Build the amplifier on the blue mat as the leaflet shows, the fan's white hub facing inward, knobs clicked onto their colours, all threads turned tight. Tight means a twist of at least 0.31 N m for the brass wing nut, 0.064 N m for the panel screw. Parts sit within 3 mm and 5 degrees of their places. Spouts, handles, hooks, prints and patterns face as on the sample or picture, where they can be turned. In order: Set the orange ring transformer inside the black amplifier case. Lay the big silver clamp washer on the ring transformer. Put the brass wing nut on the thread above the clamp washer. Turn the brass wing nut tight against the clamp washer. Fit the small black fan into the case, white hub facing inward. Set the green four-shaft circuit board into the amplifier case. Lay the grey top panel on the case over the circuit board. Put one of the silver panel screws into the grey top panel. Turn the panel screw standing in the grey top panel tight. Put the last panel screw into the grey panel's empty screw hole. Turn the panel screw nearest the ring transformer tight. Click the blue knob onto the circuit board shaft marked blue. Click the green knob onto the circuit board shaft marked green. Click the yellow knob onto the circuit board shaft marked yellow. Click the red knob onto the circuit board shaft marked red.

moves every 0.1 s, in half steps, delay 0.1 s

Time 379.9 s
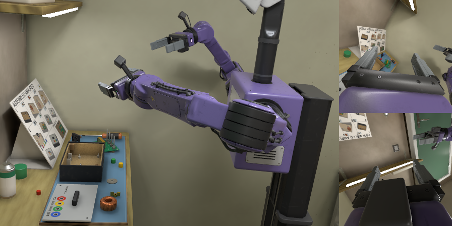C517 R493541590422529444557495418094e581573673 L463561528447507585576459551094e543553415

hold
L498502500
L486508499498494498500
L468524500492486493500
L446546500485476487500e468482524
L430572501477468482500e455478533
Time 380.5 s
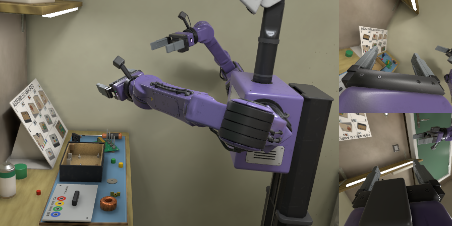C517 R493541590422529444557495418094e581573673 L460562527445509583574459554094e542552416

L424600498468462475500e442480544
L432626495458460467500e434482553
L452648492447462460500e429484563
L481664492440468451500e426490571
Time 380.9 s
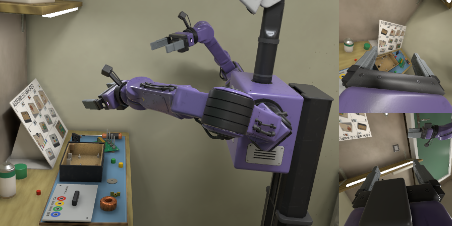C517 R493541590422529444557495418094e581573673 L448578527432531566554461575094e533549423

L513668493436476447500e428496575
L542662495436484443500e432502577
L564642497440492443500e440506574
L576616498448500446500e451508566
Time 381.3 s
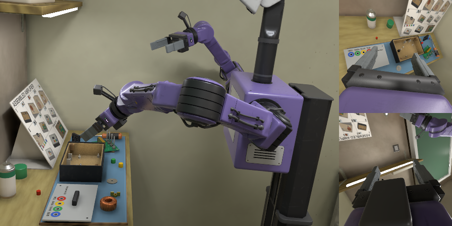C517 R493541590422529444557495418094e581573673 L447608526439571535531481593094e520548435

L574586500459504453500e464508551
L560556501473504464500e475508538
L536530501484502479500
L516512499
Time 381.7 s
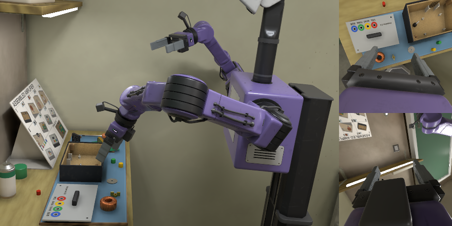C517 R493541590422529444557495418094e581573673 L460625526464592513529498596094e513549446

hold
hold
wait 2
R496494502500500504500 L500500500
R486486505501502510500
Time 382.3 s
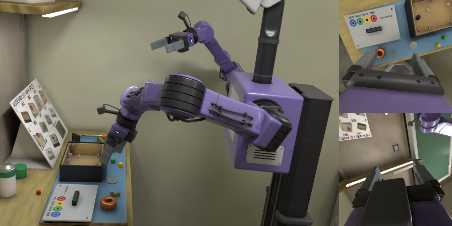C517 R493541590422529444557495418094e581573673 L462627526467594510529500596094e512549447

R473472510503504518500
R461460515504506528500
R450444520507508539500
R444432526508508549500
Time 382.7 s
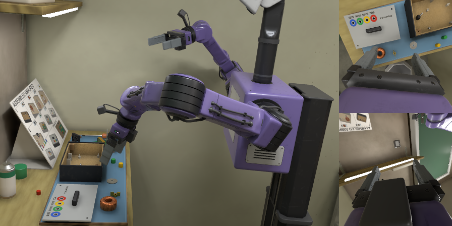C517 R489537592419522446556501417094e580572673 L462627526467594510529500596094e512549447

R442418528512510557500
R442412526517508565500
R448406520523508572500
R455408513530506579500
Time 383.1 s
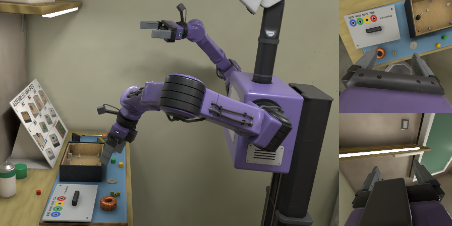C517 R479524597413498451547525415094e577570673 L462627526467594510529500596094e512549447

R466414501536502583500
R477428488546500586500
R488450471554496586500
R495482456564492587500
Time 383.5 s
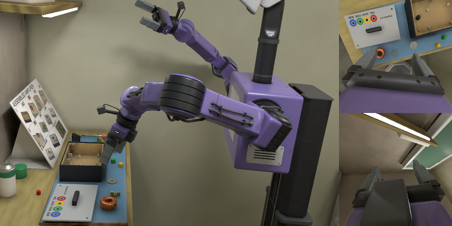C517 R472508597421467449524561424094e571568673 L462627526467594510529500596094e512549447

R501518440572486584500
R501558432580482578500e454502492
R500602428589478571500e453504490
R495648433597474564500e451506488
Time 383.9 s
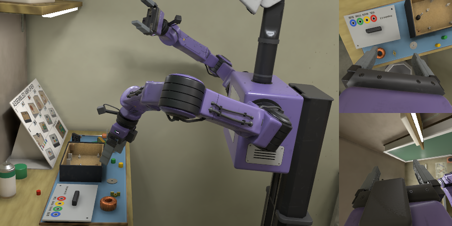C517 R471509588446459427487590459094e564566672 L462627526467594510529500596094e512549447

R490686447602472556500e457504489
R484718469607470546500e455506487
R478738496609468538500e453506484
R476746530612468529500e455512485
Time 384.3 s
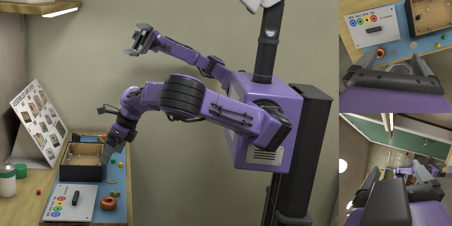C517 R469539578469497405456589511094e556568670 L462627526467594510529500596094e512549447

R475744562611470521500e459514485
R477732591609472512500e463516485
R479712613604474506500e467512485
R482684627598474502500e469514486
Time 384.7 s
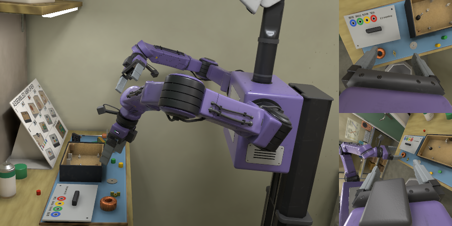C517 R465583587483555419438558552094e548570667 L462627526467594510529500596094e512549447

R486656633592478499500e469516486
R490626634585480496500e471516486
R492596624575484494500e477514488
R496572610563486493500e481510490
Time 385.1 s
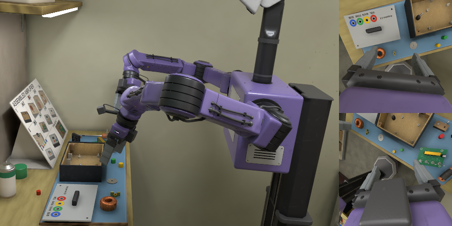C517 R462613610493591460429523566094e543573664 L462627526467594510529500596094e512549447

R497550592553488494500e485508493
R498534572540492495500e488508493 Le500500500
R500520550528494496500
R500510526516498497500
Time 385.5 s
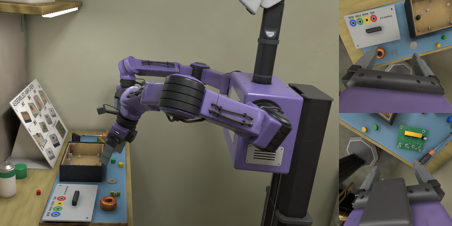C517 R461625628499600493424504565094e540575663 L462627526467594510529500596094e512550447

hold
R500498502502500500500
hold
hold
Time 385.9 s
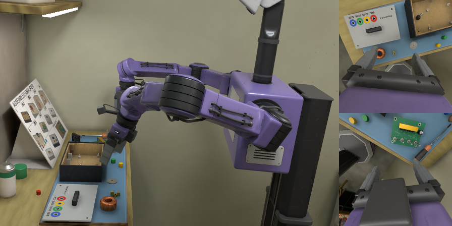C517 R461626631500600500424500564094e539575662 L462627526467594510529500596094e512549447

hold
B503500500
B513500500
B528500500
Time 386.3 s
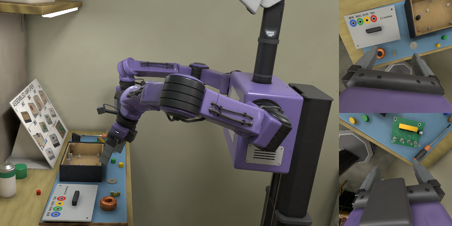C517 R461625631500600500423500564094e539575662 L462626526467594510529500596094e512549447

B543500500
B552500500
B554500499
B549500499
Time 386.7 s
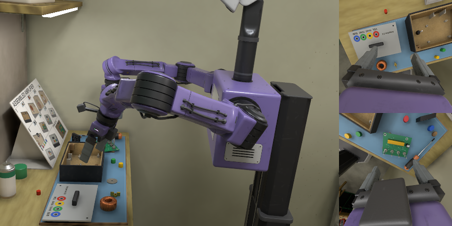C517 R442626632500600500423500564094e523575663 L442627527467594510529500596094e496549448

B537500500
B521500500
hold
hold
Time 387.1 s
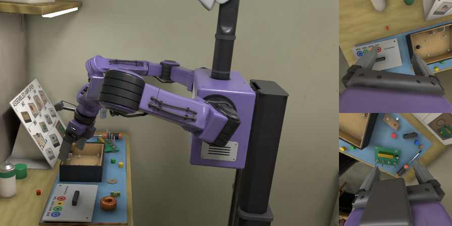C517 R428626633501600500423500564094e507575664 L428627527468594510529500596094e479549448

hold
hold
hold
L504508494500500498500
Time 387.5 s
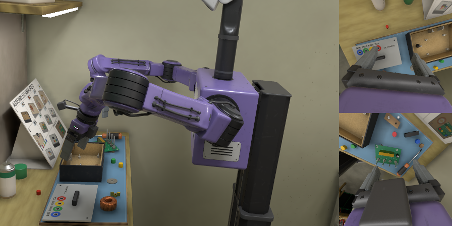C517 R430626633500600500423500564094e507575664 L430626527467594510530500596094e479549448

L521514490498500494494
L544528477497500490500
L561542469495500484488
L575556458494500477500
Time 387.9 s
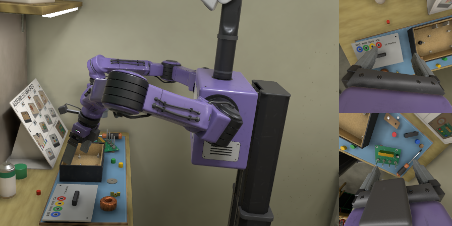C517 R429626633500600500423500564094e507575664 L434630525471595509530500596094e480550447

L586564450492500475492
L592568447492500473500
L594568447492500473495
L588562453492500473500
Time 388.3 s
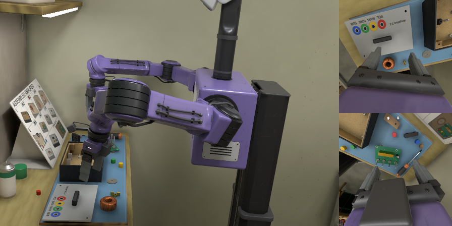C517 R429626633500600500423500564094e507575664 L449641516486599504529500596070e482553441

L577554458494500477500
L557540468495500484500
L538526479497500490500
L519512489498500494500
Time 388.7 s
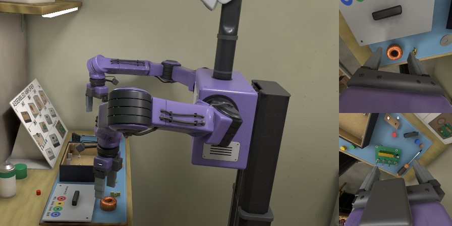C517 R429626633500600500423500564094e507575664 L462650509498600501529500596070e484557437

hold
hold
L500500500
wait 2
L502508500
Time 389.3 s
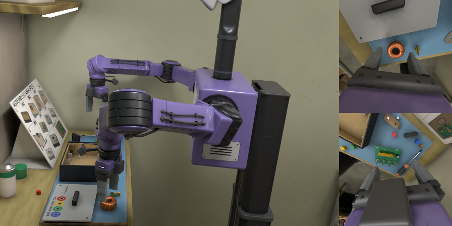C517 R429626633500600500423500564094e507575664 L464652508500600500529500596070e484558436

L504516500
L504526500
L504532502
L506536502498500500500
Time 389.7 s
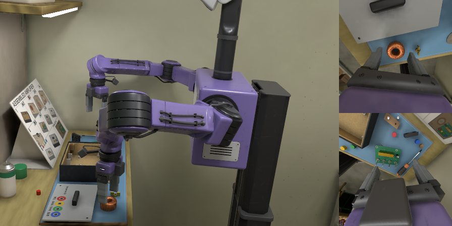C517 R429626633500600500423500564094e507575664 L464654508500600500529500596070e483559436

L504532500
L502526500
L500520500
L500514500
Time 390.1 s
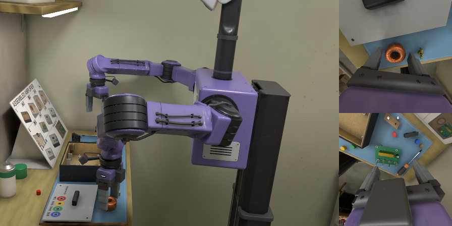C517 R429626633500600500423500564094e507575664 L465660508500600499529500596070e481562438

hold
hold
hold
L500498500500500500460
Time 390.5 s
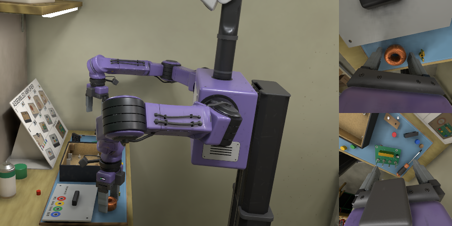C517 R429626633500600500423500564094e507575664 L465662508500600499529500596070e481563439

L500500500500500500460
L500500500500500500460
L500500500500500500490
L500500500500500500490
L500500500500500500490
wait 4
L500488500
L500472500
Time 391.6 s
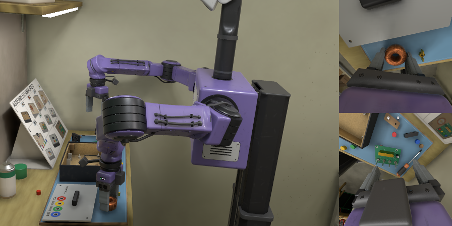C517 R429626633500600500423500564094e507575664 L465662508500600499529501596054e481562439

L500440500
L500414500
L500388504
L495378510
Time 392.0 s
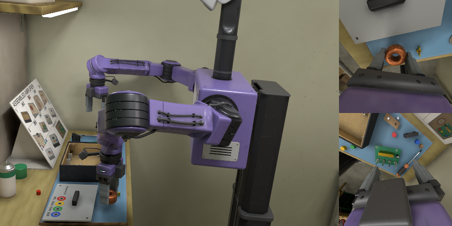C517 R429626633500600500423500564094e507575664 L465653508500600499529500596054e483558437

L484388523500506500500
L471410540500516500500
L457440561500528500500
L446462576500536500500
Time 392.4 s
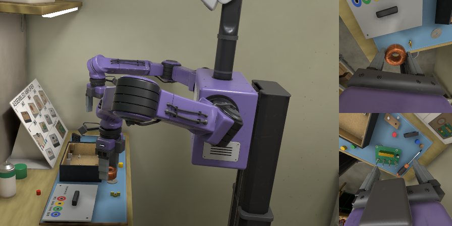C517 R429626632500600500423500564094e507575664 L462634511500600500533500594054e487549437

L437482589500542500500
L432492597502546500500
L428498601502546500500
L428498601502546502500
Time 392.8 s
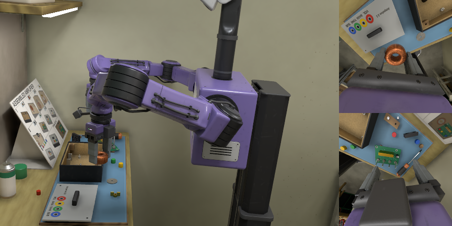C517 R429626633500600500423500564094e507575664 L452629526501600499555500584054e479547452

L428498601502546502500
L430500599502546502500
L437512589500546502500
L444526578500544502500
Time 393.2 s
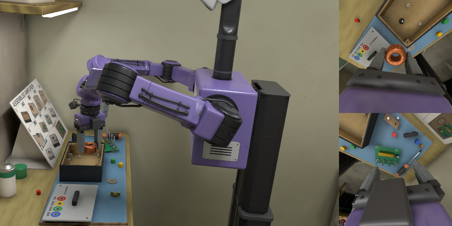C517 R429626633500600500423500564094e507575664 L439629545501600499576500565054e472551471

L458540557500530502500
L469552540502516502500
L480560523
L489566511
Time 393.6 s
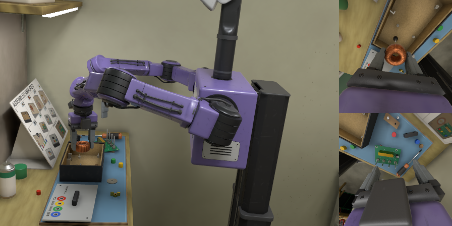C517 R429626633500600500423500564094e507575664 L431635557500600499588500548054e470558486

L496570504500500500500
L498568500
L500556500
L500542500
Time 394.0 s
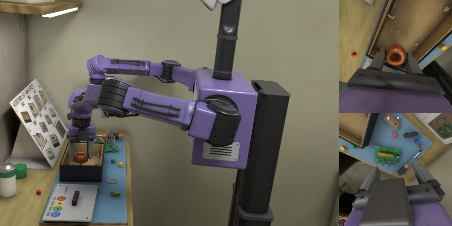C517 R429626633500600500423500564094e507575664 L430648558500600499588500547054e469566490

L502524500
hold
hold
hold
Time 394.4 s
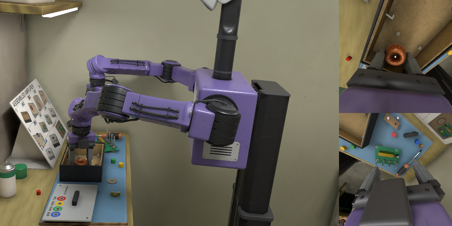C517 R429626633500600500423500564094e507575664 L430654558500600499588500547054e469569491

hold
hold
L500496498
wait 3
L502502500
L502508500
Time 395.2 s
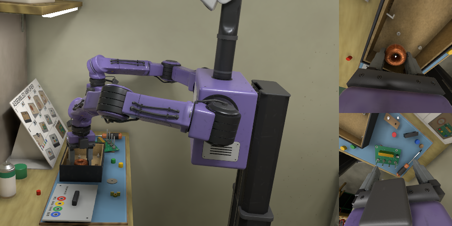C517 R429626633500600500423500564094e507575664 L430654558500600499588500547054e469569490

L502518500
L502522500
L502524500
L502522498
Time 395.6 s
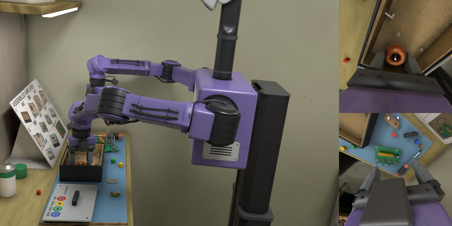C517 R429626633500600500423500564094e507575664 L430657558500600499588500547054e469571491

hold
L500504500
hold
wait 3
L500500500500500500512
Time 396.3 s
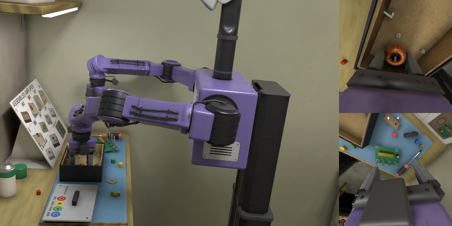C517 R429626633500600500423500564094e507575664 L430659558500600499588500547054e469572491

hold
hold
hold
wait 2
L500488500
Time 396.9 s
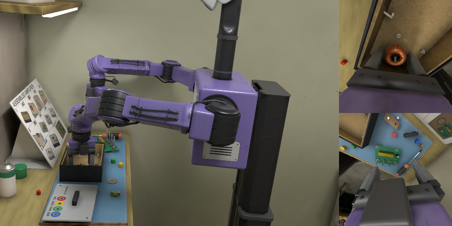C517 R429626633500600500423500564094e507575664 L430659558500600499588500547066e469573491

L502472498
L504444498
L508424497
L520418496500496500500
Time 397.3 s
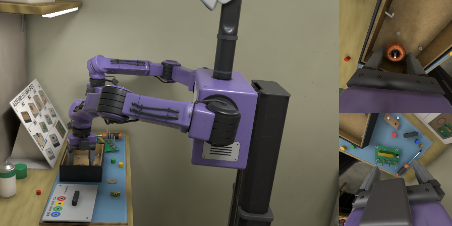C517 R429626633500600500423500564094e507575664 L430653558500600499588500547066e469570490

L537428493500490500496
L551448492500476500500
L563464489500466500492
L573482486500458498500
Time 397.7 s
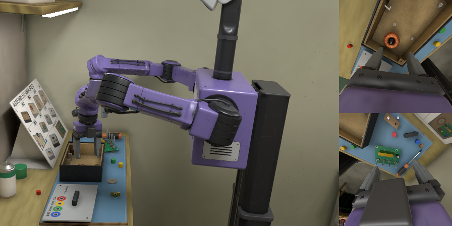C517 R429626633500600500423500564094e507575664 L437641557499600500584501555066e470560485

L581492484500456498494
L581506486500454498500
L575516488500456500500
L565534489500464500500
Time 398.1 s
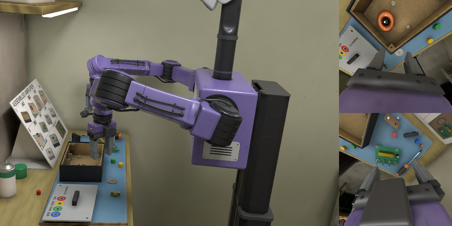C517 R429626633500600500423500564094e507575664 L451640554500600500566500576055e470556478

L553548490500474500500e496514494
L539566493e494526504
L524572496500494500500e493532510
L512566497e493534510
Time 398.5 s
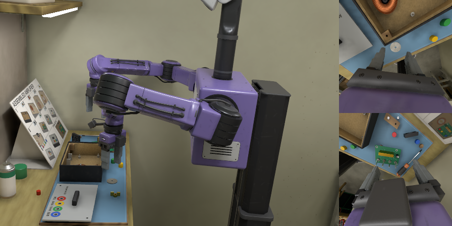C517 R429626633500600500423500564094e507575664 L460649552499600500554500584055e470558476

L504548498e495524508
L502526498
hold
hold
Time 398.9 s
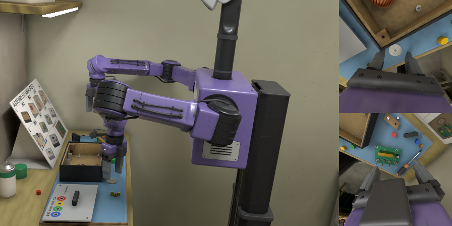C517 R429626633500600500423500564094e507575664 L461657552499600500553500585055e469563478

hold
hold
L498506500500500498500
L498512500
L500520500
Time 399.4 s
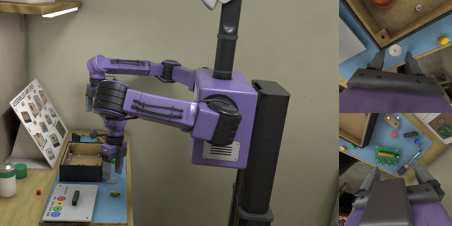C517 R429626633500600500423500564094e507575664 L461658552500600500553500585055e469564478

L502524498
L500524498
L500520500
hold
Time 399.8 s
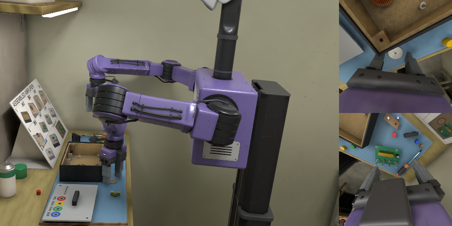C517 R429626633500600500423500564094e507575664 L461662552500600500553500585055e468566479

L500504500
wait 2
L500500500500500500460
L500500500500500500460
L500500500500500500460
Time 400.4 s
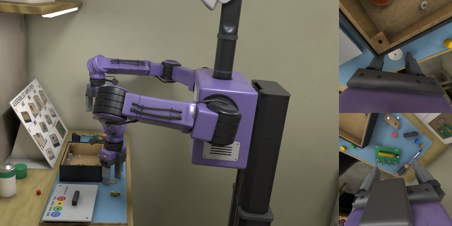C517 R429626633500600500423500564094e507575664 L461663552500600500553500585047e468567479

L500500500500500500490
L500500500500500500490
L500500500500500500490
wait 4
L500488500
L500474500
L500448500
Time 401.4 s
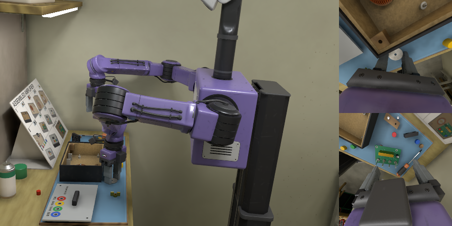C517 R429626633500600500423500564094e507575664 L461662552500600500553500585038e468567479

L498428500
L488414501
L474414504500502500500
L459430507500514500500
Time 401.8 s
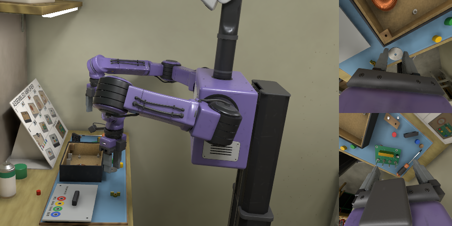C517 R429626633500600500423500564094e507575664 L459649552500600500553500585039e469560477

L449450510500528498500
L439470511498538498500
L429484515500542500500
L423494516500542502500
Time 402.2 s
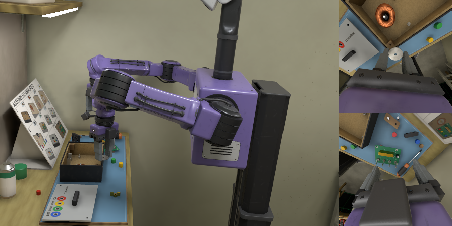C517 R429626633500600500423500564094e507575664 L450641554501600500567500574038e470556478

L423502514500542500500
L429508513500542500500
L439514509500540502500
L451528510502528502500
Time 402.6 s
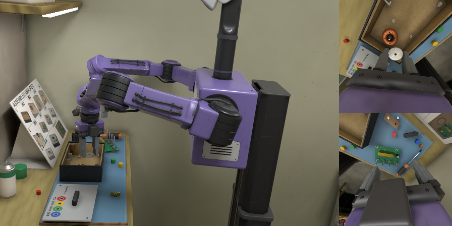C517 R429626633500600500423500564094e507575664 L435642557501600499585499552038e470560486

L459538507
L474542504
L488536501
L498522500
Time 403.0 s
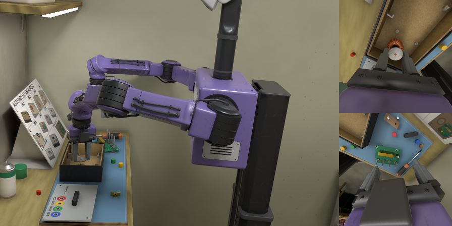C517 R429626633500600500423500564094e507575664 L430648558501600500588499547038e469565489

hold
hold
hold
hold
L498504500
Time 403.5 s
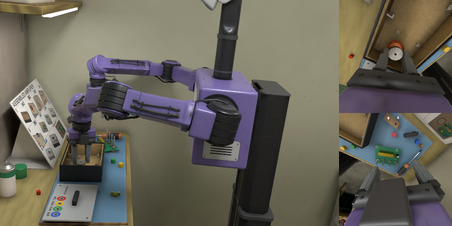C517 R429626633500600500423500564094e507575664 L430650558500600500588500547038e469567489

L498510500
L500516500
L502518500
L502518500
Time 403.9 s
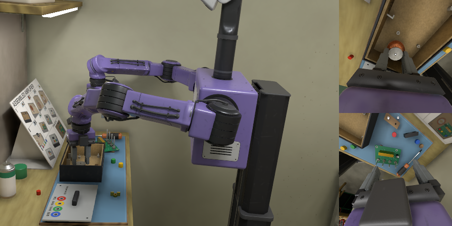C517 R429626633500600500423500564094e507575664 L430651558500600500588500547038e469567490

L500514500
L500508500
hold
hold
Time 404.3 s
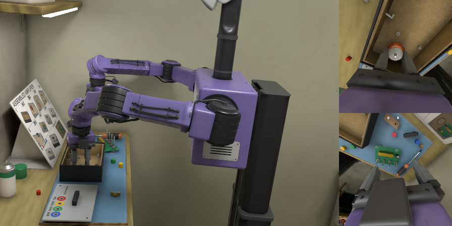C517 R429626633500600500423500564094e507575664 L430654558501600500588500547038e469569490

L500500500
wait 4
L500502500
hold
hold
L498500500498500500512
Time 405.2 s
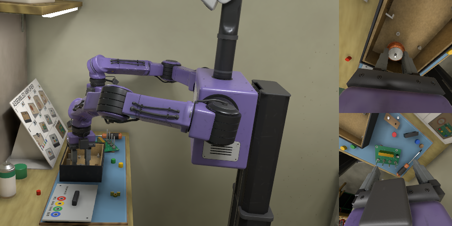C517 R429626633500600500423500564094e507575664 L430654558500600500588500547038e469569490

hold
hold
L502500500
L502500500
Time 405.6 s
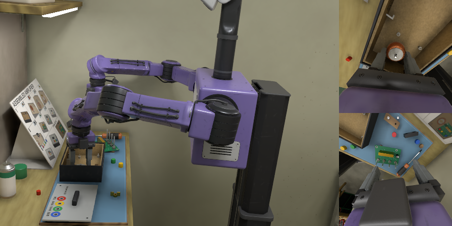C517 R429626633500600500423500564094e507575664 L430654558500600499588500547050e469569491

hold
hold
L500490500
L502476498
L509454493
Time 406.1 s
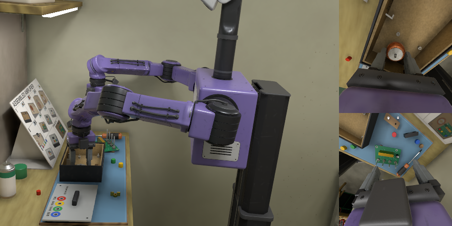C517 R429626633500600500423500564094e507575664 L430654558500600499588500547050e469569491

L517442485500498500497
L526448480500488500500
L528464474500476500500
L532480472500464500500
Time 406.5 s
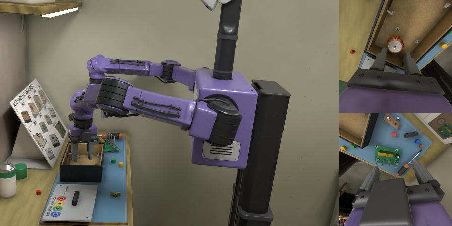C517 R429626633500600500423500564094e507575664 L433644556500600499586500550047e469562485

L534488471500460500495
L539492467500458498500
L543494465500456498497
L547498461500456498500
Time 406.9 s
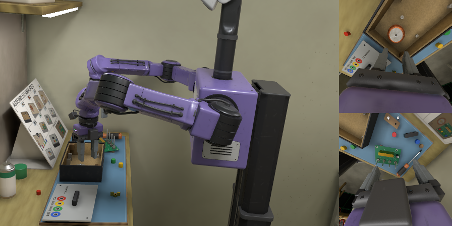C517 R429626633500600500423500564094e507575664 L438642551500600500574500568042e470559479

L547500459500456500497
L547500459500456500500e510484455
L547500459500456500497e511482457
L549500460500456498500
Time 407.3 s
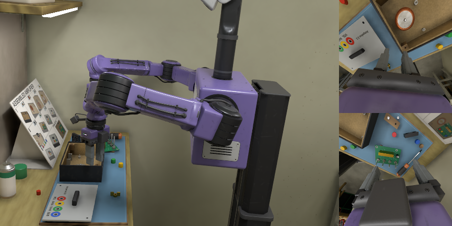C517 R429626633500600500423500564094e507575664 L446642544500600500552500585036e471556470

L547500459498456498496
L547502459498456498500
L545502461498456500497
L545504465500458500500
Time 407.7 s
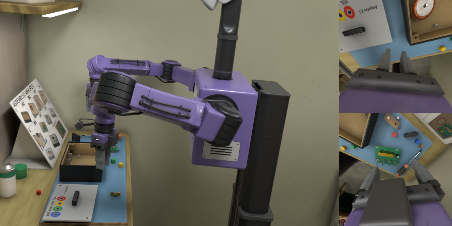C517 R429626633500600500423500564094e507575664 L456642536500600500524500597026e474554460

L541508467500458500500
L536514471500458500500
L530522472500460500500
L530538476500472498500
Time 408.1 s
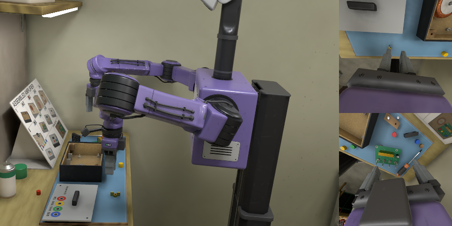C517 R429626633500600500423500564094e507575664 L462643531500600500501500600026e475554455

L528550478500486498497
L519550483
L511540491
L504524496
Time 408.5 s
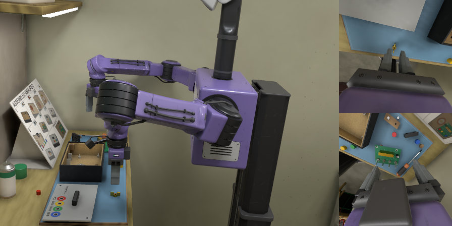C517 R429626633500600500423500564094e507575664 L467652526501600500488500599023e475559452

hold
L500502500
hold
hold
L500508500
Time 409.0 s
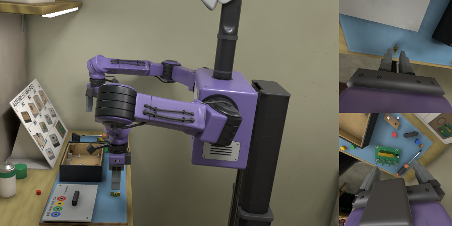C517 R429626633500600500423500564094e507575664 L467654526501600500488500599023e475559452

L500516500498500502500
L500526500
L500528500
L500528500
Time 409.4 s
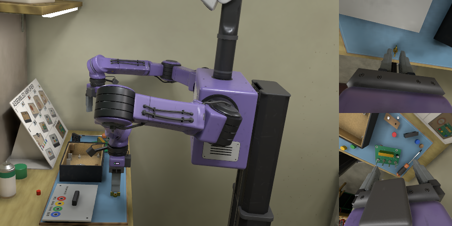C517 R429626633500600500423500564094e507575664 L467657526500600499488501599023e474560453

L500522500
L500514500
hold
hold
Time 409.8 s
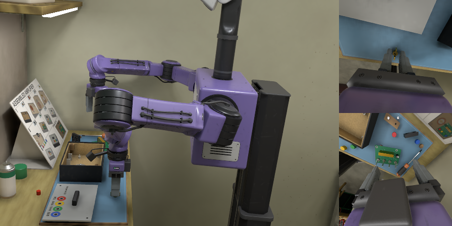C517 R429626633500600500423500564094e507575664 L467661526500600499488501599023e473563455

hold
L500500500500500500477
hold
hold
hold
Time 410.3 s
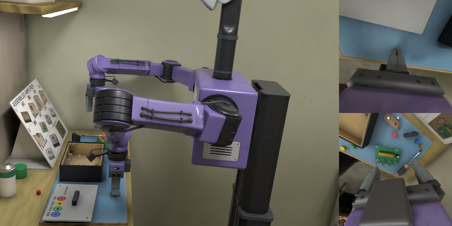C517 R429626633500600500423500564094e507575664 L467661526500600499488501599003e473563455

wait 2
L500488500
L500474500
L498448502
L496428504
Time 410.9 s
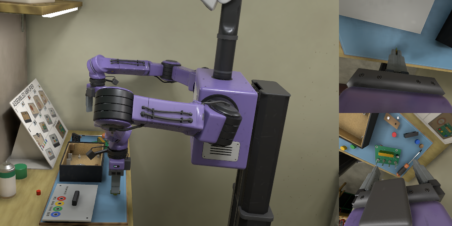C517 R429626633500600500423500564094e507575664 L467658526500600499488501599003e473562454

L485422513500498500500
L476428520500492500500
L466446529500480500500
L459462535500468500500
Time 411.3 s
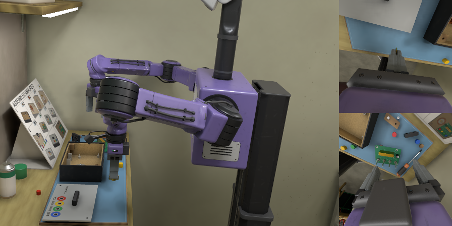C517 R429626633500600500423500564094e507575664 L464645529500600499485501599003e475555453

L451478540500460500500
L444488546500456500500
L440494550500456500500
L438498553502456500500
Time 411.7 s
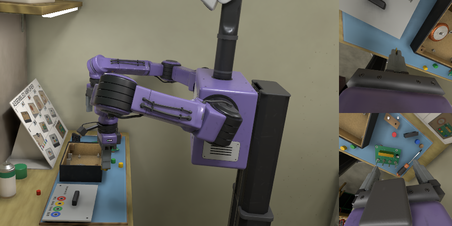C517 R429626633500600500423500564094e507575664 L455641536500600499461501592003e473555459

L438500553502456502500
L436500553502456502500
L436500553500458502500
L436500551500458502500
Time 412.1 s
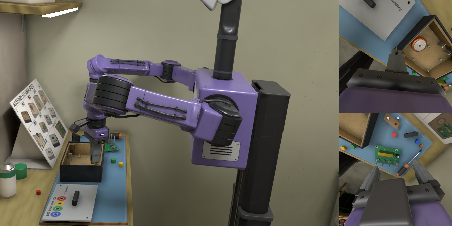C517 R429626633500600500423500564094e507575664 L444641546500600500438501578003e470558470

L442504548500458502500
L446506544500458502500
L455516537500466500500
L462524531502476500500
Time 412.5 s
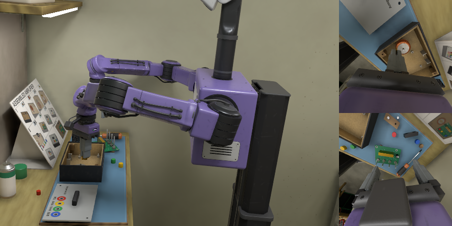C517 R429626633500600500423500564094e507575664 L434641555500600499420501560003e469562481

L475532518
L487530509
L496520502500500502500
L500510500
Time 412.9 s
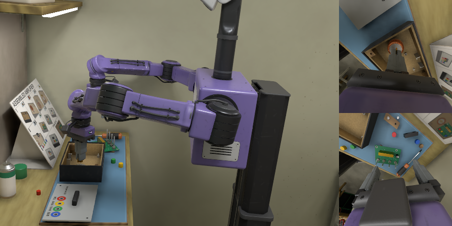C517 R429626633500600500423500564094e507575664 L430647558501600500415501553003e469567488

hold
hold
hold
L500502498
L500506498
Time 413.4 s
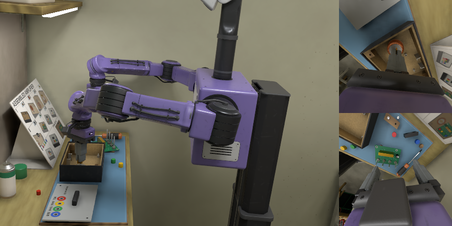C517 R429626633500600500423500564094e507575664 L430647558500600500416500553003e469568488

L500512500
L500514500
L500512500
L500510500
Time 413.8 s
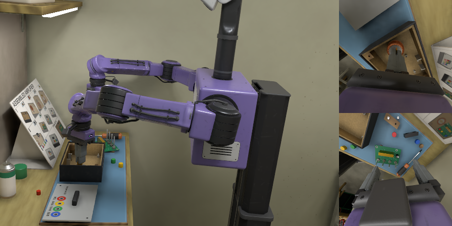C517 R429626633500600500423500564094e507575664 L430649558500600500416500554003e469569489

hold
hold
hold
L500504500500542500500
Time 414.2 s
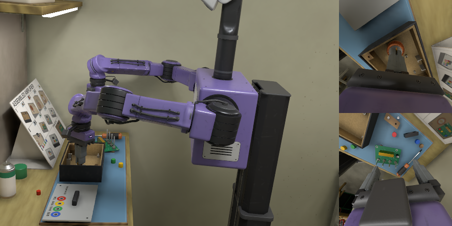C517 R429626633500600500423500564094e507575664 L430650558500600500415500553003e469569489

L500504500500586500500
L500504500500618500500
L500504500500626500500
L500504500500626500500
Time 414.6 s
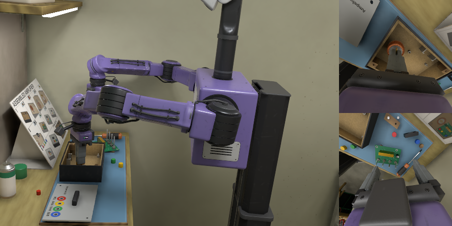C517 R429626633500600500423500564094e507575664 L430650558500600500452500588003e469569489

L500504500500626500500
L500504500500628500500
L500504500500628500500
L500504500500628500500
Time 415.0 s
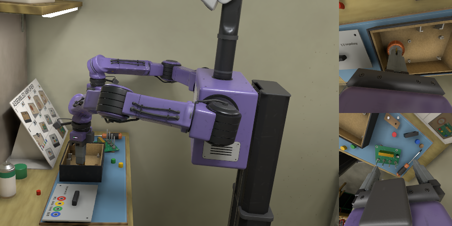C517 R429626633500600500423500564094e507575664 L430650558500600500527500596003e469568489

L500504500500626500500
L500504500500626500500
L500504500500626500500
L500504500500628500500
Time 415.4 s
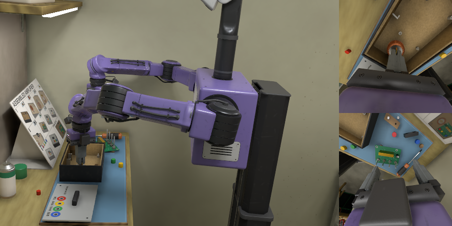C517 R429626633500600500423500564094e507575664 L430650558500600500587500550003e469568489

L500504500500628500500
L500504500500628500500
L500504500500626500500
L500504500500626500500
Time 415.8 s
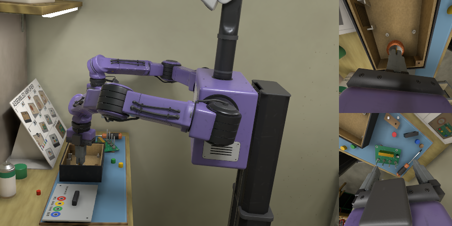C517 R429626633500600500423500564094e507575664 L430650558500600500597500474003e469568489

L500504500500626500500
L500504500498628500500
L500504500498628500500
L500504500500628500500
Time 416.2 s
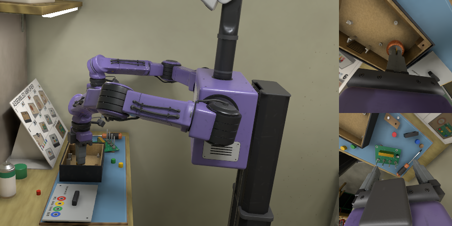C517 R429626633500600500423500564094e507575664 L430650558500600500551500414003e469567489

L500504500500626500500
L500504500500626500500
L500504500500620500500
L500504500500584500500
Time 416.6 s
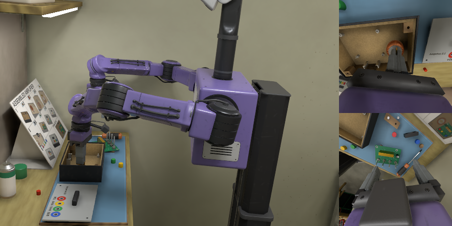C517 R429626633500600500423500564094e507575664 L430650558500600500476500403003e469567490

L500504500500544500500
hold
hold
hold
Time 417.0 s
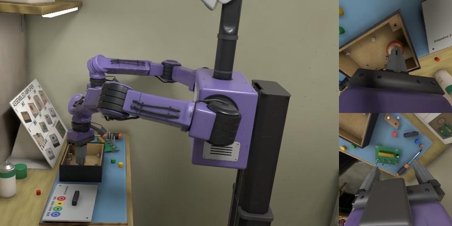C517 R429626633500600500423500564094e507575664 L430650558500600500450500413003e469567490

L500504500500500500535
hold
hold
hold
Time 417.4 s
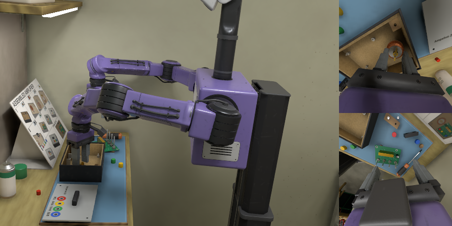C517 R429626633500600500423500564094e507575664 L430651558500600500450500413038e469567490

L500500500500492500500
L500500500500454500500
L500500500500412500500e502494500
L500500500500382500500
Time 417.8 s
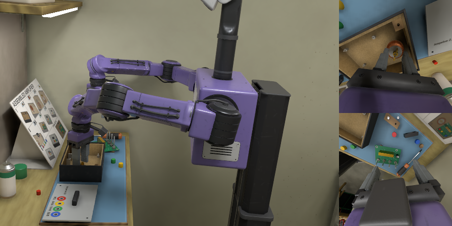C517 R429626633500600500423500564094e507575664 L430651558500600500464500407038e469568490

L500498500500370500500
L500498500500368500500
L500498500500368502500
L500500500500368502500
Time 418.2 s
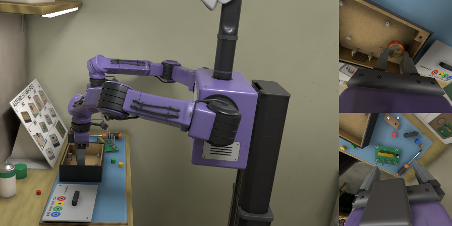C517 R429626633500600500423500564094e507575664 L430651558500600500541500409038e469567490

L502500500500368500500
L502500498500366500500
L500500498500368500500
L500500500500368500500
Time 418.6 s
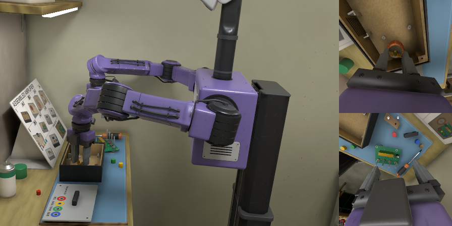C517 R429626633500600500423500564094e507575664 L430651558500600500595500469038e469567490

L500500500500368500500
L500500500500368500500
L500500500500368502500
L500500500500368502500
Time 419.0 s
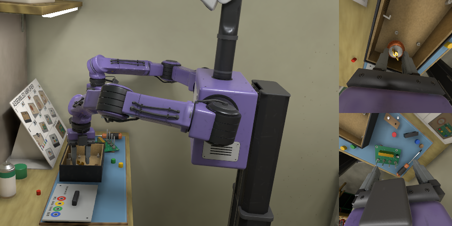C517 R429626633500600500423500564094e507575664 L430651558500600500588500548038e469568489

L500500500500368502500e502494500
L500500498500366500500
L500498500500366500500
L502498500500368500500
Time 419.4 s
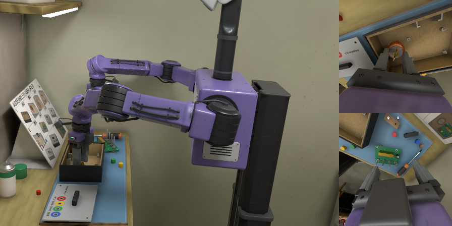C517 R429626633500600500423500564094e507575664 L430651558500600500524501597038e469568489

L500500500500368500500
L500500498500368500500
L500500498500368500500
L500500500500368500500
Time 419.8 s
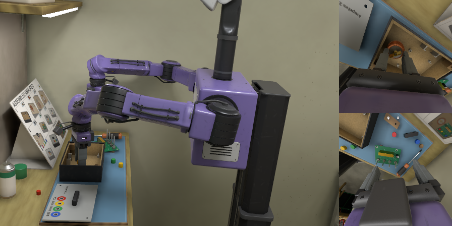C517 R429626633500600500423500564094e507575664 L430650558500600500445500584038e469569489

L500500500500368500500
L500500500500368502500
L500498500500368502500
L502500500500368500500
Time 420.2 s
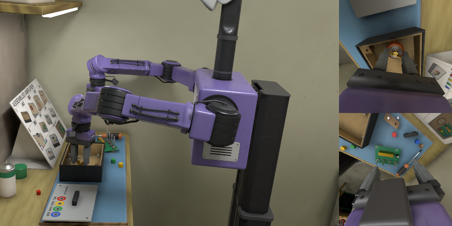C517 R429626633500600500423500564094e507575664 L430651558500600500402500517038e469570489

L502500500500374500500
L500500500500412500500
hold
hold
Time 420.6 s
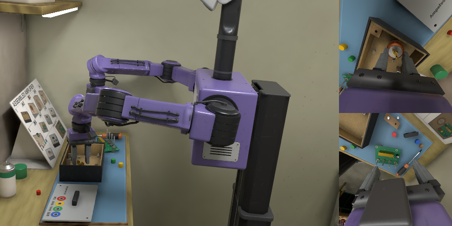C517 R429626633500600500423500564094e507575664 L430650558500600500412500452038e469571488

L500500500500498500462
hold
hold
hold
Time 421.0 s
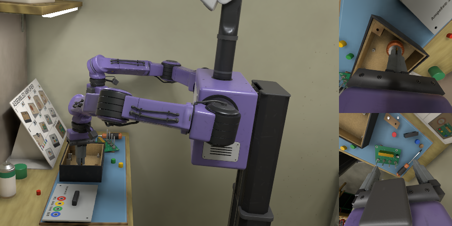C517 R429626633500600500423500564094e507575664 L430650558500600500414500450003e469571488

L500500498500508500500
L500500498500546500500
L500500498500590500500
L500500498500620500500
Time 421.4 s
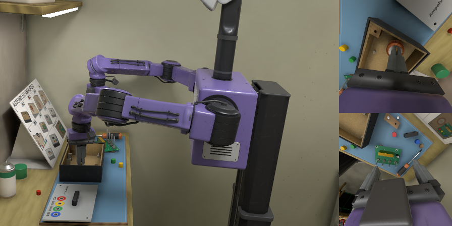C517 R429626633500600500423500564094e507575664 L430650558500600500407500464003e469571488

L500500498500630500500
L500500498500632500500
L500500498500632500500
L500500498500632500500
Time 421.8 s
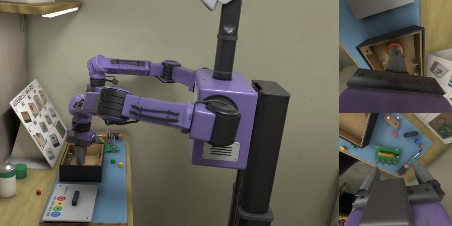C517 R429626633500600500424500564094e507575664 L430650558500600500409500541003e469570488

L500500500500632500500
L498500500500634500500
L498500500500634500500
L498500500500634500500
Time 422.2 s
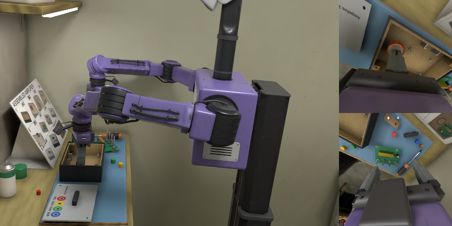C517 R429626633500600500423500564094e507575664 L430651558500600500469500595003e469569489

L498500500500632500500
L498500500500632500500
L498500500500632500500
L498500500500632500500
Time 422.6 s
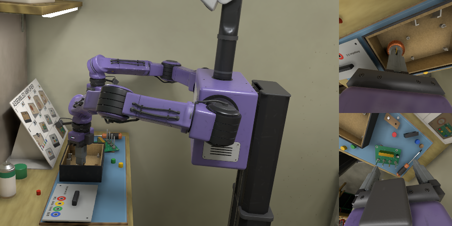C517 R429626633500600500423500564094e507575664 L430651558500600500548500588003e469569489

L498500502500632500500
L498500502500632500500
L500500502500634500500
L500500502500634500500
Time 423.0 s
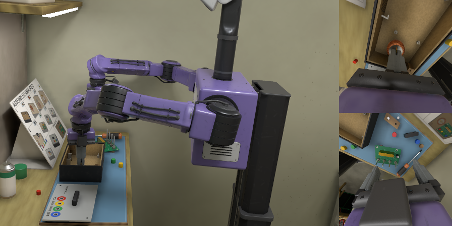C517 R429626632500600500423500564094e507575664 L430651558500600500597500525003e469568489

L500500502500632500500
L500500502500632500500
L500500502500632500500
L500500502500634500500
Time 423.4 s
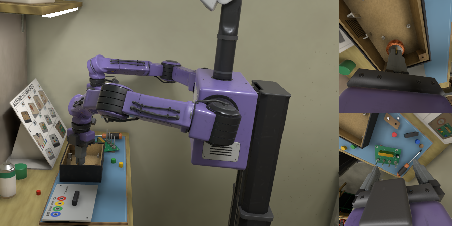C517 R429626633500600500423500564094e507575664 L430651558500600500578500437003e469568489

L502500502500632500500
L502500502500632500500
L502500500500632500500
L502500500500634500500e502490504
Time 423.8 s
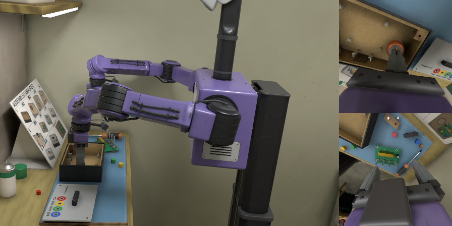C517 R429626633500600500423500564094e507575664 L429651558500600500517500402003e469568489

L502500500500626500500
L502500500500588500500
hold
hold
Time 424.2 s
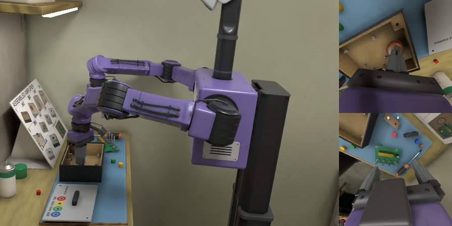C517 R429626633500600500423500564094e507575664 L429651558500600500452500412003e469566490

L502500500500502500500
hold
L502500500500500500535
hold
hold
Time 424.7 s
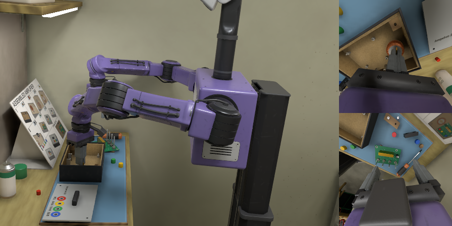C517 R429626633500600500423500564094e507575664 L429651558500600500450500413003e469566490

hold
L498500500500492500500
L498500498500454500500
L500500500500412500500
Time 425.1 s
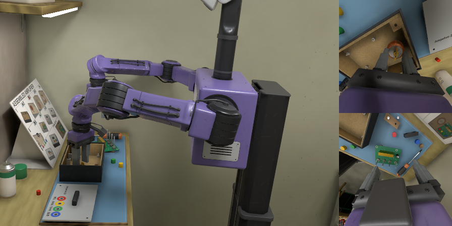C517 R429626633500600500423500564094e507575664 L430651558500600500451500413038e469566490

L500498500500380500500
L500498500500370500500
L500498500500368500500
L500500498500368500500
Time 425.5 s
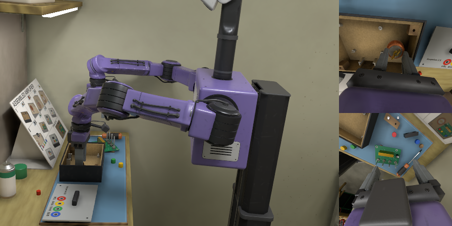C517 R429626633500600500423500564094e507575664 L430651558500600500512500401038e469567490

L502500500500368500500
L502500500500368500500
L500500500500368500500
L500500498500368500500
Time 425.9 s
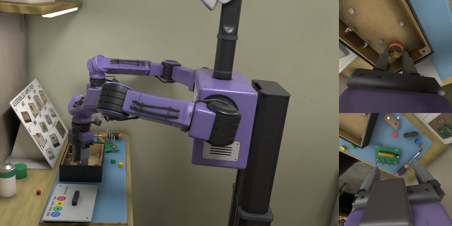C517 R429626633500600500423500564094e507575664 L430651558500600500581500441038e469567490

L500500498500368502500
L500500500500368502500
L500500500500368500500
L500498500500366500500e500500502
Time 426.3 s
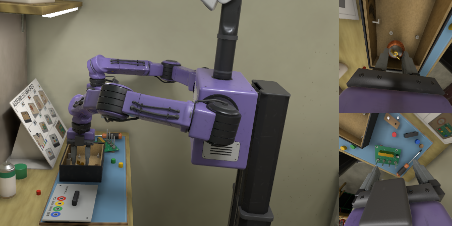C517 R429626633500600500423500564094e507575664 L430651558500600500598500519038e469568489

L500498500500366500500
L500498500500368500500
L500500500500368500500
L500500498500368500500
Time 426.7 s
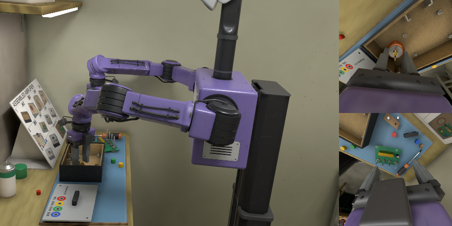C517 R429626633500600500423500564094e507575664 L430650558500600500553500585038e469568489

L500500498500368502500
L500500500500368500500
L500500500500368500500e500500504
L500500500500368500500
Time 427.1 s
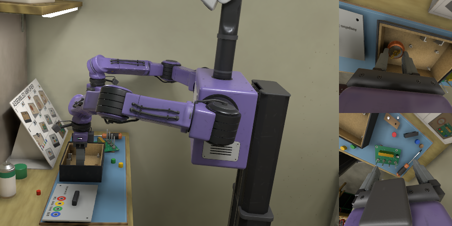C517 R429626633500600500423500564094e507575664 L430651558500600500474500596038e469569489

L500498500500368500500
L502498500500368500500
L500500500500368500500
L500500500500368500500
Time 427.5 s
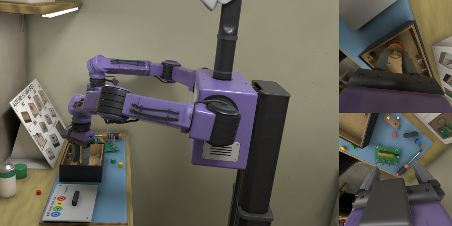C517 R429626633500600500424500564094e507575664 L430650558500600500411500546038e469569489

L500500500500366500500
L502500500500374500500
L502500498500414500500
L500500498500458500500
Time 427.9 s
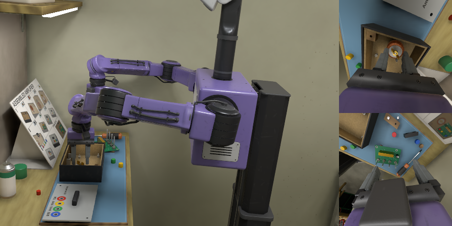C517 R429626633500600500423500564094e507575664 L430650558500600500406500467038e469570488

hold
L500500500500498500462
hold
hold
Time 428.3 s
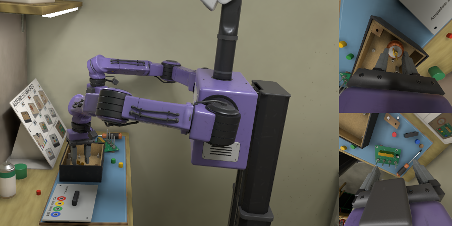C517 R429626633500600500423500564094e507575664 L430650558500600500413500450030e469571488

hold
L500500500500508500500
L500500500500546500500
L500500500500590500500
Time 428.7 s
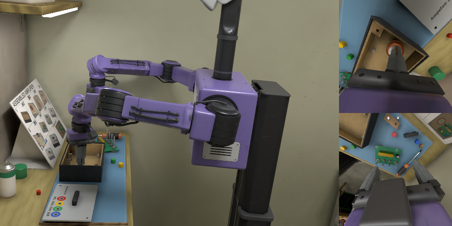C517 R429626633500600500423500564094e507575664 L430650558500600500413500451003e469571488

L500500500500620500500
L500500500500630500500
L500500500500632500500
L500500500500632500500
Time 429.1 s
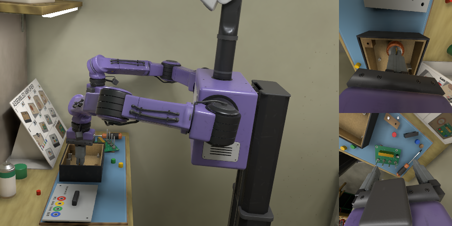C517 R429626633500600500423500564094e507575664 L430651558500600500403500522003e469570488

L502500500500632500500
L502500500500632500500
L502500500500632500500
L502500500500632500500
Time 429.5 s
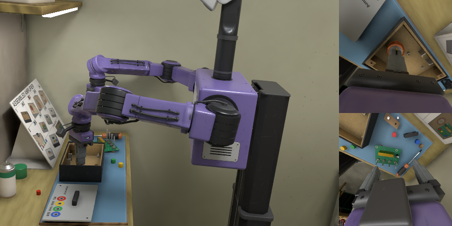C517 R429626633500600500423500564094e507575664 L430651558500600500441500581003e469569489

L502500500500634500500
L502500500500634500500
L502500500500632500500
L502500500500632500500
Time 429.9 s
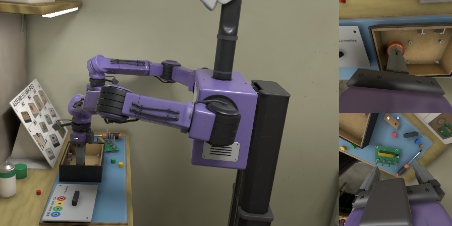C517 R429626633500600500423500564094e507575664 L430651558500600500520500598003e469569489

L502500500500632500500
L502500500500632500500
L502500500500632500500
L500500500500632500500
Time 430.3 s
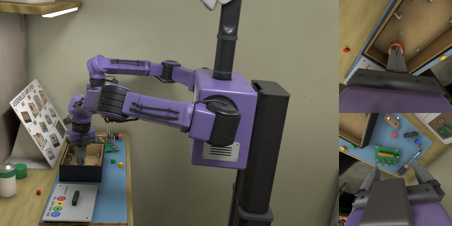C517 R429626633500600500423500564094e507575664 L430651558500600500585500553003e469568489

L500500500500634500500
L500500500500634500500
L500500500500632500500
L500500500500632500500
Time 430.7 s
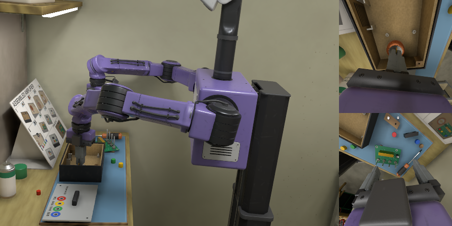C517 R429626633500600500423500564094e507575664 L430651558500600500596500473003e469568489

L500500500500632500500
L500500500500634500500
L500500500500632500500
L500500500500632500500e502492504
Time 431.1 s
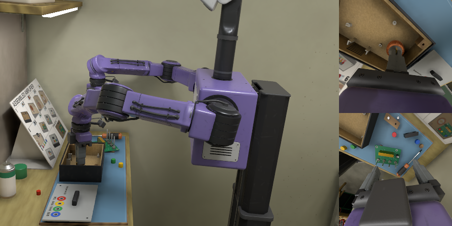C517 R429626633500600500423500564094e507575664 L430651558500600500546500411003e469568489

L500500500500632500500
L500500500500626500500
L500500500500588500500
L500500500500544500500
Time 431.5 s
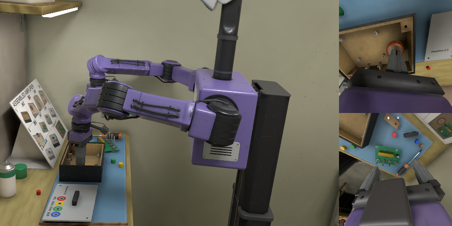C517 R429626633500600500423500564094e507575664 L430651558500600500468500405003e469567490

hold
hold
hold
L500500500500500500535
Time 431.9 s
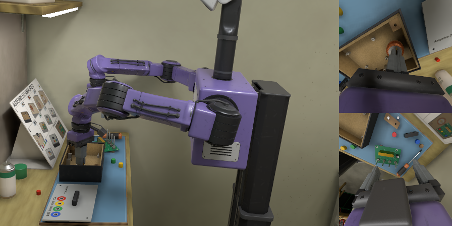C517 R429626633500600500423500564094e507575664 L430651558500600500450500413003e469567490

hold
hold
hold
L500498500500476500500
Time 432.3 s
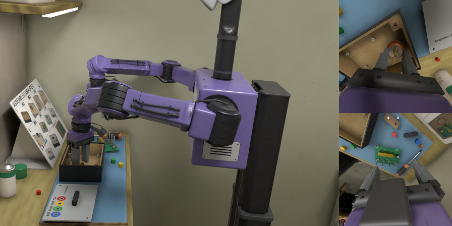C517 R429626633500600500423500564094e507575664 L430651558500600500450500413038e469567490

L500498500500432500500
L500500500500394500500
L502500500500374500500
L500500500500368500500
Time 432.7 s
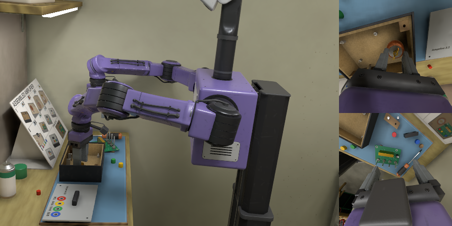C517 R429626633500600500423500564094e507575664 L430651558500600500481500402038e469567490

L500498500500368500500
L500500500500368500500
L500500500500368502500
L500500498500366502500
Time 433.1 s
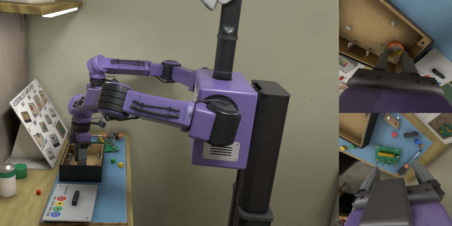C517 R429626633500600500423500564094e507575664 L430650558500600500559500419038e469567490

L500500498500368500500
L500500500500368500500e502496500
L500500500500368500500
L500498500500368502500
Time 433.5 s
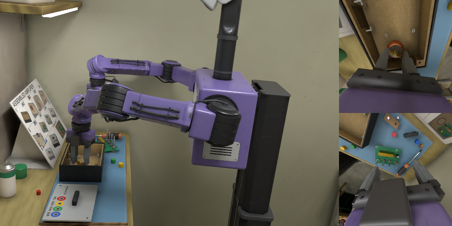C517 R429626633500600500423500564094e507575664 L430651558500600500599500488038e469568489

L502498500500368500500
L502500500500368500500
L500500500500368500500
L500500500500368502500
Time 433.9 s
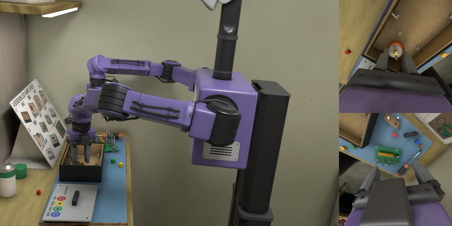C517 R429626633500600500423500564094e507575664 L430650558500600500576500565038e469568490

L500500500500366502500
L502500500500366500500
L500500498500368500500
L500498498500368500500
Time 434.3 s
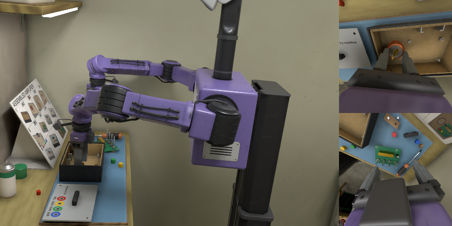C517 R429626633500600500423500564094e507575664 L430650558500600500504500600038e469568489

L500500498500368500500
L500500500500368500500
L500500500500368500500e500500502
L500498500500368500500
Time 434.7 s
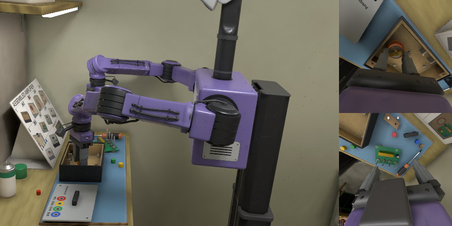C517 R429626633500600500423500564094e507575664 L430651558500600500430500571038e469569489

L500498500500368500500
L500498500500368500500
L500500500500368500500
L500500500500392500500
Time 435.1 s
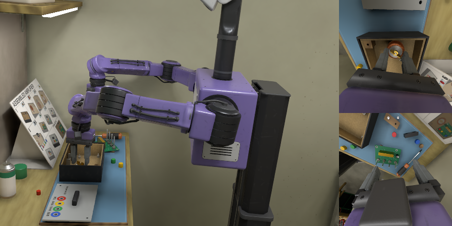C517 R429626633500600500423500564094e507575664 L430650558500600500400500497038e469570489

L502500500500436500500
L502500500500474500500
hold
L500500500500500500462
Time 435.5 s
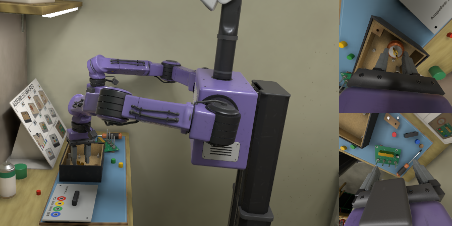C517 R429626633500600500423500564094e507575664 L430650558500600500413500450038e469570488

hold
hold
hold
L500500500500524500500
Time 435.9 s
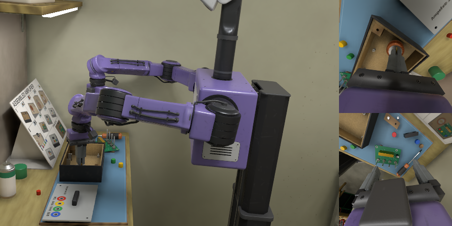C517 R429626633500600500423500564094e507575664 L430650558500600500413500450003e469570488

L500500500500568500500
L500500500500608500500
L500500498500626500500
L500500498500632500500
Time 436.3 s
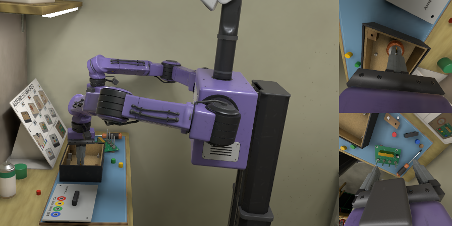C517 R429626633500600500423500564094e507575664 L430650558500600500402500482003e469570488

L500500498500632500500
L500500500500632500500
L500500500500632500500
L498500500500632500500
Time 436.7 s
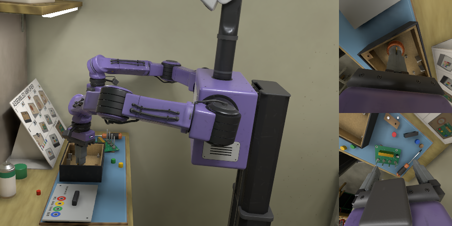C517 R429626633500600500423500564094e507575664 L430650558500600500426500567003e469569489

L498500500500634500500
L498500500500634500500
L498500500500632500500
L498500500500632500500
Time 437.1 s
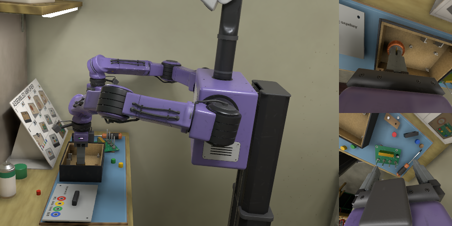C517 R429626633500600500423500564094e507575664 L430650558500600499499501600003e469568489

L498500500500632500500
L498500500500632500500
L498500500500632500500
L498500502500632500500
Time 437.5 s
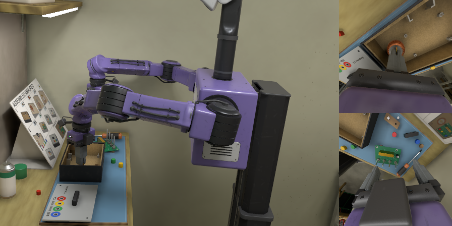C517 R429626633500600500423500564094e507575664 L430650558500600500565501576003e469568489

L500500502500634500500
L500500502500634500500
L500500502500632500500
L500500502500632500500
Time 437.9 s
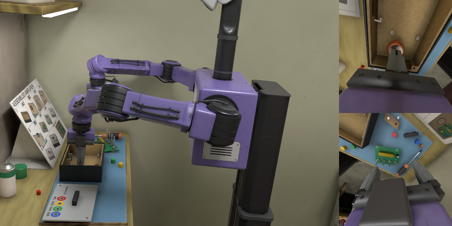C517 R429626633500600500423500564094e507575664 L430650558499600500600501504003e469568489

L500500502500632500500
L500500502500632500500
L500500502498632500500
L500500502498634500500
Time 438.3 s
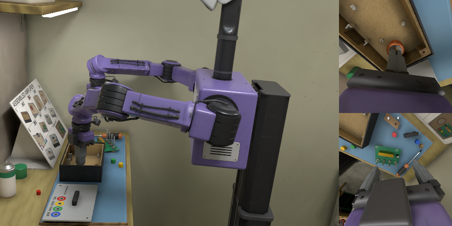C517 R429626633500600500423500564094e507575664 L430650558500600500563500423003e469567489

L500500500500634500500
L502500500500632500500
L502500500500632500500
L502500500500608500500
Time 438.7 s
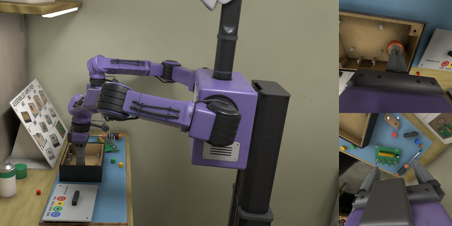C517 R429626633500600500423500564094e507575664 L430650558500600500496500400003e469567489

L502500500500564500500
L502500500500526500500
hold
hold
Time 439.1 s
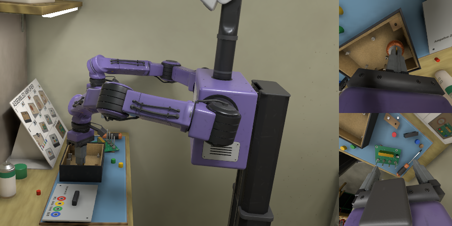C517 R429626633500600500424500564094e507575664 L430651558500600500450500413003e469567490

hold
L500500500500500500535
hold
hold
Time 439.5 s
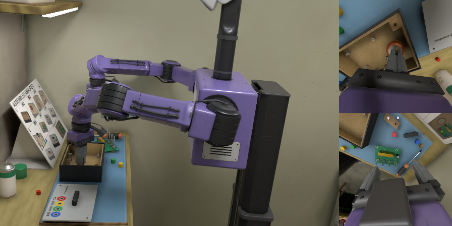C517 R429626633500600500423500564094e507575664 L430651558500600500450500414021e469567490

hold
L500500500500474500500
L500500500500432500500e502494500
L500500500500392500500
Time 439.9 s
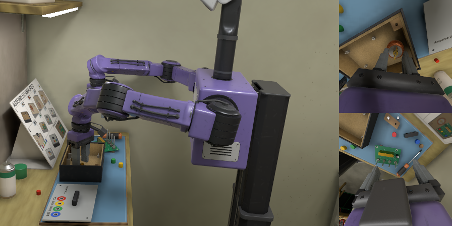C517 R429626633500600500423500564094e507575664 L430651558500600500457500410038e469567490

L500498500500374500500
L500498500500368500500
L500500500500368500500
L500500498500368500500
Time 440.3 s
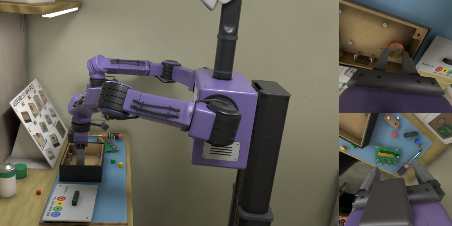C517 R429626633500600500423500564094e507575664 L430650558500600500532500405038e469567490

L500500498500368500500
L502500500500368500500
L502500500500368502500
L500500500500368502500
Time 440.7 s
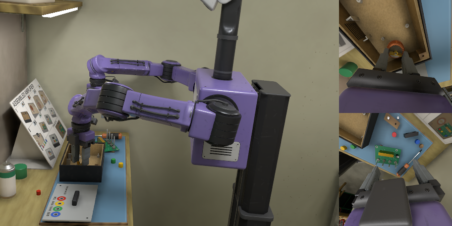C517 R429626633500600500423500564094e507575664 L430651558500600500591500459038e469567490

L500500500500368500500
L500500500500366500500e502496502
L500498500500366500500
L500498500500368500500
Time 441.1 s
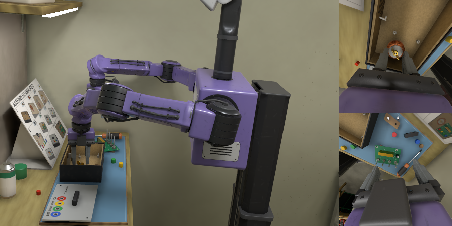C517 R429626633500600500423500564094e507575664 L430651558500600500592500539038e469568489

L500498500500368500500
L500500498500368502500
L500500498500368502500
L500500500500368500500
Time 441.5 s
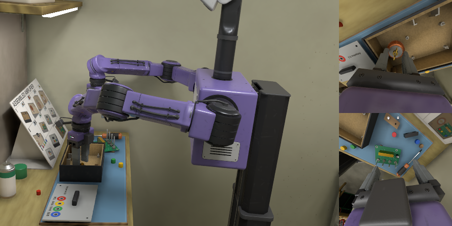C517 R429626633500600500423500564094e507575664 L430650558500600500534500594038e469568489

L500500500500368500500
L500500500500368500500
L502500500500368500500
L500500498500368500500
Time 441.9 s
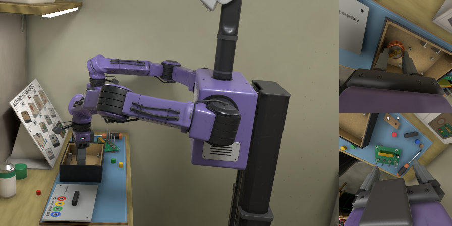C517 R429626633500600500423500564094e507575664 L430650558500600500455500589038e469568489

L500500498500368500500
L500498500500368500500
L500498500500368500500
L500500500500366500500
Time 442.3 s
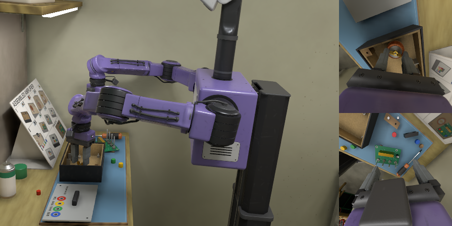C517 R429626633500600500423500564094e507575664 L430650558500600500404500527038e469569489

L500500500500366500500
L502500500500392500500e500500500
L500500500500436500500
hold
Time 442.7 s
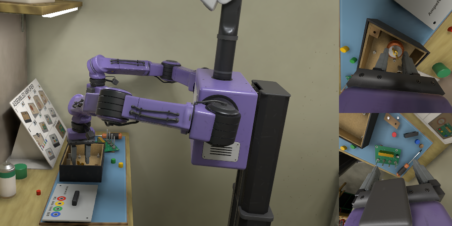C517 R429626633500600500423500564094e507575664 L430650558500600500411500455038e469570488

hold
L502500500500500500462
hold
hold
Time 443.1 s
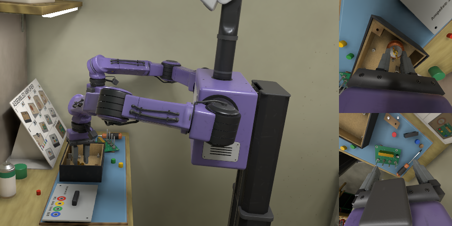C517 R429626633500600500423500564094e507575664 L430650558500600500413500450015e469570488

hold
L500500498500522500500
L500500498500560500500
L500500498500594500500
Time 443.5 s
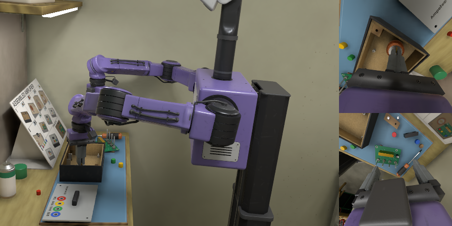C517 R429626633500600500423500564094e507575664 L430650558500600500410500456003e469570488

L500500498500610500500
L500500498500614500500
L500500498500616500500
L500500500500616500500
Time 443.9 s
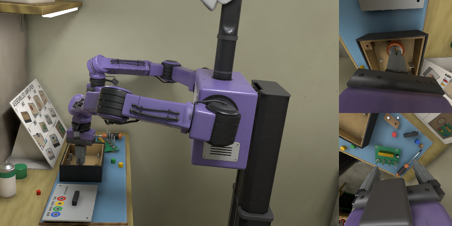C517 R429626633500600500424500564094e507575664 L430650558500600500402500522003e469570489

L498500500500616500500
L498500500500616500500
L498500500500616500500
L498500500500616500500
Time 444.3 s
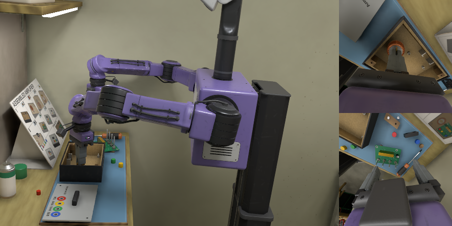C517 R429626633500600500423500564094e507575664 L430650558500600500441500581003e469569489

L498500500500614500500
L498500500500614500500
L498500500500616500500
L498500500500594500500
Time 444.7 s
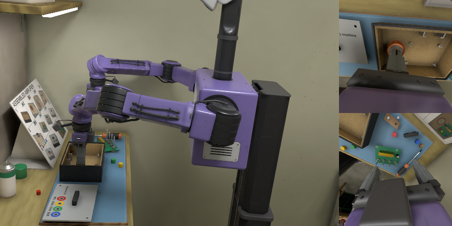C517 R429626633500600500423500564094e507575664 L430650558500600499508501600003e469569489

L498500500500556500500
hold
hold
hold
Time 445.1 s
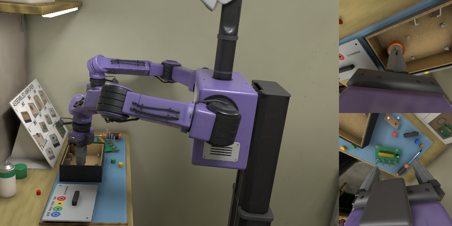C517 R429626633500600500423500564094e507575664 L430650558500600499541501591003e469568489

L498506500
L498512502500508500500
L498514502500546500500
L498514502500588500500
L498514502500620500500
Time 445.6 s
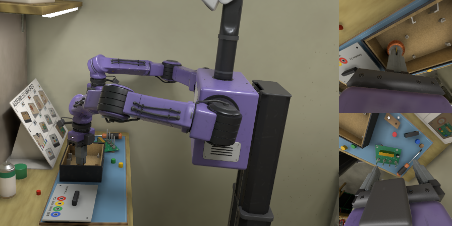C517 R430625632500600500423500564094e507575664 L430651558500600500555501584003e469568489

L498514502500630500500
L498514502500634498500
L498514502500626498500
L498514502500588498500
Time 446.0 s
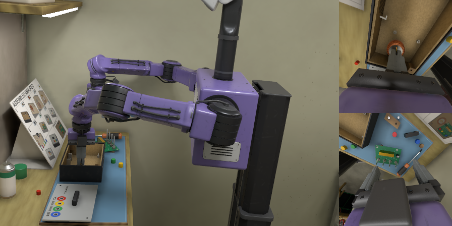C517 R430625632500600500423500564094e507575664 L430651558499600500598501520003e469568489

L500514502500544500500
hold
hold
hold
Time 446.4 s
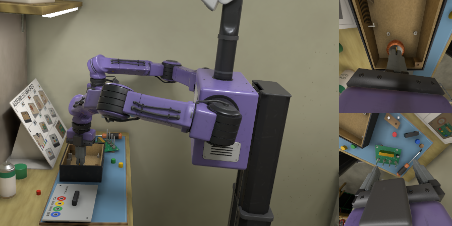C517 R430625632500600500423500564094e507575664 L430651558499600500600501491003e469568489

L500514502500546500500
L500514502500592500500
L500514502498624498500
L500514502498624498500
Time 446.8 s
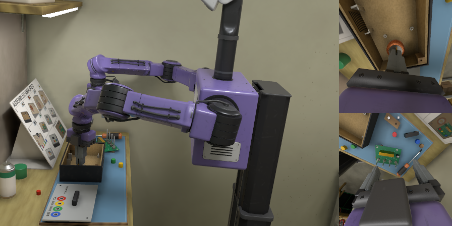C517 R430625632500600500423500564094e507575664 L430651558499600500591501459003e469568489

L500514502498588500500
L500514502500546500500
hold
hold
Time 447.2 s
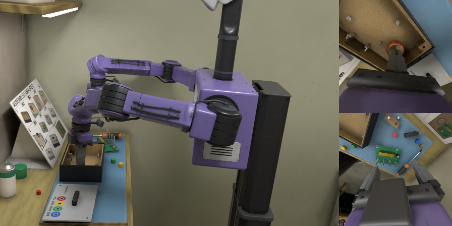C517 R430625632500600500423500564094e507575664 L430651558500600500563500423003e469568489

hold
L500508502
L500502502500504500519
hold
hold
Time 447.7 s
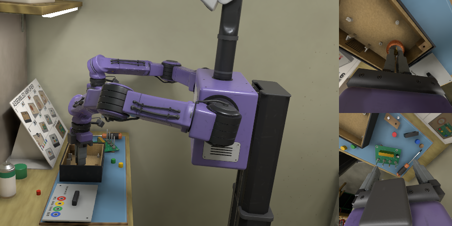C517 R429626633500600500424500564094e507575664 L430651558500600500562500422022e469568490

L502498500500502500500
L502498498
hold
hold
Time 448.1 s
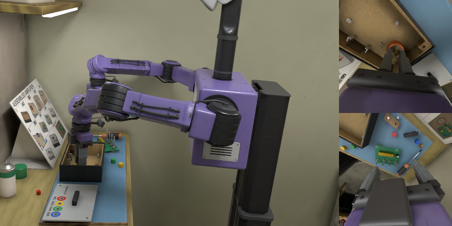C517 R429626633500600500424500564094e507575664 L430651558500600500561500421022e469568489

hold
R494506502500500500497 L500488500
R484516501500500500489 L502474496500498500500
R468532502 L503464484500492500500e501470482
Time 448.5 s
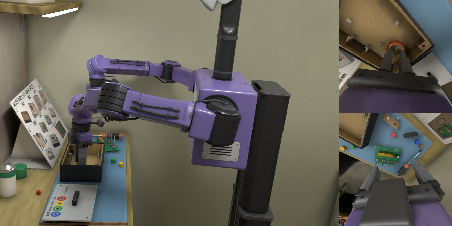C517 R429626633500600500424500564094e507575664 L430650558500600500561500421022e469567489

R452546502500500500478 L505464466500484500500e501466464
R435562505 L508474446500472500500e500468448
R425572504500500500492 L511482433500462500503e503470432
R425572504 L514490425500456498500
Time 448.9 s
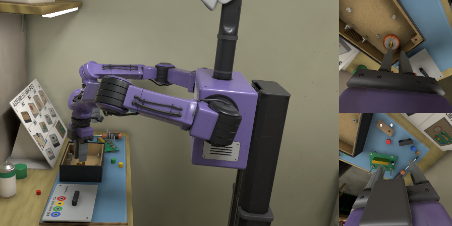C517 R420635634501600500424501564064e501578659 L431644552499600500570501429023e469562484

R436562503500500502497 L514492421500454498500
R452546502 L514492419500452498500
R470530504 L516492419500452500500
R484516503 L516492419500454500500
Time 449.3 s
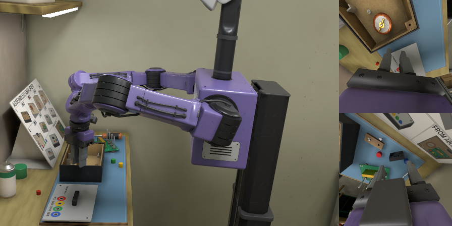C517 R409645634501600499423501564061e491583650 L433642537500600501588500452025e470558470

L516492417498454500503
L514492417498454498500
L514492419498454498500
L514494419500454500500
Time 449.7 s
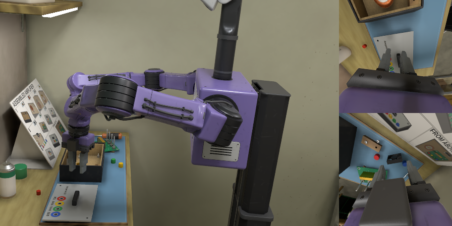C517 R407647635500600500423500564061e490583648 L436641523500600500598500479028e474555456

L514494423500456500500
L513494435500464500500
L510496453500474498500
L504496474498486500500
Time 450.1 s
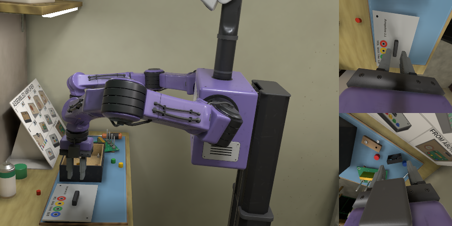C517 R407647635500600500423500564061e490583648 L438640509500600501600500505028e480554445

R500500500 L501498490498494500500
hold
hold
R502508500
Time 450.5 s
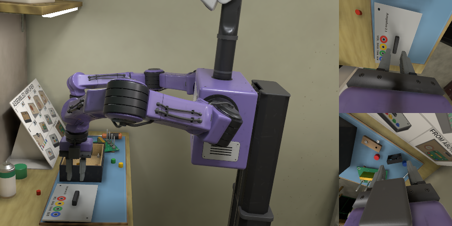C517 R407647635500600500423500564061e490583648 L438639507500600500600500509028e481554442

R502520500
R504532500
R502536500
R502534500
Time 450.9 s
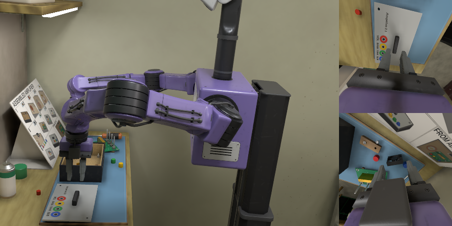C517 R408651635500600500423500564061e490585648 L438639507500600500600500509028e481554442

R500528500e498518494
R500516500
hold
hold
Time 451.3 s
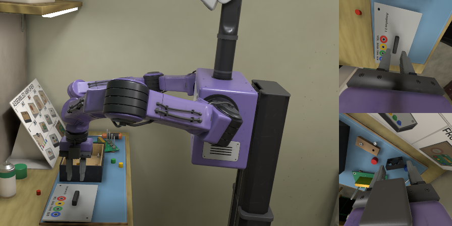C517 R408655635500600500423500564061e490587647 L438639507500600500600500509028e481553442

hold
R500500500500500500460
R500500500500500500460
R500500500500500500460
R500500500500500500490
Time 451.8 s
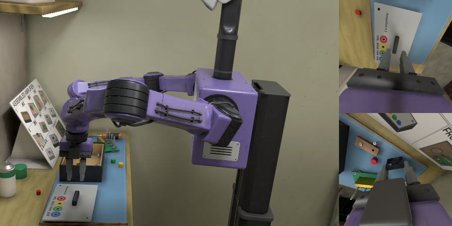C517 R408655635500600500423500564046e490587647 L438640507500600500600500509028e481553442

R500500500500500500490
R500500500500500500490
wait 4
R500488500
R502472500
R502442496
R503422490
R506416470500506500500
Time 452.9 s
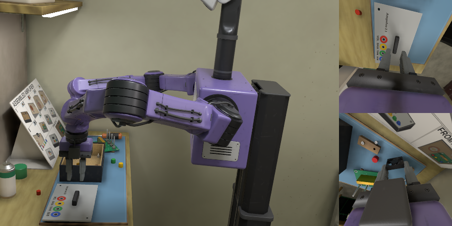C517 R408651635500600500424500564046e490585648 L438640507500600500600500509028e481553442

R510424455500514498500e498472502
R513444431500528498500e492480495
R515466415500536498500e491488489
R518484399500542500500
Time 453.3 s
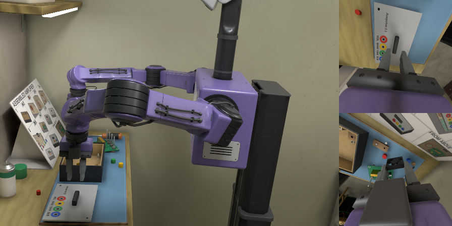C517 R409637627500600500429500570046e490580649 L438640507500600500600500509028e481554442

R520494391500544500500
R523498385500546500500
R523498383500546500500e478490470
R523500383498546500500e473490464
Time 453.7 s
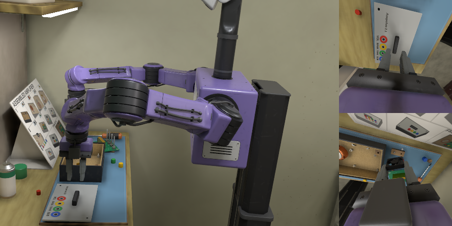C517 R412635609500600501450500587046e488577646 L438640507500600500600500509028e481553442

R521502385498546500500e473492460
R518504397498544500500e475494458
R515510413500538500500
R507528438500526500500
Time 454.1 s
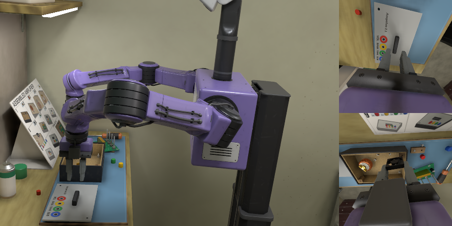C517 R416635588500600500477500597046e483575639 L438639507500600500600500509028e481554442

R497546464
R491548483
R492540493
R496524500
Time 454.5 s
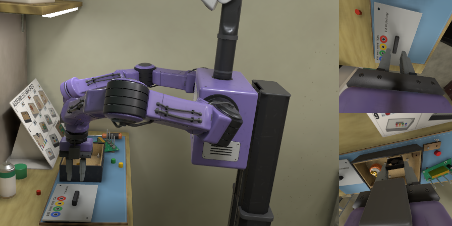C517 R416643579500600500488500599046e480578633 L438640507500600500600500509028e481553442

hold
hold
hold
R498502500500498500500
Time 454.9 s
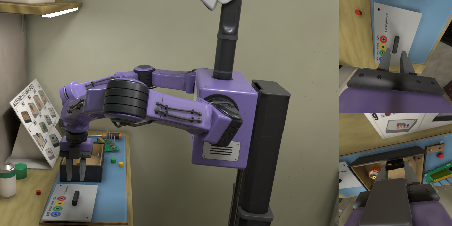C517 R416645579500600500488500599046e480578633 L438639507500600500600500509028e481553442

R496504500
R498508500
R500508500
R500506502
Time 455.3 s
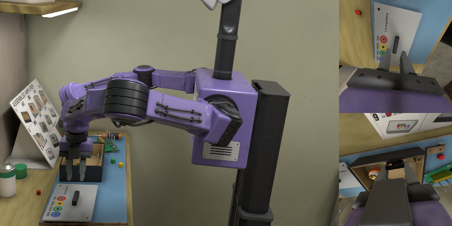C517 R415646579500600500487500599046e479579632 L438640507500600500600500509028e481553442

Re500510500
hold
R500500500
hold
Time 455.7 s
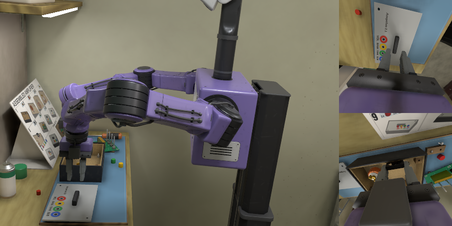C517 R415646580500600500487500599046e479580632 L438640507500600500600500509028e481554442

hold
R500506500
R500514500
R500526500
R500530500
R500530500
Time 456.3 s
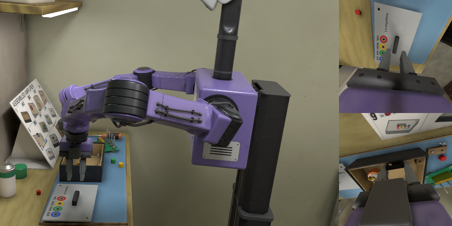C517 R415648579500600500487500599046e479581632 L438639507500600500600500509028e481554442

R500524500
R500514500
hold
hold
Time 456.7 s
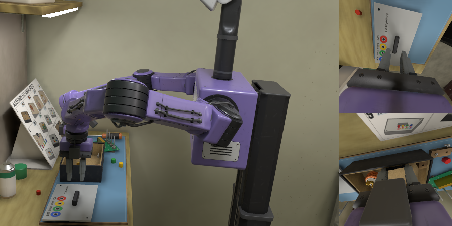C517 R415653579500600500487500599046e479583631 L438640507500600500600500509028e481554442

R500502500500500500511
R500500500
hold
hold
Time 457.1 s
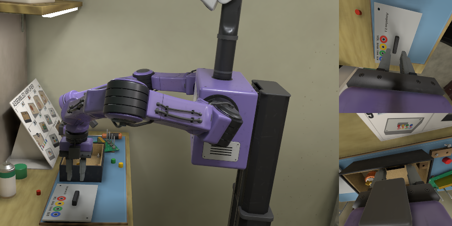C517 R415653579500600500487500599057e479583631 L438640507500600500600500509028e481554442

hold
hold
R500486500
R500472502
R503454508500502500500e505480514
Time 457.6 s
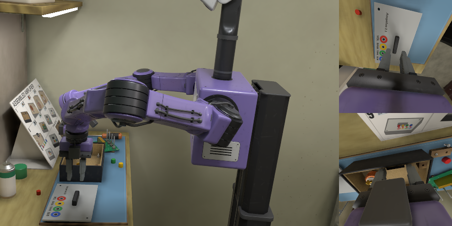C517 R415652579500600500487500599057e479582631 L438640507500600500600500509028e481554442

R511446519500506500496e512480527
R516456531500518500500
R519474542500532500497
R522492550500542498500
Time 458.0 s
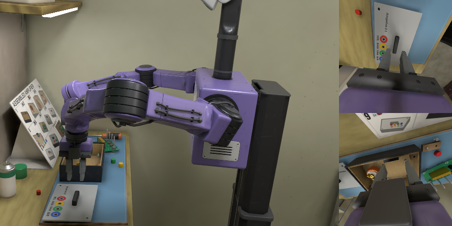C517 R417644583500600500494500600050e481579635 L438639507500600500600500509028e481553442

R526498556500546498496
R527502560500548500500
R529502562500548500497e536496551
R529502564500548500500e540500551
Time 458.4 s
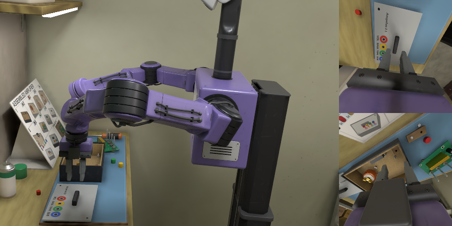C517 R422643593500600500522500597043e486576644 L438640507500600500600500509028e481553442

R529500564500546500497
R529500564500546500500
R529500562500546498496
R529502564500546498500
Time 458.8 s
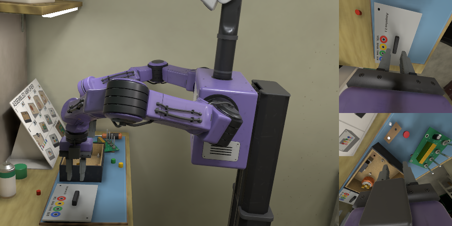C517 R427643605499600500550500587036e493575653 L438639507500600500600500509028e481553442

R527500562500546500497
R529502564500546500500e545500538
R527502562500546500496
R526504558500546498500
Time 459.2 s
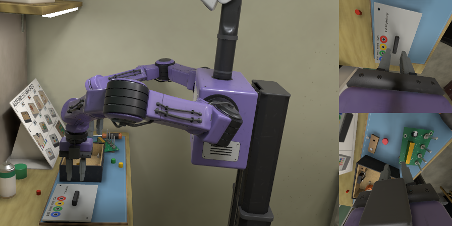C517 R432644616499600500572501569029e501573660 L438640507500600500600500509028e481554442

R522508548500544498500
R517514537500532500500
R512518525
R507514515500504500500
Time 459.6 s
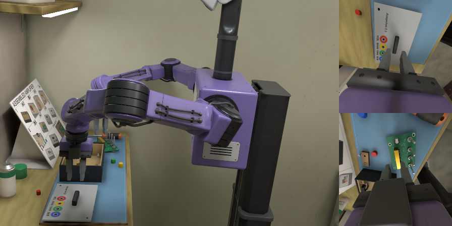C517 R436645625500600500587500549029e508573664 L438639507500600500600500509028e481554442

R504508506
hold
hold
hold
R500508500
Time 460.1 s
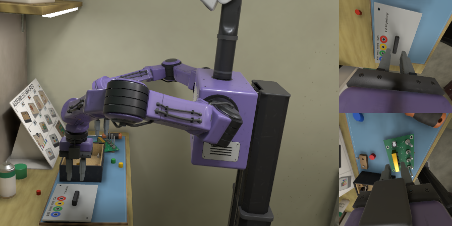C517 R436647626500600500587500549029e509574665 L438640507500600500600500509028e481554442

R500516500
R502528500
R502534498
R502536500
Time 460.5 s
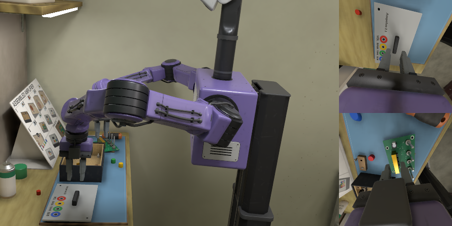C517 R437651626500600500587500549029e508575664 L438640507500600500600500509028e481554442

R500534500e498516498
R500528500
R500522500
hold
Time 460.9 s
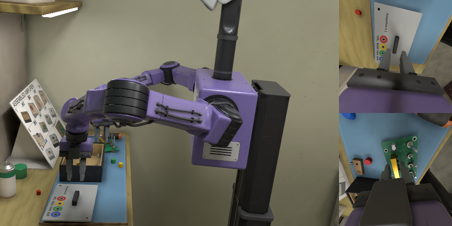C517 R437656626500600500587500549029e508577664 L438640507500600500600500509028e481554442

hold
hold
R500500500500500500471
hold
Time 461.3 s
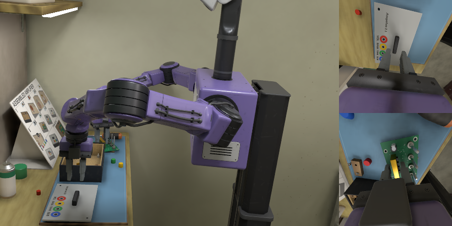C517 R437657626500600500587500549028e508578664 L438639507500600500600500509028e481554442

hold
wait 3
R500490500
R500474500
R500446498
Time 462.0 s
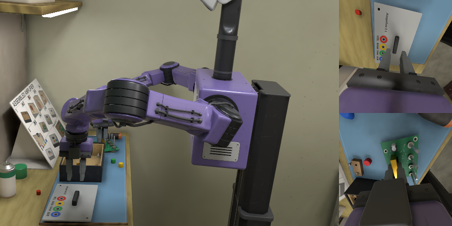C517 R437656626500600500587500549013e508577664 L438640507500600500600500509028e481554442

R500422494
R496404480500504500500
R491400459500508498500e487470491
R483420429500516498500e460474473
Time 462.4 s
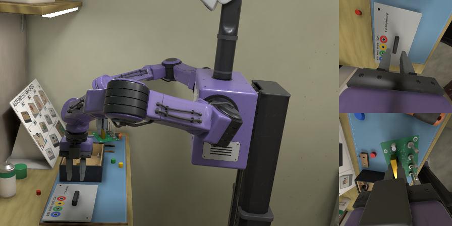C517 R436643624499600500588501548013e509573665 L438639507500600500600500509028e481554442

R477446402500524498500e443480460
R475474386500530500500
R473490380500532500500
R475500380500532502500e431486433
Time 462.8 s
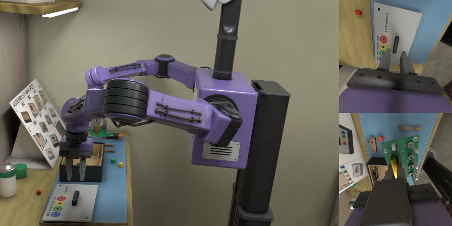C517 R432634607501600500594500534013e500569659 L438640507500600500600500509028e481553442

R475504384500530502500e435492429
R480512398500526500500e445500434
R482522418500520500500
R488538445500512500500
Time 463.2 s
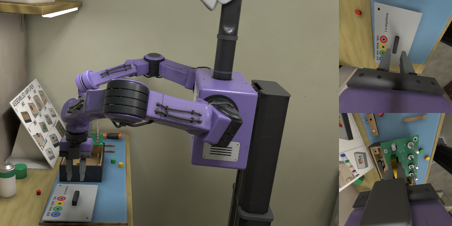C517 R428635587501600500599499517013e488567646 L438640507500600500600500509028e481554442

R494552469
R499562488
R500564496e494532494
R500554502e498532500
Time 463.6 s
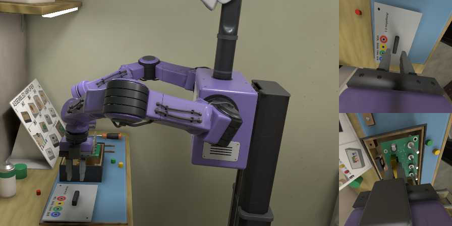C517 R426644581500600500599500513013e483570640 L438640507500600500600500509028e481553442

R500540502
R500520500
hold
hold
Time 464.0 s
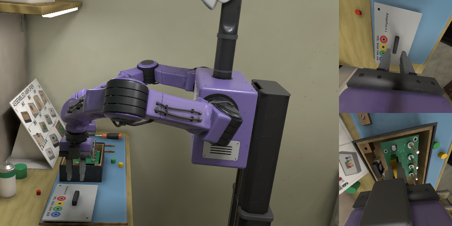C517 R426651581500600500599500513013e483574639 L438640507500600500600500509028e481553442

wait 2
R502502500
R500506500498502500500
R500512500
R500514500
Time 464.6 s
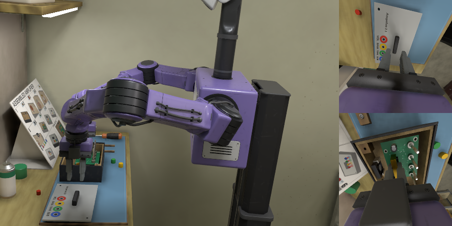C517 R426652581500600500599500513013e483574639 L438640507500600500600500509028e481553442

R502514500
R502512500
hold
hold
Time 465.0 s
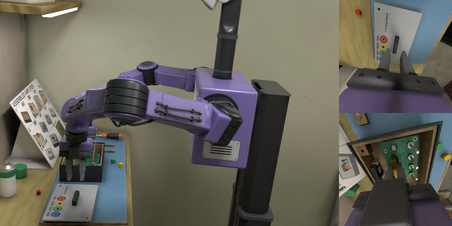C517 R426654581500600500599500512013e483576639 L438640507500600500600500509028e481553442

R500502498500500500513
R500500500
hold
R500498500
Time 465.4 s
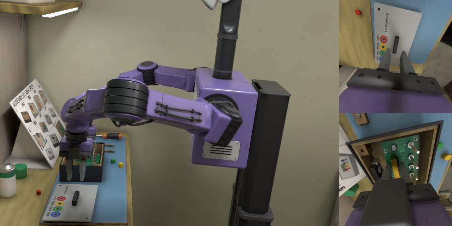C517 R426655581500600500599500512026e483576639 L438640507500600500600500509028e481553442

hold
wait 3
R500488500 L500508500
R500476502 L500518500
R499454508 L502534500
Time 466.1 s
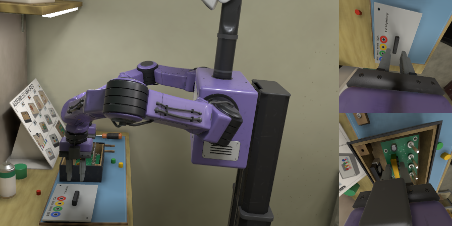C517 R426653581500600500599500512026e483575639 L438640507500600500600500509028e481553442

R497440518500496500500e511476517 L500544500
R493440542500484500500e520482530 L502544500
R489450563500470500500e527488538 L500532500
R487458587500462500500e535494547 L500518500
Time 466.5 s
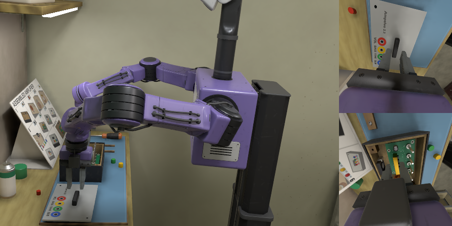C517 R426644586500600500598500518026e485571642 L438648507500600500600500509028e480557443

R484460599500458500500e537498547
R484462605500456498500e533500541
R482462607502456498500e533498537
R482462605502456500500e530500532
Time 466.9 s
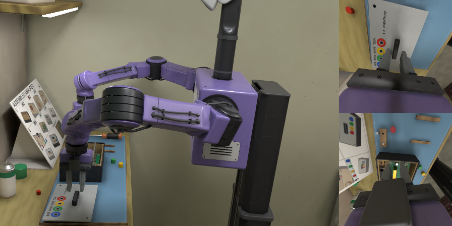C517 R423637603500600499590500543026e491571650 L438649507500600500600500509028e479558443

R482460605500458500500 L500498500
R484466599500460500500
R487468591500464500500
R489474567502470500500
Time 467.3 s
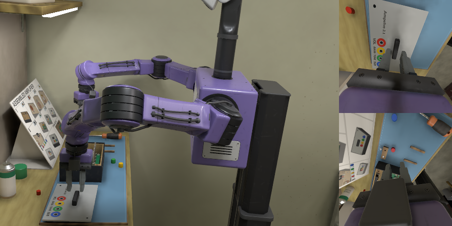C517 R420630622500600499576501565026e496570655 L438649507500600500600500509028e479558444

R492482546502480500500
R496490522
hold
hold
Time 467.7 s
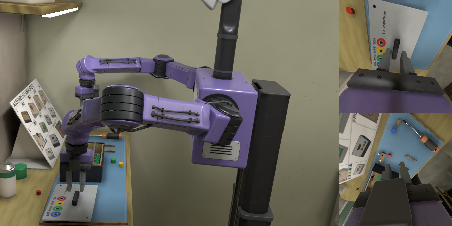C517 R419627630500600500568500573026e498569657 L438649507500600500600500509028e479558444

R500500500500500500500
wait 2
L500512500
L500524500
L500536500500498498500
L500538498
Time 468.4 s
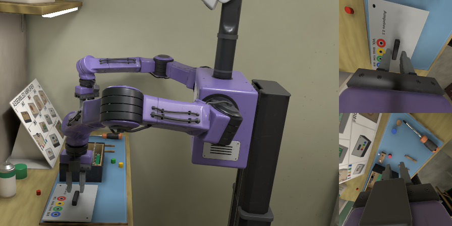C517 R419627630500600500568500573026e498569657 L438651507500600500600500509028e479559444

L500536498
L500530498
L500518500
hold
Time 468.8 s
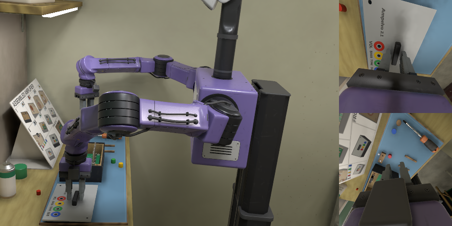C517 R419627630500600500568500573026e498569657 L438657507501600500599499510028e477562445

hold
hold
L502500500500502500472
hold
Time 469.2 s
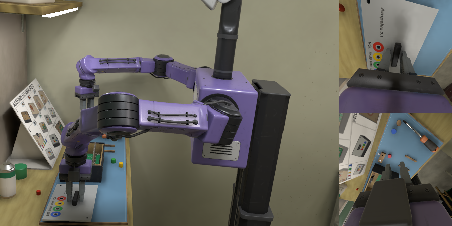C517 R419627630500600500568500573026e498569657 L438658507501600500600500510028e477562445

hold
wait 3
L500488500
L500472502
L497444508
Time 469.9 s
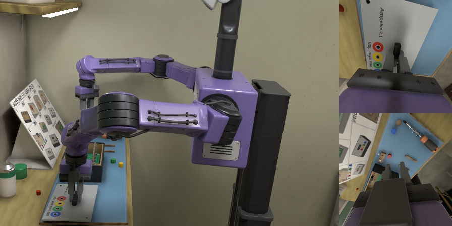C517 R419627630500600500568500573026e498569657 L438658507501600500600499509015e477562445

L497426514500498500500
L496426522500490500500
L496442528500480500500
L496464528500470500500
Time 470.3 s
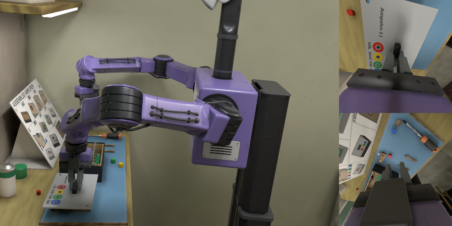C517 R419627630500600500568500573026e498569657 L438647509501600500599499511015e478557445

L494476524500462500500
L496484522500456500500
L496486522500454502500
L498488524500454502500
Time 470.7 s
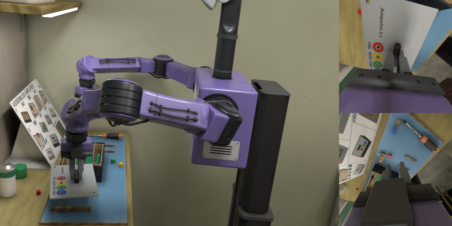C517 R419627630500600500568500573026e498569657 L437642514501600500595499532015e478555448

L496490526500456500500
L496490528502456500500
L494492530502456500500
L494494532500454502500
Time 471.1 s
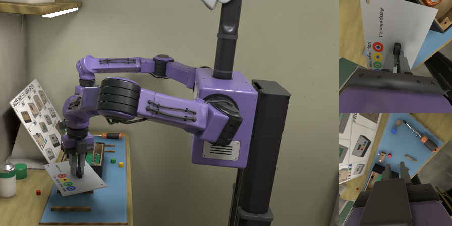C517 R419627630500600500568500573026e498569657 L436640519500600500579499561015e476555452

L496494532500454500500
L495494534500456500500
L495496534500456500500
L494496532500456500500
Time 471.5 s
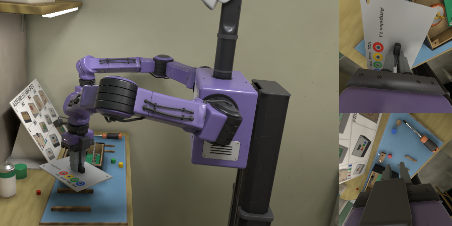C517 R419627630500600500568500573026e498569657 L435639524500600500562499579015e474556455

L496496532500454500500
L493494534500454502500
L495496534500454502500
L493496534500456500500
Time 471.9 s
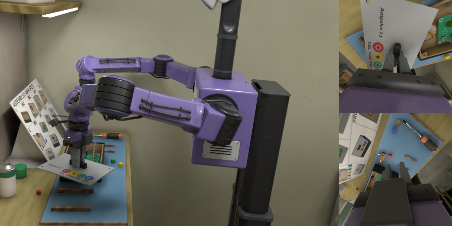C517 R419627630500600500568500573026e498569657 L434639530500600500537500593015e472556460

L496496532500456500500
L495496534500456500500
L495496534500454500500
L495496534500454500500
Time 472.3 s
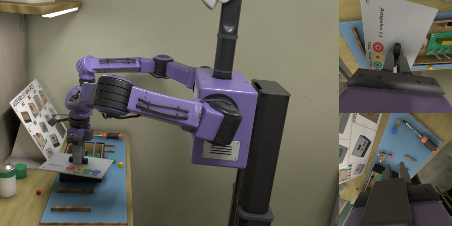C517 R419627630500600500568500573026e498569657 L433638536500600500509500600015e471557466

L494494532500454500500
L494494532500456500500
L495496534500456500500
L495496534500456502500
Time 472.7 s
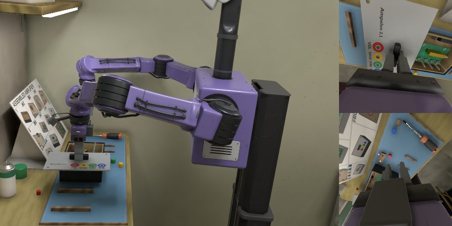C517 R419627630500600500568500573026e498569657 L432638542500600500481500598015e470558471

L495496534500456502500
L494494532502454502500
L494496532502454500500
L496496532500456500500
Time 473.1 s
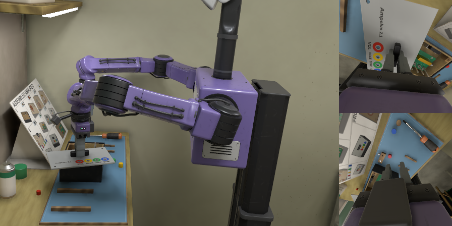C517 R419627630500600500568500573026e498569657 L431637548499600500454500589015e469560477

L495496534500456500500
L495494534500456500500
L495494534500454500500
L494496532500454500500
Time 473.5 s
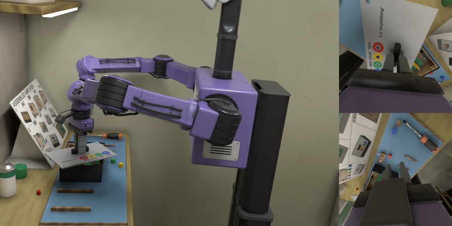C517 R419627630500600500568500573026e498569657 L430637554500600500431500572015e469561483

L496496532500454500500
L493496534500456500500
L495496534500456500500
L495496534500456500500
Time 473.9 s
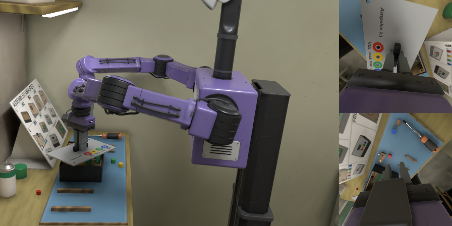C517 R419627630500600500568500573026e498569657 L429636560500600500413500549015e470562489

L496494532500454502500
L494494530502454502500
L496496530502454500500
L496500528500456500500
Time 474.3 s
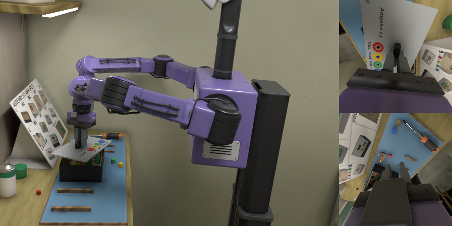C517 R419627630500600500568500573026e498569657 L428636566499600500403499523015e471564495

L496502526500456500500
L496506526500462500500
L496512526500468500500
L496520520
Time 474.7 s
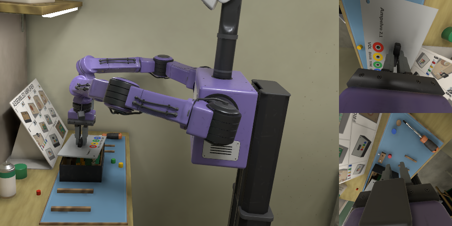C517 R419627630500600500568500573026e498569657 L427636571500600500400500495015e472566501

L499526510500492500500
L500518504
hold
hold
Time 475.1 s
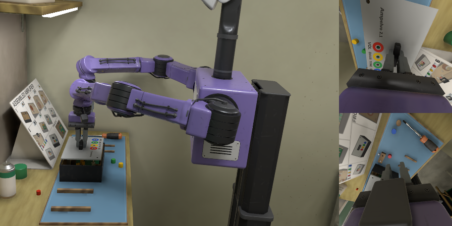C517 R419627630500600500568500573026e498569657 L427640574500600500401500487015e473570506

hold
hold
hold
L500502500
L500506500
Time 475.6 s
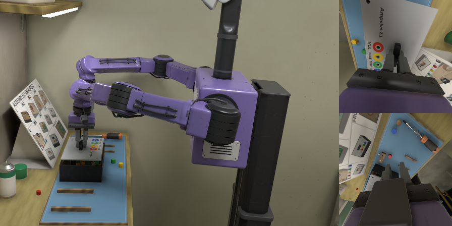C517 R419627630500600500568500573026e498569657 L427641574500600500401500487015e473570506

L502510500
L502508500
hold
L500500498500498500500
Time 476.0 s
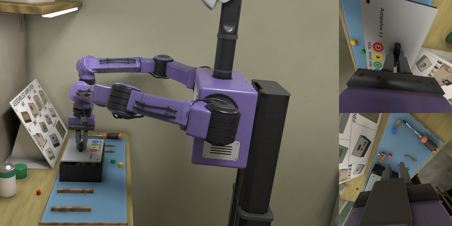C517 R419627630500600500568500573026e498569657 L427642574500600500401500487015e473571506

hold
hold
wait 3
L502504500
L502508500
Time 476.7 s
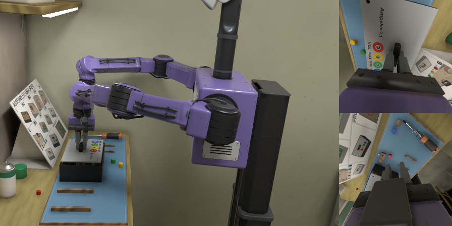C517 R419627630500600500568500573026e498569657 L427642574500600500401500487015e473571506

L500514500
L500514500
L500514500
L500512498
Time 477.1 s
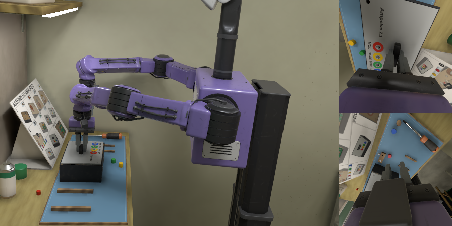C517 R419627630500600500568500573026e498569657 L427645574500600501401500487015e473573506

hold
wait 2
L500502498
L502496498
L502494498
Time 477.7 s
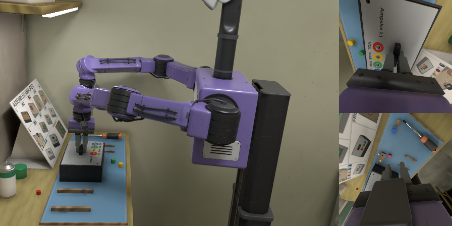C517 R419627630500600500568500573026e498569657 L427645574500600502401500487015e473573505

L502492498
L500496498
L500498498
L500506498
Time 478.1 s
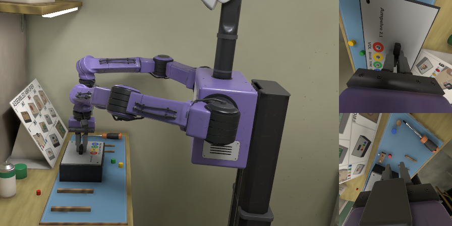C517 R419627630500600500568500573026e498569657 L427645574500600500401500487015e473572506

L500510498
hold
L500504500
hold
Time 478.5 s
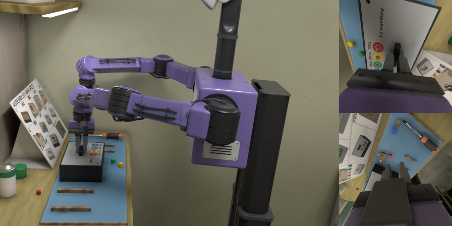C517 R419627630500600500568500573026e498569657 L427646574500600500401500487015e473573506

hold
hold
L500502500500500500513
hold
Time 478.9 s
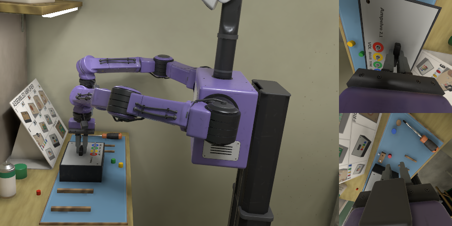C517 R419627630500600500568500573026e498569657 L427646574500600500401500487015e473573506

hold
hold
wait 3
R496510494500496500500 L500488498
R493520483500490500500e492518493 L500474496
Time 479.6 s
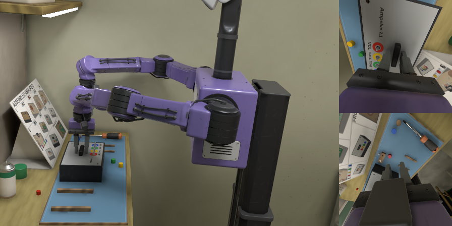C517 R419627630500600500568500573026e498569657 L427646574500600500401500487028e473573506

R488542467500480500500 L505458488500502500500
R482560452500470500497 L512450477498508500500
R477578440500462500500 L519458457494518500500
R473586432500458500500 L525470438490530499500
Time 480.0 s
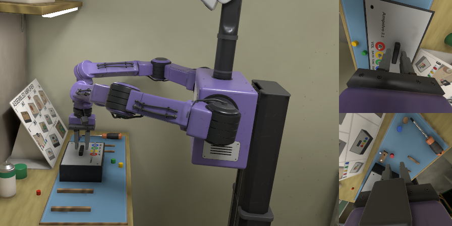C517 R417633625500600500560500580023e495573654 L428640572500600499401500488028e472569503

R473586432500460502500 L530482422486538499500
R477578438500462502500e465542453 L535486412486542499500e495448429
R484558453500472502500 L539486409484542501500e500450428
R488538469500480502500 L539486407484542501500e506450426
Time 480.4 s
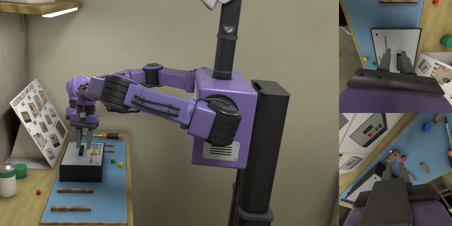C517 R412648614501600500538500592023e488579646 L432636559499600493400499509028e470561491

R495518484 L539486407484542503500
R498508494 L537488407484542503500
R500502498500498500500 L535488406484542505500
L535488406486542505500
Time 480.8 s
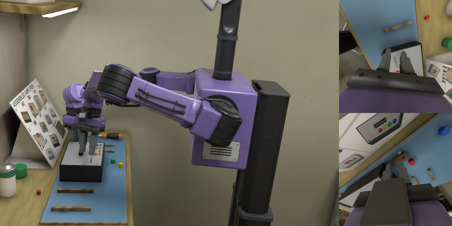C517 R410653609500600500530500595023e486582643 L439633543493599485406499535028e472552477

L535486408485542507500
L535486408485542507500
L535486408485542507500
L535486408487542509500
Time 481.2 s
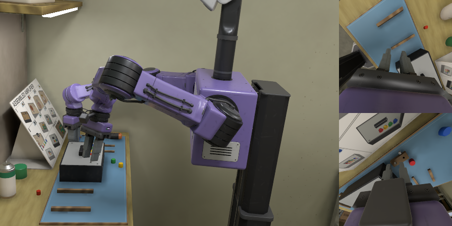C517 R410654609500600500529500596023e486583643 L445631526484597479418499558028e476545464

L533488410487544509500
L533488410489542511500
L533486414489542511500
L530486420491538511500
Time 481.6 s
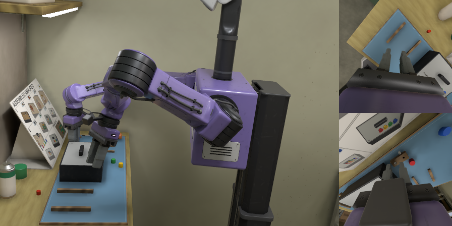C517 R410654609500600500529500596023e486583643 L451629510472594478437499577028e484539449

L525490438493530508500
L517494455496520506500
L510498477496512502500
hold
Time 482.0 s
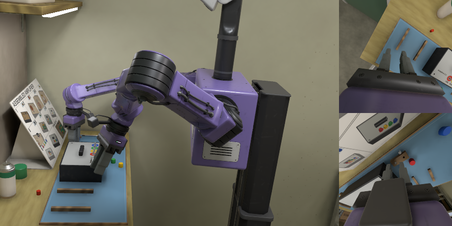C517 R410653609500600500529500596023e486583643 L456627498463591482453499588028e495537437

hold
hold
hold
R500506500
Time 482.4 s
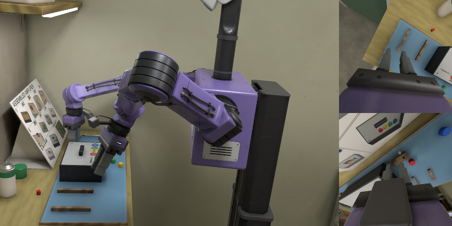C517 R410654609500600500529500596023e486583643 L456627497462591481456500590028e496537436

R500514500
R500522500
R500526500
R500524500
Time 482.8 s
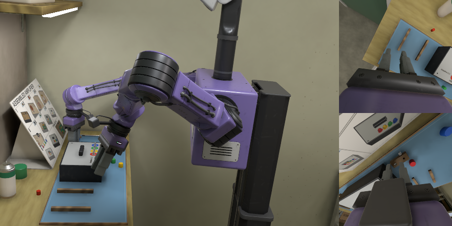C517 R410656609500600500529500596023e486583642 L456626497463591481455500590028e496537436

R500520500
hold
hold
hold
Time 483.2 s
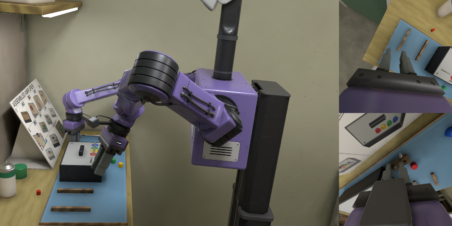C517 R410659609500600500529500596023e485585641 L456627497463591481455500590028e496537436

R500500500500500500477
hold
hold
hold
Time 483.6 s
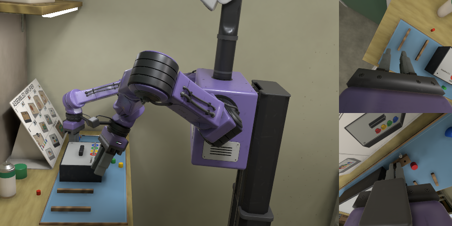C517 R410659609500600500529500596007e485585641 L456627497463591481455500590028e496537436

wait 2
R500488500
R500472500
R500446498
R503428492e503474510 L500498500
R503432486500490500500
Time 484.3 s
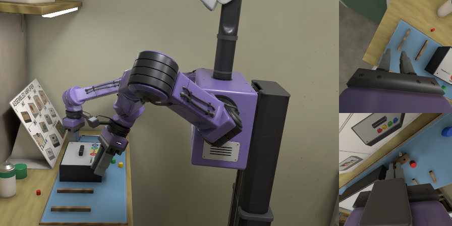C517 R410655609500600500529500596007e485582642 L456627497463591481455500590028e496537436

R503446482500478500500
R501464482500464500500
R502472480500458500500
R504478478500454500500
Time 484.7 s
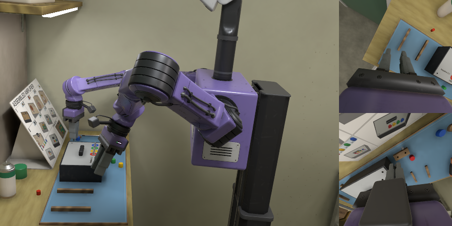C517 R411644607500600500518500598007e486579643 L456626497463591481455500590028e496537436

R504480476500454500500e493498491
R504482474500454500500e495506492
R504484474500454498500
R504488476500454500500
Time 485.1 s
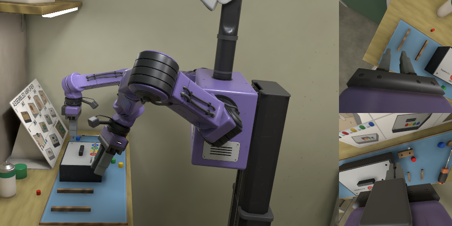C517 R411641602500600500490500599007e485578642 L456626497462591481455500589028e496537436

R502492478500456500500
R502496476500460500500
R504500476500466500500
R504512480500478500500
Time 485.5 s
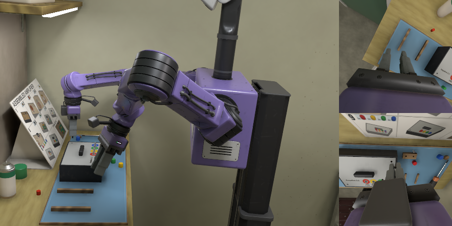C517 R412639598500600500463500593007e484578640 L456626497463591481455500590028e495537436

R503522490
R500520496500496500500
R500510500
hold
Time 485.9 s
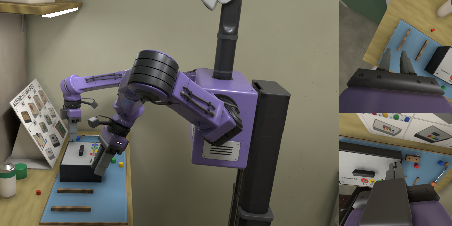C517 R412642596500600500454500589007e483580639 L456626497463591481455500590028e495537436

hold
R500502500
R498504502
R498508502e502512500
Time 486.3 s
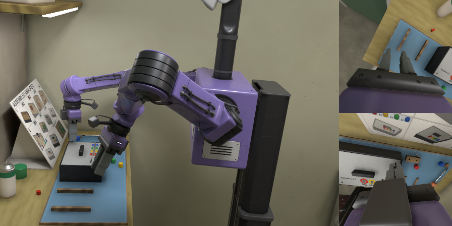C517 R412642596500600500453500588007e483580639 L456626497463591481455500590028e495537436

R500510500
R500512500
R500510500
hold
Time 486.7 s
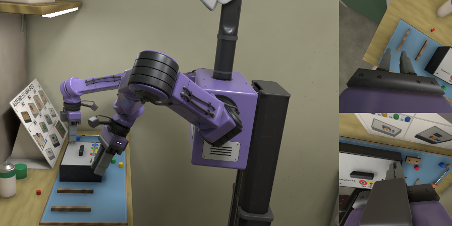C517 R412644596500600500453500588007e483582639 L456626497463591481455500590028e496537436

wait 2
R500502500
R500504500
R500506500
R500508500
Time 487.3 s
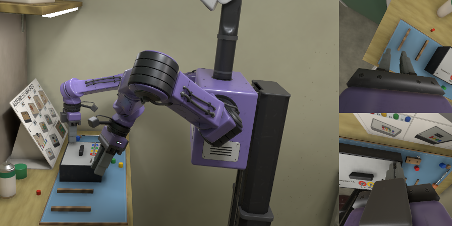C517 R412645596500600500453500588007e483582639 L456626497463591481455500590028e496537436

hold
hold
hold
R500504500500544500500
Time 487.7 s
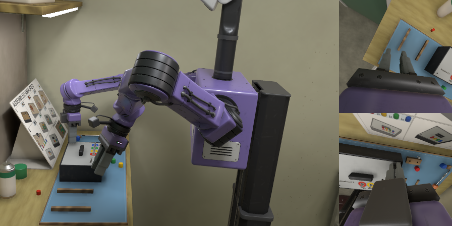C517 R412646596500600500453500588007e483582639 L456626497462591481455500590028e496537436

R500504500500586500500e496490498
R500504500500618500500
R500504500500624500500e496488498
R500504500500626500500
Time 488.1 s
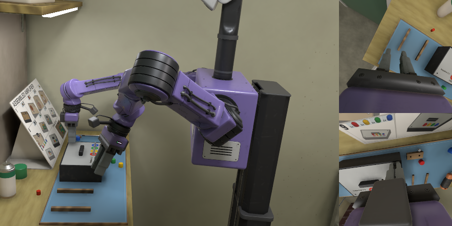C517 R412646596500600500492500600007e483580639 L456626497462591481455500590028e495537436

R500504500500626500500e496486498
R500504500500626500500
R500504500500626500500e498482498
R500504500500624500500
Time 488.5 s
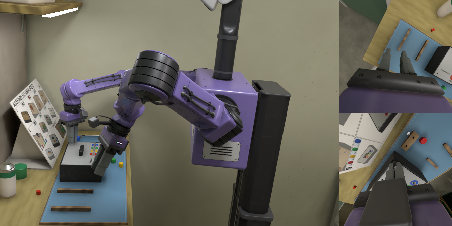C517 R412646596500600500571500570007e482576638 L456626497462591481455500590028e496537436

R500504500500626500500e498486498
R500504500500626500500
R500504500500620500500
R500504500500582500500
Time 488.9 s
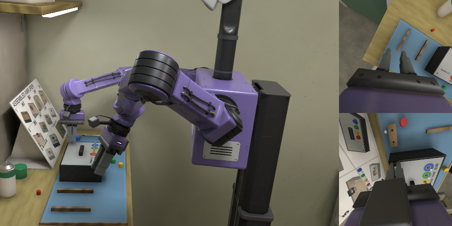C517 R412646596500600500600500510007e482574638 L456626497462591481455500590028e495537436

R500504500500542498500e500496498
hold
hold
R500504500500500500500
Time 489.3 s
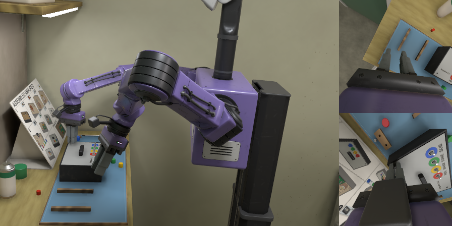C517 R412646596500600500596500474007e482572637 L456626497462591481455500590028e495537436

hold
hold
R500504500500496500510
R500504500500486500509
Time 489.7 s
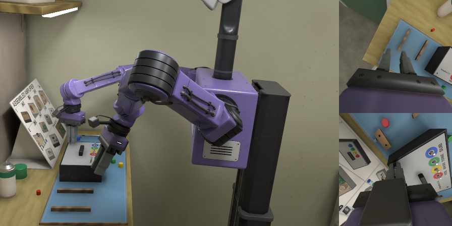C517 R412646596500600500596500474007e482572637 L456626497462591481455500590028e495537436

R500506500500448500500
R500500500500408500500e502518504
R502500500500380500500 Le502498500
R502498500500370500500e502526504
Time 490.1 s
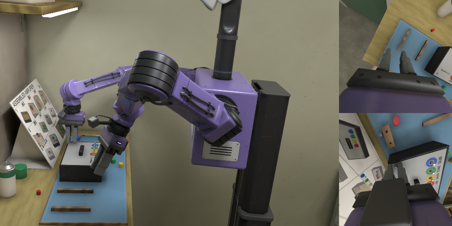C517 R412646596500600500599500510016e482573638 L456626497463591481455500590028e495537436

R500498500500368500500
R500502500500368500500e502524502
R500500500500368500500
R500500500500368500500e500524500
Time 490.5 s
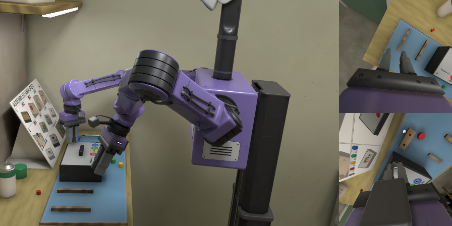C517 R412646596500600500560500580016e483577639 L456626497463591481455500590028e496537436

R500500500500366500500
R500500500500368500500e502524500
R500500500500368500500
R500500500500368500500e502518500
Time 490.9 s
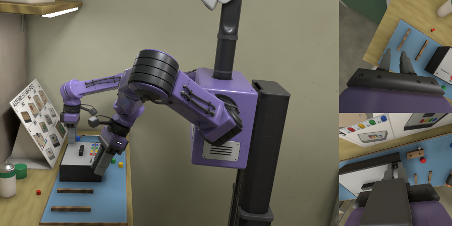C517 R412646596500600500483500598016e483581639 L456626497463591481455500590028e495536436

R500500500500368500500
R500500500500368500500e504520500
R500500500500368500500
R500500500500368500500e500522496
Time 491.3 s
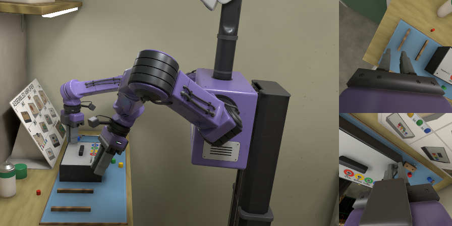C517 R412646596500600500416500554016e483584639 L456626497463591481455500590028e496537436

R500500500500368500500
R500500500500368500500e500520496
R500500500500366500500
R500500500500366500500e502520496
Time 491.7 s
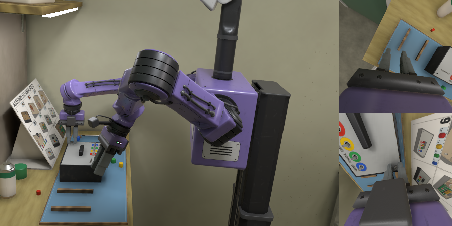C517 R412646596500600500403500475016e484587638 L456626497463591481455500590028e496537436

R500500500500368500500
R500500500500368500500e504516498
R500500500500368500500
R500500500500368500500e506518498
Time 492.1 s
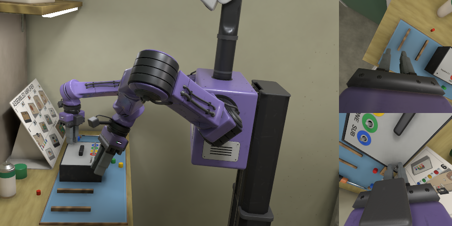C517 R412646596501600500452501412016e484590638 L456626497463591481455500590028e496537436

R502500500500368500500
R502500500498368500500e502520496
R500500500498368500500
R500500500500374500484e502518494
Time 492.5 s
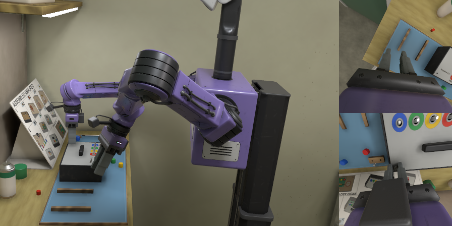C517 R412646596500600500532500405016e484592637 L456626497463591481455500590028e496537436

R500500500500410500500
R500500500500458500500
R500500500500528500500
R500500500500584500500e500492504
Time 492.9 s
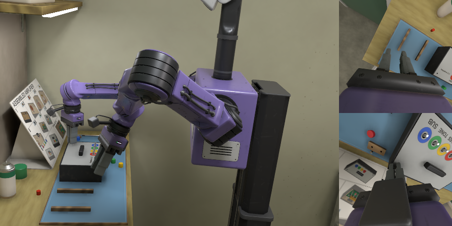C517 R412646596500600500572500431007e485595637 L456626497463591481455500590028e496536436

R500500500500620500500
R500500500500632500500e498488504
R500500500500634500500
R500500500500634500500e500488504
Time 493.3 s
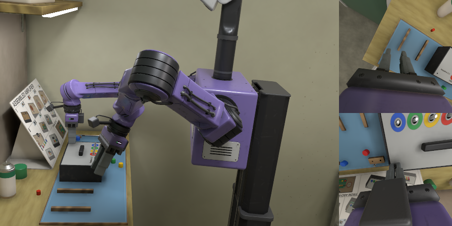C517 R412646596500600500499500400007e484592638 L456626497462591481455500590028e496537436

R500500500502634500500
R500500500502634500500e498486502
R500500500500634500500
R500500500500634500500e498488502
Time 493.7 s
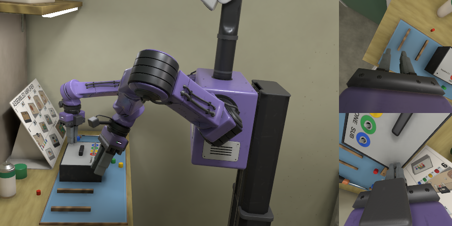C517 R412646596500600500433500426007e484590638 L456626497463591481455500590028e496536436

R500500500500634500500
R500500500500634500500e498486502
R500500500500634500500
R500500500500634500500e498484502
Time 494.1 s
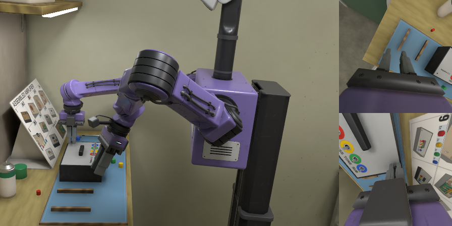C517 R412646596500600500400500500007e484587639 L456626497463591481455500590028e496537436

R500500500500634500500
R500500500500634500500e500486502
R500500500500634500500
R500500500500634498500e500486500
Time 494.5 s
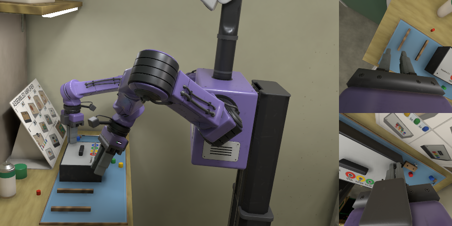C517 R412646596500600500433500574007e483583639 L456626497463591481455500590028e496537436

R500500500500634498500
R502500500500634500500e498486500
R500500500502634500500
R502500500500634500500e498482500
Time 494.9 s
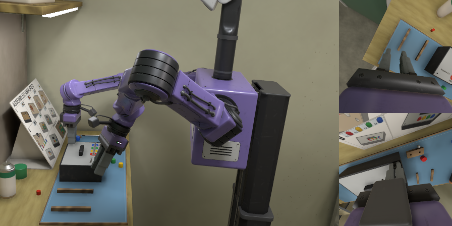C517 R412646596500600500510500600007e483580639 L456626497463591481455500590028e496537436

R502500500500634500500
R500500500500634500500e500482500
R500500500500634500500
R500500500500634500500e496482498
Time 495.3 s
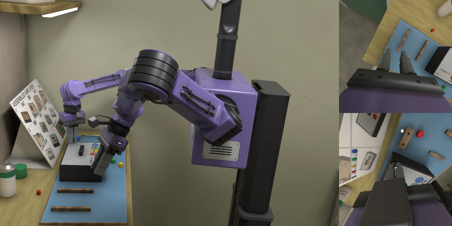C517 R412646596500600500580500560007e483577638 L456626497463591481455500590028e495536436

R500500500500634500500
R500500500500626500500e496484496
R500500500500586500500
R500500500500544500500
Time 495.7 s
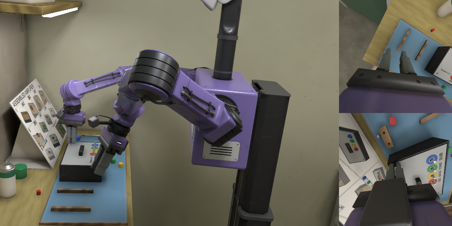C517 R412646596500600500599500484007e482573638 L456626497462591481455500590028e496537436

hold
hold
hold
R500500500500494500510
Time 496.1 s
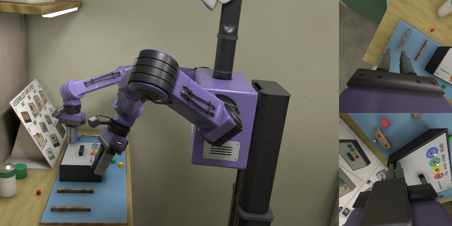C517 R412646596500600500596500473007e482572638 L456626497463591481455500590028e495536436

R500498500500484500509
R500498500500448500500
R500498500500408500500e500516504
R502500500500380500500
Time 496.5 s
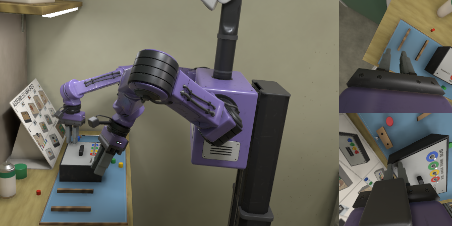C517 R412646596500600500600500492016e482572638 L456626497463591481455500590028e495536436

R502500500500370500500e502526504
R500500500500368500500
R500500500500366500500e502526502
R500500500500368500500
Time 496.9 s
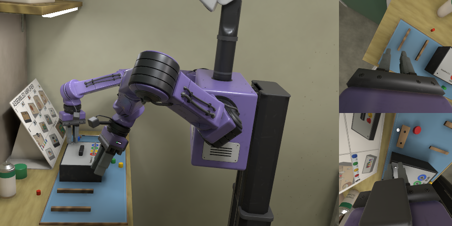C517 R412646596500600500575500566016e483576638 L456626497463591481455500590028e496537436

R500500500500368500500e504522502
R500500500500368500500
R500500500500368500500e502518500
R500500500500368500500
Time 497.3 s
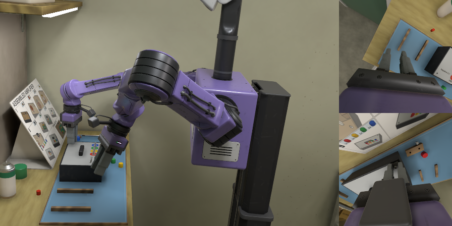C517 R412646596500600500503500600016e483580639 L456626497463591481455500590028e496537436

R500500500500368500500e500520498
R500500500500368500500
R500500500500368500500e502522498
R500500500500368500500
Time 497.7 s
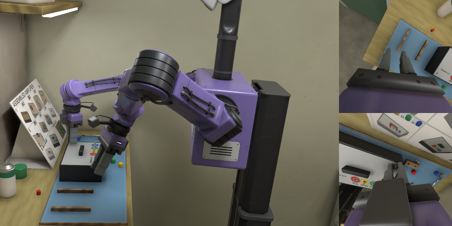C517 R412646596500600500429500570016e483583639 L456626497463591481455500590028e496537436

R500500500500366500500e500522496
R500500500500366500500
R502500498500368500500e502518498
R500500500500368500500
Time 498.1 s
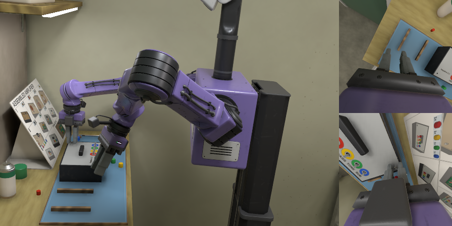C517 R412646596501600500400501495016e484586638 L456626497463591481455500590028e496536436

R500500500500368500500e504520498
R500500500500368500500
R500500500498368500500e504520498
R500500500500368500500
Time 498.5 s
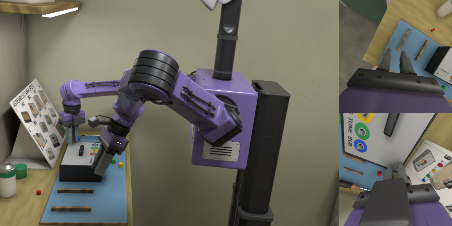C517 R412646596500600500435501424016e484589638 L456626497463591481455500590028e496537436

R500500500500368500500e504518496
R500500500500368500500
R500500500498368500500e504520496
R500500500498368500500
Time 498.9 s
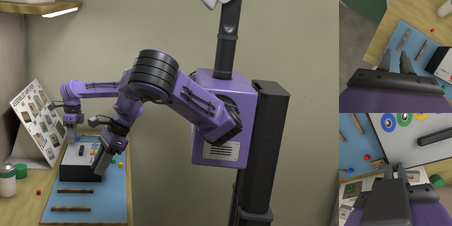C517 R412646596500600500512500401016e484592637 L456626497463591481455500590028e496536436

R502500500500374500484e502518496
R500500500500410500500
R500500500500458500500
R500500500500528500500
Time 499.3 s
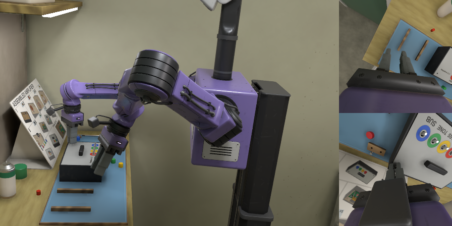C517 R412646596500600500572500430007e485595637 L456626497463591481455500590028e496537436

R500500500500584500500e500490504
R500500500500620500500
R500500500500632500500e500490504
R500500500500634500500
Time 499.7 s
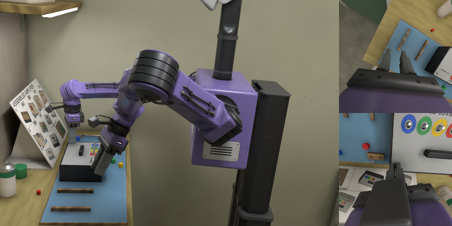C517 R412646596500600500530500405007e485593637 L456626497462591481455500590028e496537436

R500500500500634500500e498486504
R500500500502634500500
R500500500502634500500e498486502
R500500500500634500500
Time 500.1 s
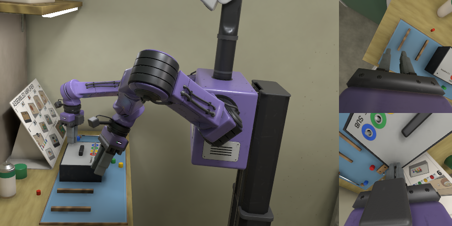C517 R412646596500600500449500414007e484590638 L456626497463591481455500590028e496537436

R500500500500634500500e498488502
R500500500500634500500
R500500500500634500500e498486502
R500500500500634500500 L500500500
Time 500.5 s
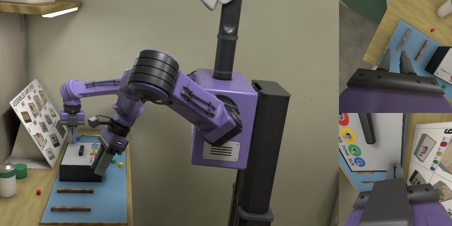C517 R412646596500600500402500480007e484588638 L456626497463591481455500590028e496537436

R500500500500634500500e496486500
R500500500500634500500
R500500500500634500500e500486502
R500500500500634500500
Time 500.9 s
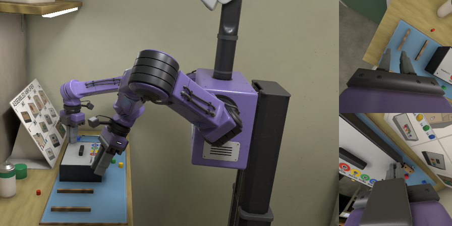C517 R412646596500600500419500559007e483585639 L456626497462591481455500590028e496537436

R500500500500634500500e498488500
R500500500500634500500
R500500500500634500500
R500500500500634500500e496482498
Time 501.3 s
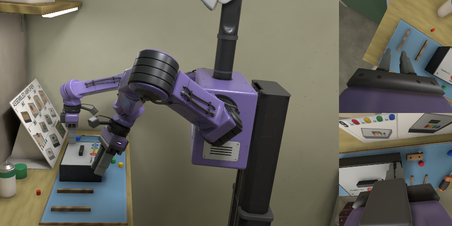C517 R412646596500600500489500599007e483582639 L456626497463591481455500590028e495537436

R500500500500634500500
R500500500500634500500e500484500
R500500500500634500500
R500500500500634500500e498482498
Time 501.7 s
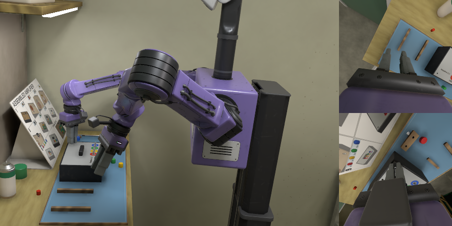C517 R412646596500600500574500568007e483577638 L456626497463591481455500590028e495536436

R500500500500634500500
R500500500500634500500e498480496
R500500500500626500500
R500500500500586500500
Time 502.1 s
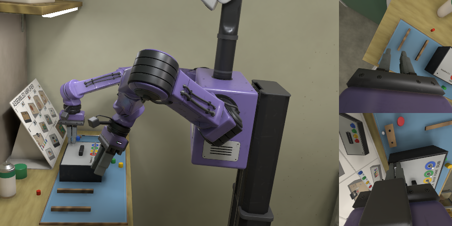C517 R412646596500600500600500502007e482574638 L456626497463591481455500590028e495536436

R500500500500544500500
hold
hold
hold
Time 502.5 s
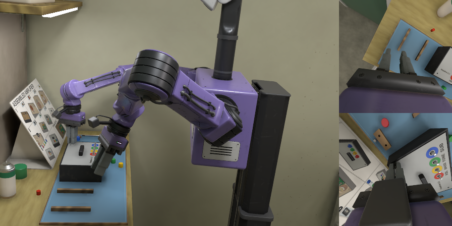C517 R412646596500600500596500473007e482572637 L456626497463591481455500590028e496537436

R500500500500494500510e498508500
R500500500500484500509e498510500
R500500500500448500500
R502498500500408500500e502516504 Le500500502
R502498500500378500500
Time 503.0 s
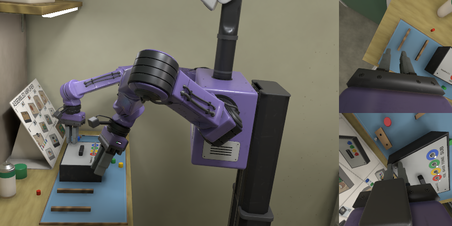C517 R412646596500600500599500484016e482573638 L456626497463591481455500590028e496537436

R500500500500370500500e504524504
R500500502500368500500
R500500500500368500500e502524502
R500500500500368500500
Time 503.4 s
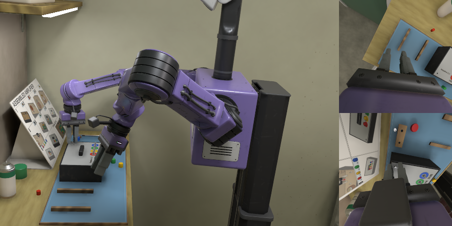C517 R412646596500600500582500558016e483576638 L456626497463591481455500590028e496536436

R500502498500368500500e502524500
R500500500500368500500
R500500500500368500500e502524500
R500498500500368500500
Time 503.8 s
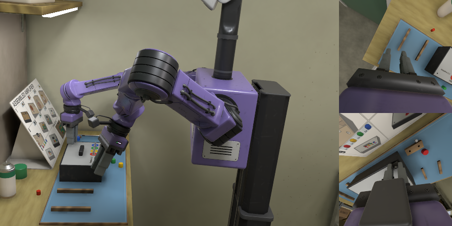C517 R412646596500600500513500599016e483580639 L456626497463591481455500590028e495536436

R500500500500368500500e500520498
R500500500500368500500
R502502500500368500500e500520498
R500500500500368500500
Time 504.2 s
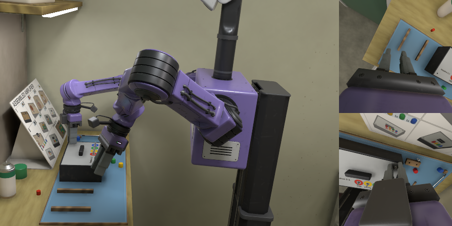C517 R412646596500600500437500577016e483583639 L456626497463591481455500590028e496536436

R500500500500366500500e504524498
R500498500500366500500
R502500500500368500500
R500500500500368500500e504518498
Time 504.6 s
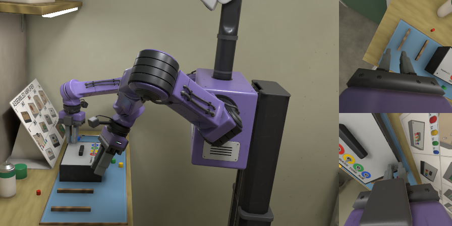C517 R412646596501600500400501505016e484587638 L456626497463591481455500590028e496536436

R500500500500368500500
R500500500500368500500e502520496
R500500500500368500500
R500500500500368500500e506518498
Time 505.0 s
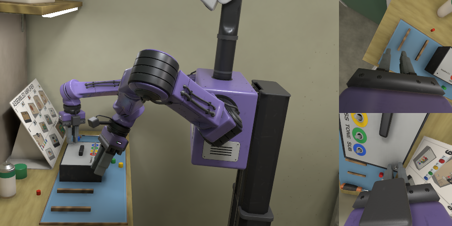C517 R412646596501600500428501431016e484589638 L456626497463591481455500590028e496536436

R500500500498368500500
R500500500498368500500e504520496
R500500500500368500500
R500500500500368500500e502518494
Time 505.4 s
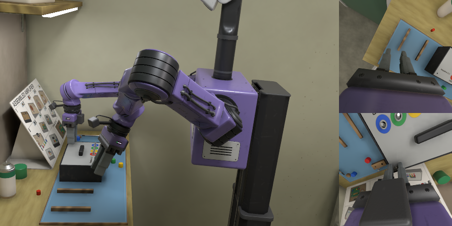C517 R412646596501600500502500400016e484592637 L456626497463591481455500590028e496536436

R500500500500374500484
R502500500500410500500
R500500500500458500500
R500500500500528500500e500500500
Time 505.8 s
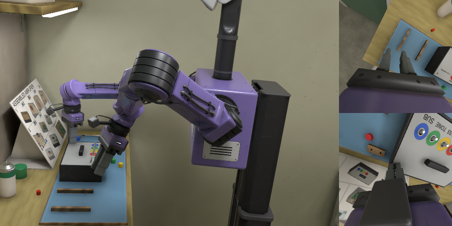C517 R412646596500600500569500428007e485595637 L456626497463591481455500590028e496536436

R500500500500584500500
R500500500500620500500e500490504
R500500500500632500500
R500500500500634500500e502488506
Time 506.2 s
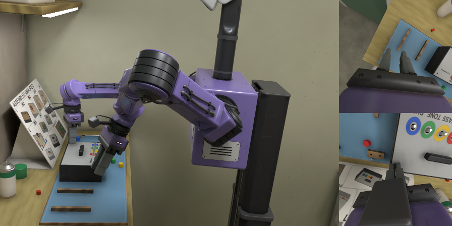C517 R412646596500600500539500408007e485593637 L456626497462591481455500590028e496536436

R500500500500634500500
R500500500500634500500e500488504
R500500500502634500500
R500500500502634500500e498486502
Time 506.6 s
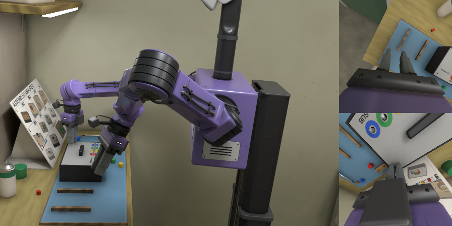C517 R412646596500600500459500409007e484591638 L456626497462591481455500590028e496536436

R500500500500634500500
R500500500500634500500e500486504
R500500500500634500500
R500500500500634500500e498486502
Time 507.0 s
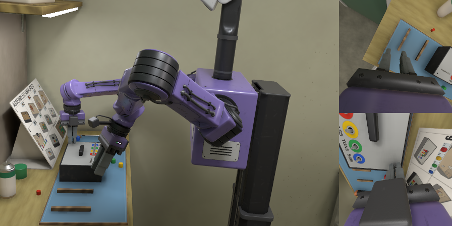C517 R412646596500600500405500470007e484588638 L456626497463591481455500590028e496536436

R500500500500634500500
R500500500502634500500e498486500
R500500500502634500500
R500500500500634500500e500486502
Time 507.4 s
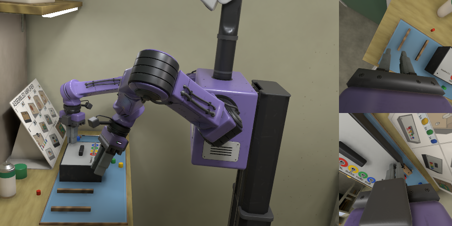C517 R412646596500600500413500550007e483585639 L456626497463591481455500590028e496536436

R500500500500634500500
R500500500500634500500e498484500
R500500500500634500500
R500500500500634500500e496484498
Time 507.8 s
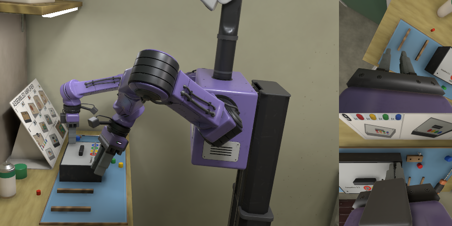C517 R412646596500600500479500598007e483581639 L456626497463591481455500590028e496536436

R500500500500634500500
R500500500500634500500e496484498
R500500500500634500500
R500500500500634500500e500484500
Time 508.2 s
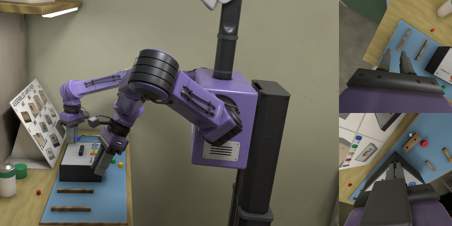C517 R412646596500600500558500581007e483578638 L456626497463591481455500590028e496536436

R500500500502632500500
R500500500502632500500e498480496
R500500500500626500500
R500500500500588500500
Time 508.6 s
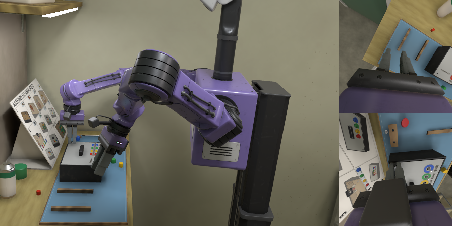C517 R412646596500600500599500512007e482574638 L456626497462591481455500590028e496537436

R500500500500544500500
hold
hold
hold
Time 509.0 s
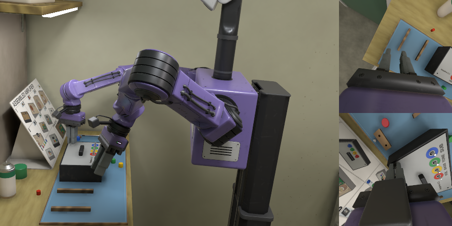C517 R412646596500600500596500474007e482572637 L456626497463591481455500590028e496536436

R500500500500496500510
R500500500500486500509e500510502
R500498500500448500500
R502500500500408500500e504518506
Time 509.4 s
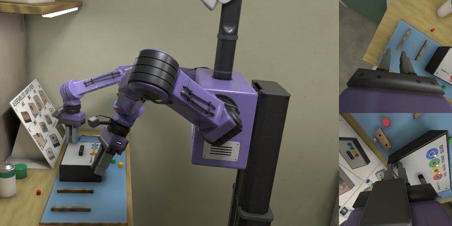C517 R412646596500600500598500479016e482572637 L456626497463591481455500590028e496536436

R500498500500378500500
R500500500500370500500e504524504 Le500504498
R500498500500368500500
R500500500500368500500e502524502
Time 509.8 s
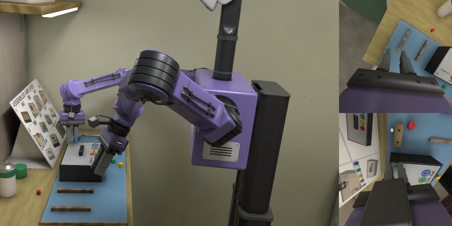C517 R412646596500600500587500549016e482575638 L456626497463591481455500590028e496537436

R500500500500368500500
R500502500500368500500e504526502
R500500500500368500500
R502502500500368500500
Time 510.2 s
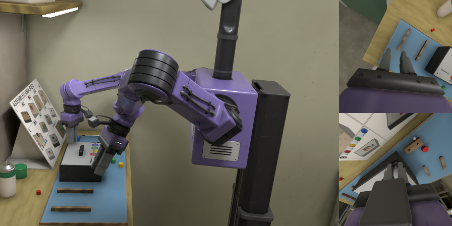C517 R412646596500600500513500599016e483580639 L456626497463591481455500590028e495537436

R500500500500368500500e502518500
R500500500500368500500
R500500500500368500500e500520498
R500500500500368500500e504520500
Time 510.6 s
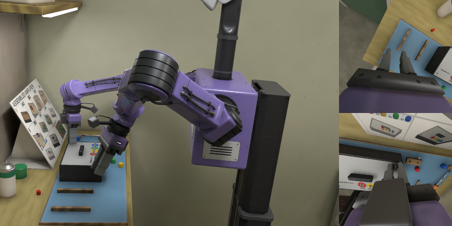C517 R412646596500600500445500583016e483583639 L456626497463591481455500590028e495537436

R500500500500366500500
R500500500500366500500e500520496
R500498500500368500500
R502500500500368500500e502518498
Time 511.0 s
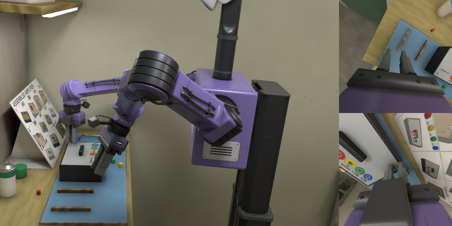C517 R412646596500600500401500516016e484586639 L456626497463591481455500590028e496537436

R500500500500368500500
R500500500500368500500e502520496
R500500500500368500500
R500500500500368500500e506520498
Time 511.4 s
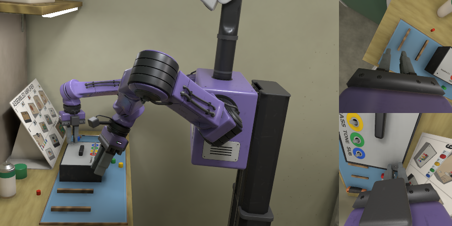C517 R412646596500600500421500438016e484589638 L456626497463591481455500590028e496537436

R500500500500368500500
R500500500500368500500e504518496
R500500500500368500500
R500500500498368500500e504518496
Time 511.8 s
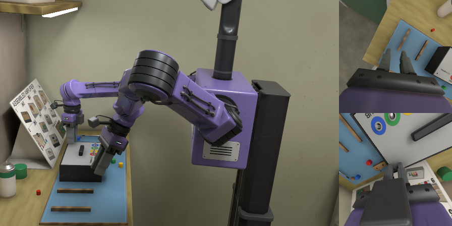C517 R412646596500600500491500400016e484592637 L456626497463591481455500590028e496537436

R500500500498368500500
R500500500498374500484e504518496
R502500500500408500500
R502500500500458500500
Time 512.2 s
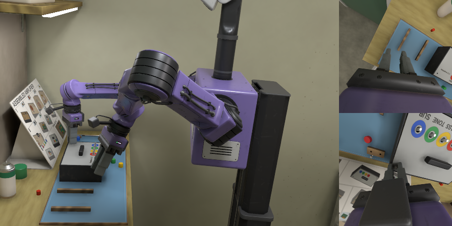C517 R412646596501600500565499424008e485594637 L456626497463591481455500590028e495537436

R500500500500528500500
R500500500500586500500e500492504
R500500500500620500500
R500500500502632500500e500488504
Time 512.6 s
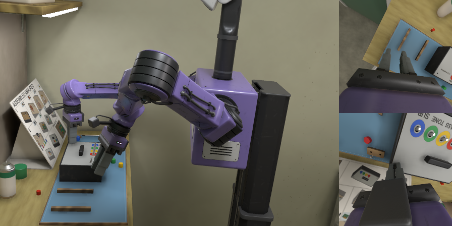C517 R412646596500600500548500412007e485594637 L456626497462591481455500590028e495537436

R500500500502634500500
R500500500502634500500e498488502
R500500500500634500500
R500500500500634500500e500488504
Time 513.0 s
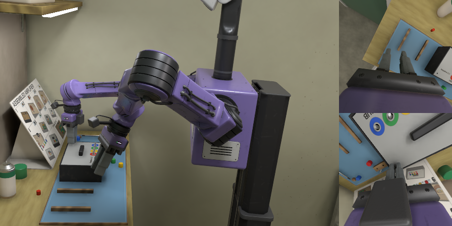C517 R412646596500600500468500405007e484591638 L456626497463591481455500590028e495537436

R500500500500634500500
R500500500500634500500e498486502
R500500500500634500500
R500500500500634500500e498486502
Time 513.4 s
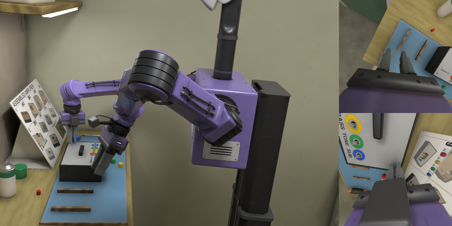C517 R412646596500600500408500460007e484589638 L456626497462591481455500590028e495537436

R500500500500634500500
R500500500500634500500e498486502
R500500500500634500500
R500500500500634500500e496484500
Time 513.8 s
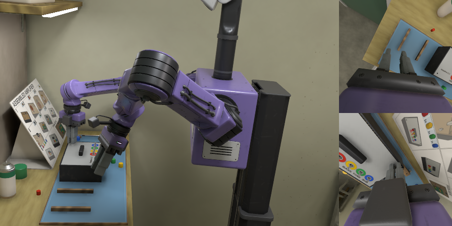C517 R412646596500600500409500541007e484586639 L456626497463591481455500590028e495537436

R500500500500634500500
R500500500500634498500e500486500
R500500500500634500500
R500500500500634500500e496488498
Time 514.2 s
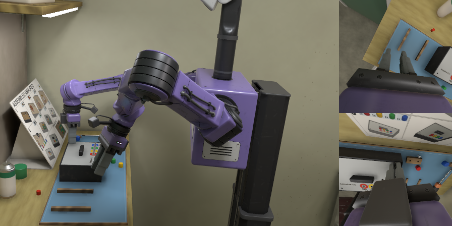C517 R412646596500600500469500595007e483582639 L456626497462591481455500590028e496537436

R500500500500634500500
R500500500500634500500
R500500500500634500500e496480498
R500500500500634500500
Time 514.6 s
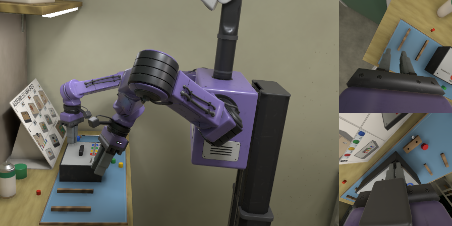C517 R412646596500600500549500587007e483579639 L456626497462591481455500590028e495537436

R500500500500634500500e498486498
R500500500500634500500
R500500500500634500500e498484498
R500500500500626500500
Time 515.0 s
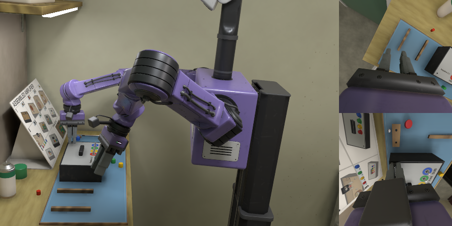C517 R412646596500600500598500522007e482576638 L456626497462591481455500590028e495537436

R500500500500588500500
hold
hold
hold
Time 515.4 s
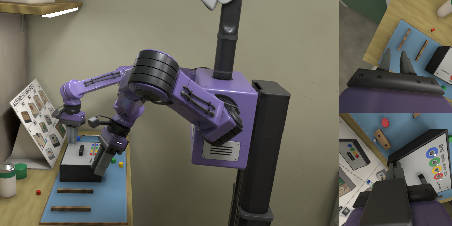C517 R412646596500600500596500474007e482573638 L456626497463591481455500590028e495537436

hold
R500500500500496500510
R500500500500486500509
R500502500500448500500e500512502
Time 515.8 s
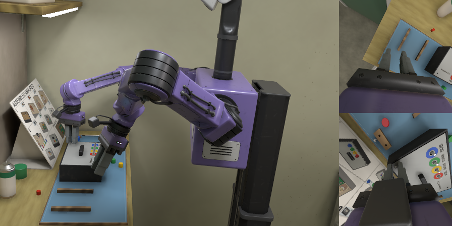C517 R412646596500600500597500475017e482573638 L456626497462591481455500590028e495537436

R500500500500408500500
R502500500500380500500e504524504
R502498500500372500500
R500500500500370500500e502524502
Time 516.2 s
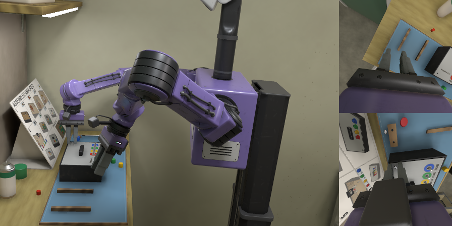C517 R412646596501600500595500530016e482575638 L456626497463591481455500590028e496537436

R500500500500368500500
R500500500500368500500e500522500
R500500500500368500500
R500500500500370500500e502522500
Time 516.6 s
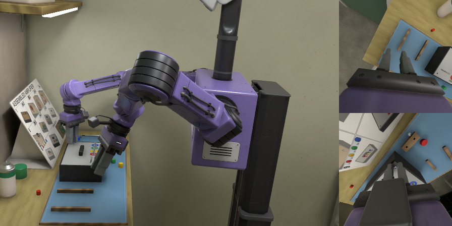C517 R412646596500600500544500590016e483578639 L456626497463591481455500590028e496537436

R500500500500370500500
R500500500500368500500e502522500
R500500500500368500500
R500500500500368500500e500520498
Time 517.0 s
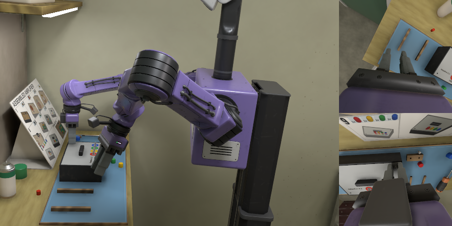C517 R412646596500600500464500593016e483582639 L456626497463591481455500590028e495537436

R500500500500370500500
R500500500500370500500e502520498
R500500500500368500500
R500500498500368500500e500520496
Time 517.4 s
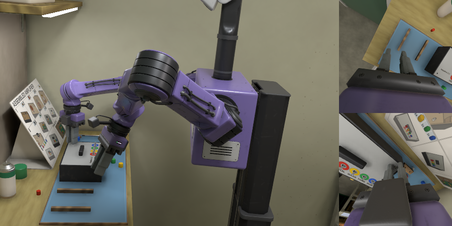C517 R412646596500600500408500538016e483585639 L456626497463591481455500590028e496537436

R500500500500368500500
R502500500500370500500e502520498
R502500500500370500500
R500500500500370500500e502518496
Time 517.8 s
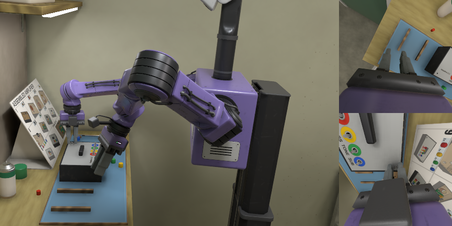C517 R412646596500600500409500459016e484588638 L456626497463591481455500590028e496537436

R500500500500376500484
R500500500500410500500
R500500500500456500500
R500500500500526500500e500502500
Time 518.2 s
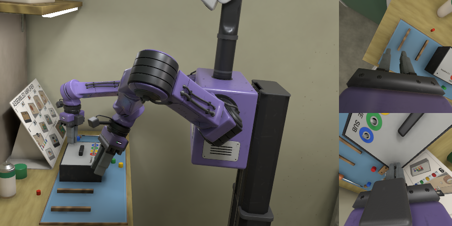C517 R412646596500600500456500410007e484590638 L456626497463591481455500590028e495537436

R500500500500582500500
R500500500500616500500e498490502
R500500500500626500500
R500500500500628500500e498488502
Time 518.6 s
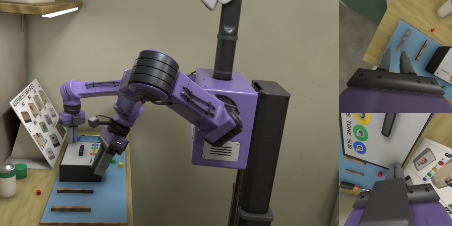C517 R412646596500600500419500442007e484589638 L456626497463591481455500590028e496537436

R500500500500628500500
R500500500500628500500e500490502
R500500500500628500500
R500500500500630500500
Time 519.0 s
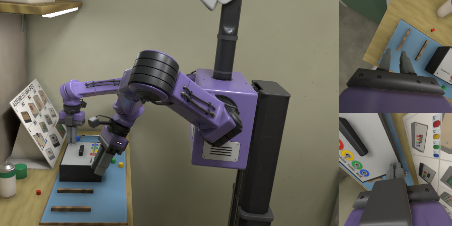C517 R412646596500600500402500517007e484587638 L456626497463591481455500590028e496537436

R500500500500630500500e498482502
R502500500500628500500
R502500500500628500500e496488500
R502500500500628500500
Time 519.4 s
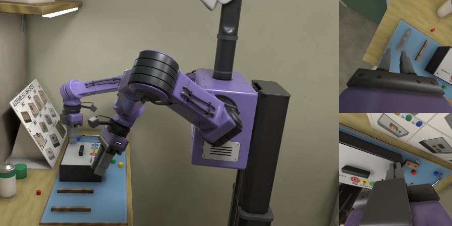C517 R412646596500600500444500583007e483584639 L456626497463591481455500590028e496537436

R502500500500628498500e494486496
R502500500500628498500
R502500500500628498500e494484496
R502500500502630500500
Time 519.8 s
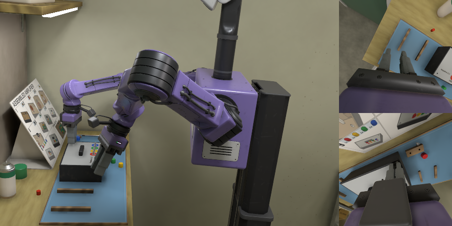C517 R412646596500600500520500598007e483580639 L456626497463591481455500590028e495537436

R502500500502630500500e500484500
R502500500502628500500
R500500500500620500500e498488498
R500500500500584500500
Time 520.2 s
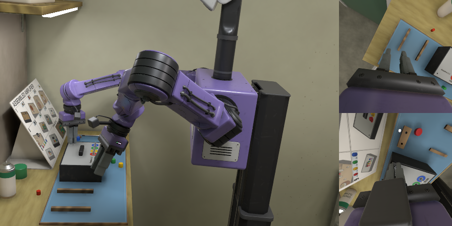C517 R412646596500600500584500554007e483577638 L456626497463591481455500590028e496537436

hold
R500500500500512500500
hold
hold
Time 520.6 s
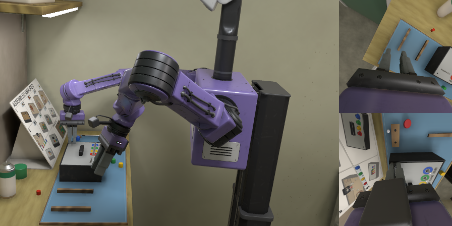C517 R412646596500600500596500529007e482576638 L456626497463591481455500590028e496537436

R500500498500514500500
R500500498500534500500
R500500498500570500500
R500500498500596500500e500484498
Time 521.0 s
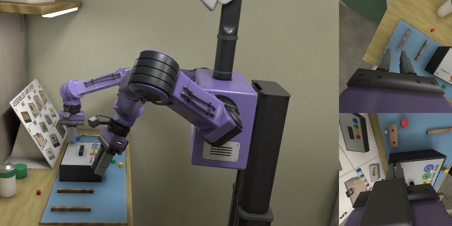C517 R412646596500600500599500517007e482575638 L456626497462591481455500590028e496537436

R500500498500580500500
hold
hold
hold
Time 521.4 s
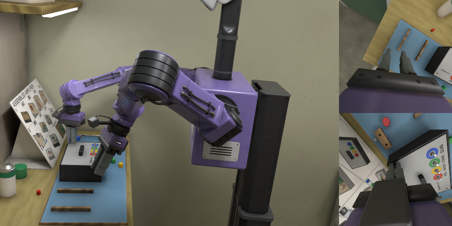C517 R412646596500600500597500476007e482573637 L456626497463591481455500590028e496537436

hold
R502500500500500500512
hold
hold
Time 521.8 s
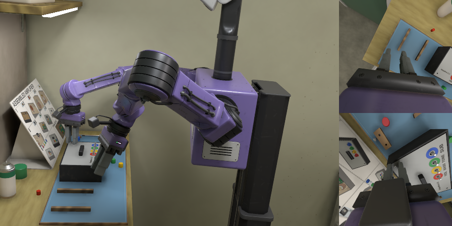C517 R412646595500600500597500476019e482573637 L456626497463591481455500590028e496537436

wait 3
R500488502
R498478506500498500500
R495476514500488500500
R495484518500476500500
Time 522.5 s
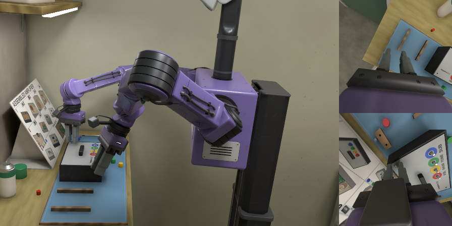C517 R412645596500600500597500476019e482572638 L456626497463591481455500590028e496537436

R495490518500464500500e502510506
R495496516500458500500
R495500514500454500500
R495500514500454500500
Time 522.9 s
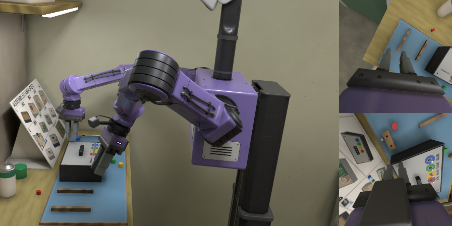C517 R411642599500600500600500495019e483573639 L456626497463591481455500590028e496537436

R495500514500454500500
R495500514500454500500
R495502516500452500500e502512506
R495502518500452500500e504514504
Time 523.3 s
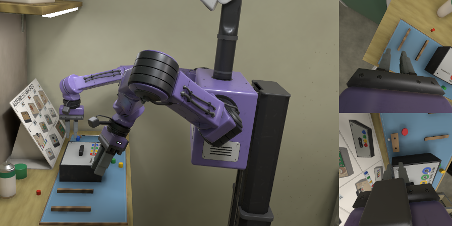C517 R410643601500600500597500523019e483574639 L456626497463591481455500590028e496537436

R494504520500454500500e502514504
R492502519500454500500e502512502
R493502517500454500500
R495504518500454500500
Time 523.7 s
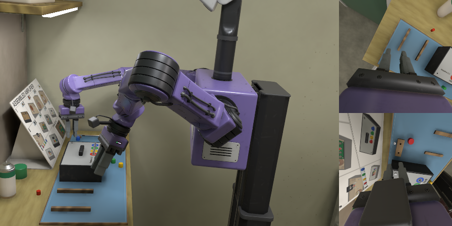C517 R409643605500600500586500551019e484576640 L456626497463591481455500590028e496537436

R495504518500454500500
R495504516500454500500
R495504516500452500500
R495506516500452500500e504514502
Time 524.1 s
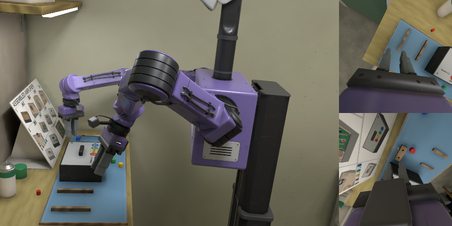C517 R408644608500600500568500573019e484577641 L456626497463591481455500590028e496537436

R495506516500454500500e504518502
R495506514500454500500
R495508512500454500500
R495506512500454500500
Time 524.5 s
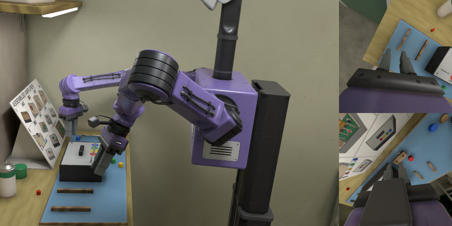C517 R407645611500600500544500590019e484580641 L456626497463591481455500590028e495537436

R495508512500454500500
R497510512500454500500
R495522516500464500500
R492534521500474502500
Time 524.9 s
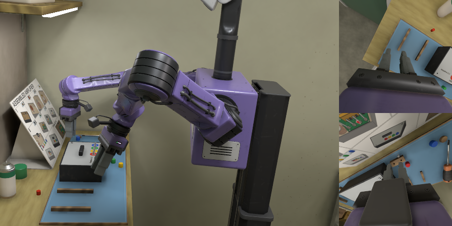C517 R406646613501600500516500599019e484581641 L456626497463591481455500590028e495537436

R493540517
R497538512e498522496
R500524504e502518498
R500510502500500500500
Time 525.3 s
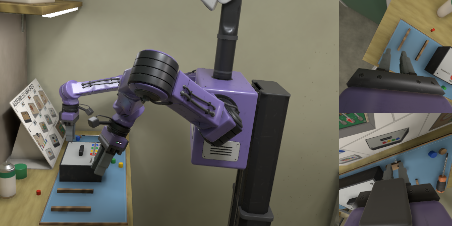C517 R405653616500600500504500600019e484584640 L456626497463591481455500590028e495537436

R500502500
hold
hold
R500506500
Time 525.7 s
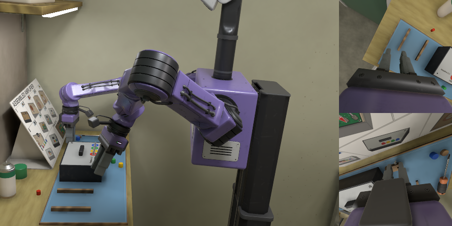C517 R405654616500600500504500600019e484585640 L456626497463591481455500590028e495537436

R500512500
R500520500
R500522500
R500522500
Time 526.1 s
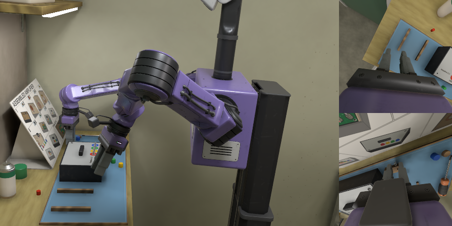C517 R405656616500600500504500600019e484586639 L456626497463591481455500590028e495537436

R500518500
R500512500
hold
hold
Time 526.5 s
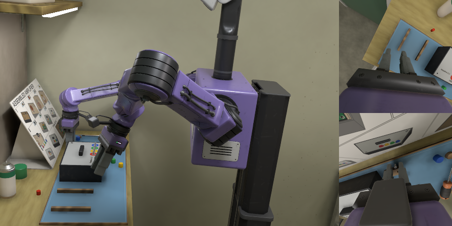C517 R405660616500600500504500600019e484587638 L456626497463591481455500590028e495537436

hold
R500500498500498500481
hold
hold
hold
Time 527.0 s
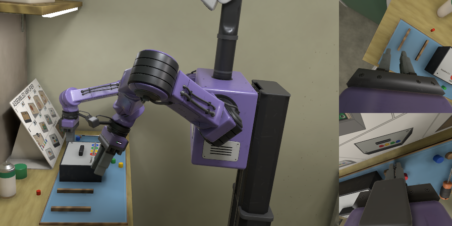C517 R405660616500600500503500600007e484587638 L456626497463591481455500590028e495537436

R500500500
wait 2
R500486500
R500470500
R500440500
R502416498e503468514
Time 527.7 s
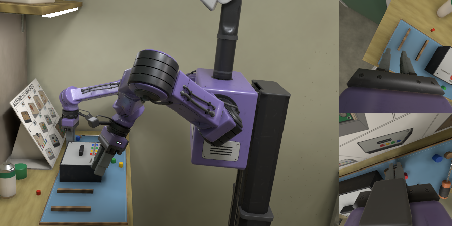C517 R405657616500600500503500600007e484586639 L456626497463591481455500590028e495537436

R509398491e507462519
R516400479
R523420468500486498500
R529444458500472498500
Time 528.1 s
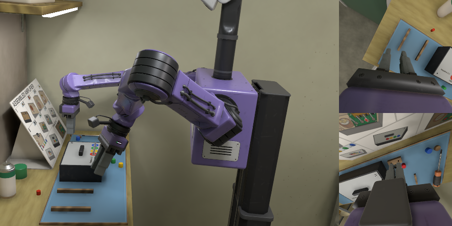C517 R406641614500600500503500600007e485580642 L456626497463591481455500590028e495536436

R536468447500460498500
R541482439500456500500e505500508
R547490431500456500500
R550496426500454500500
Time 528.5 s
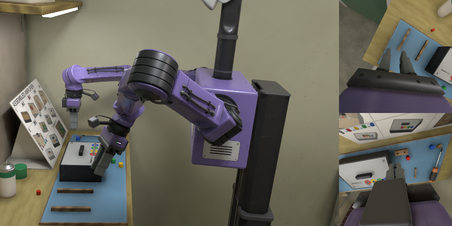C517 R412633605500600500483500598007e486576644 L456626497463591481455500590028e495536436

R552498422500454500500
R552500420500454498500
R552500422500454498500e491508487
R554500422500452498500
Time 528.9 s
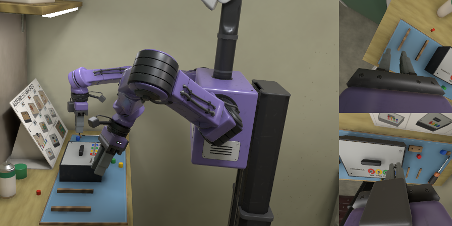C517 R421633592499600501456499590007e486576644 L456626497463591481455500590028e495536436

R554502422498452500500
R552500422498454500500
R552500422500454500500e488506479
R552500424500454500500e484508473
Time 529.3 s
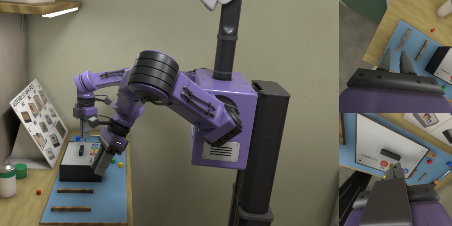C517 R430633577500600500431500573007e484577641 L456626497463591481455500590028e496537436

R552500424500454500500e482508469
R550502428500454498500e483510467
R545506435500454498500
R538512443500456500500
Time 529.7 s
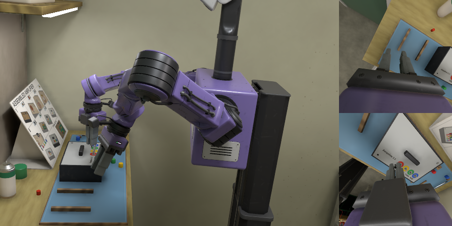C517 R439633564500600501413499550007e481578636 L456626497463591481455500590028e496537436

R532524452500468500500
R527536460498482500500
R518542473e497528486
R509538487e501530492
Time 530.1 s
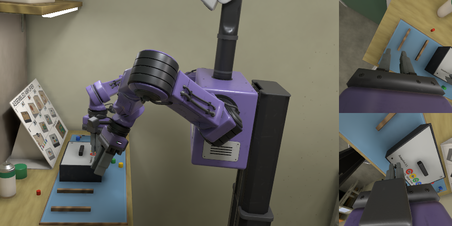C517 R445637554500600501405500530007e479581631 L456626497463591481455500590028e495537436

R502524496500500500500
R500510500
hold
hold
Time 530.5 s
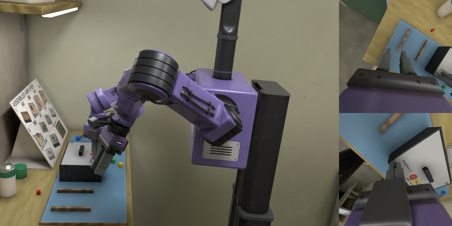C517 R446642553500600500404500529007e479585630 L456626497463591481455500590028e495537436

R500502500
R498504500
R498508500
R498510500
R500510500
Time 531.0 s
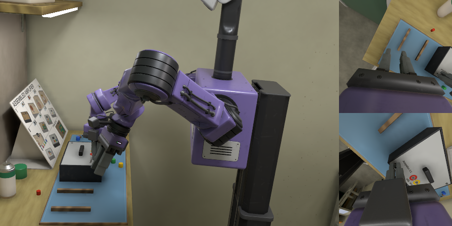C517 R446643552500600500404500529007e479585630 L456626497463591481455500590028e495537436

R500510500
hold
hold
hold
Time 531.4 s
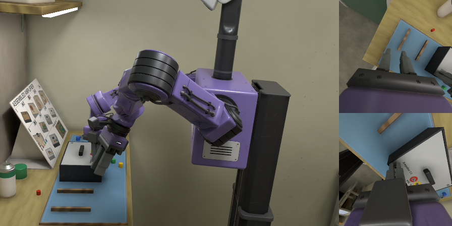C517 R446644552500600500404500529007e479586629 L456626497463591481455500590028e495537436

hold
R500502500
R500506500
R500508500
R500506500
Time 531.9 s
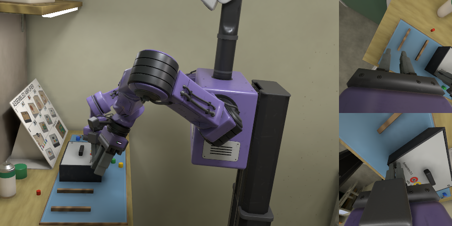C517 R446645552500600500404500529007e479586629 L456626497463591481455500590028e495537436

hold
hold
R500504500500546500500e500494502
R500504500500592500500
R500504500500624500500e496476500
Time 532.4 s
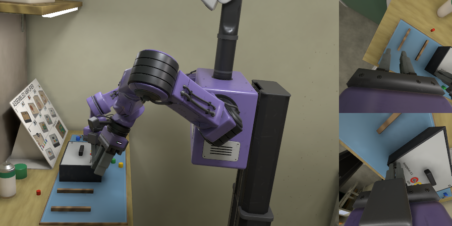C517 R446645552500600500406500535007e479586629 L456626497462591481455500590028e495537436

R500504500500630500500
R500504500500632500500e496476498
R500504500500634500500
R500504500500634500500e496474496
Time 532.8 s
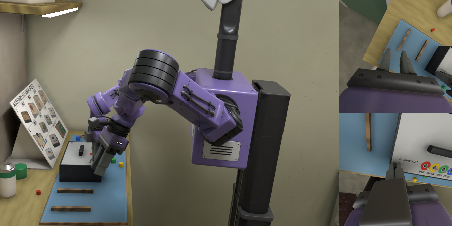C517 R446645552500600500458500591007e478581629 L456626497462591481455500590028e495537436

R500504500500634500500
R500504500500634500500e496472496
R500502500500634500500e498472496
R500504500500634500500
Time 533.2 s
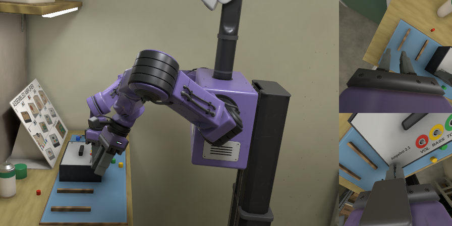C517 R446645552500600500538500592007e478575629 L456626497462591481455500590028e495537436

R500504500500626500500e498472494
R500504500500586500500
R500502500500544500500
hold
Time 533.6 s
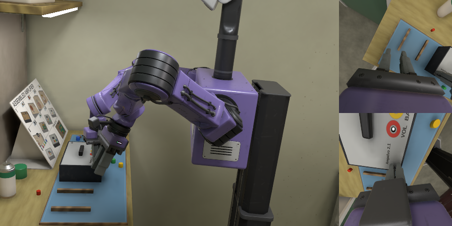C517 R446645552500600500591500542007e477570628 L456626497462591481455500590028e495537436

hold
hold
R500504500500496500510
R500506500500484500509
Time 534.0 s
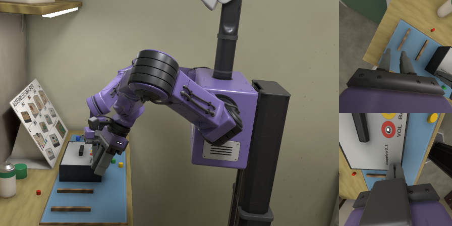C517 R446645552500600500593500537007e477570627 L456626497463591481455500590028e495537436

R500506500500446500500e500518502
R500502500500406500500
R500500500500380500500e501532508
R500500500500370500500
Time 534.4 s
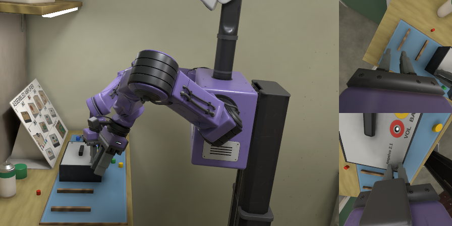C517 R446646552500600500579500561016e477572628 L456626497463591481455500590028e496537436

R500500500500368500500e504538506
R500500500500368500500
R502500500500368500500e504534504
R500500500500368500500e504536502
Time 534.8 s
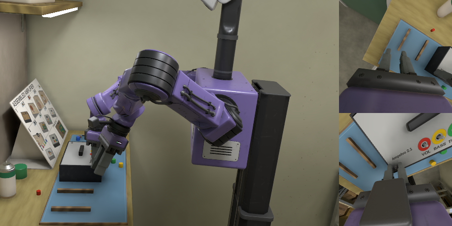C517 R446646552500600500510500599016e478578629 L456626497462591481455500590028e495536436

R500500500500368500500
R500500500500368500500e504532500
R500500500500368500500
R500500500500368500500e506530502
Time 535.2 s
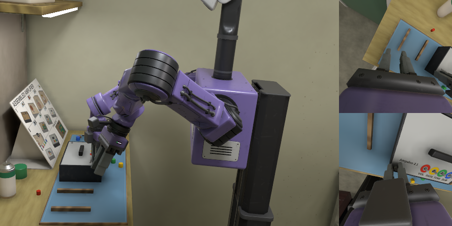C517 R446646552500600500434500575016e479583629 L456626497463591481455500590028e495537436

R500500500500368500500e506530500
R500502500500368500500
R500500500500368500500e506530498
R500500500500368502500
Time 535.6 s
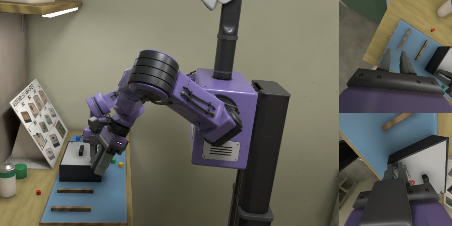C517 R446646552500600500400500503016e480589629 L456626497463591481455500590028e496537436

R502500500500368502500e506530496
R500500500500368500500e508530499
R500500500500368500500
R500500500500368500500e508530495
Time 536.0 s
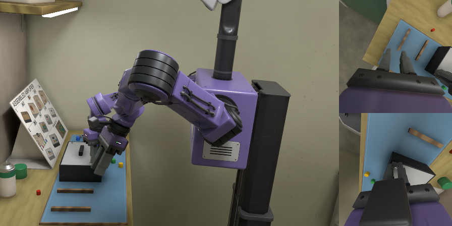C517 R446646552500600500430500429016e481594629 L456626497463591481455500590028e496537436

R500500500500366502500
R500500500500366500500e509532493
R500500500500368500500
R502500500500368500500e509532491
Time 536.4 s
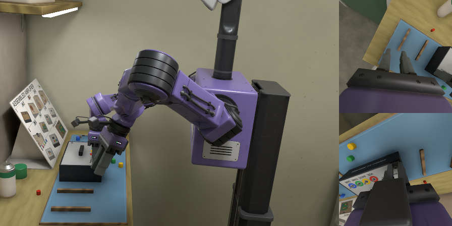C517 R446646552500600500505500400016e482599628 L456626497463591481455500590028e495537436

R500500500500368500500
R500500500500368500500e511532491
R500500500500368500500
R502500500500374500484e511530489
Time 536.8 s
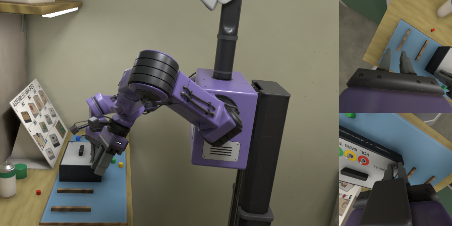C517 R446646552500600500577500436016e483604627 L456626497463591481455500590028e496537436

R500500500500410500500
R500500500500458500500
R500500500500528500500
R500500500500584500500e495484508
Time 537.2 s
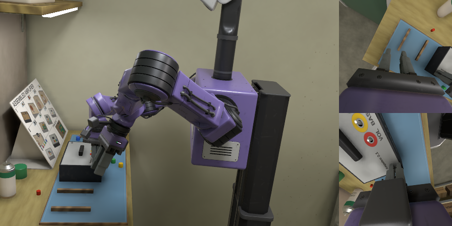C517 R446646552500600500599500489007e485607625 L456626497463591481455500590028e496537436

R500502500500622500500
R500502500500632500500e493476512
R500502500500634500500e491474509
R500500500500634500500e493476510
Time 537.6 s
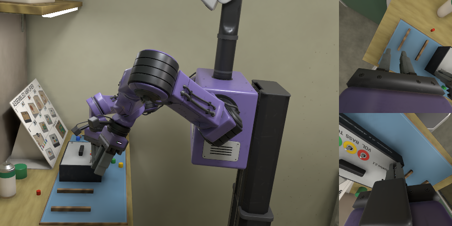C517 R446646552500600500575500433007e483603627 L456626497462591481455500590028e495537436

R500502500500634500500
R500502500500634500500e492474505
R500502500500634500500
R500500500500634500500e494476506
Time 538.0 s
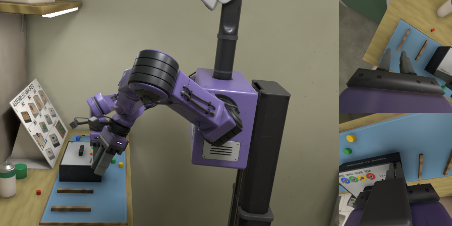C517 R446646552500600500501500400007e482598628 L456626497462591481455500590028e495537436

R500502500500634500500
R500502500500634500500e494478502
R500502500500634500500
R500500500500634500500e494476502
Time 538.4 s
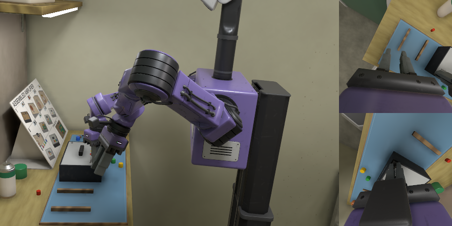C517 R446646552499600500420499440007e480592629 L456626497462591481455500590028e496537436

R500502500500634500500
R500502500500634500500e494474500
R500502500500634500500
R500500500500634500500e496476500
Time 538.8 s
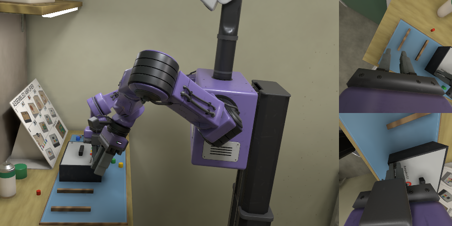C517 R446646552499600500402499519007e479587629 L456626497462591481455500590028e496537436

R500502500500634500500
R500502500500634500500e496474500
R500500500500634500500e496470500
R500500500498634500500e498472502
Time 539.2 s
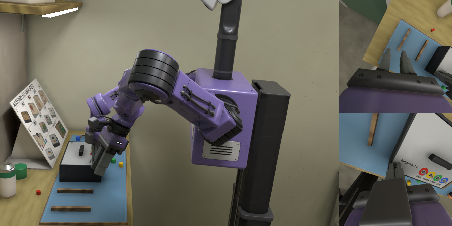C517 R446646552500600501439499579007e478583629 L456626497463591481455500590028e495537436

R500502500500632500500e498474500
R500502500500632500500
R500500500500634500500e496472494
R500500500500634500500
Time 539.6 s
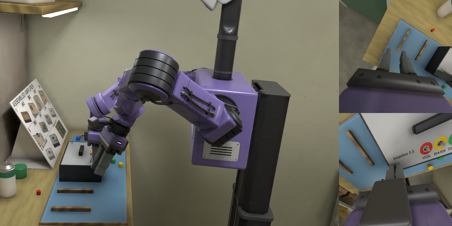C517 R446646552500600500517500598007e478577629 L456626497462591481455500590028e496537436

R500500500500634500500e498472496
R500502500500626500500
R500500500500588500500
R500500500500544500500
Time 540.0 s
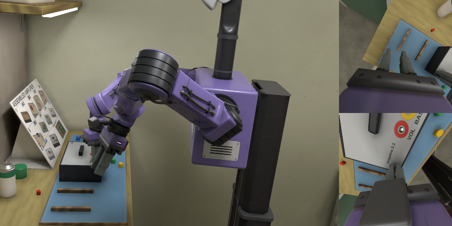C517 R446646552500600500584500554007e477572628 L456626497463591481455500590028e495536436

hold
hold
hold
R500500500500496500510
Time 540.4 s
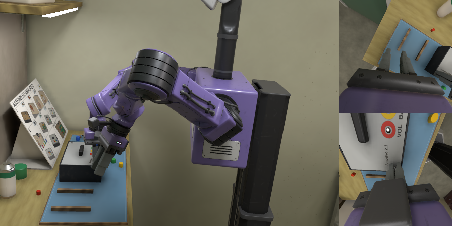C517 R446646552500600500593500537007e477570627 L456626497463591481455500590028e495536436

R500500500500486500509
R500500500500448500500e502520506
R500500500500406500500
R500500500500378500500e501534508
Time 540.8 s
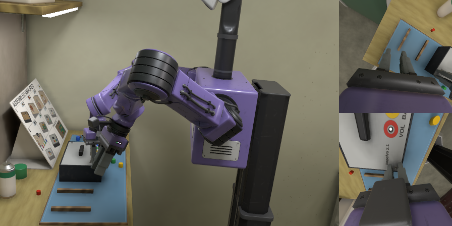C517 R446646552500600500588500547016e477571627 L456626497463591481455500590028e495536436

R500498500500370500500e503532508
R500500500500368500500
R500500500500368500500e504534504
R500500500500368500500
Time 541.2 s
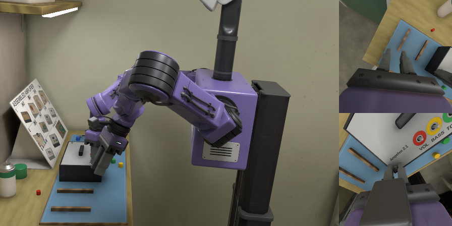C517 R446646552500600500520500598016e478578629 L456626497463591481455500590028e496537436

R500500500500368500500e504534502
R500502500500368500500
R500500500500368500500e506534504
R500498500500368500500
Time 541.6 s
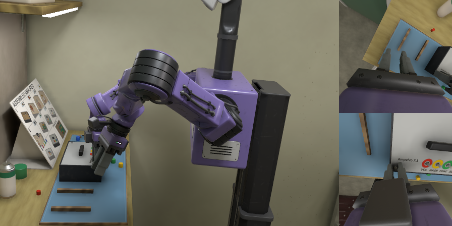C517 R446646552500600500442500582016e479583629 L456626497463591481455500590028e495537436

R500500500500368500500e506534500
R500500500500368500500
R500502500500368500500e506534498
R500500500500368500500
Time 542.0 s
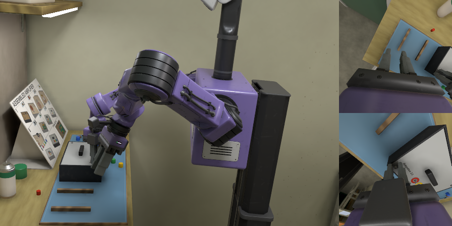C517 R446646552500600500403500523016e479587629 L456626497462591481455500590028e495537436

R502500500500368500500e508534499
R500500500500368502500
R502502500500368500500e508532497
R500500500500368500500
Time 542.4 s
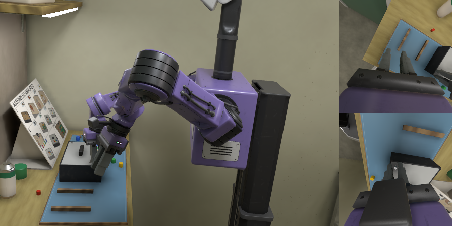C517 R446646552500600500417500445016e480593629 L456626497463591481455500590028e495537436

R500500500500368500500e506528494
R500500500500366500500e508530495
R500500500500366500500
R500498500500368500500e509530493
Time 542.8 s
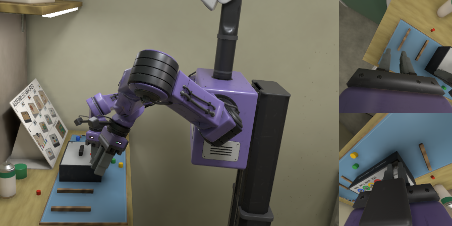C517 R446646552500600500484500401016e482598628 L456626497463591481455500590028e495537436

R500500500498368500500
R502502500498368500500e511534491
R500500500500368500500
R500500500500368502500e511530489
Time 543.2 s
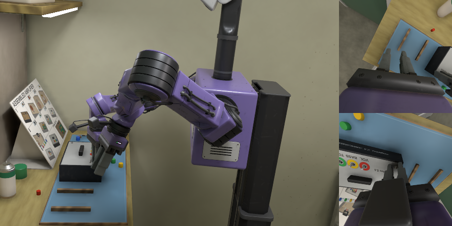C517 R446646552500600500562499421016e483603627 L456626497463591481455500590028e496537436

R500500500500374500484
R500500500500410500500e509524491
R500500500500458500500
R500500500500528500500
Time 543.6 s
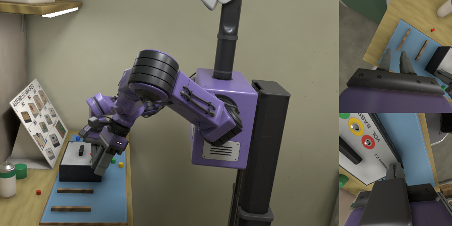C517 R446646552500600500599500485007e485607625 L456626497463591481455500590028e495537436

R500500500500584500500e493482508
R500500500500620500500
R500500500500632500500e491474509
R500500500500634500500
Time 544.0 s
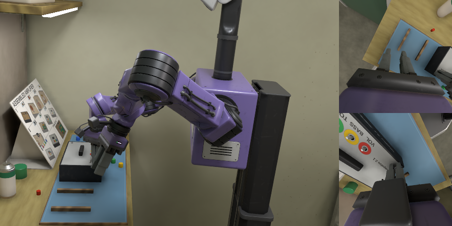C517 R446646552500600500587500451007e484605626 L456626497462591481455500590028e496537436

R500500500500634500500e491474507
R500500500500634500500e491474507
R500500500500634500500e492476503
R500500500500634500500
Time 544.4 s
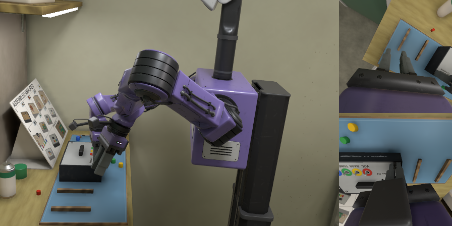C517 R446646552500600500522500402007e482600628 L456626497463591481455500590028e496537436

R500500500500634500500e492472503
R500500500500634500500
R500500500500634498500e494474504
R500500500500634498500e494474504
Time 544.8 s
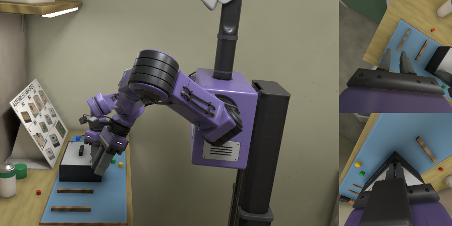C517 R446646552499600500443499418007e481595629 L456626497462591481455500590028e495537436

R500500500500634498500
R500500500500634500500e494472502
R500500500500634500500e494474500
R500500500500634500500
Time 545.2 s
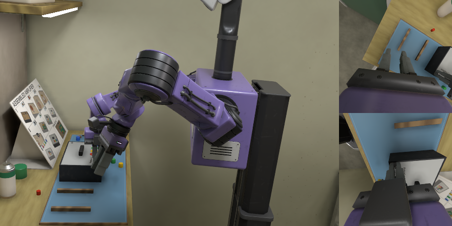C517 R446646552500600500401500487007e480589629 L456626497462591481455500590028e496537436

R500500500500634500500e494472500
R500500500500634500500
R500500500500634500500e496472500
R500500500500634500500e496474498
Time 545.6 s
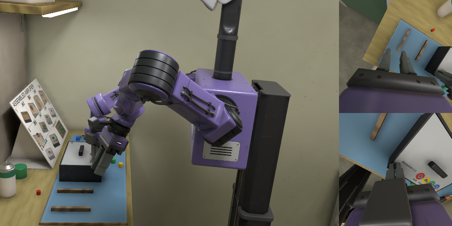C517 R446646552500600500431500573007e479583630 L456626497463591481455500590028e496537436

R500500500500634500500
R500500500500634500500e496468498
R500500500500634500500e496470496
R500500500500634500500
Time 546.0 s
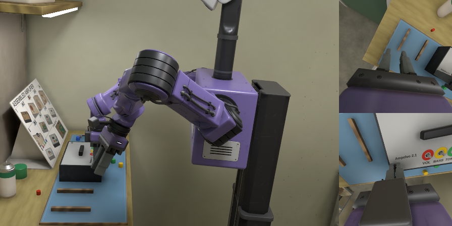C517 R446646552500600500497500600007e478579629 L456626497463591481455500590028e496537436

R500500500500634500500e496472494
R500500500500634500500
R500500500500626500500e498472494
R500500500500586500500
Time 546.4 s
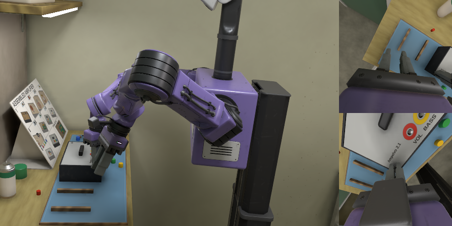C517 R446646552500600500572500569007e477573628 L456626497462591481455500590028e495536436

R500500500500544500500
hold
hold
hold
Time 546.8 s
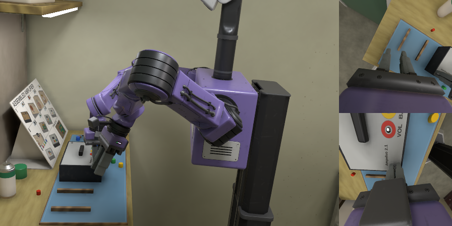C517 R446646552500600500593500537007e477570627 L456626497463591481455500590028e495537436

R500498500500494500510
R500498500500484500509
R500498500500448500500e502516506
R500500500500408500500
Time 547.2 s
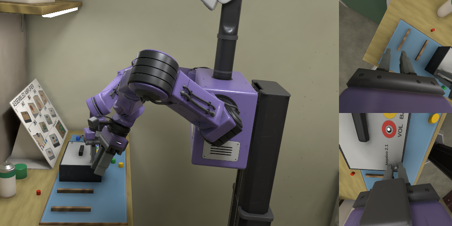C517 R446646552500600500592500540016e477570627 L456626497463591481455500590028e495537436

R500500500500380500500e501532508
R500500502500370500500
R500500500500368500500e504538506
R500500500500366500500
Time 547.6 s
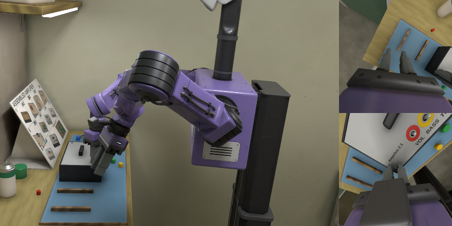C517 R446646552500600500549500587016e478575628 L456626497463591481455500590028e496537436

R500502500500368500500e504534504
R500500500500368500500e504534502
R500500500500368500500
R500500500500368500500e504530500
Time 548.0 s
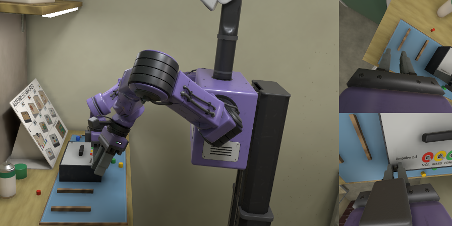C517 R446646552500600500470500595016e478581629 L456627497463591481455500590028e496537436

R500502500500368500500e504532498
R500500500500368500500
R500500500500368500500e506530500
R500500500500368500500
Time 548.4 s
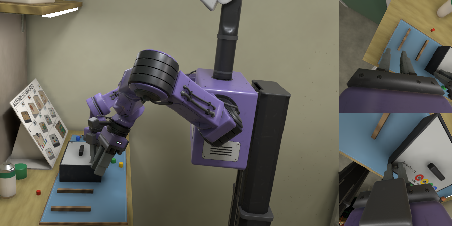C517 R446646552500600500410500543016e479586629 L456626497463591481455500590028e496537436

R502500500500368500500e506530498
R500498500500368502500e506530496
R500500500500366502500
R500500500500368500500e508530499
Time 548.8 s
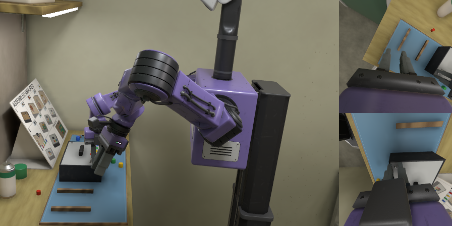C517 R446646552500600500407500463016e480591629 L456626497463591481455500590028e496537436

R500502500500368500500
R500500500500368500500e508532495
R500500500500368500500
R502500500500368500500e509532493
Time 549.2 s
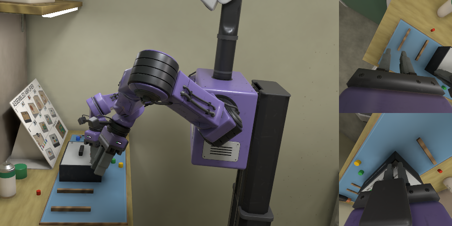C517 R446646552500600500464500407016e481596629 L456626497463591481455500590028e496537436

R500500500500368500500
R500500500500368500500e511532493
R500500500500368500500
R502500500500368500500e511530491
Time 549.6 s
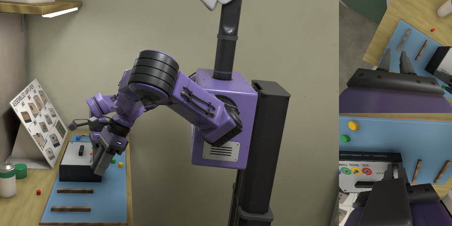C517 R446646552500600500544500410016e483601627 L456626497463591481455500590028e496537436

R500500500498368500500
R500500500498374500484e513532489
R500500500500408500500
R500500500500456500500
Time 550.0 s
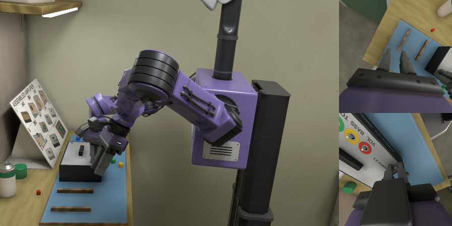C517 R446646552501600500596499470011e484606626 L456626497463591481455500590028e496537436

R500500500500528500500
R500500500500586500500e493484508
R500500500500622500500
R500500500500632500500e491476509
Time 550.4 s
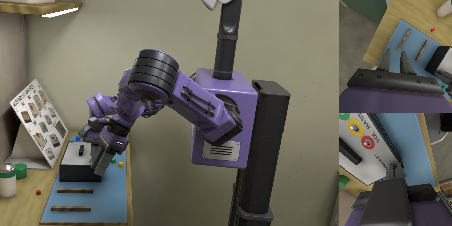C517 R446646552501600500595499469007e484606626 L456626497462591481455500590028e495537436

R500500500500634500500
R500500500502634500500e491476507
R500500500502634500500
R500500500502634500500e494478506
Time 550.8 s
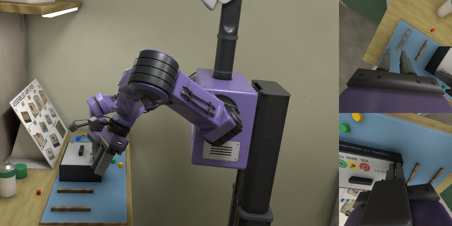C517 R446646552500600499541499409007e483601628 L456626497462591481455500590028e496537436

R500500500500634500500
R500500500500634500500e494474506
R500500500500634500500
R500500500500634500500e494474504
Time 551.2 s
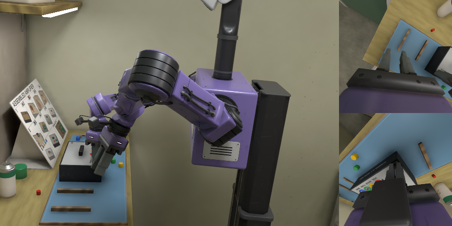C517 R446646552500600500461500408007e481596629 L456626497462591481455500590028e496537436

R500500500500634500500
R500500500500634500500e494476502
R500500500500634500500
R500500500500634500500e494476500
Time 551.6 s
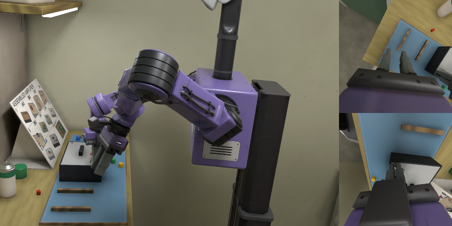C517 R446646552499600500405499467007e480591629 L456626497463591481455500590028e495537436

R500500500500634500500
R500500500500634500500e496474502
R500500500500634500500
R500500500500634500500e496474500
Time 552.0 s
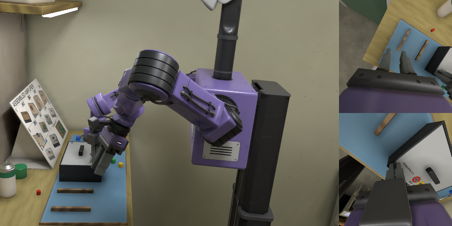C517 R446646552500600500418499557007e479584629 L456626497463591481455500590028e496537436

R500500500500634500500
R500500500500634500500e496472498
R500500500500632500500e498474500
R500500500500632500500
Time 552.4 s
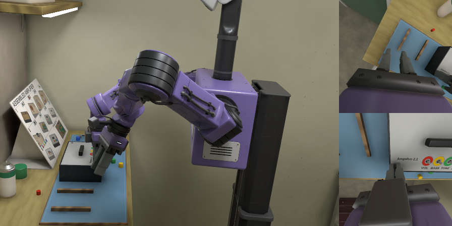C517 R446646552500600501477499597007e478580629 L456626497462591481455500590028e496537436

R500500500500634500500e498472498
R500500500500634500500
R500500500500634500500e498472496
R500500500500626500500
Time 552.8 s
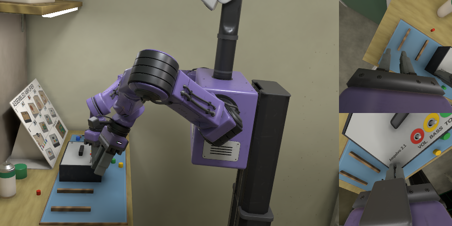C517 R446646552500600500556500583007e478575628 L456626497462591481455500589028e495536436

R500500500500588500500
R500500500500544500500
hold
hold
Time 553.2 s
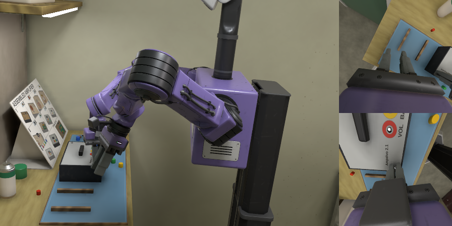C517 R446646552500600500593500537007e477570627 L456626497463591481455500590028e495536436

hold
R500500500500496500510
R500500500500486500509
R500500500500448500500e502518506
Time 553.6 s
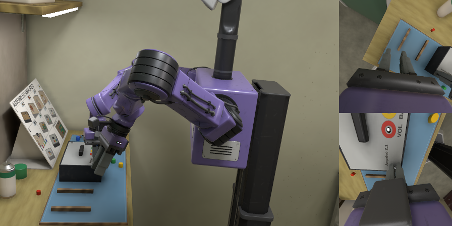C517 R446646552500600500592500538017e477570627 L456626497463591481455500590028e495536436

R500498500500406500500
R500500500500378500500e501534508
R500500500500370500500e503534508
R500500500500368500500e504540506
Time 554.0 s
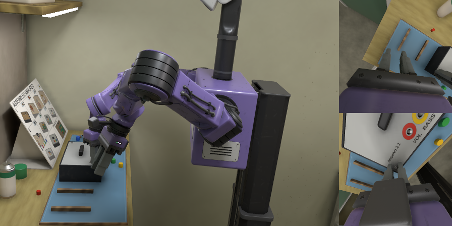C517 R446646552500600500558500582016e477573628 L456626497463591481455500590028e496537436

R500498500500368500500
R500500500500368500500e504530504
R500502500500368500500e504532502
R500502500500368500500
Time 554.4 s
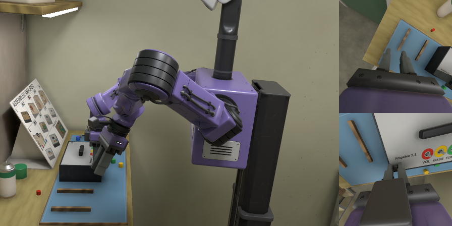C517 R446646552500600500479500598016e478579629 L456626497463591481455500590028e495536436

R500500500500368500500e506530504
R500500502500368500500e506532502
R502500500500368500500
R500500500500368500500e506530500
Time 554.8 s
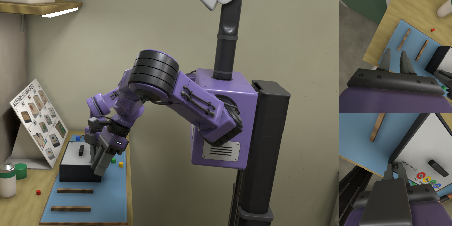C517 R446646552500600500414500552016e479585629 L456626497463591481455500590028e496537436

R500500500500368500500
R500500500500368500500e506530498
R500500500500368500500e508534499
R500500500500368500500
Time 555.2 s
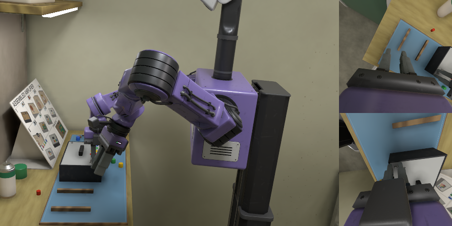C517 R446646552500600500404500472016e480590629 L456626497463591481455500590028e496537436

R500500500500368500500e508532497
R500500500500368502500
R500500500500368500500e508530495
R500500500500366500500
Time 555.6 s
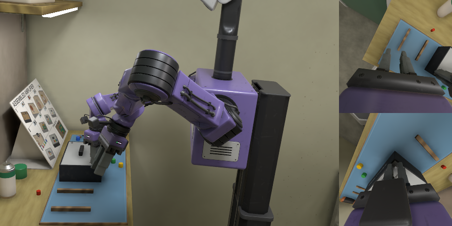C517 R446646552500600500464500407016e481597629 L456626497463591481455500590028e496537436

R502500500500366500500e509530493
R502500500500368500500
R500500500500368500500e511532493
R500500500500368500500
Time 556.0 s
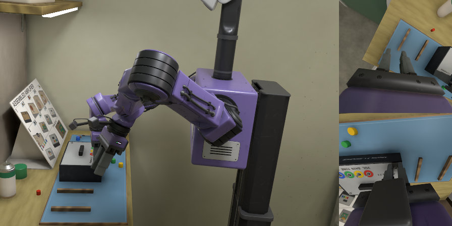C517 R446646552500600500544500410016e483601627 L456626497463591481455500590028e495537436

R500500500500368500500e511532491
R500500500498368500500
R500500500500374500484e511530489
R500500500500410500500
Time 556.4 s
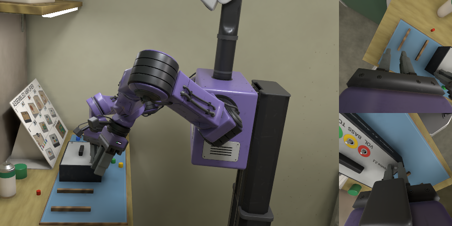C517 R446646553500600500592500462016e484605626 L456626497463591481455500590028e496537436

R500500500500458500500
R500500500500528500500
R500500500500586500500e493484508
R500500500500620500500
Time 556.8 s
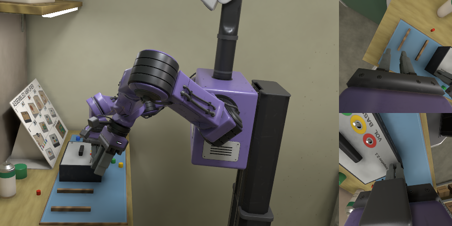C517 R446646553500600500595500469007e484606626 L456626497462591481455500590028e496537436

R500500500500632500500e491476509
R500500500500634500500
R500500500500634500500e491474507
R500500500500634500500e492474505
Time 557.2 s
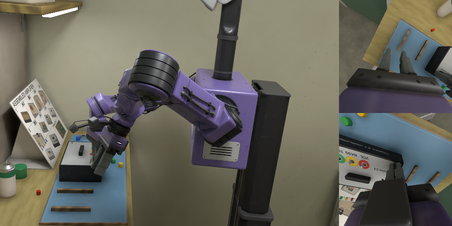C517 R446646552500600500551500414007e483603627 L456626497462591481455500590028e496537436

R500500500500634500500
R500500500500634500500e492472505
R500500500500634500500e492474503
R500500500500634500500
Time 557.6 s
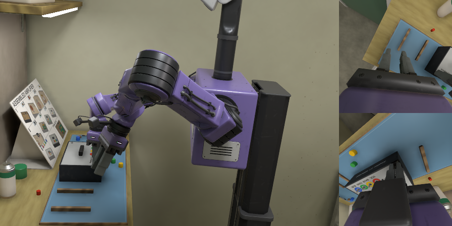C517 R446646552500600500470499404007e482597629 L456626497462591481455500590028e496537436

R500500500500634500500e494474504
R500500500500634500500
R500500500500634498500e494474502
R500500500500634498500e494472502
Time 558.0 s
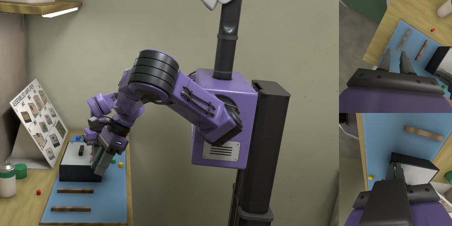C517 R446646552499600500409499458007e480593629 L456626497463591481455500590028e496537436

R500500500500634498500
R500500500500634500500e494472500
R500500500500634500500
R500500500500634500500e496478500
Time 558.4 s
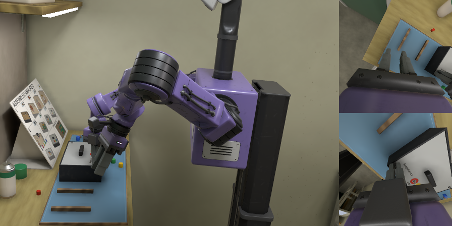C517 R446646552500600500408500539007e479587629 L456626497462591481455500590028e495536436

R500500500500634500500
R500500500500634500500e496476498
R500500500500634500500
R500500500500634500500e496470498
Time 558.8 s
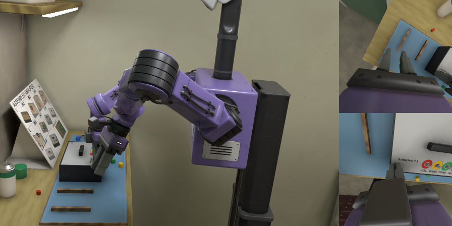C517 R446646552500600500467500594007e478582629 L456626497462591481455500590028e495536436

R500500500500634500500
R502500500500634500500e498474498
R500500500500632500500
R500500500500632500500e498474496
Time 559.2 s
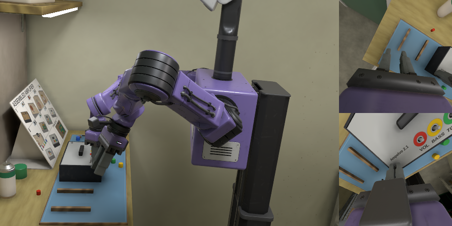C517 R446646552500600500547500588007e478576629 L456626497463591481455500590028e496537436

R500500500500626500500
R500500500500588500500
R500500500500544500500
hold
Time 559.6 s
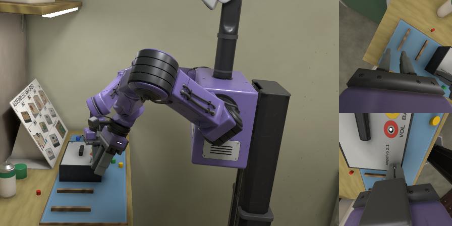C517 R446646553500600500592500539007e477571627 L456626497462591481455500590028e495536436

hold
hold
R500500500500496500510
R500500500500486500509
R500500500500450500500e502520506
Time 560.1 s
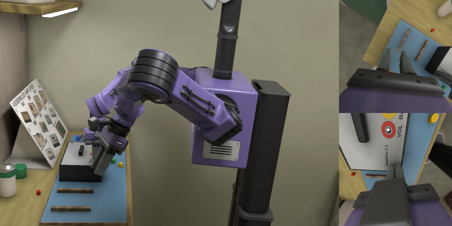C517 R446646552500600500593500538008e477570627 L456626497463591481455500590028e495536436

R500500500500410500500
R500500500500384500500e503536508
R500500500500376500500
R502500500500374500500e504534506
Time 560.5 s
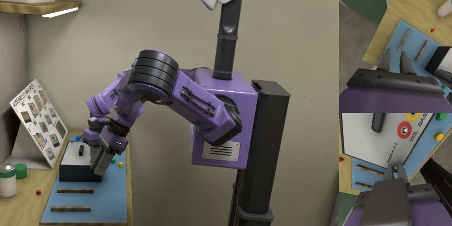C517 R446646552500600500567500574016e478574628 L456626497463591481455500590028e496537436

R500498500500374500500
R500500500500374500500e504530504
R500502500500374500500e504534502
R500502500500374500500
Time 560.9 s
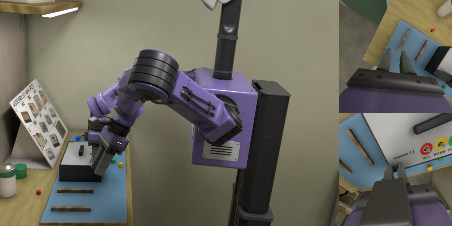C517 R446646552500600500495500600016e478579629 L456626497463591481455500590028e495536436

R500500500500374500500e504530500
R500500500500374500500
R500500500500372500500e504532498
R500500500500372500500
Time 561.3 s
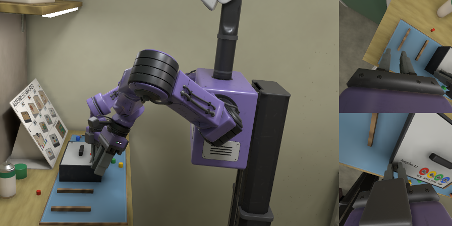C517 R446646552500600500426500567016e479585630 L456626497463591481455500590028e495537436

R500500500500374500500e506532498
R500500500500374502500
R500500500500374502500e506528498
R500500500500374500500e506530496
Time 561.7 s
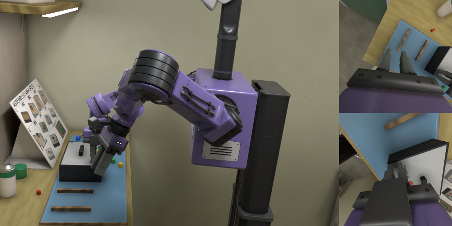C517 R446646552500600500400500495016e480590629 L456626497463591481455500590028e495536436

R500500500500374500500
R500500500500374500500e506528496
R500500500500374502500
R502500500500374500500e508530495
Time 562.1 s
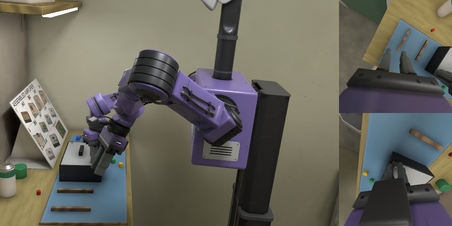C517 R446646552500600500433500426016e481594629 L456626497463591481455500590028e496537436

R500498500500380500484
R502500500500412500500
R500502500500458500500
R500502500500524500500e500500500
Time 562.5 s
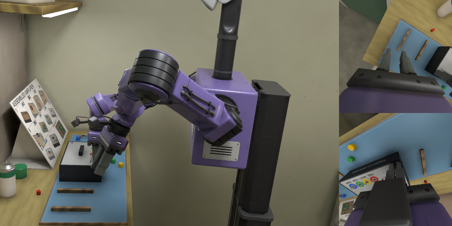C517 R446646552500600500499500400007e482598628 L456626497463591481455500590028e495536436

R500502500500578500500
R500502500500612500500e496482506
R500502500500624500500
R500502500500624500500e494478504
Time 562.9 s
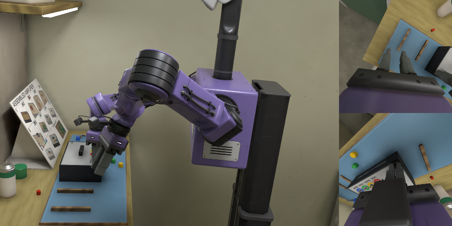C517 R446646552500600500467500406007e481597629 L456626497462591481455500590028e495536436

R500502500500624500500e494478502
R500502500500624500500
R500502500500624500500e494474502
R500502500500624500500e494478500
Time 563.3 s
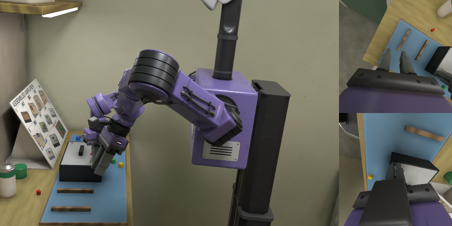C517 R446646552500600500410500456007e480592629 L456626497462591481455500590028e495537436

R500502500500622500500
R500502500500622500500e494474500
R500502500500624500500e494474498
R500502500500624498500
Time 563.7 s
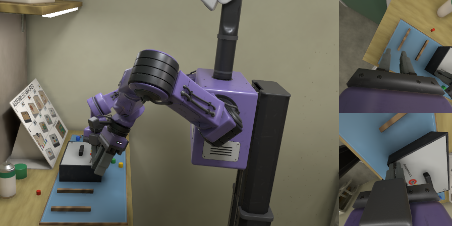C517 R446646552499600500405499530007e479587630 L456626497462591481455500590028e496537436

R500502500500624500500e496474500
R500502500500624500500
R500502500500624500500e496474498
R500502500500624500500e496478496
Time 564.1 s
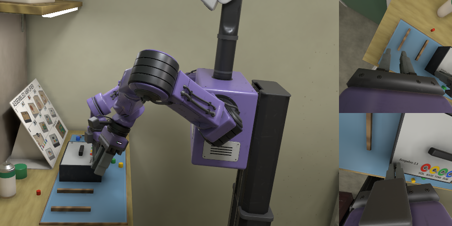C517 R446646552500600500461499592007e478581629 L456626497462591481455500590028e496537436

R500502500500622500500
R500502500500622500500e498472500
R500502500500616500500
R500502500500582500500e498484500
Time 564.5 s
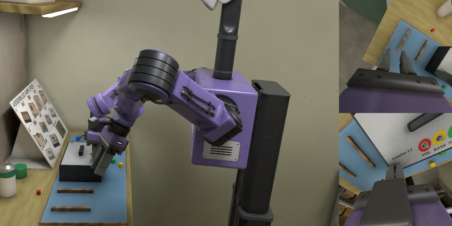C517 R446646552500600500527500596007e478577629 L456626497462591481455500590028e495537436

hold
R500500500500512500500
hold
hold
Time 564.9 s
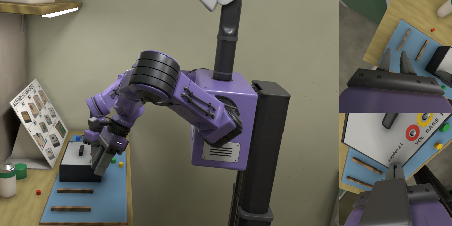C517 R446646552500600500559500581007e478575628 L456626497463591481455500590028e496537436

R500500500500512500500
R502500498500532500500
R502500498500570500500e498486496
R502500498500596500500
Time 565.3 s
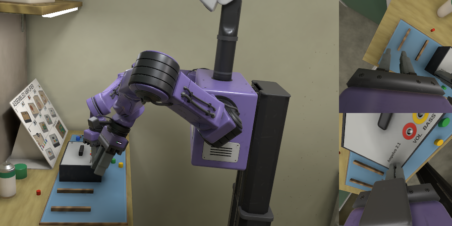C517 R446646552500600500569500573007e477574628 L456626497463591481455500590028e496537436

R500500500500578500500
R500500500500542500500
hold
R502500502500504500500
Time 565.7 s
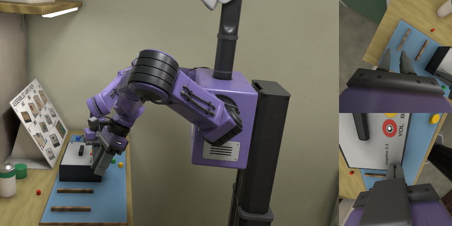C517 R446646552500600500592500540007e477570627 L456626497463591481455500590028e495536436

hold
hold
R502500502500500500512
hold
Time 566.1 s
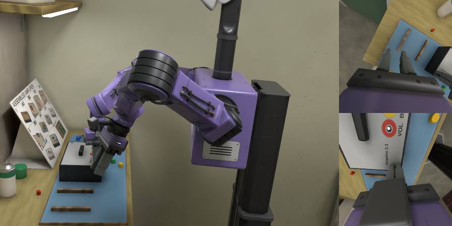C517 R446646552500600500592500539009e477570627 L456626497463591481455500590028e495536436

R500500500
hold
hold
R500500500
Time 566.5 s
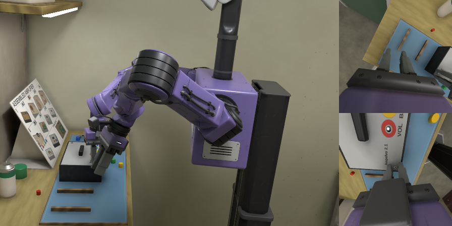C517 R446646552500600500592500539019e477570627 L456626497463591481455500590028e495536436

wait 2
R500488502
R498474504e503494508
R493464517498494500500
R488464529496488498500
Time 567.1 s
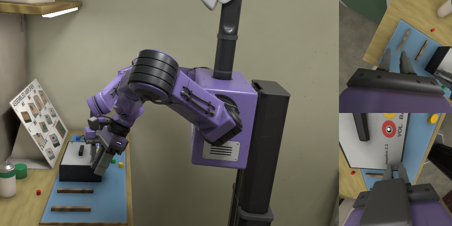C517 R446645553500600500592500539019e478569628 L456626497463591481455500590028e495536436

R483474535494476496500
R483482533492464493503
R483490535490458493500e514522531
R485494537490456493500
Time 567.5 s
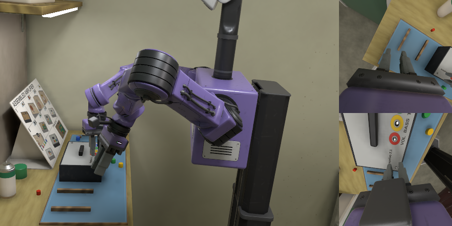C517 R444639558502600497586500550022e480569633 L456626497463591481455500590028e495536436

R483498541491456491500
R483498545491454491500
R480500547491454489500
R480500549491454489500e507520513
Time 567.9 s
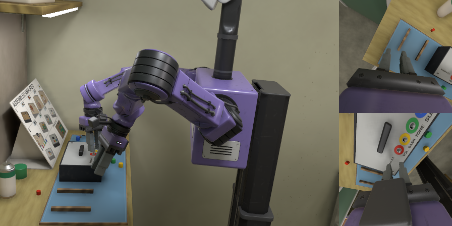C517 R441638565509599492569500572022e482573638 L456626497463591481455500590028e495536436

R480500551493456489500e505518510
R480500551495456490503e504518506 Le502506498
R480498551495456488500
R480498551495454488500
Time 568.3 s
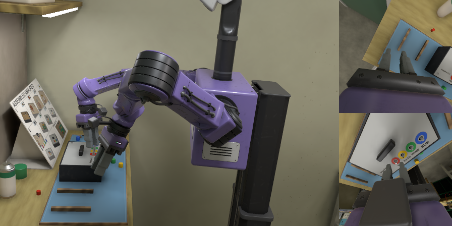C517 R437639574518598491546500589025e484576641 L456627497463591481455500590028e496537436

R480498551497454488500
R480500553497454488500
R480500553499456488500e493508485
R480500555499456488500e491512483
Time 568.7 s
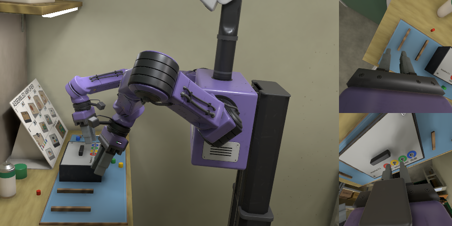C517 R434638583528596495519500598025e483577639 L456626497463591481455500590028e496537436

R480498553501456488500
R480500555503456488503
R480498555503456486500
R480498555503454486500
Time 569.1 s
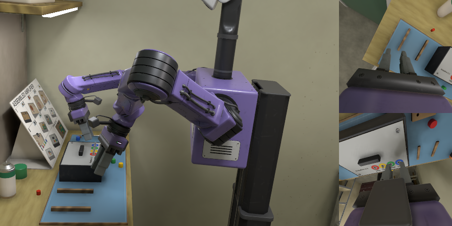C517 R430638593535593503492500600028e481578636 L456626497463591481455500590028e495536436

R478498554505454488500
R478498554505456488500
R476498554507456488500
R478498556507456488500e490492475
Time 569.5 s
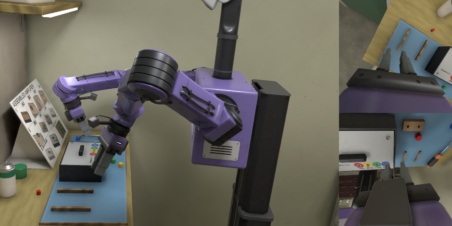C517 R426638603540590516464500593028e479578631 L456626497463591481455500590028e495536436

R476498556507454490500e492488479
R475498558509454491500e495490484
R474498556509454491500e495498484
R474498556511456491503e497498486
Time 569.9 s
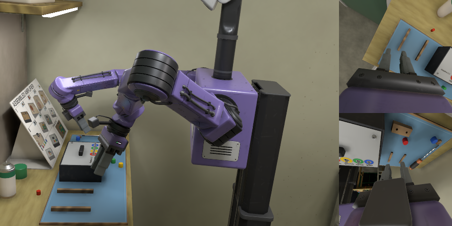C517 R422638613540586530439500580028e477577627 L456626497463591481455500590028e495537436

R472498556511456493500
R474498556511456493500
R474498556511454493500
R472498556513454493500
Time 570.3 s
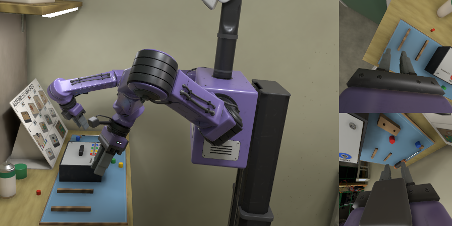C517 R417637623534582546420500560031e476577625 L456626497463591481455500590028e495536436

R472500554512454495500
R472502550512454497500
R474506546512454497500e514516533
R475510544512456497503
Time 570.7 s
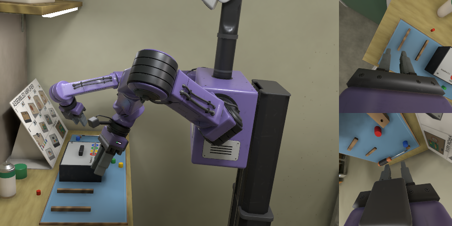C517 R412637633522577560406500535031e478579628 L456626497463591481455500590028e495536436

R477516540512458497500
R477524534512462499500
R482544531508474501500
R486562529
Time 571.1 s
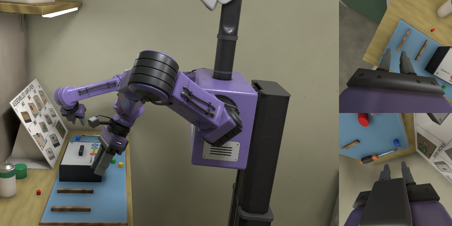C517 R408640641506572569400500509034e480581633 L456626497463591481455500590028e496537436

R490562521
R493548510
R498526502
hold
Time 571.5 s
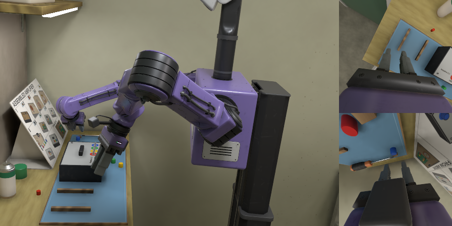C517 R406650645503571571400500504034e480586632 L456626497463591481455500590028e496537436

hold
hold
hold
R500510506e502512500
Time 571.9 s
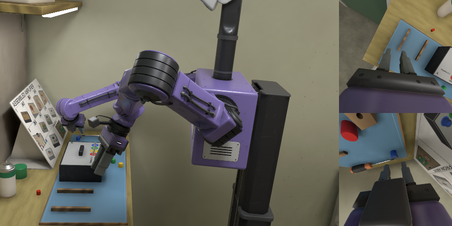C517 R406651645502571571400500504034e480586632 L456626497462591481455500590028e496537436

R501520512
R503532516
R501536514
R499536508
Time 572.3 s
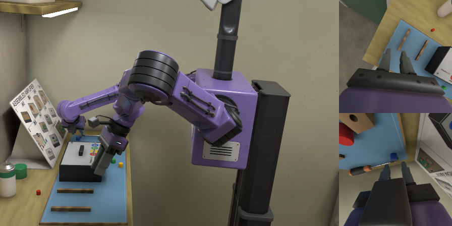C517 R406656647502571571400500504034e480589631 L456626497463591481455500590028e496537436

R500530502
R500518500
hold
hold
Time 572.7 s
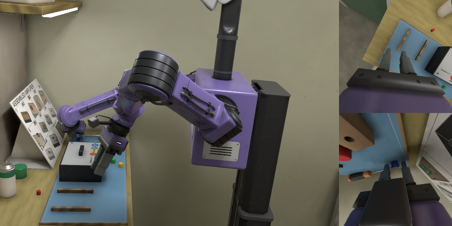C517 R406660647502571571400500504034e480591630 L456626497463591481455500590028e496537436

hold
R500500500500500498466
hold
hold
hold
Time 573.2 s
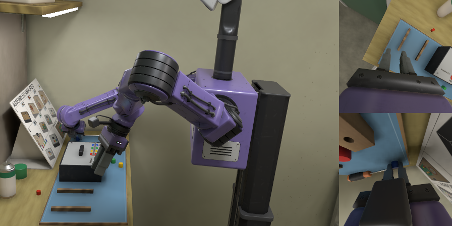C517 R406660648503571571400500504018e480591629 L456626497463591481455500590028e496537436

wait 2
R500490498
R502478496500498500500
R511464483500492500500
R521458465500484500500e516476547
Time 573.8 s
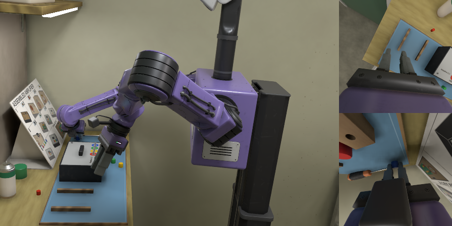C517 R406659647503571571400500503018e480590630 L456626497463591481455500590028e496537436

R535456442500474500500e526474558
R544458425500466500500e530474558
R549458413500462500500e524472548
R553460410500460500500e523474540
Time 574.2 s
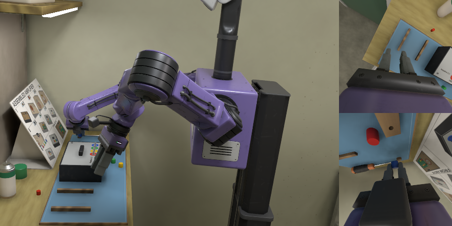C517 R411651639492571570401500489018e484585640 L456626497463591481455500590028e495537436

R553460408500460498500e518478529
R553462406500458498500
R553462406500458498500
R553462406500458498500
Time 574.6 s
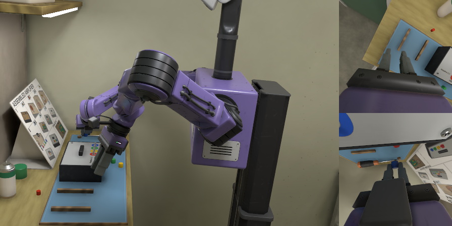C517 R420644622474571566407500464018e488581646 L456626497463591481455500590028e495537436

R553462406500460500500e502486504
R551466410500460500500
R544480423500466500500
R533496440500474498500
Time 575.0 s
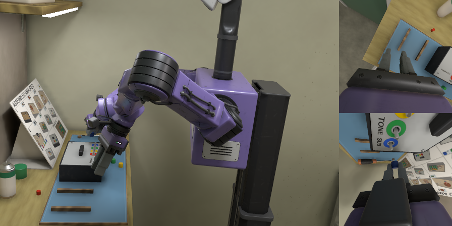C517 R429637605458571557419500442018e488578647 L456626497463591481455500590028e495537436

R521512463500484498500
R509520483
R502518494
hold
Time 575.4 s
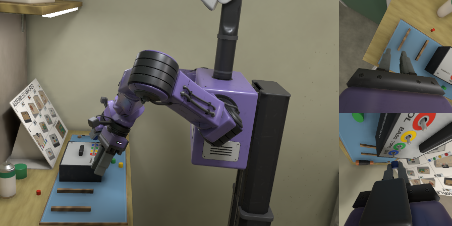C517 R434638597452571552427500432018e487578645 L456626497463591481455500590028e495537436

hold
hold
R500504500
R500508500
R500510502500500502500
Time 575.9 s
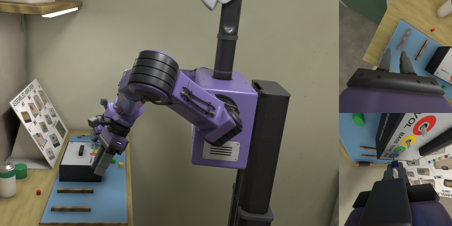C517 R434639597452571552427500432018e487578645 L456626497463591481455500590028e495537436

R500508502
R500506500
hold
hold
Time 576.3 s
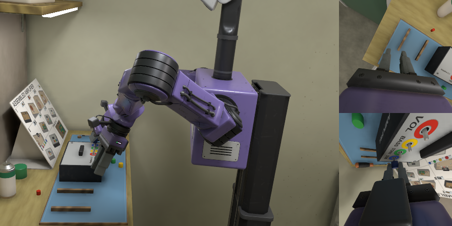C517 R434641597451570552427500432018e487579645 L456626497463591481455500590028e495537436

hold
R500504500e502508502
R500508500e502510502
R500512502e500510498
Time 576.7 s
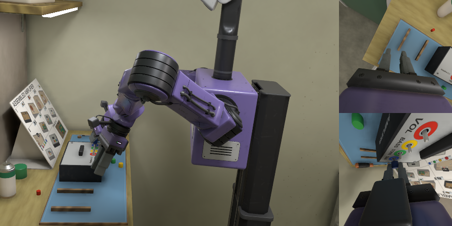C517 R434641597451570552427500432018e487579645 L456626497463591481455500590028e495537436

R500512500e500506500
Re500504500
hold
hold
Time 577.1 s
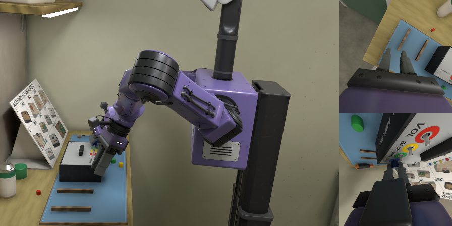C517 R434643597451570552427499432018e487581645 L456626497462591481455500590028e496537436

hold
R500508500
R500512502
R500514502
R500518502
hold
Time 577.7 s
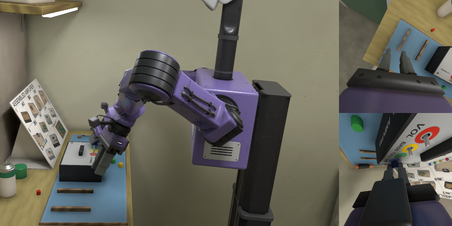C517 R434643597451570552427499432018e487581645 L456626497462591481455500590028e495537436

hold
L496502502500500500500
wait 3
R500522502
R500526502
R500528502
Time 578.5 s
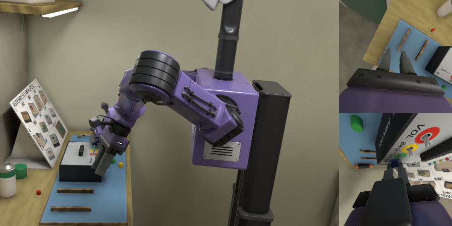C517 R434643597450569553427499432018e487581644 L457626497462591481455500590028e495537436

hold
hold
R500514502
R502504500496500496512
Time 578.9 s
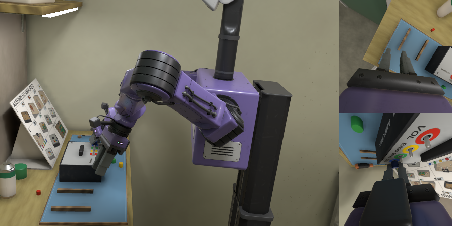C517 R434643597450569553427499432018e487581644 L457626497462591481455500590028e495537436

R502502500
hold
hold
hold
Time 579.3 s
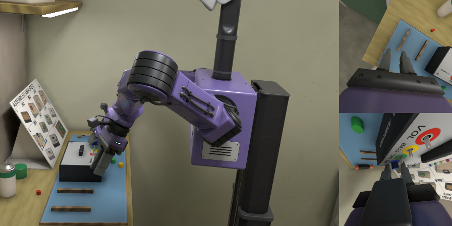C517 R434643597451570552427499432030e487580645 L456627497462591481455500589028e496537436

hold
hold
hold
hold
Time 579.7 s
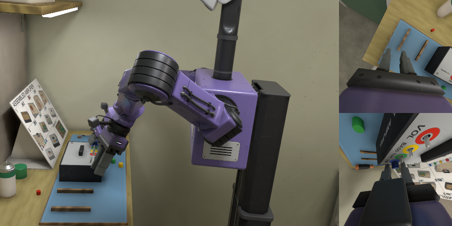C517 R434643597451571552427499432030e487580645 L456626497462591481455500589028e496537436

R500490500 L501502510500504502500
R500478500e502496502 L500506524498510504500
R493466510500496500500e511492515 L498514548497520508500
R488464519500490498500 L497520570495528512500
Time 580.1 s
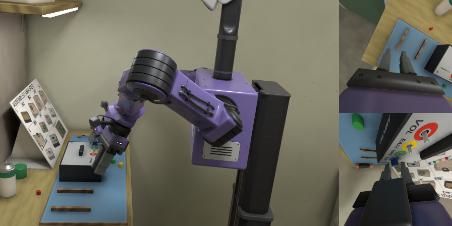C517 R434641597451570552427499432030e487580645 L456627499460590482459500591028e494537437

R484472525500478500500 L495524588495534516500
R482484525500468500500 L495524596495538518503
R478494526500460500500 L496526600497538518500
R476498528500458500500 L498526600499540518500
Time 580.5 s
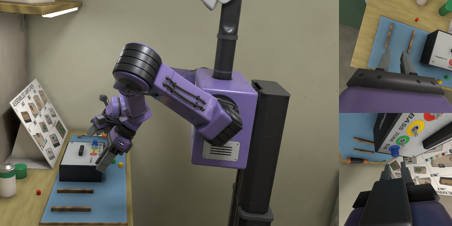C517 R431636601445571544437500422030e492578651 L455631515449585488479501598031e486536450

R475500532500456500500e564502555 L498528600501540516500
R475500534500456500500e568504553 L498526602501540518500e469516586
R475502534500456500500 L496526602501540518500e475516586
R475502534500456502503 L498526604503540518500e479518585
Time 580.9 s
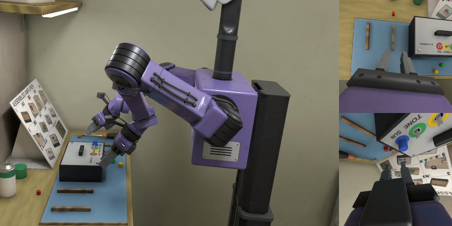C517 R426636607435571528460500408030e503578661 L455636533439579502503500600031e479538466

R477504534500456502500 L498526602503542518500e482524577
R477502532500456500500 L498526602505542516500e485530569
R477502532500456500500 L498526600507540517500e487532565
R477502532500456500500 L500526602507540517500
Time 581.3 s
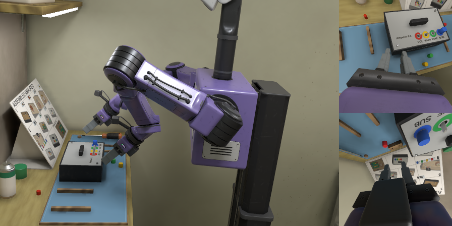C517 R422637613430571510486500401033e514578667 L455641552433572519528500596031e476542481

R477502532500456500500 L500524602509540517500
R479502533500458500500 L500524602509540517500
R482502527500464500500 L500524602509540517500
R486500521500472502500 L500524600511540517503e495546544
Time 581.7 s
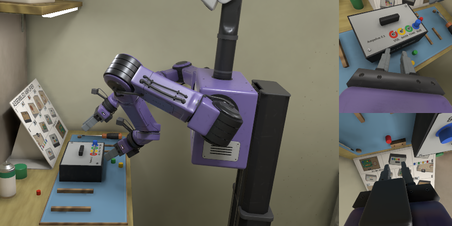C517 R418638620431571489515500401033e523576671 L455646572434563541552500585031e473551494

L503524596511540515500e497546540
R498498506500492500500 L503522589511536513500
L503516570509528509500
L500512546506520506500
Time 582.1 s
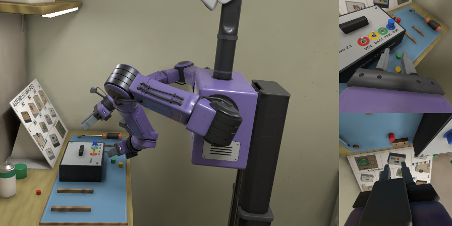C517 R417637621431571484522500403033e525576671 L456650587440556557569500573034e473557500

L498506522
hold
hold
hold
L500500500
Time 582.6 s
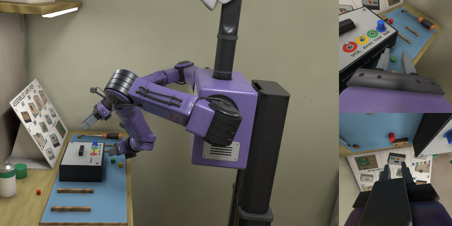C517 R417637621431571484523500403033e525576671 L456651592442553562573500568034e473561501

hold
L494510506
L489518509502500500500
L487530511e494540500
L489536511e492552495
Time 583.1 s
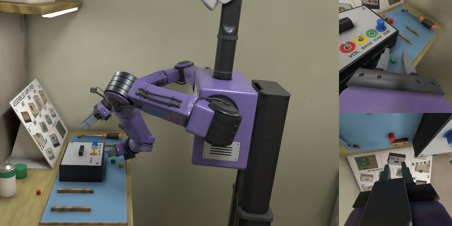C517 R417637621431571484523500403033e525576671 L454654593442553562573500568034e472565502

L494536506e493548491
L498530502
L500518500
hold
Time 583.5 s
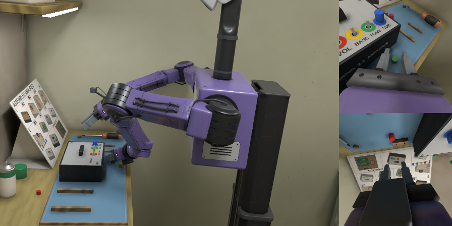C517 R417637621431571484523500403033e525576671 L453659594442553562573499568034e472571501

hold
hold
L500500498500500500466
hold
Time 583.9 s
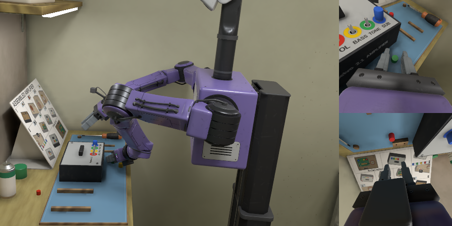C517 R417637621431571484523500403033e525576671 L454660594442553562573499568029e472572501

hold
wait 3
L500490500
L500476500
L496452500
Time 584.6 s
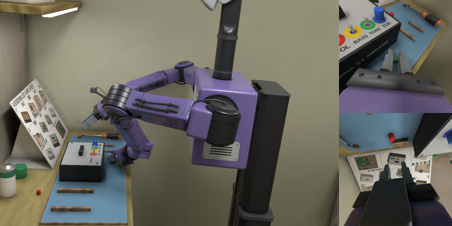C517 R417637621431571484523500403033e525576671 L454659594442553562573499568018e472572501

L492432497500502500500
L476414496500508500500
L460408493500516500500
L439418487500526500500
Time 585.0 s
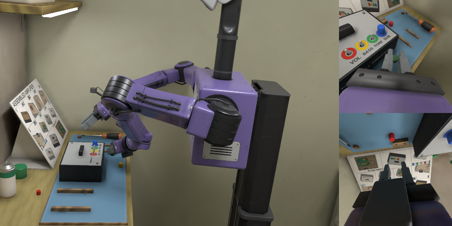C517 R417637621431571484523500403033e525576671 L452649594443553563574500567018e471564497

L425436484500534500500e496468425
L425462484502532500500e495492435
L439486485502526500500
L463508489500516500500
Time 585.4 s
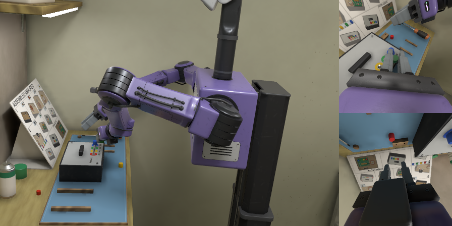C517 R417637621431571484523500403033e525576671 L440636592455553572585500553018e470557485

L484518495
L496516500
L500508500
hold
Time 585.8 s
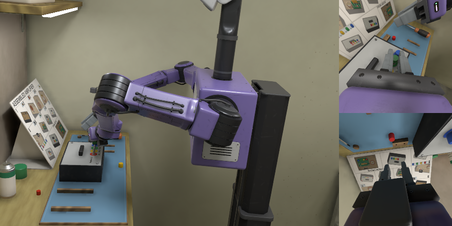C517 R417637621431571484523500403033e525576671 L435638590460553575588500547018e469560482

hold
L500504500
L500508500
L502510500
L500508500
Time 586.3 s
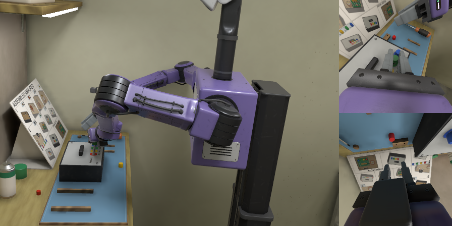C517 R417637621431571484523500403033e525576671 L435639590460553575588500547018e469561482

L500506500
hold
hold
hold
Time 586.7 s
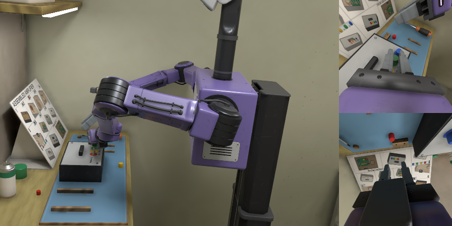C517 R417637621431571484523500403033e525576671 L435640590460553575588500547018e469563482

L502504500
L502508500
L500512500
L500510500
L500508500
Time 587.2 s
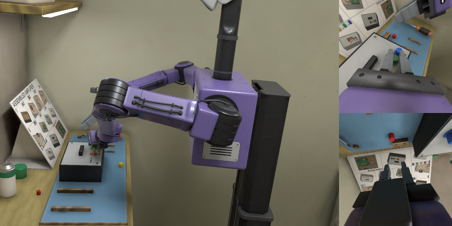C517 R417637621431571484523500403033e525576671 L435642591460553575588500547018e469564482

hold
hold
L500504498500500500500
hold
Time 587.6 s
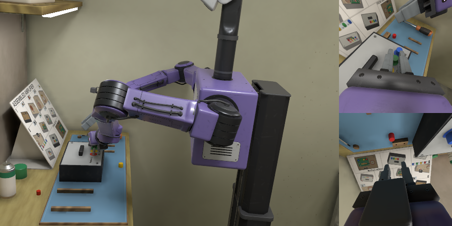C517 R417637621431571484523500403033e525576671 L435642591460552575588500547018e469565482

hold
L500510500
L500516500
L500522500
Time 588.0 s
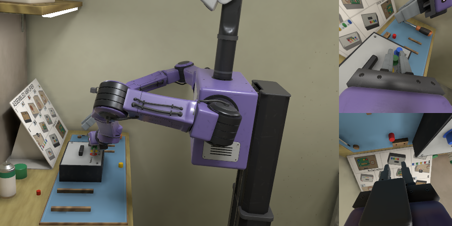C517 R417637621431571484523500403033e525576671 L435642591460552575588500547018e469565481

L500528502
hold
hold
hold
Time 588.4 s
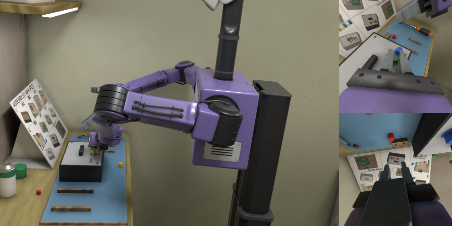C517 R418637621431571484523500403033e525576671 L435642590459550576588500547018e468567481

L500514500
L500506500496502496511
L502504498
L502502498
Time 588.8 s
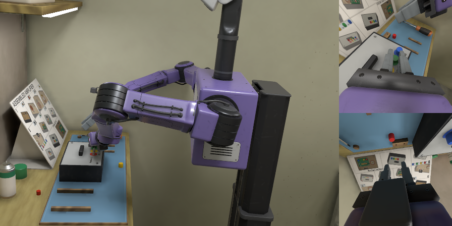C517 R417637621431571484523500403033e525577671 L435642590460552576588500547018e468566481

L502502498498500500500
hold
hold
hold
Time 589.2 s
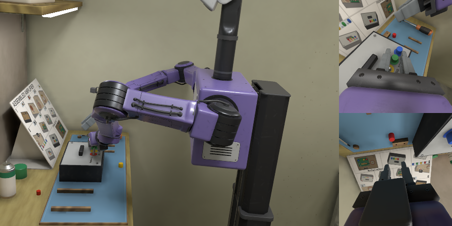C517 R417637621431571484523500403033e525576671 L435643590460553575588500547029e469565481

hold
L500490500
L502476500
L516458497
L535448493500496500503
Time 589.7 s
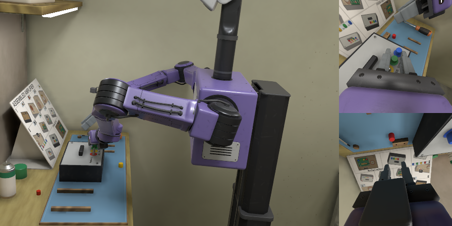C517 R417637621431571484523500403033e525576671 L436640590460553575588500547029e469563481

L563456487500486500500e514440503
L588472481500474500500e516444521
L606496476500468500500e513460537
L606514476500466500500e510480551
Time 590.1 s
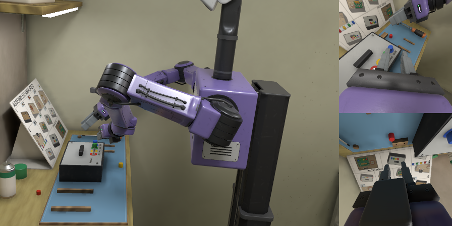C517 R417637621431571484523500403033e525576671 L447633588453553571583500555032e471553482

L590536479500474500500e506504557
L569556483500482500500
L545570489
L526574496500496500500
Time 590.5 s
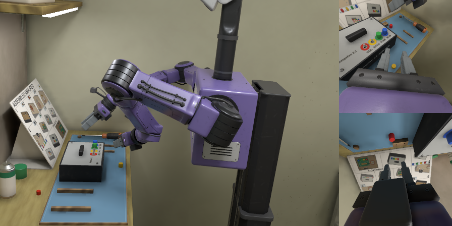C517 R417637621431571484523500403033e525576671 L463640584443552563574500567032e472553491

L510562499
L504546498
L502524498
hold
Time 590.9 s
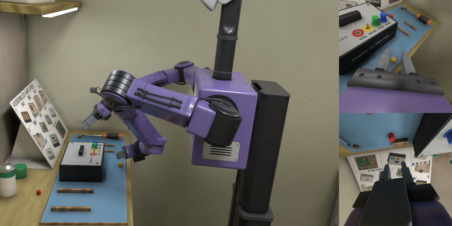C517 R417637621431571484523500403033e525576671 L465650583442552562573500568032e471561496

hold
hold
L494510506
L487520511
L487532513498500498500
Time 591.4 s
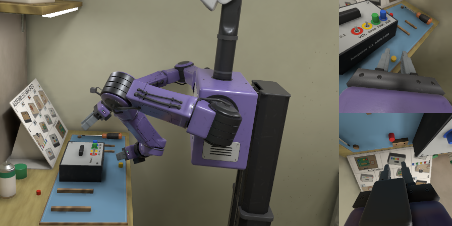C517 R417637621431571484523500403033e525576671 L465651584442552562573500568032e471562496

L489536511e501524516
L493534508
L498530504
L498518500
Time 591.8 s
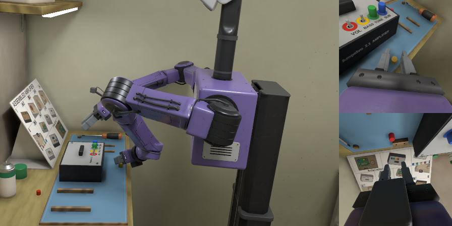C517 R417637621431571484523500403033e525576671 L463657586443554562573500568032e471567499

hold
hold
hold
L502500500500500500468
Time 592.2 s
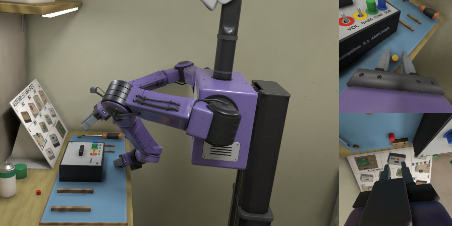C517 R417637621431571484523500403033e525576671 L462660586443553562573500568032e471569499

hold
hold
hold
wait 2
L500488500
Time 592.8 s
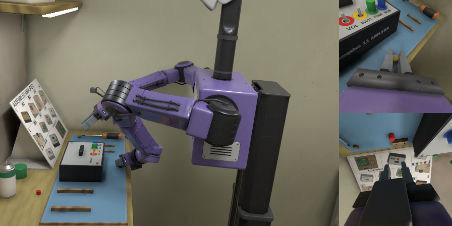C517 R417637621431571484523500403033e525576671 L463660586443553562573500568018e471569499

L498474500
L488452497
L478440496500502500500
L470440498500514500500
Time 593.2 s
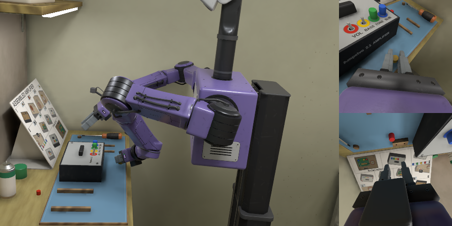C517 R417637621431571484523500403033e525576671 L461654586443554562573500568018e471566498

L468450500500528500500
L466460499500538500500
L464464497502544500500e496484427
L460466497502544500500e498492428
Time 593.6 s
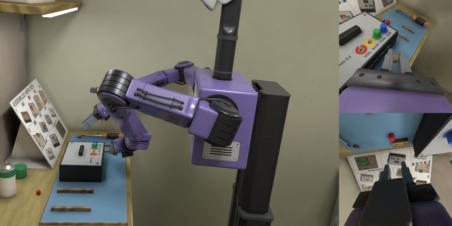C517 R417637621431571484523500403033e525576671 L456645586454554571584500555018e470559488

L458468495500546500500
L454470494500546500500
L452470492500546500500
L453472490500546500500
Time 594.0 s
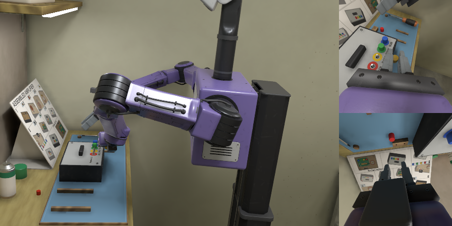C517 R417637621431571484523500403033e525576671 L448640585475553581596500529018e470559476

L457476491498544500500
L461484491498540500500
L464496493500534500500
L476510494500522500500
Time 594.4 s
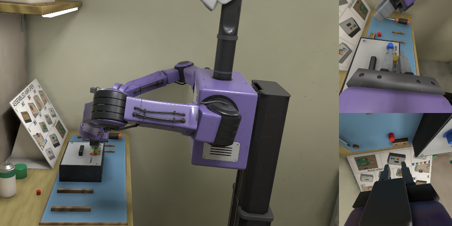C517 R417637621431571484523500403033e525576671 L440636584497554584600500503018e469567468

L488522497
L498518498
L502510500
hold
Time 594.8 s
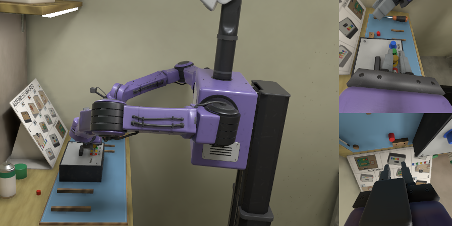C517 R417637621431571484523500403033e525576671 L438638583503554584600500496018e469573468

hold
hold
L500502500
L500506498502500498500
L500508498
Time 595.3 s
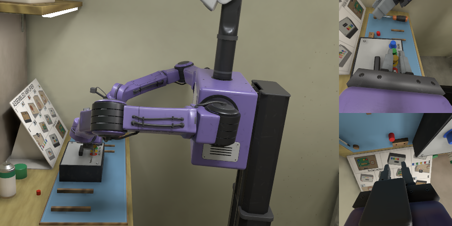C517 R417637621431571484523500403033e525576671 L438639583503554584600500496018e469573468

L500510498
L500506500
hold
hold
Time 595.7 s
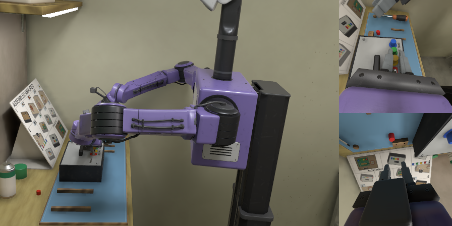C517 R417637621431571484523500403033e525576671 L438640583503553585600499496018e469575468

hold
L500504500
L500508500
L500512500
L500510500
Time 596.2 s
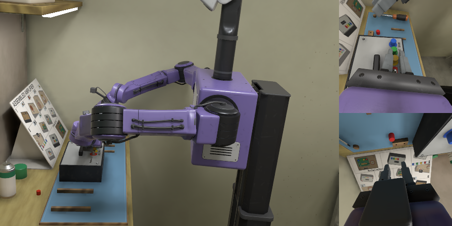C517 R417637621431571484523500403033e525576671 L438641583503553585600499496018e469576468

L500508500
hold
hold
hold
L500510500
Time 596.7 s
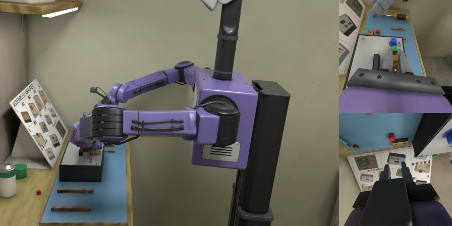C517 R417637621431571484523500403033e525576671 L438642583503553585600500496018e469577468

L500516500
L500522502
L500526502
L500528502
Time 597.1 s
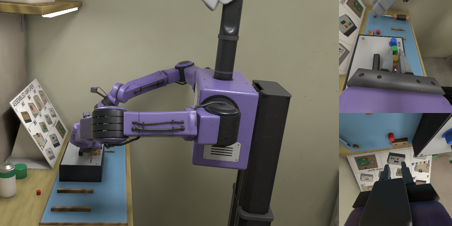C517 R418637621431571484523500403033e525576671 L438642583503552585600500497018e469578468

hold
hold
L500514500
L500504500496500500511
L500502498
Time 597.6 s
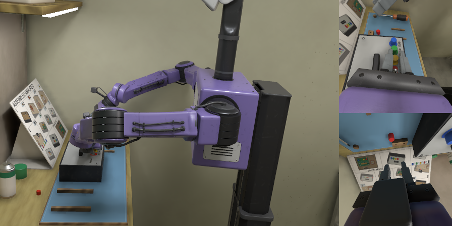C517 R417637621431571484523500403033e525576671 L438642583503552585600500497018e469578468

hold
hold
R502498498
hold
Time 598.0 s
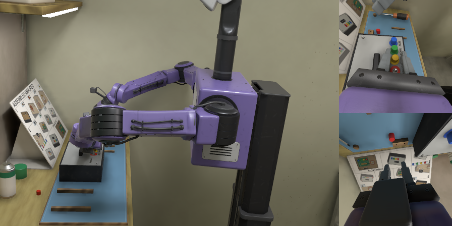C517 R417637621431571484523500403033e525577671 L438643583503553585600500497029e469577468

hold
hold
hold
hold
R502512500 L500488500
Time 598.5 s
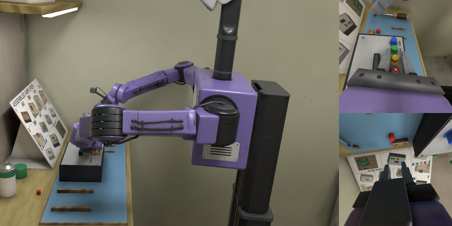C517 R417637621431571484523500403033e525576671 L438643583503553585600500497029e469577468

R500528500 L498476498
R500552500 L491460481498500500500
R500566500 L483452459
R500564500 L470454425496498500500e514462443
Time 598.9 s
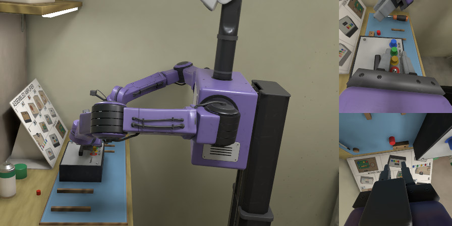C517 R417642621431571484523500403033e523577671 L437639582503554584600500497029e469574467

R500548498 L461464401494496500500e519470431
R500526498 L457474386492496499500e524476428
L457478384492498499500
R502502500 L455478384492498499500
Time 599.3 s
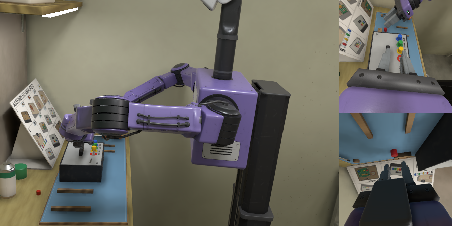C517 R417651621431571484523500403033e521579670 L431632567501556583600500499029e472568456

L455480386492496499500
L453480384492496499500
L453480384492496499500e528490452
L456480392492498499500e525494460
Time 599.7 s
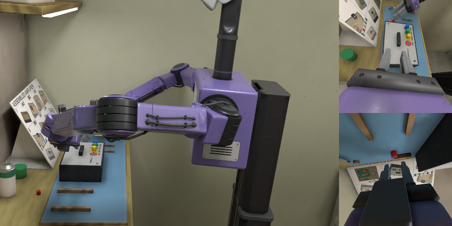C517 R417651621431571484523500403033e521579670 L423628546499560580600500501029e477564446

L463484405492498499500
L473486430494498500500
L481492454
L492496479
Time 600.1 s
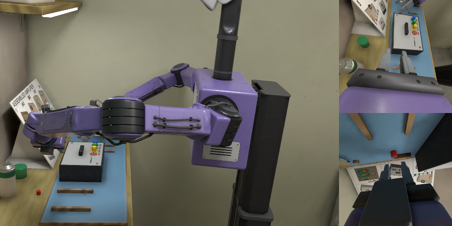C517 R417651621431571484523500403033e521579670 L415625528498563577600500503029e481563439

hold
hold
hold
R494510498
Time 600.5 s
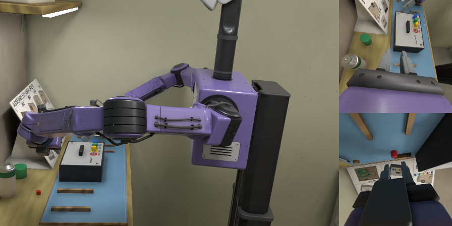C517 R417651621431571484523500403033e521579670 L414624526498564577600500503029e481563439

R488520495
R484532495
R486536497
R492536499
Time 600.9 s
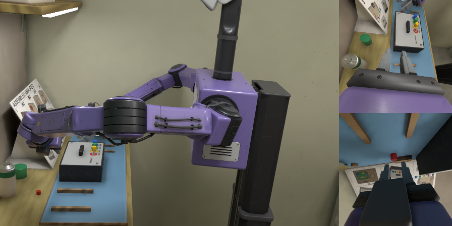C517 R415656620431571484523500403033e517581669 L414624526498564577600500503029e481563439

R498530500
R500518500
hold
hold
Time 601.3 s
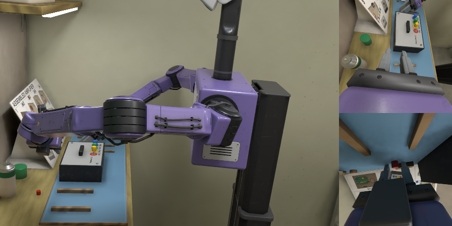C517 R414660620431571484523500403033e516582668 L414624526498564577600500503029e481563439

hold
R500500500500502500468
hold
hold
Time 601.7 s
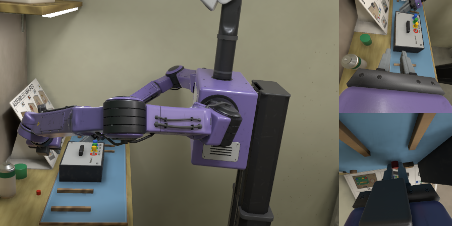C517 R414660620431571484522500402018e516582668 L414624526498564577600500503029e481563439

hold
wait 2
R500486500
R500470500
R502442496
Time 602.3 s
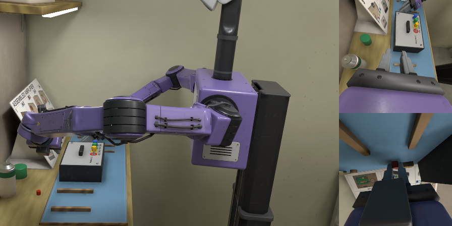C517 R414659620431571485522500402018e516582668 L414624526498564577600500503029e481563439

R505422490
R508418481500504500500
R512428471500512500500e512492505
R515448465500526500500e494500498
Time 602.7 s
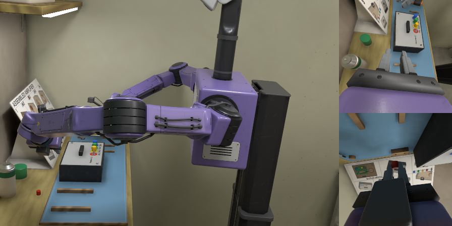C517 R415646618431571486520500402018e519578669 L414624526498564577600500503029e481563439

R517464463500538500500
R517474461500544500500
R519480457500546502500
R522484452500546502500 L500500498
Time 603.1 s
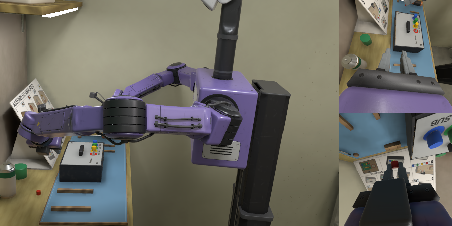C517 R418640612430571501498500400018e516578668 L414624526498564577600500503029e481562439

R526488448500548500500
R528492446500548500500
R528492444500548500500
R528492444500546500500e423510434
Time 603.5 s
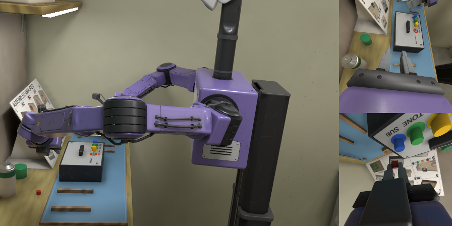C517 R423637602432571521469499405018e504579662 L414624526498564577600500503029e481562439

R528492446500546500500e425508428
R530492446502546500500e428508420
R530492444502548500500
R530490444500548500500
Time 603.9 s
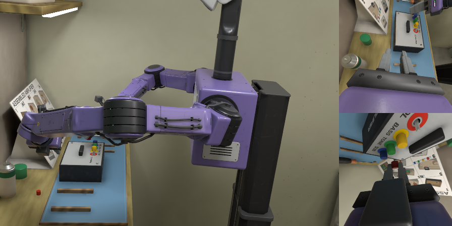C517 R428636592441570540444499417018e491580649 L414624526498564577600500503029e481563438

R530492444500548500500
R532492446500548500500
R532494448500546500500
R530502452500542500500
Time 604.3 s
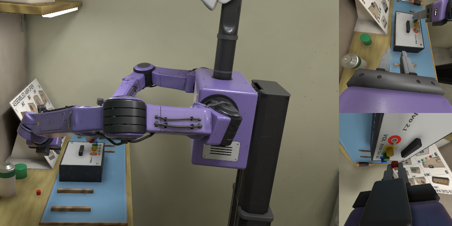C517 R433635582455570555422499437018e480577633 L414624526498564577600500503029e481562439

R525510458500534500500e478476426
R516522471500522498500
R509528487
R502522498498502500500
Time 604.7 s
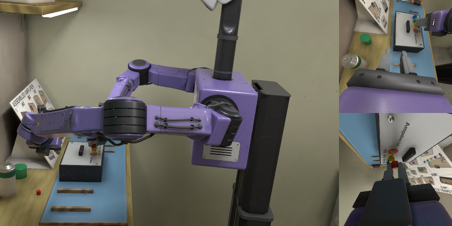C517 R437637575467570563412500453018e475571619 L414624525498564577600500503029e481563439

hold
hold
hold
hold
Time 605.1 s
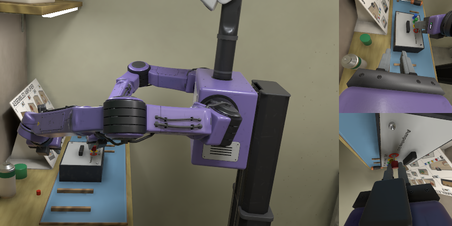C517 R437639575467571562411499453018e474573618 L414624526498564577600500503029e481562438

R500504498
R500506500500500498500
R500510500
R500508500
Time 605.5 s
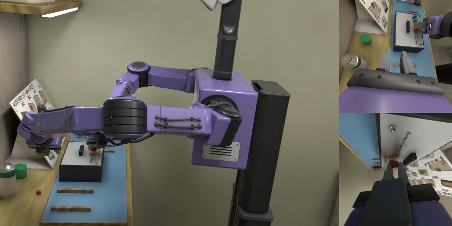C517 R437640575467571563411500453018e474574618 L414624526498564577600500503029e481563438

R500506500
hold
R500502500
hold
hold
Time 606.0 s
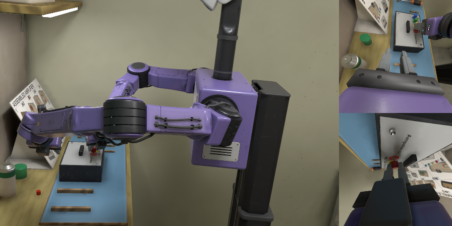C517 R437641575467571563411500453018e474574618 L414624526498564577600500503029e481563438

R500504500
R500508500
R500512500
R500512500
hold
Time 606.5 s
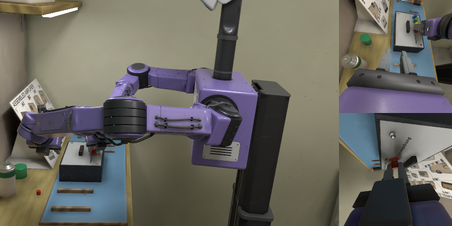C517 R437642575467571563411500453018e474575617 L414624526498564577600500503029e481563438

hold
hold
R500510500
R500516502e502520504
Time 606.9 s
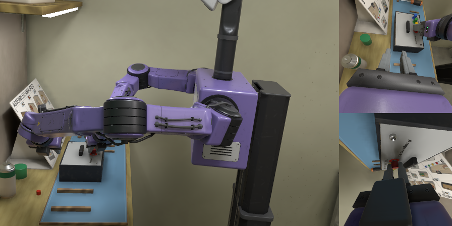C517 R437643575467571563412500453018e474575617 L414624526498564577600500503029e481563438

R500522502e502522504
R500526502
R500526502
hold
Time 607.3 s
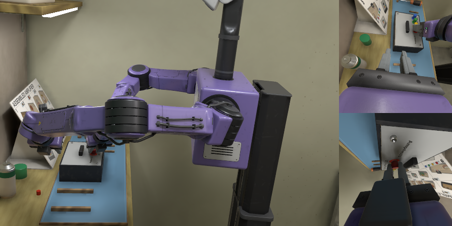C517 R437643575466570563412500453018e474577617 L415624526498564577600500503029e481562439

hold
R500514502
R502504500496500496512
R502502500
hold
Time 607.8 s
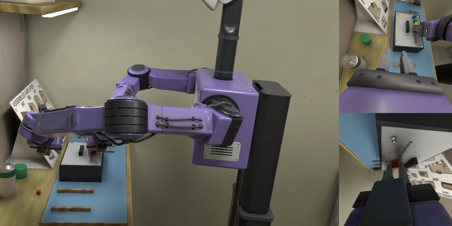C517 R438644575467570563412500453030e474577617 L415624526498564577600500503029e481563439

hold
hold
hold
hold
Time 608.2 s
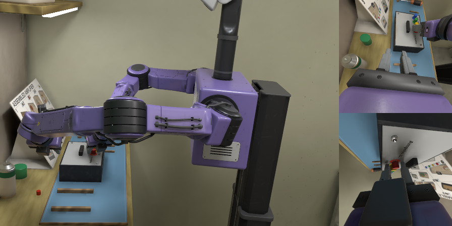C517 R438643575467571562412500453030e474576618 L415624526498564577600500503029e481562438

R498490500 L498502500500500500516
R502474500 L500500500500500500533
R508450507e503464512
R519434517500500500523e508450525 L502498500500500500519
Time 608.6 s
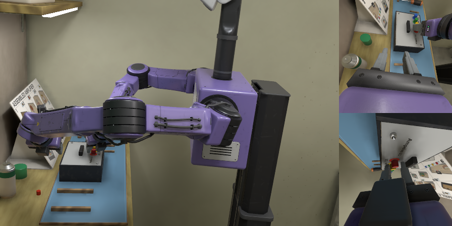C517 R437641575467571562412500453030e474575618 L414624526498564577600500503059e481562439

R539434537e515430535
R560442557500502500535e526418550 L500500502500500500516
R577452572
R584462579502502500516
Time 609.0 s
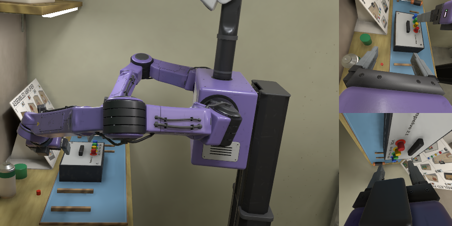C517 R443630580467571562412500453073e477563624 L414624526498564577600499503094e481562439

R580468576 L502500500
R573474568502502500505e543464565
R554480550500502498500
R538488533
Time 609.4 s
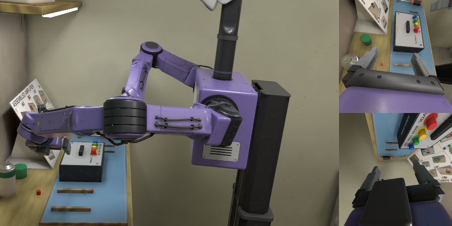C517 R458624593466571562412499453094e485554636 L414624526498564577600500503094e481563439

R519494517
hold
hold
hold
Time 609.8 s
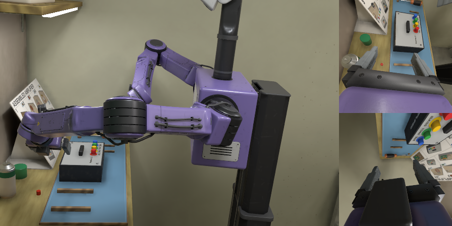C517 R462622598467571562412500453094e488552641 L414624526498564577600500503094e481562438

hold
hold
hold
hold
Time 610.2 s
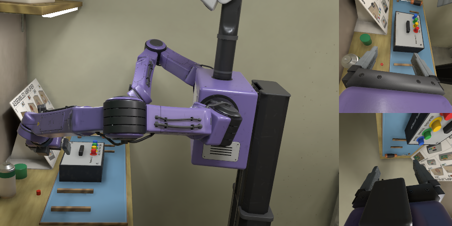C517 R462622598468571562411500454094e488552641 L414624526498564577600500503094e481562438

hold
hold
hold
hold
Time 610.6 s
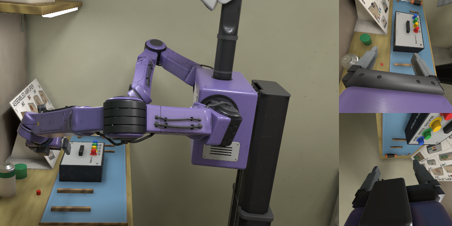C517 R462622598468571562411500454094e488552641 L414624526498564577600500503094e481562438

done
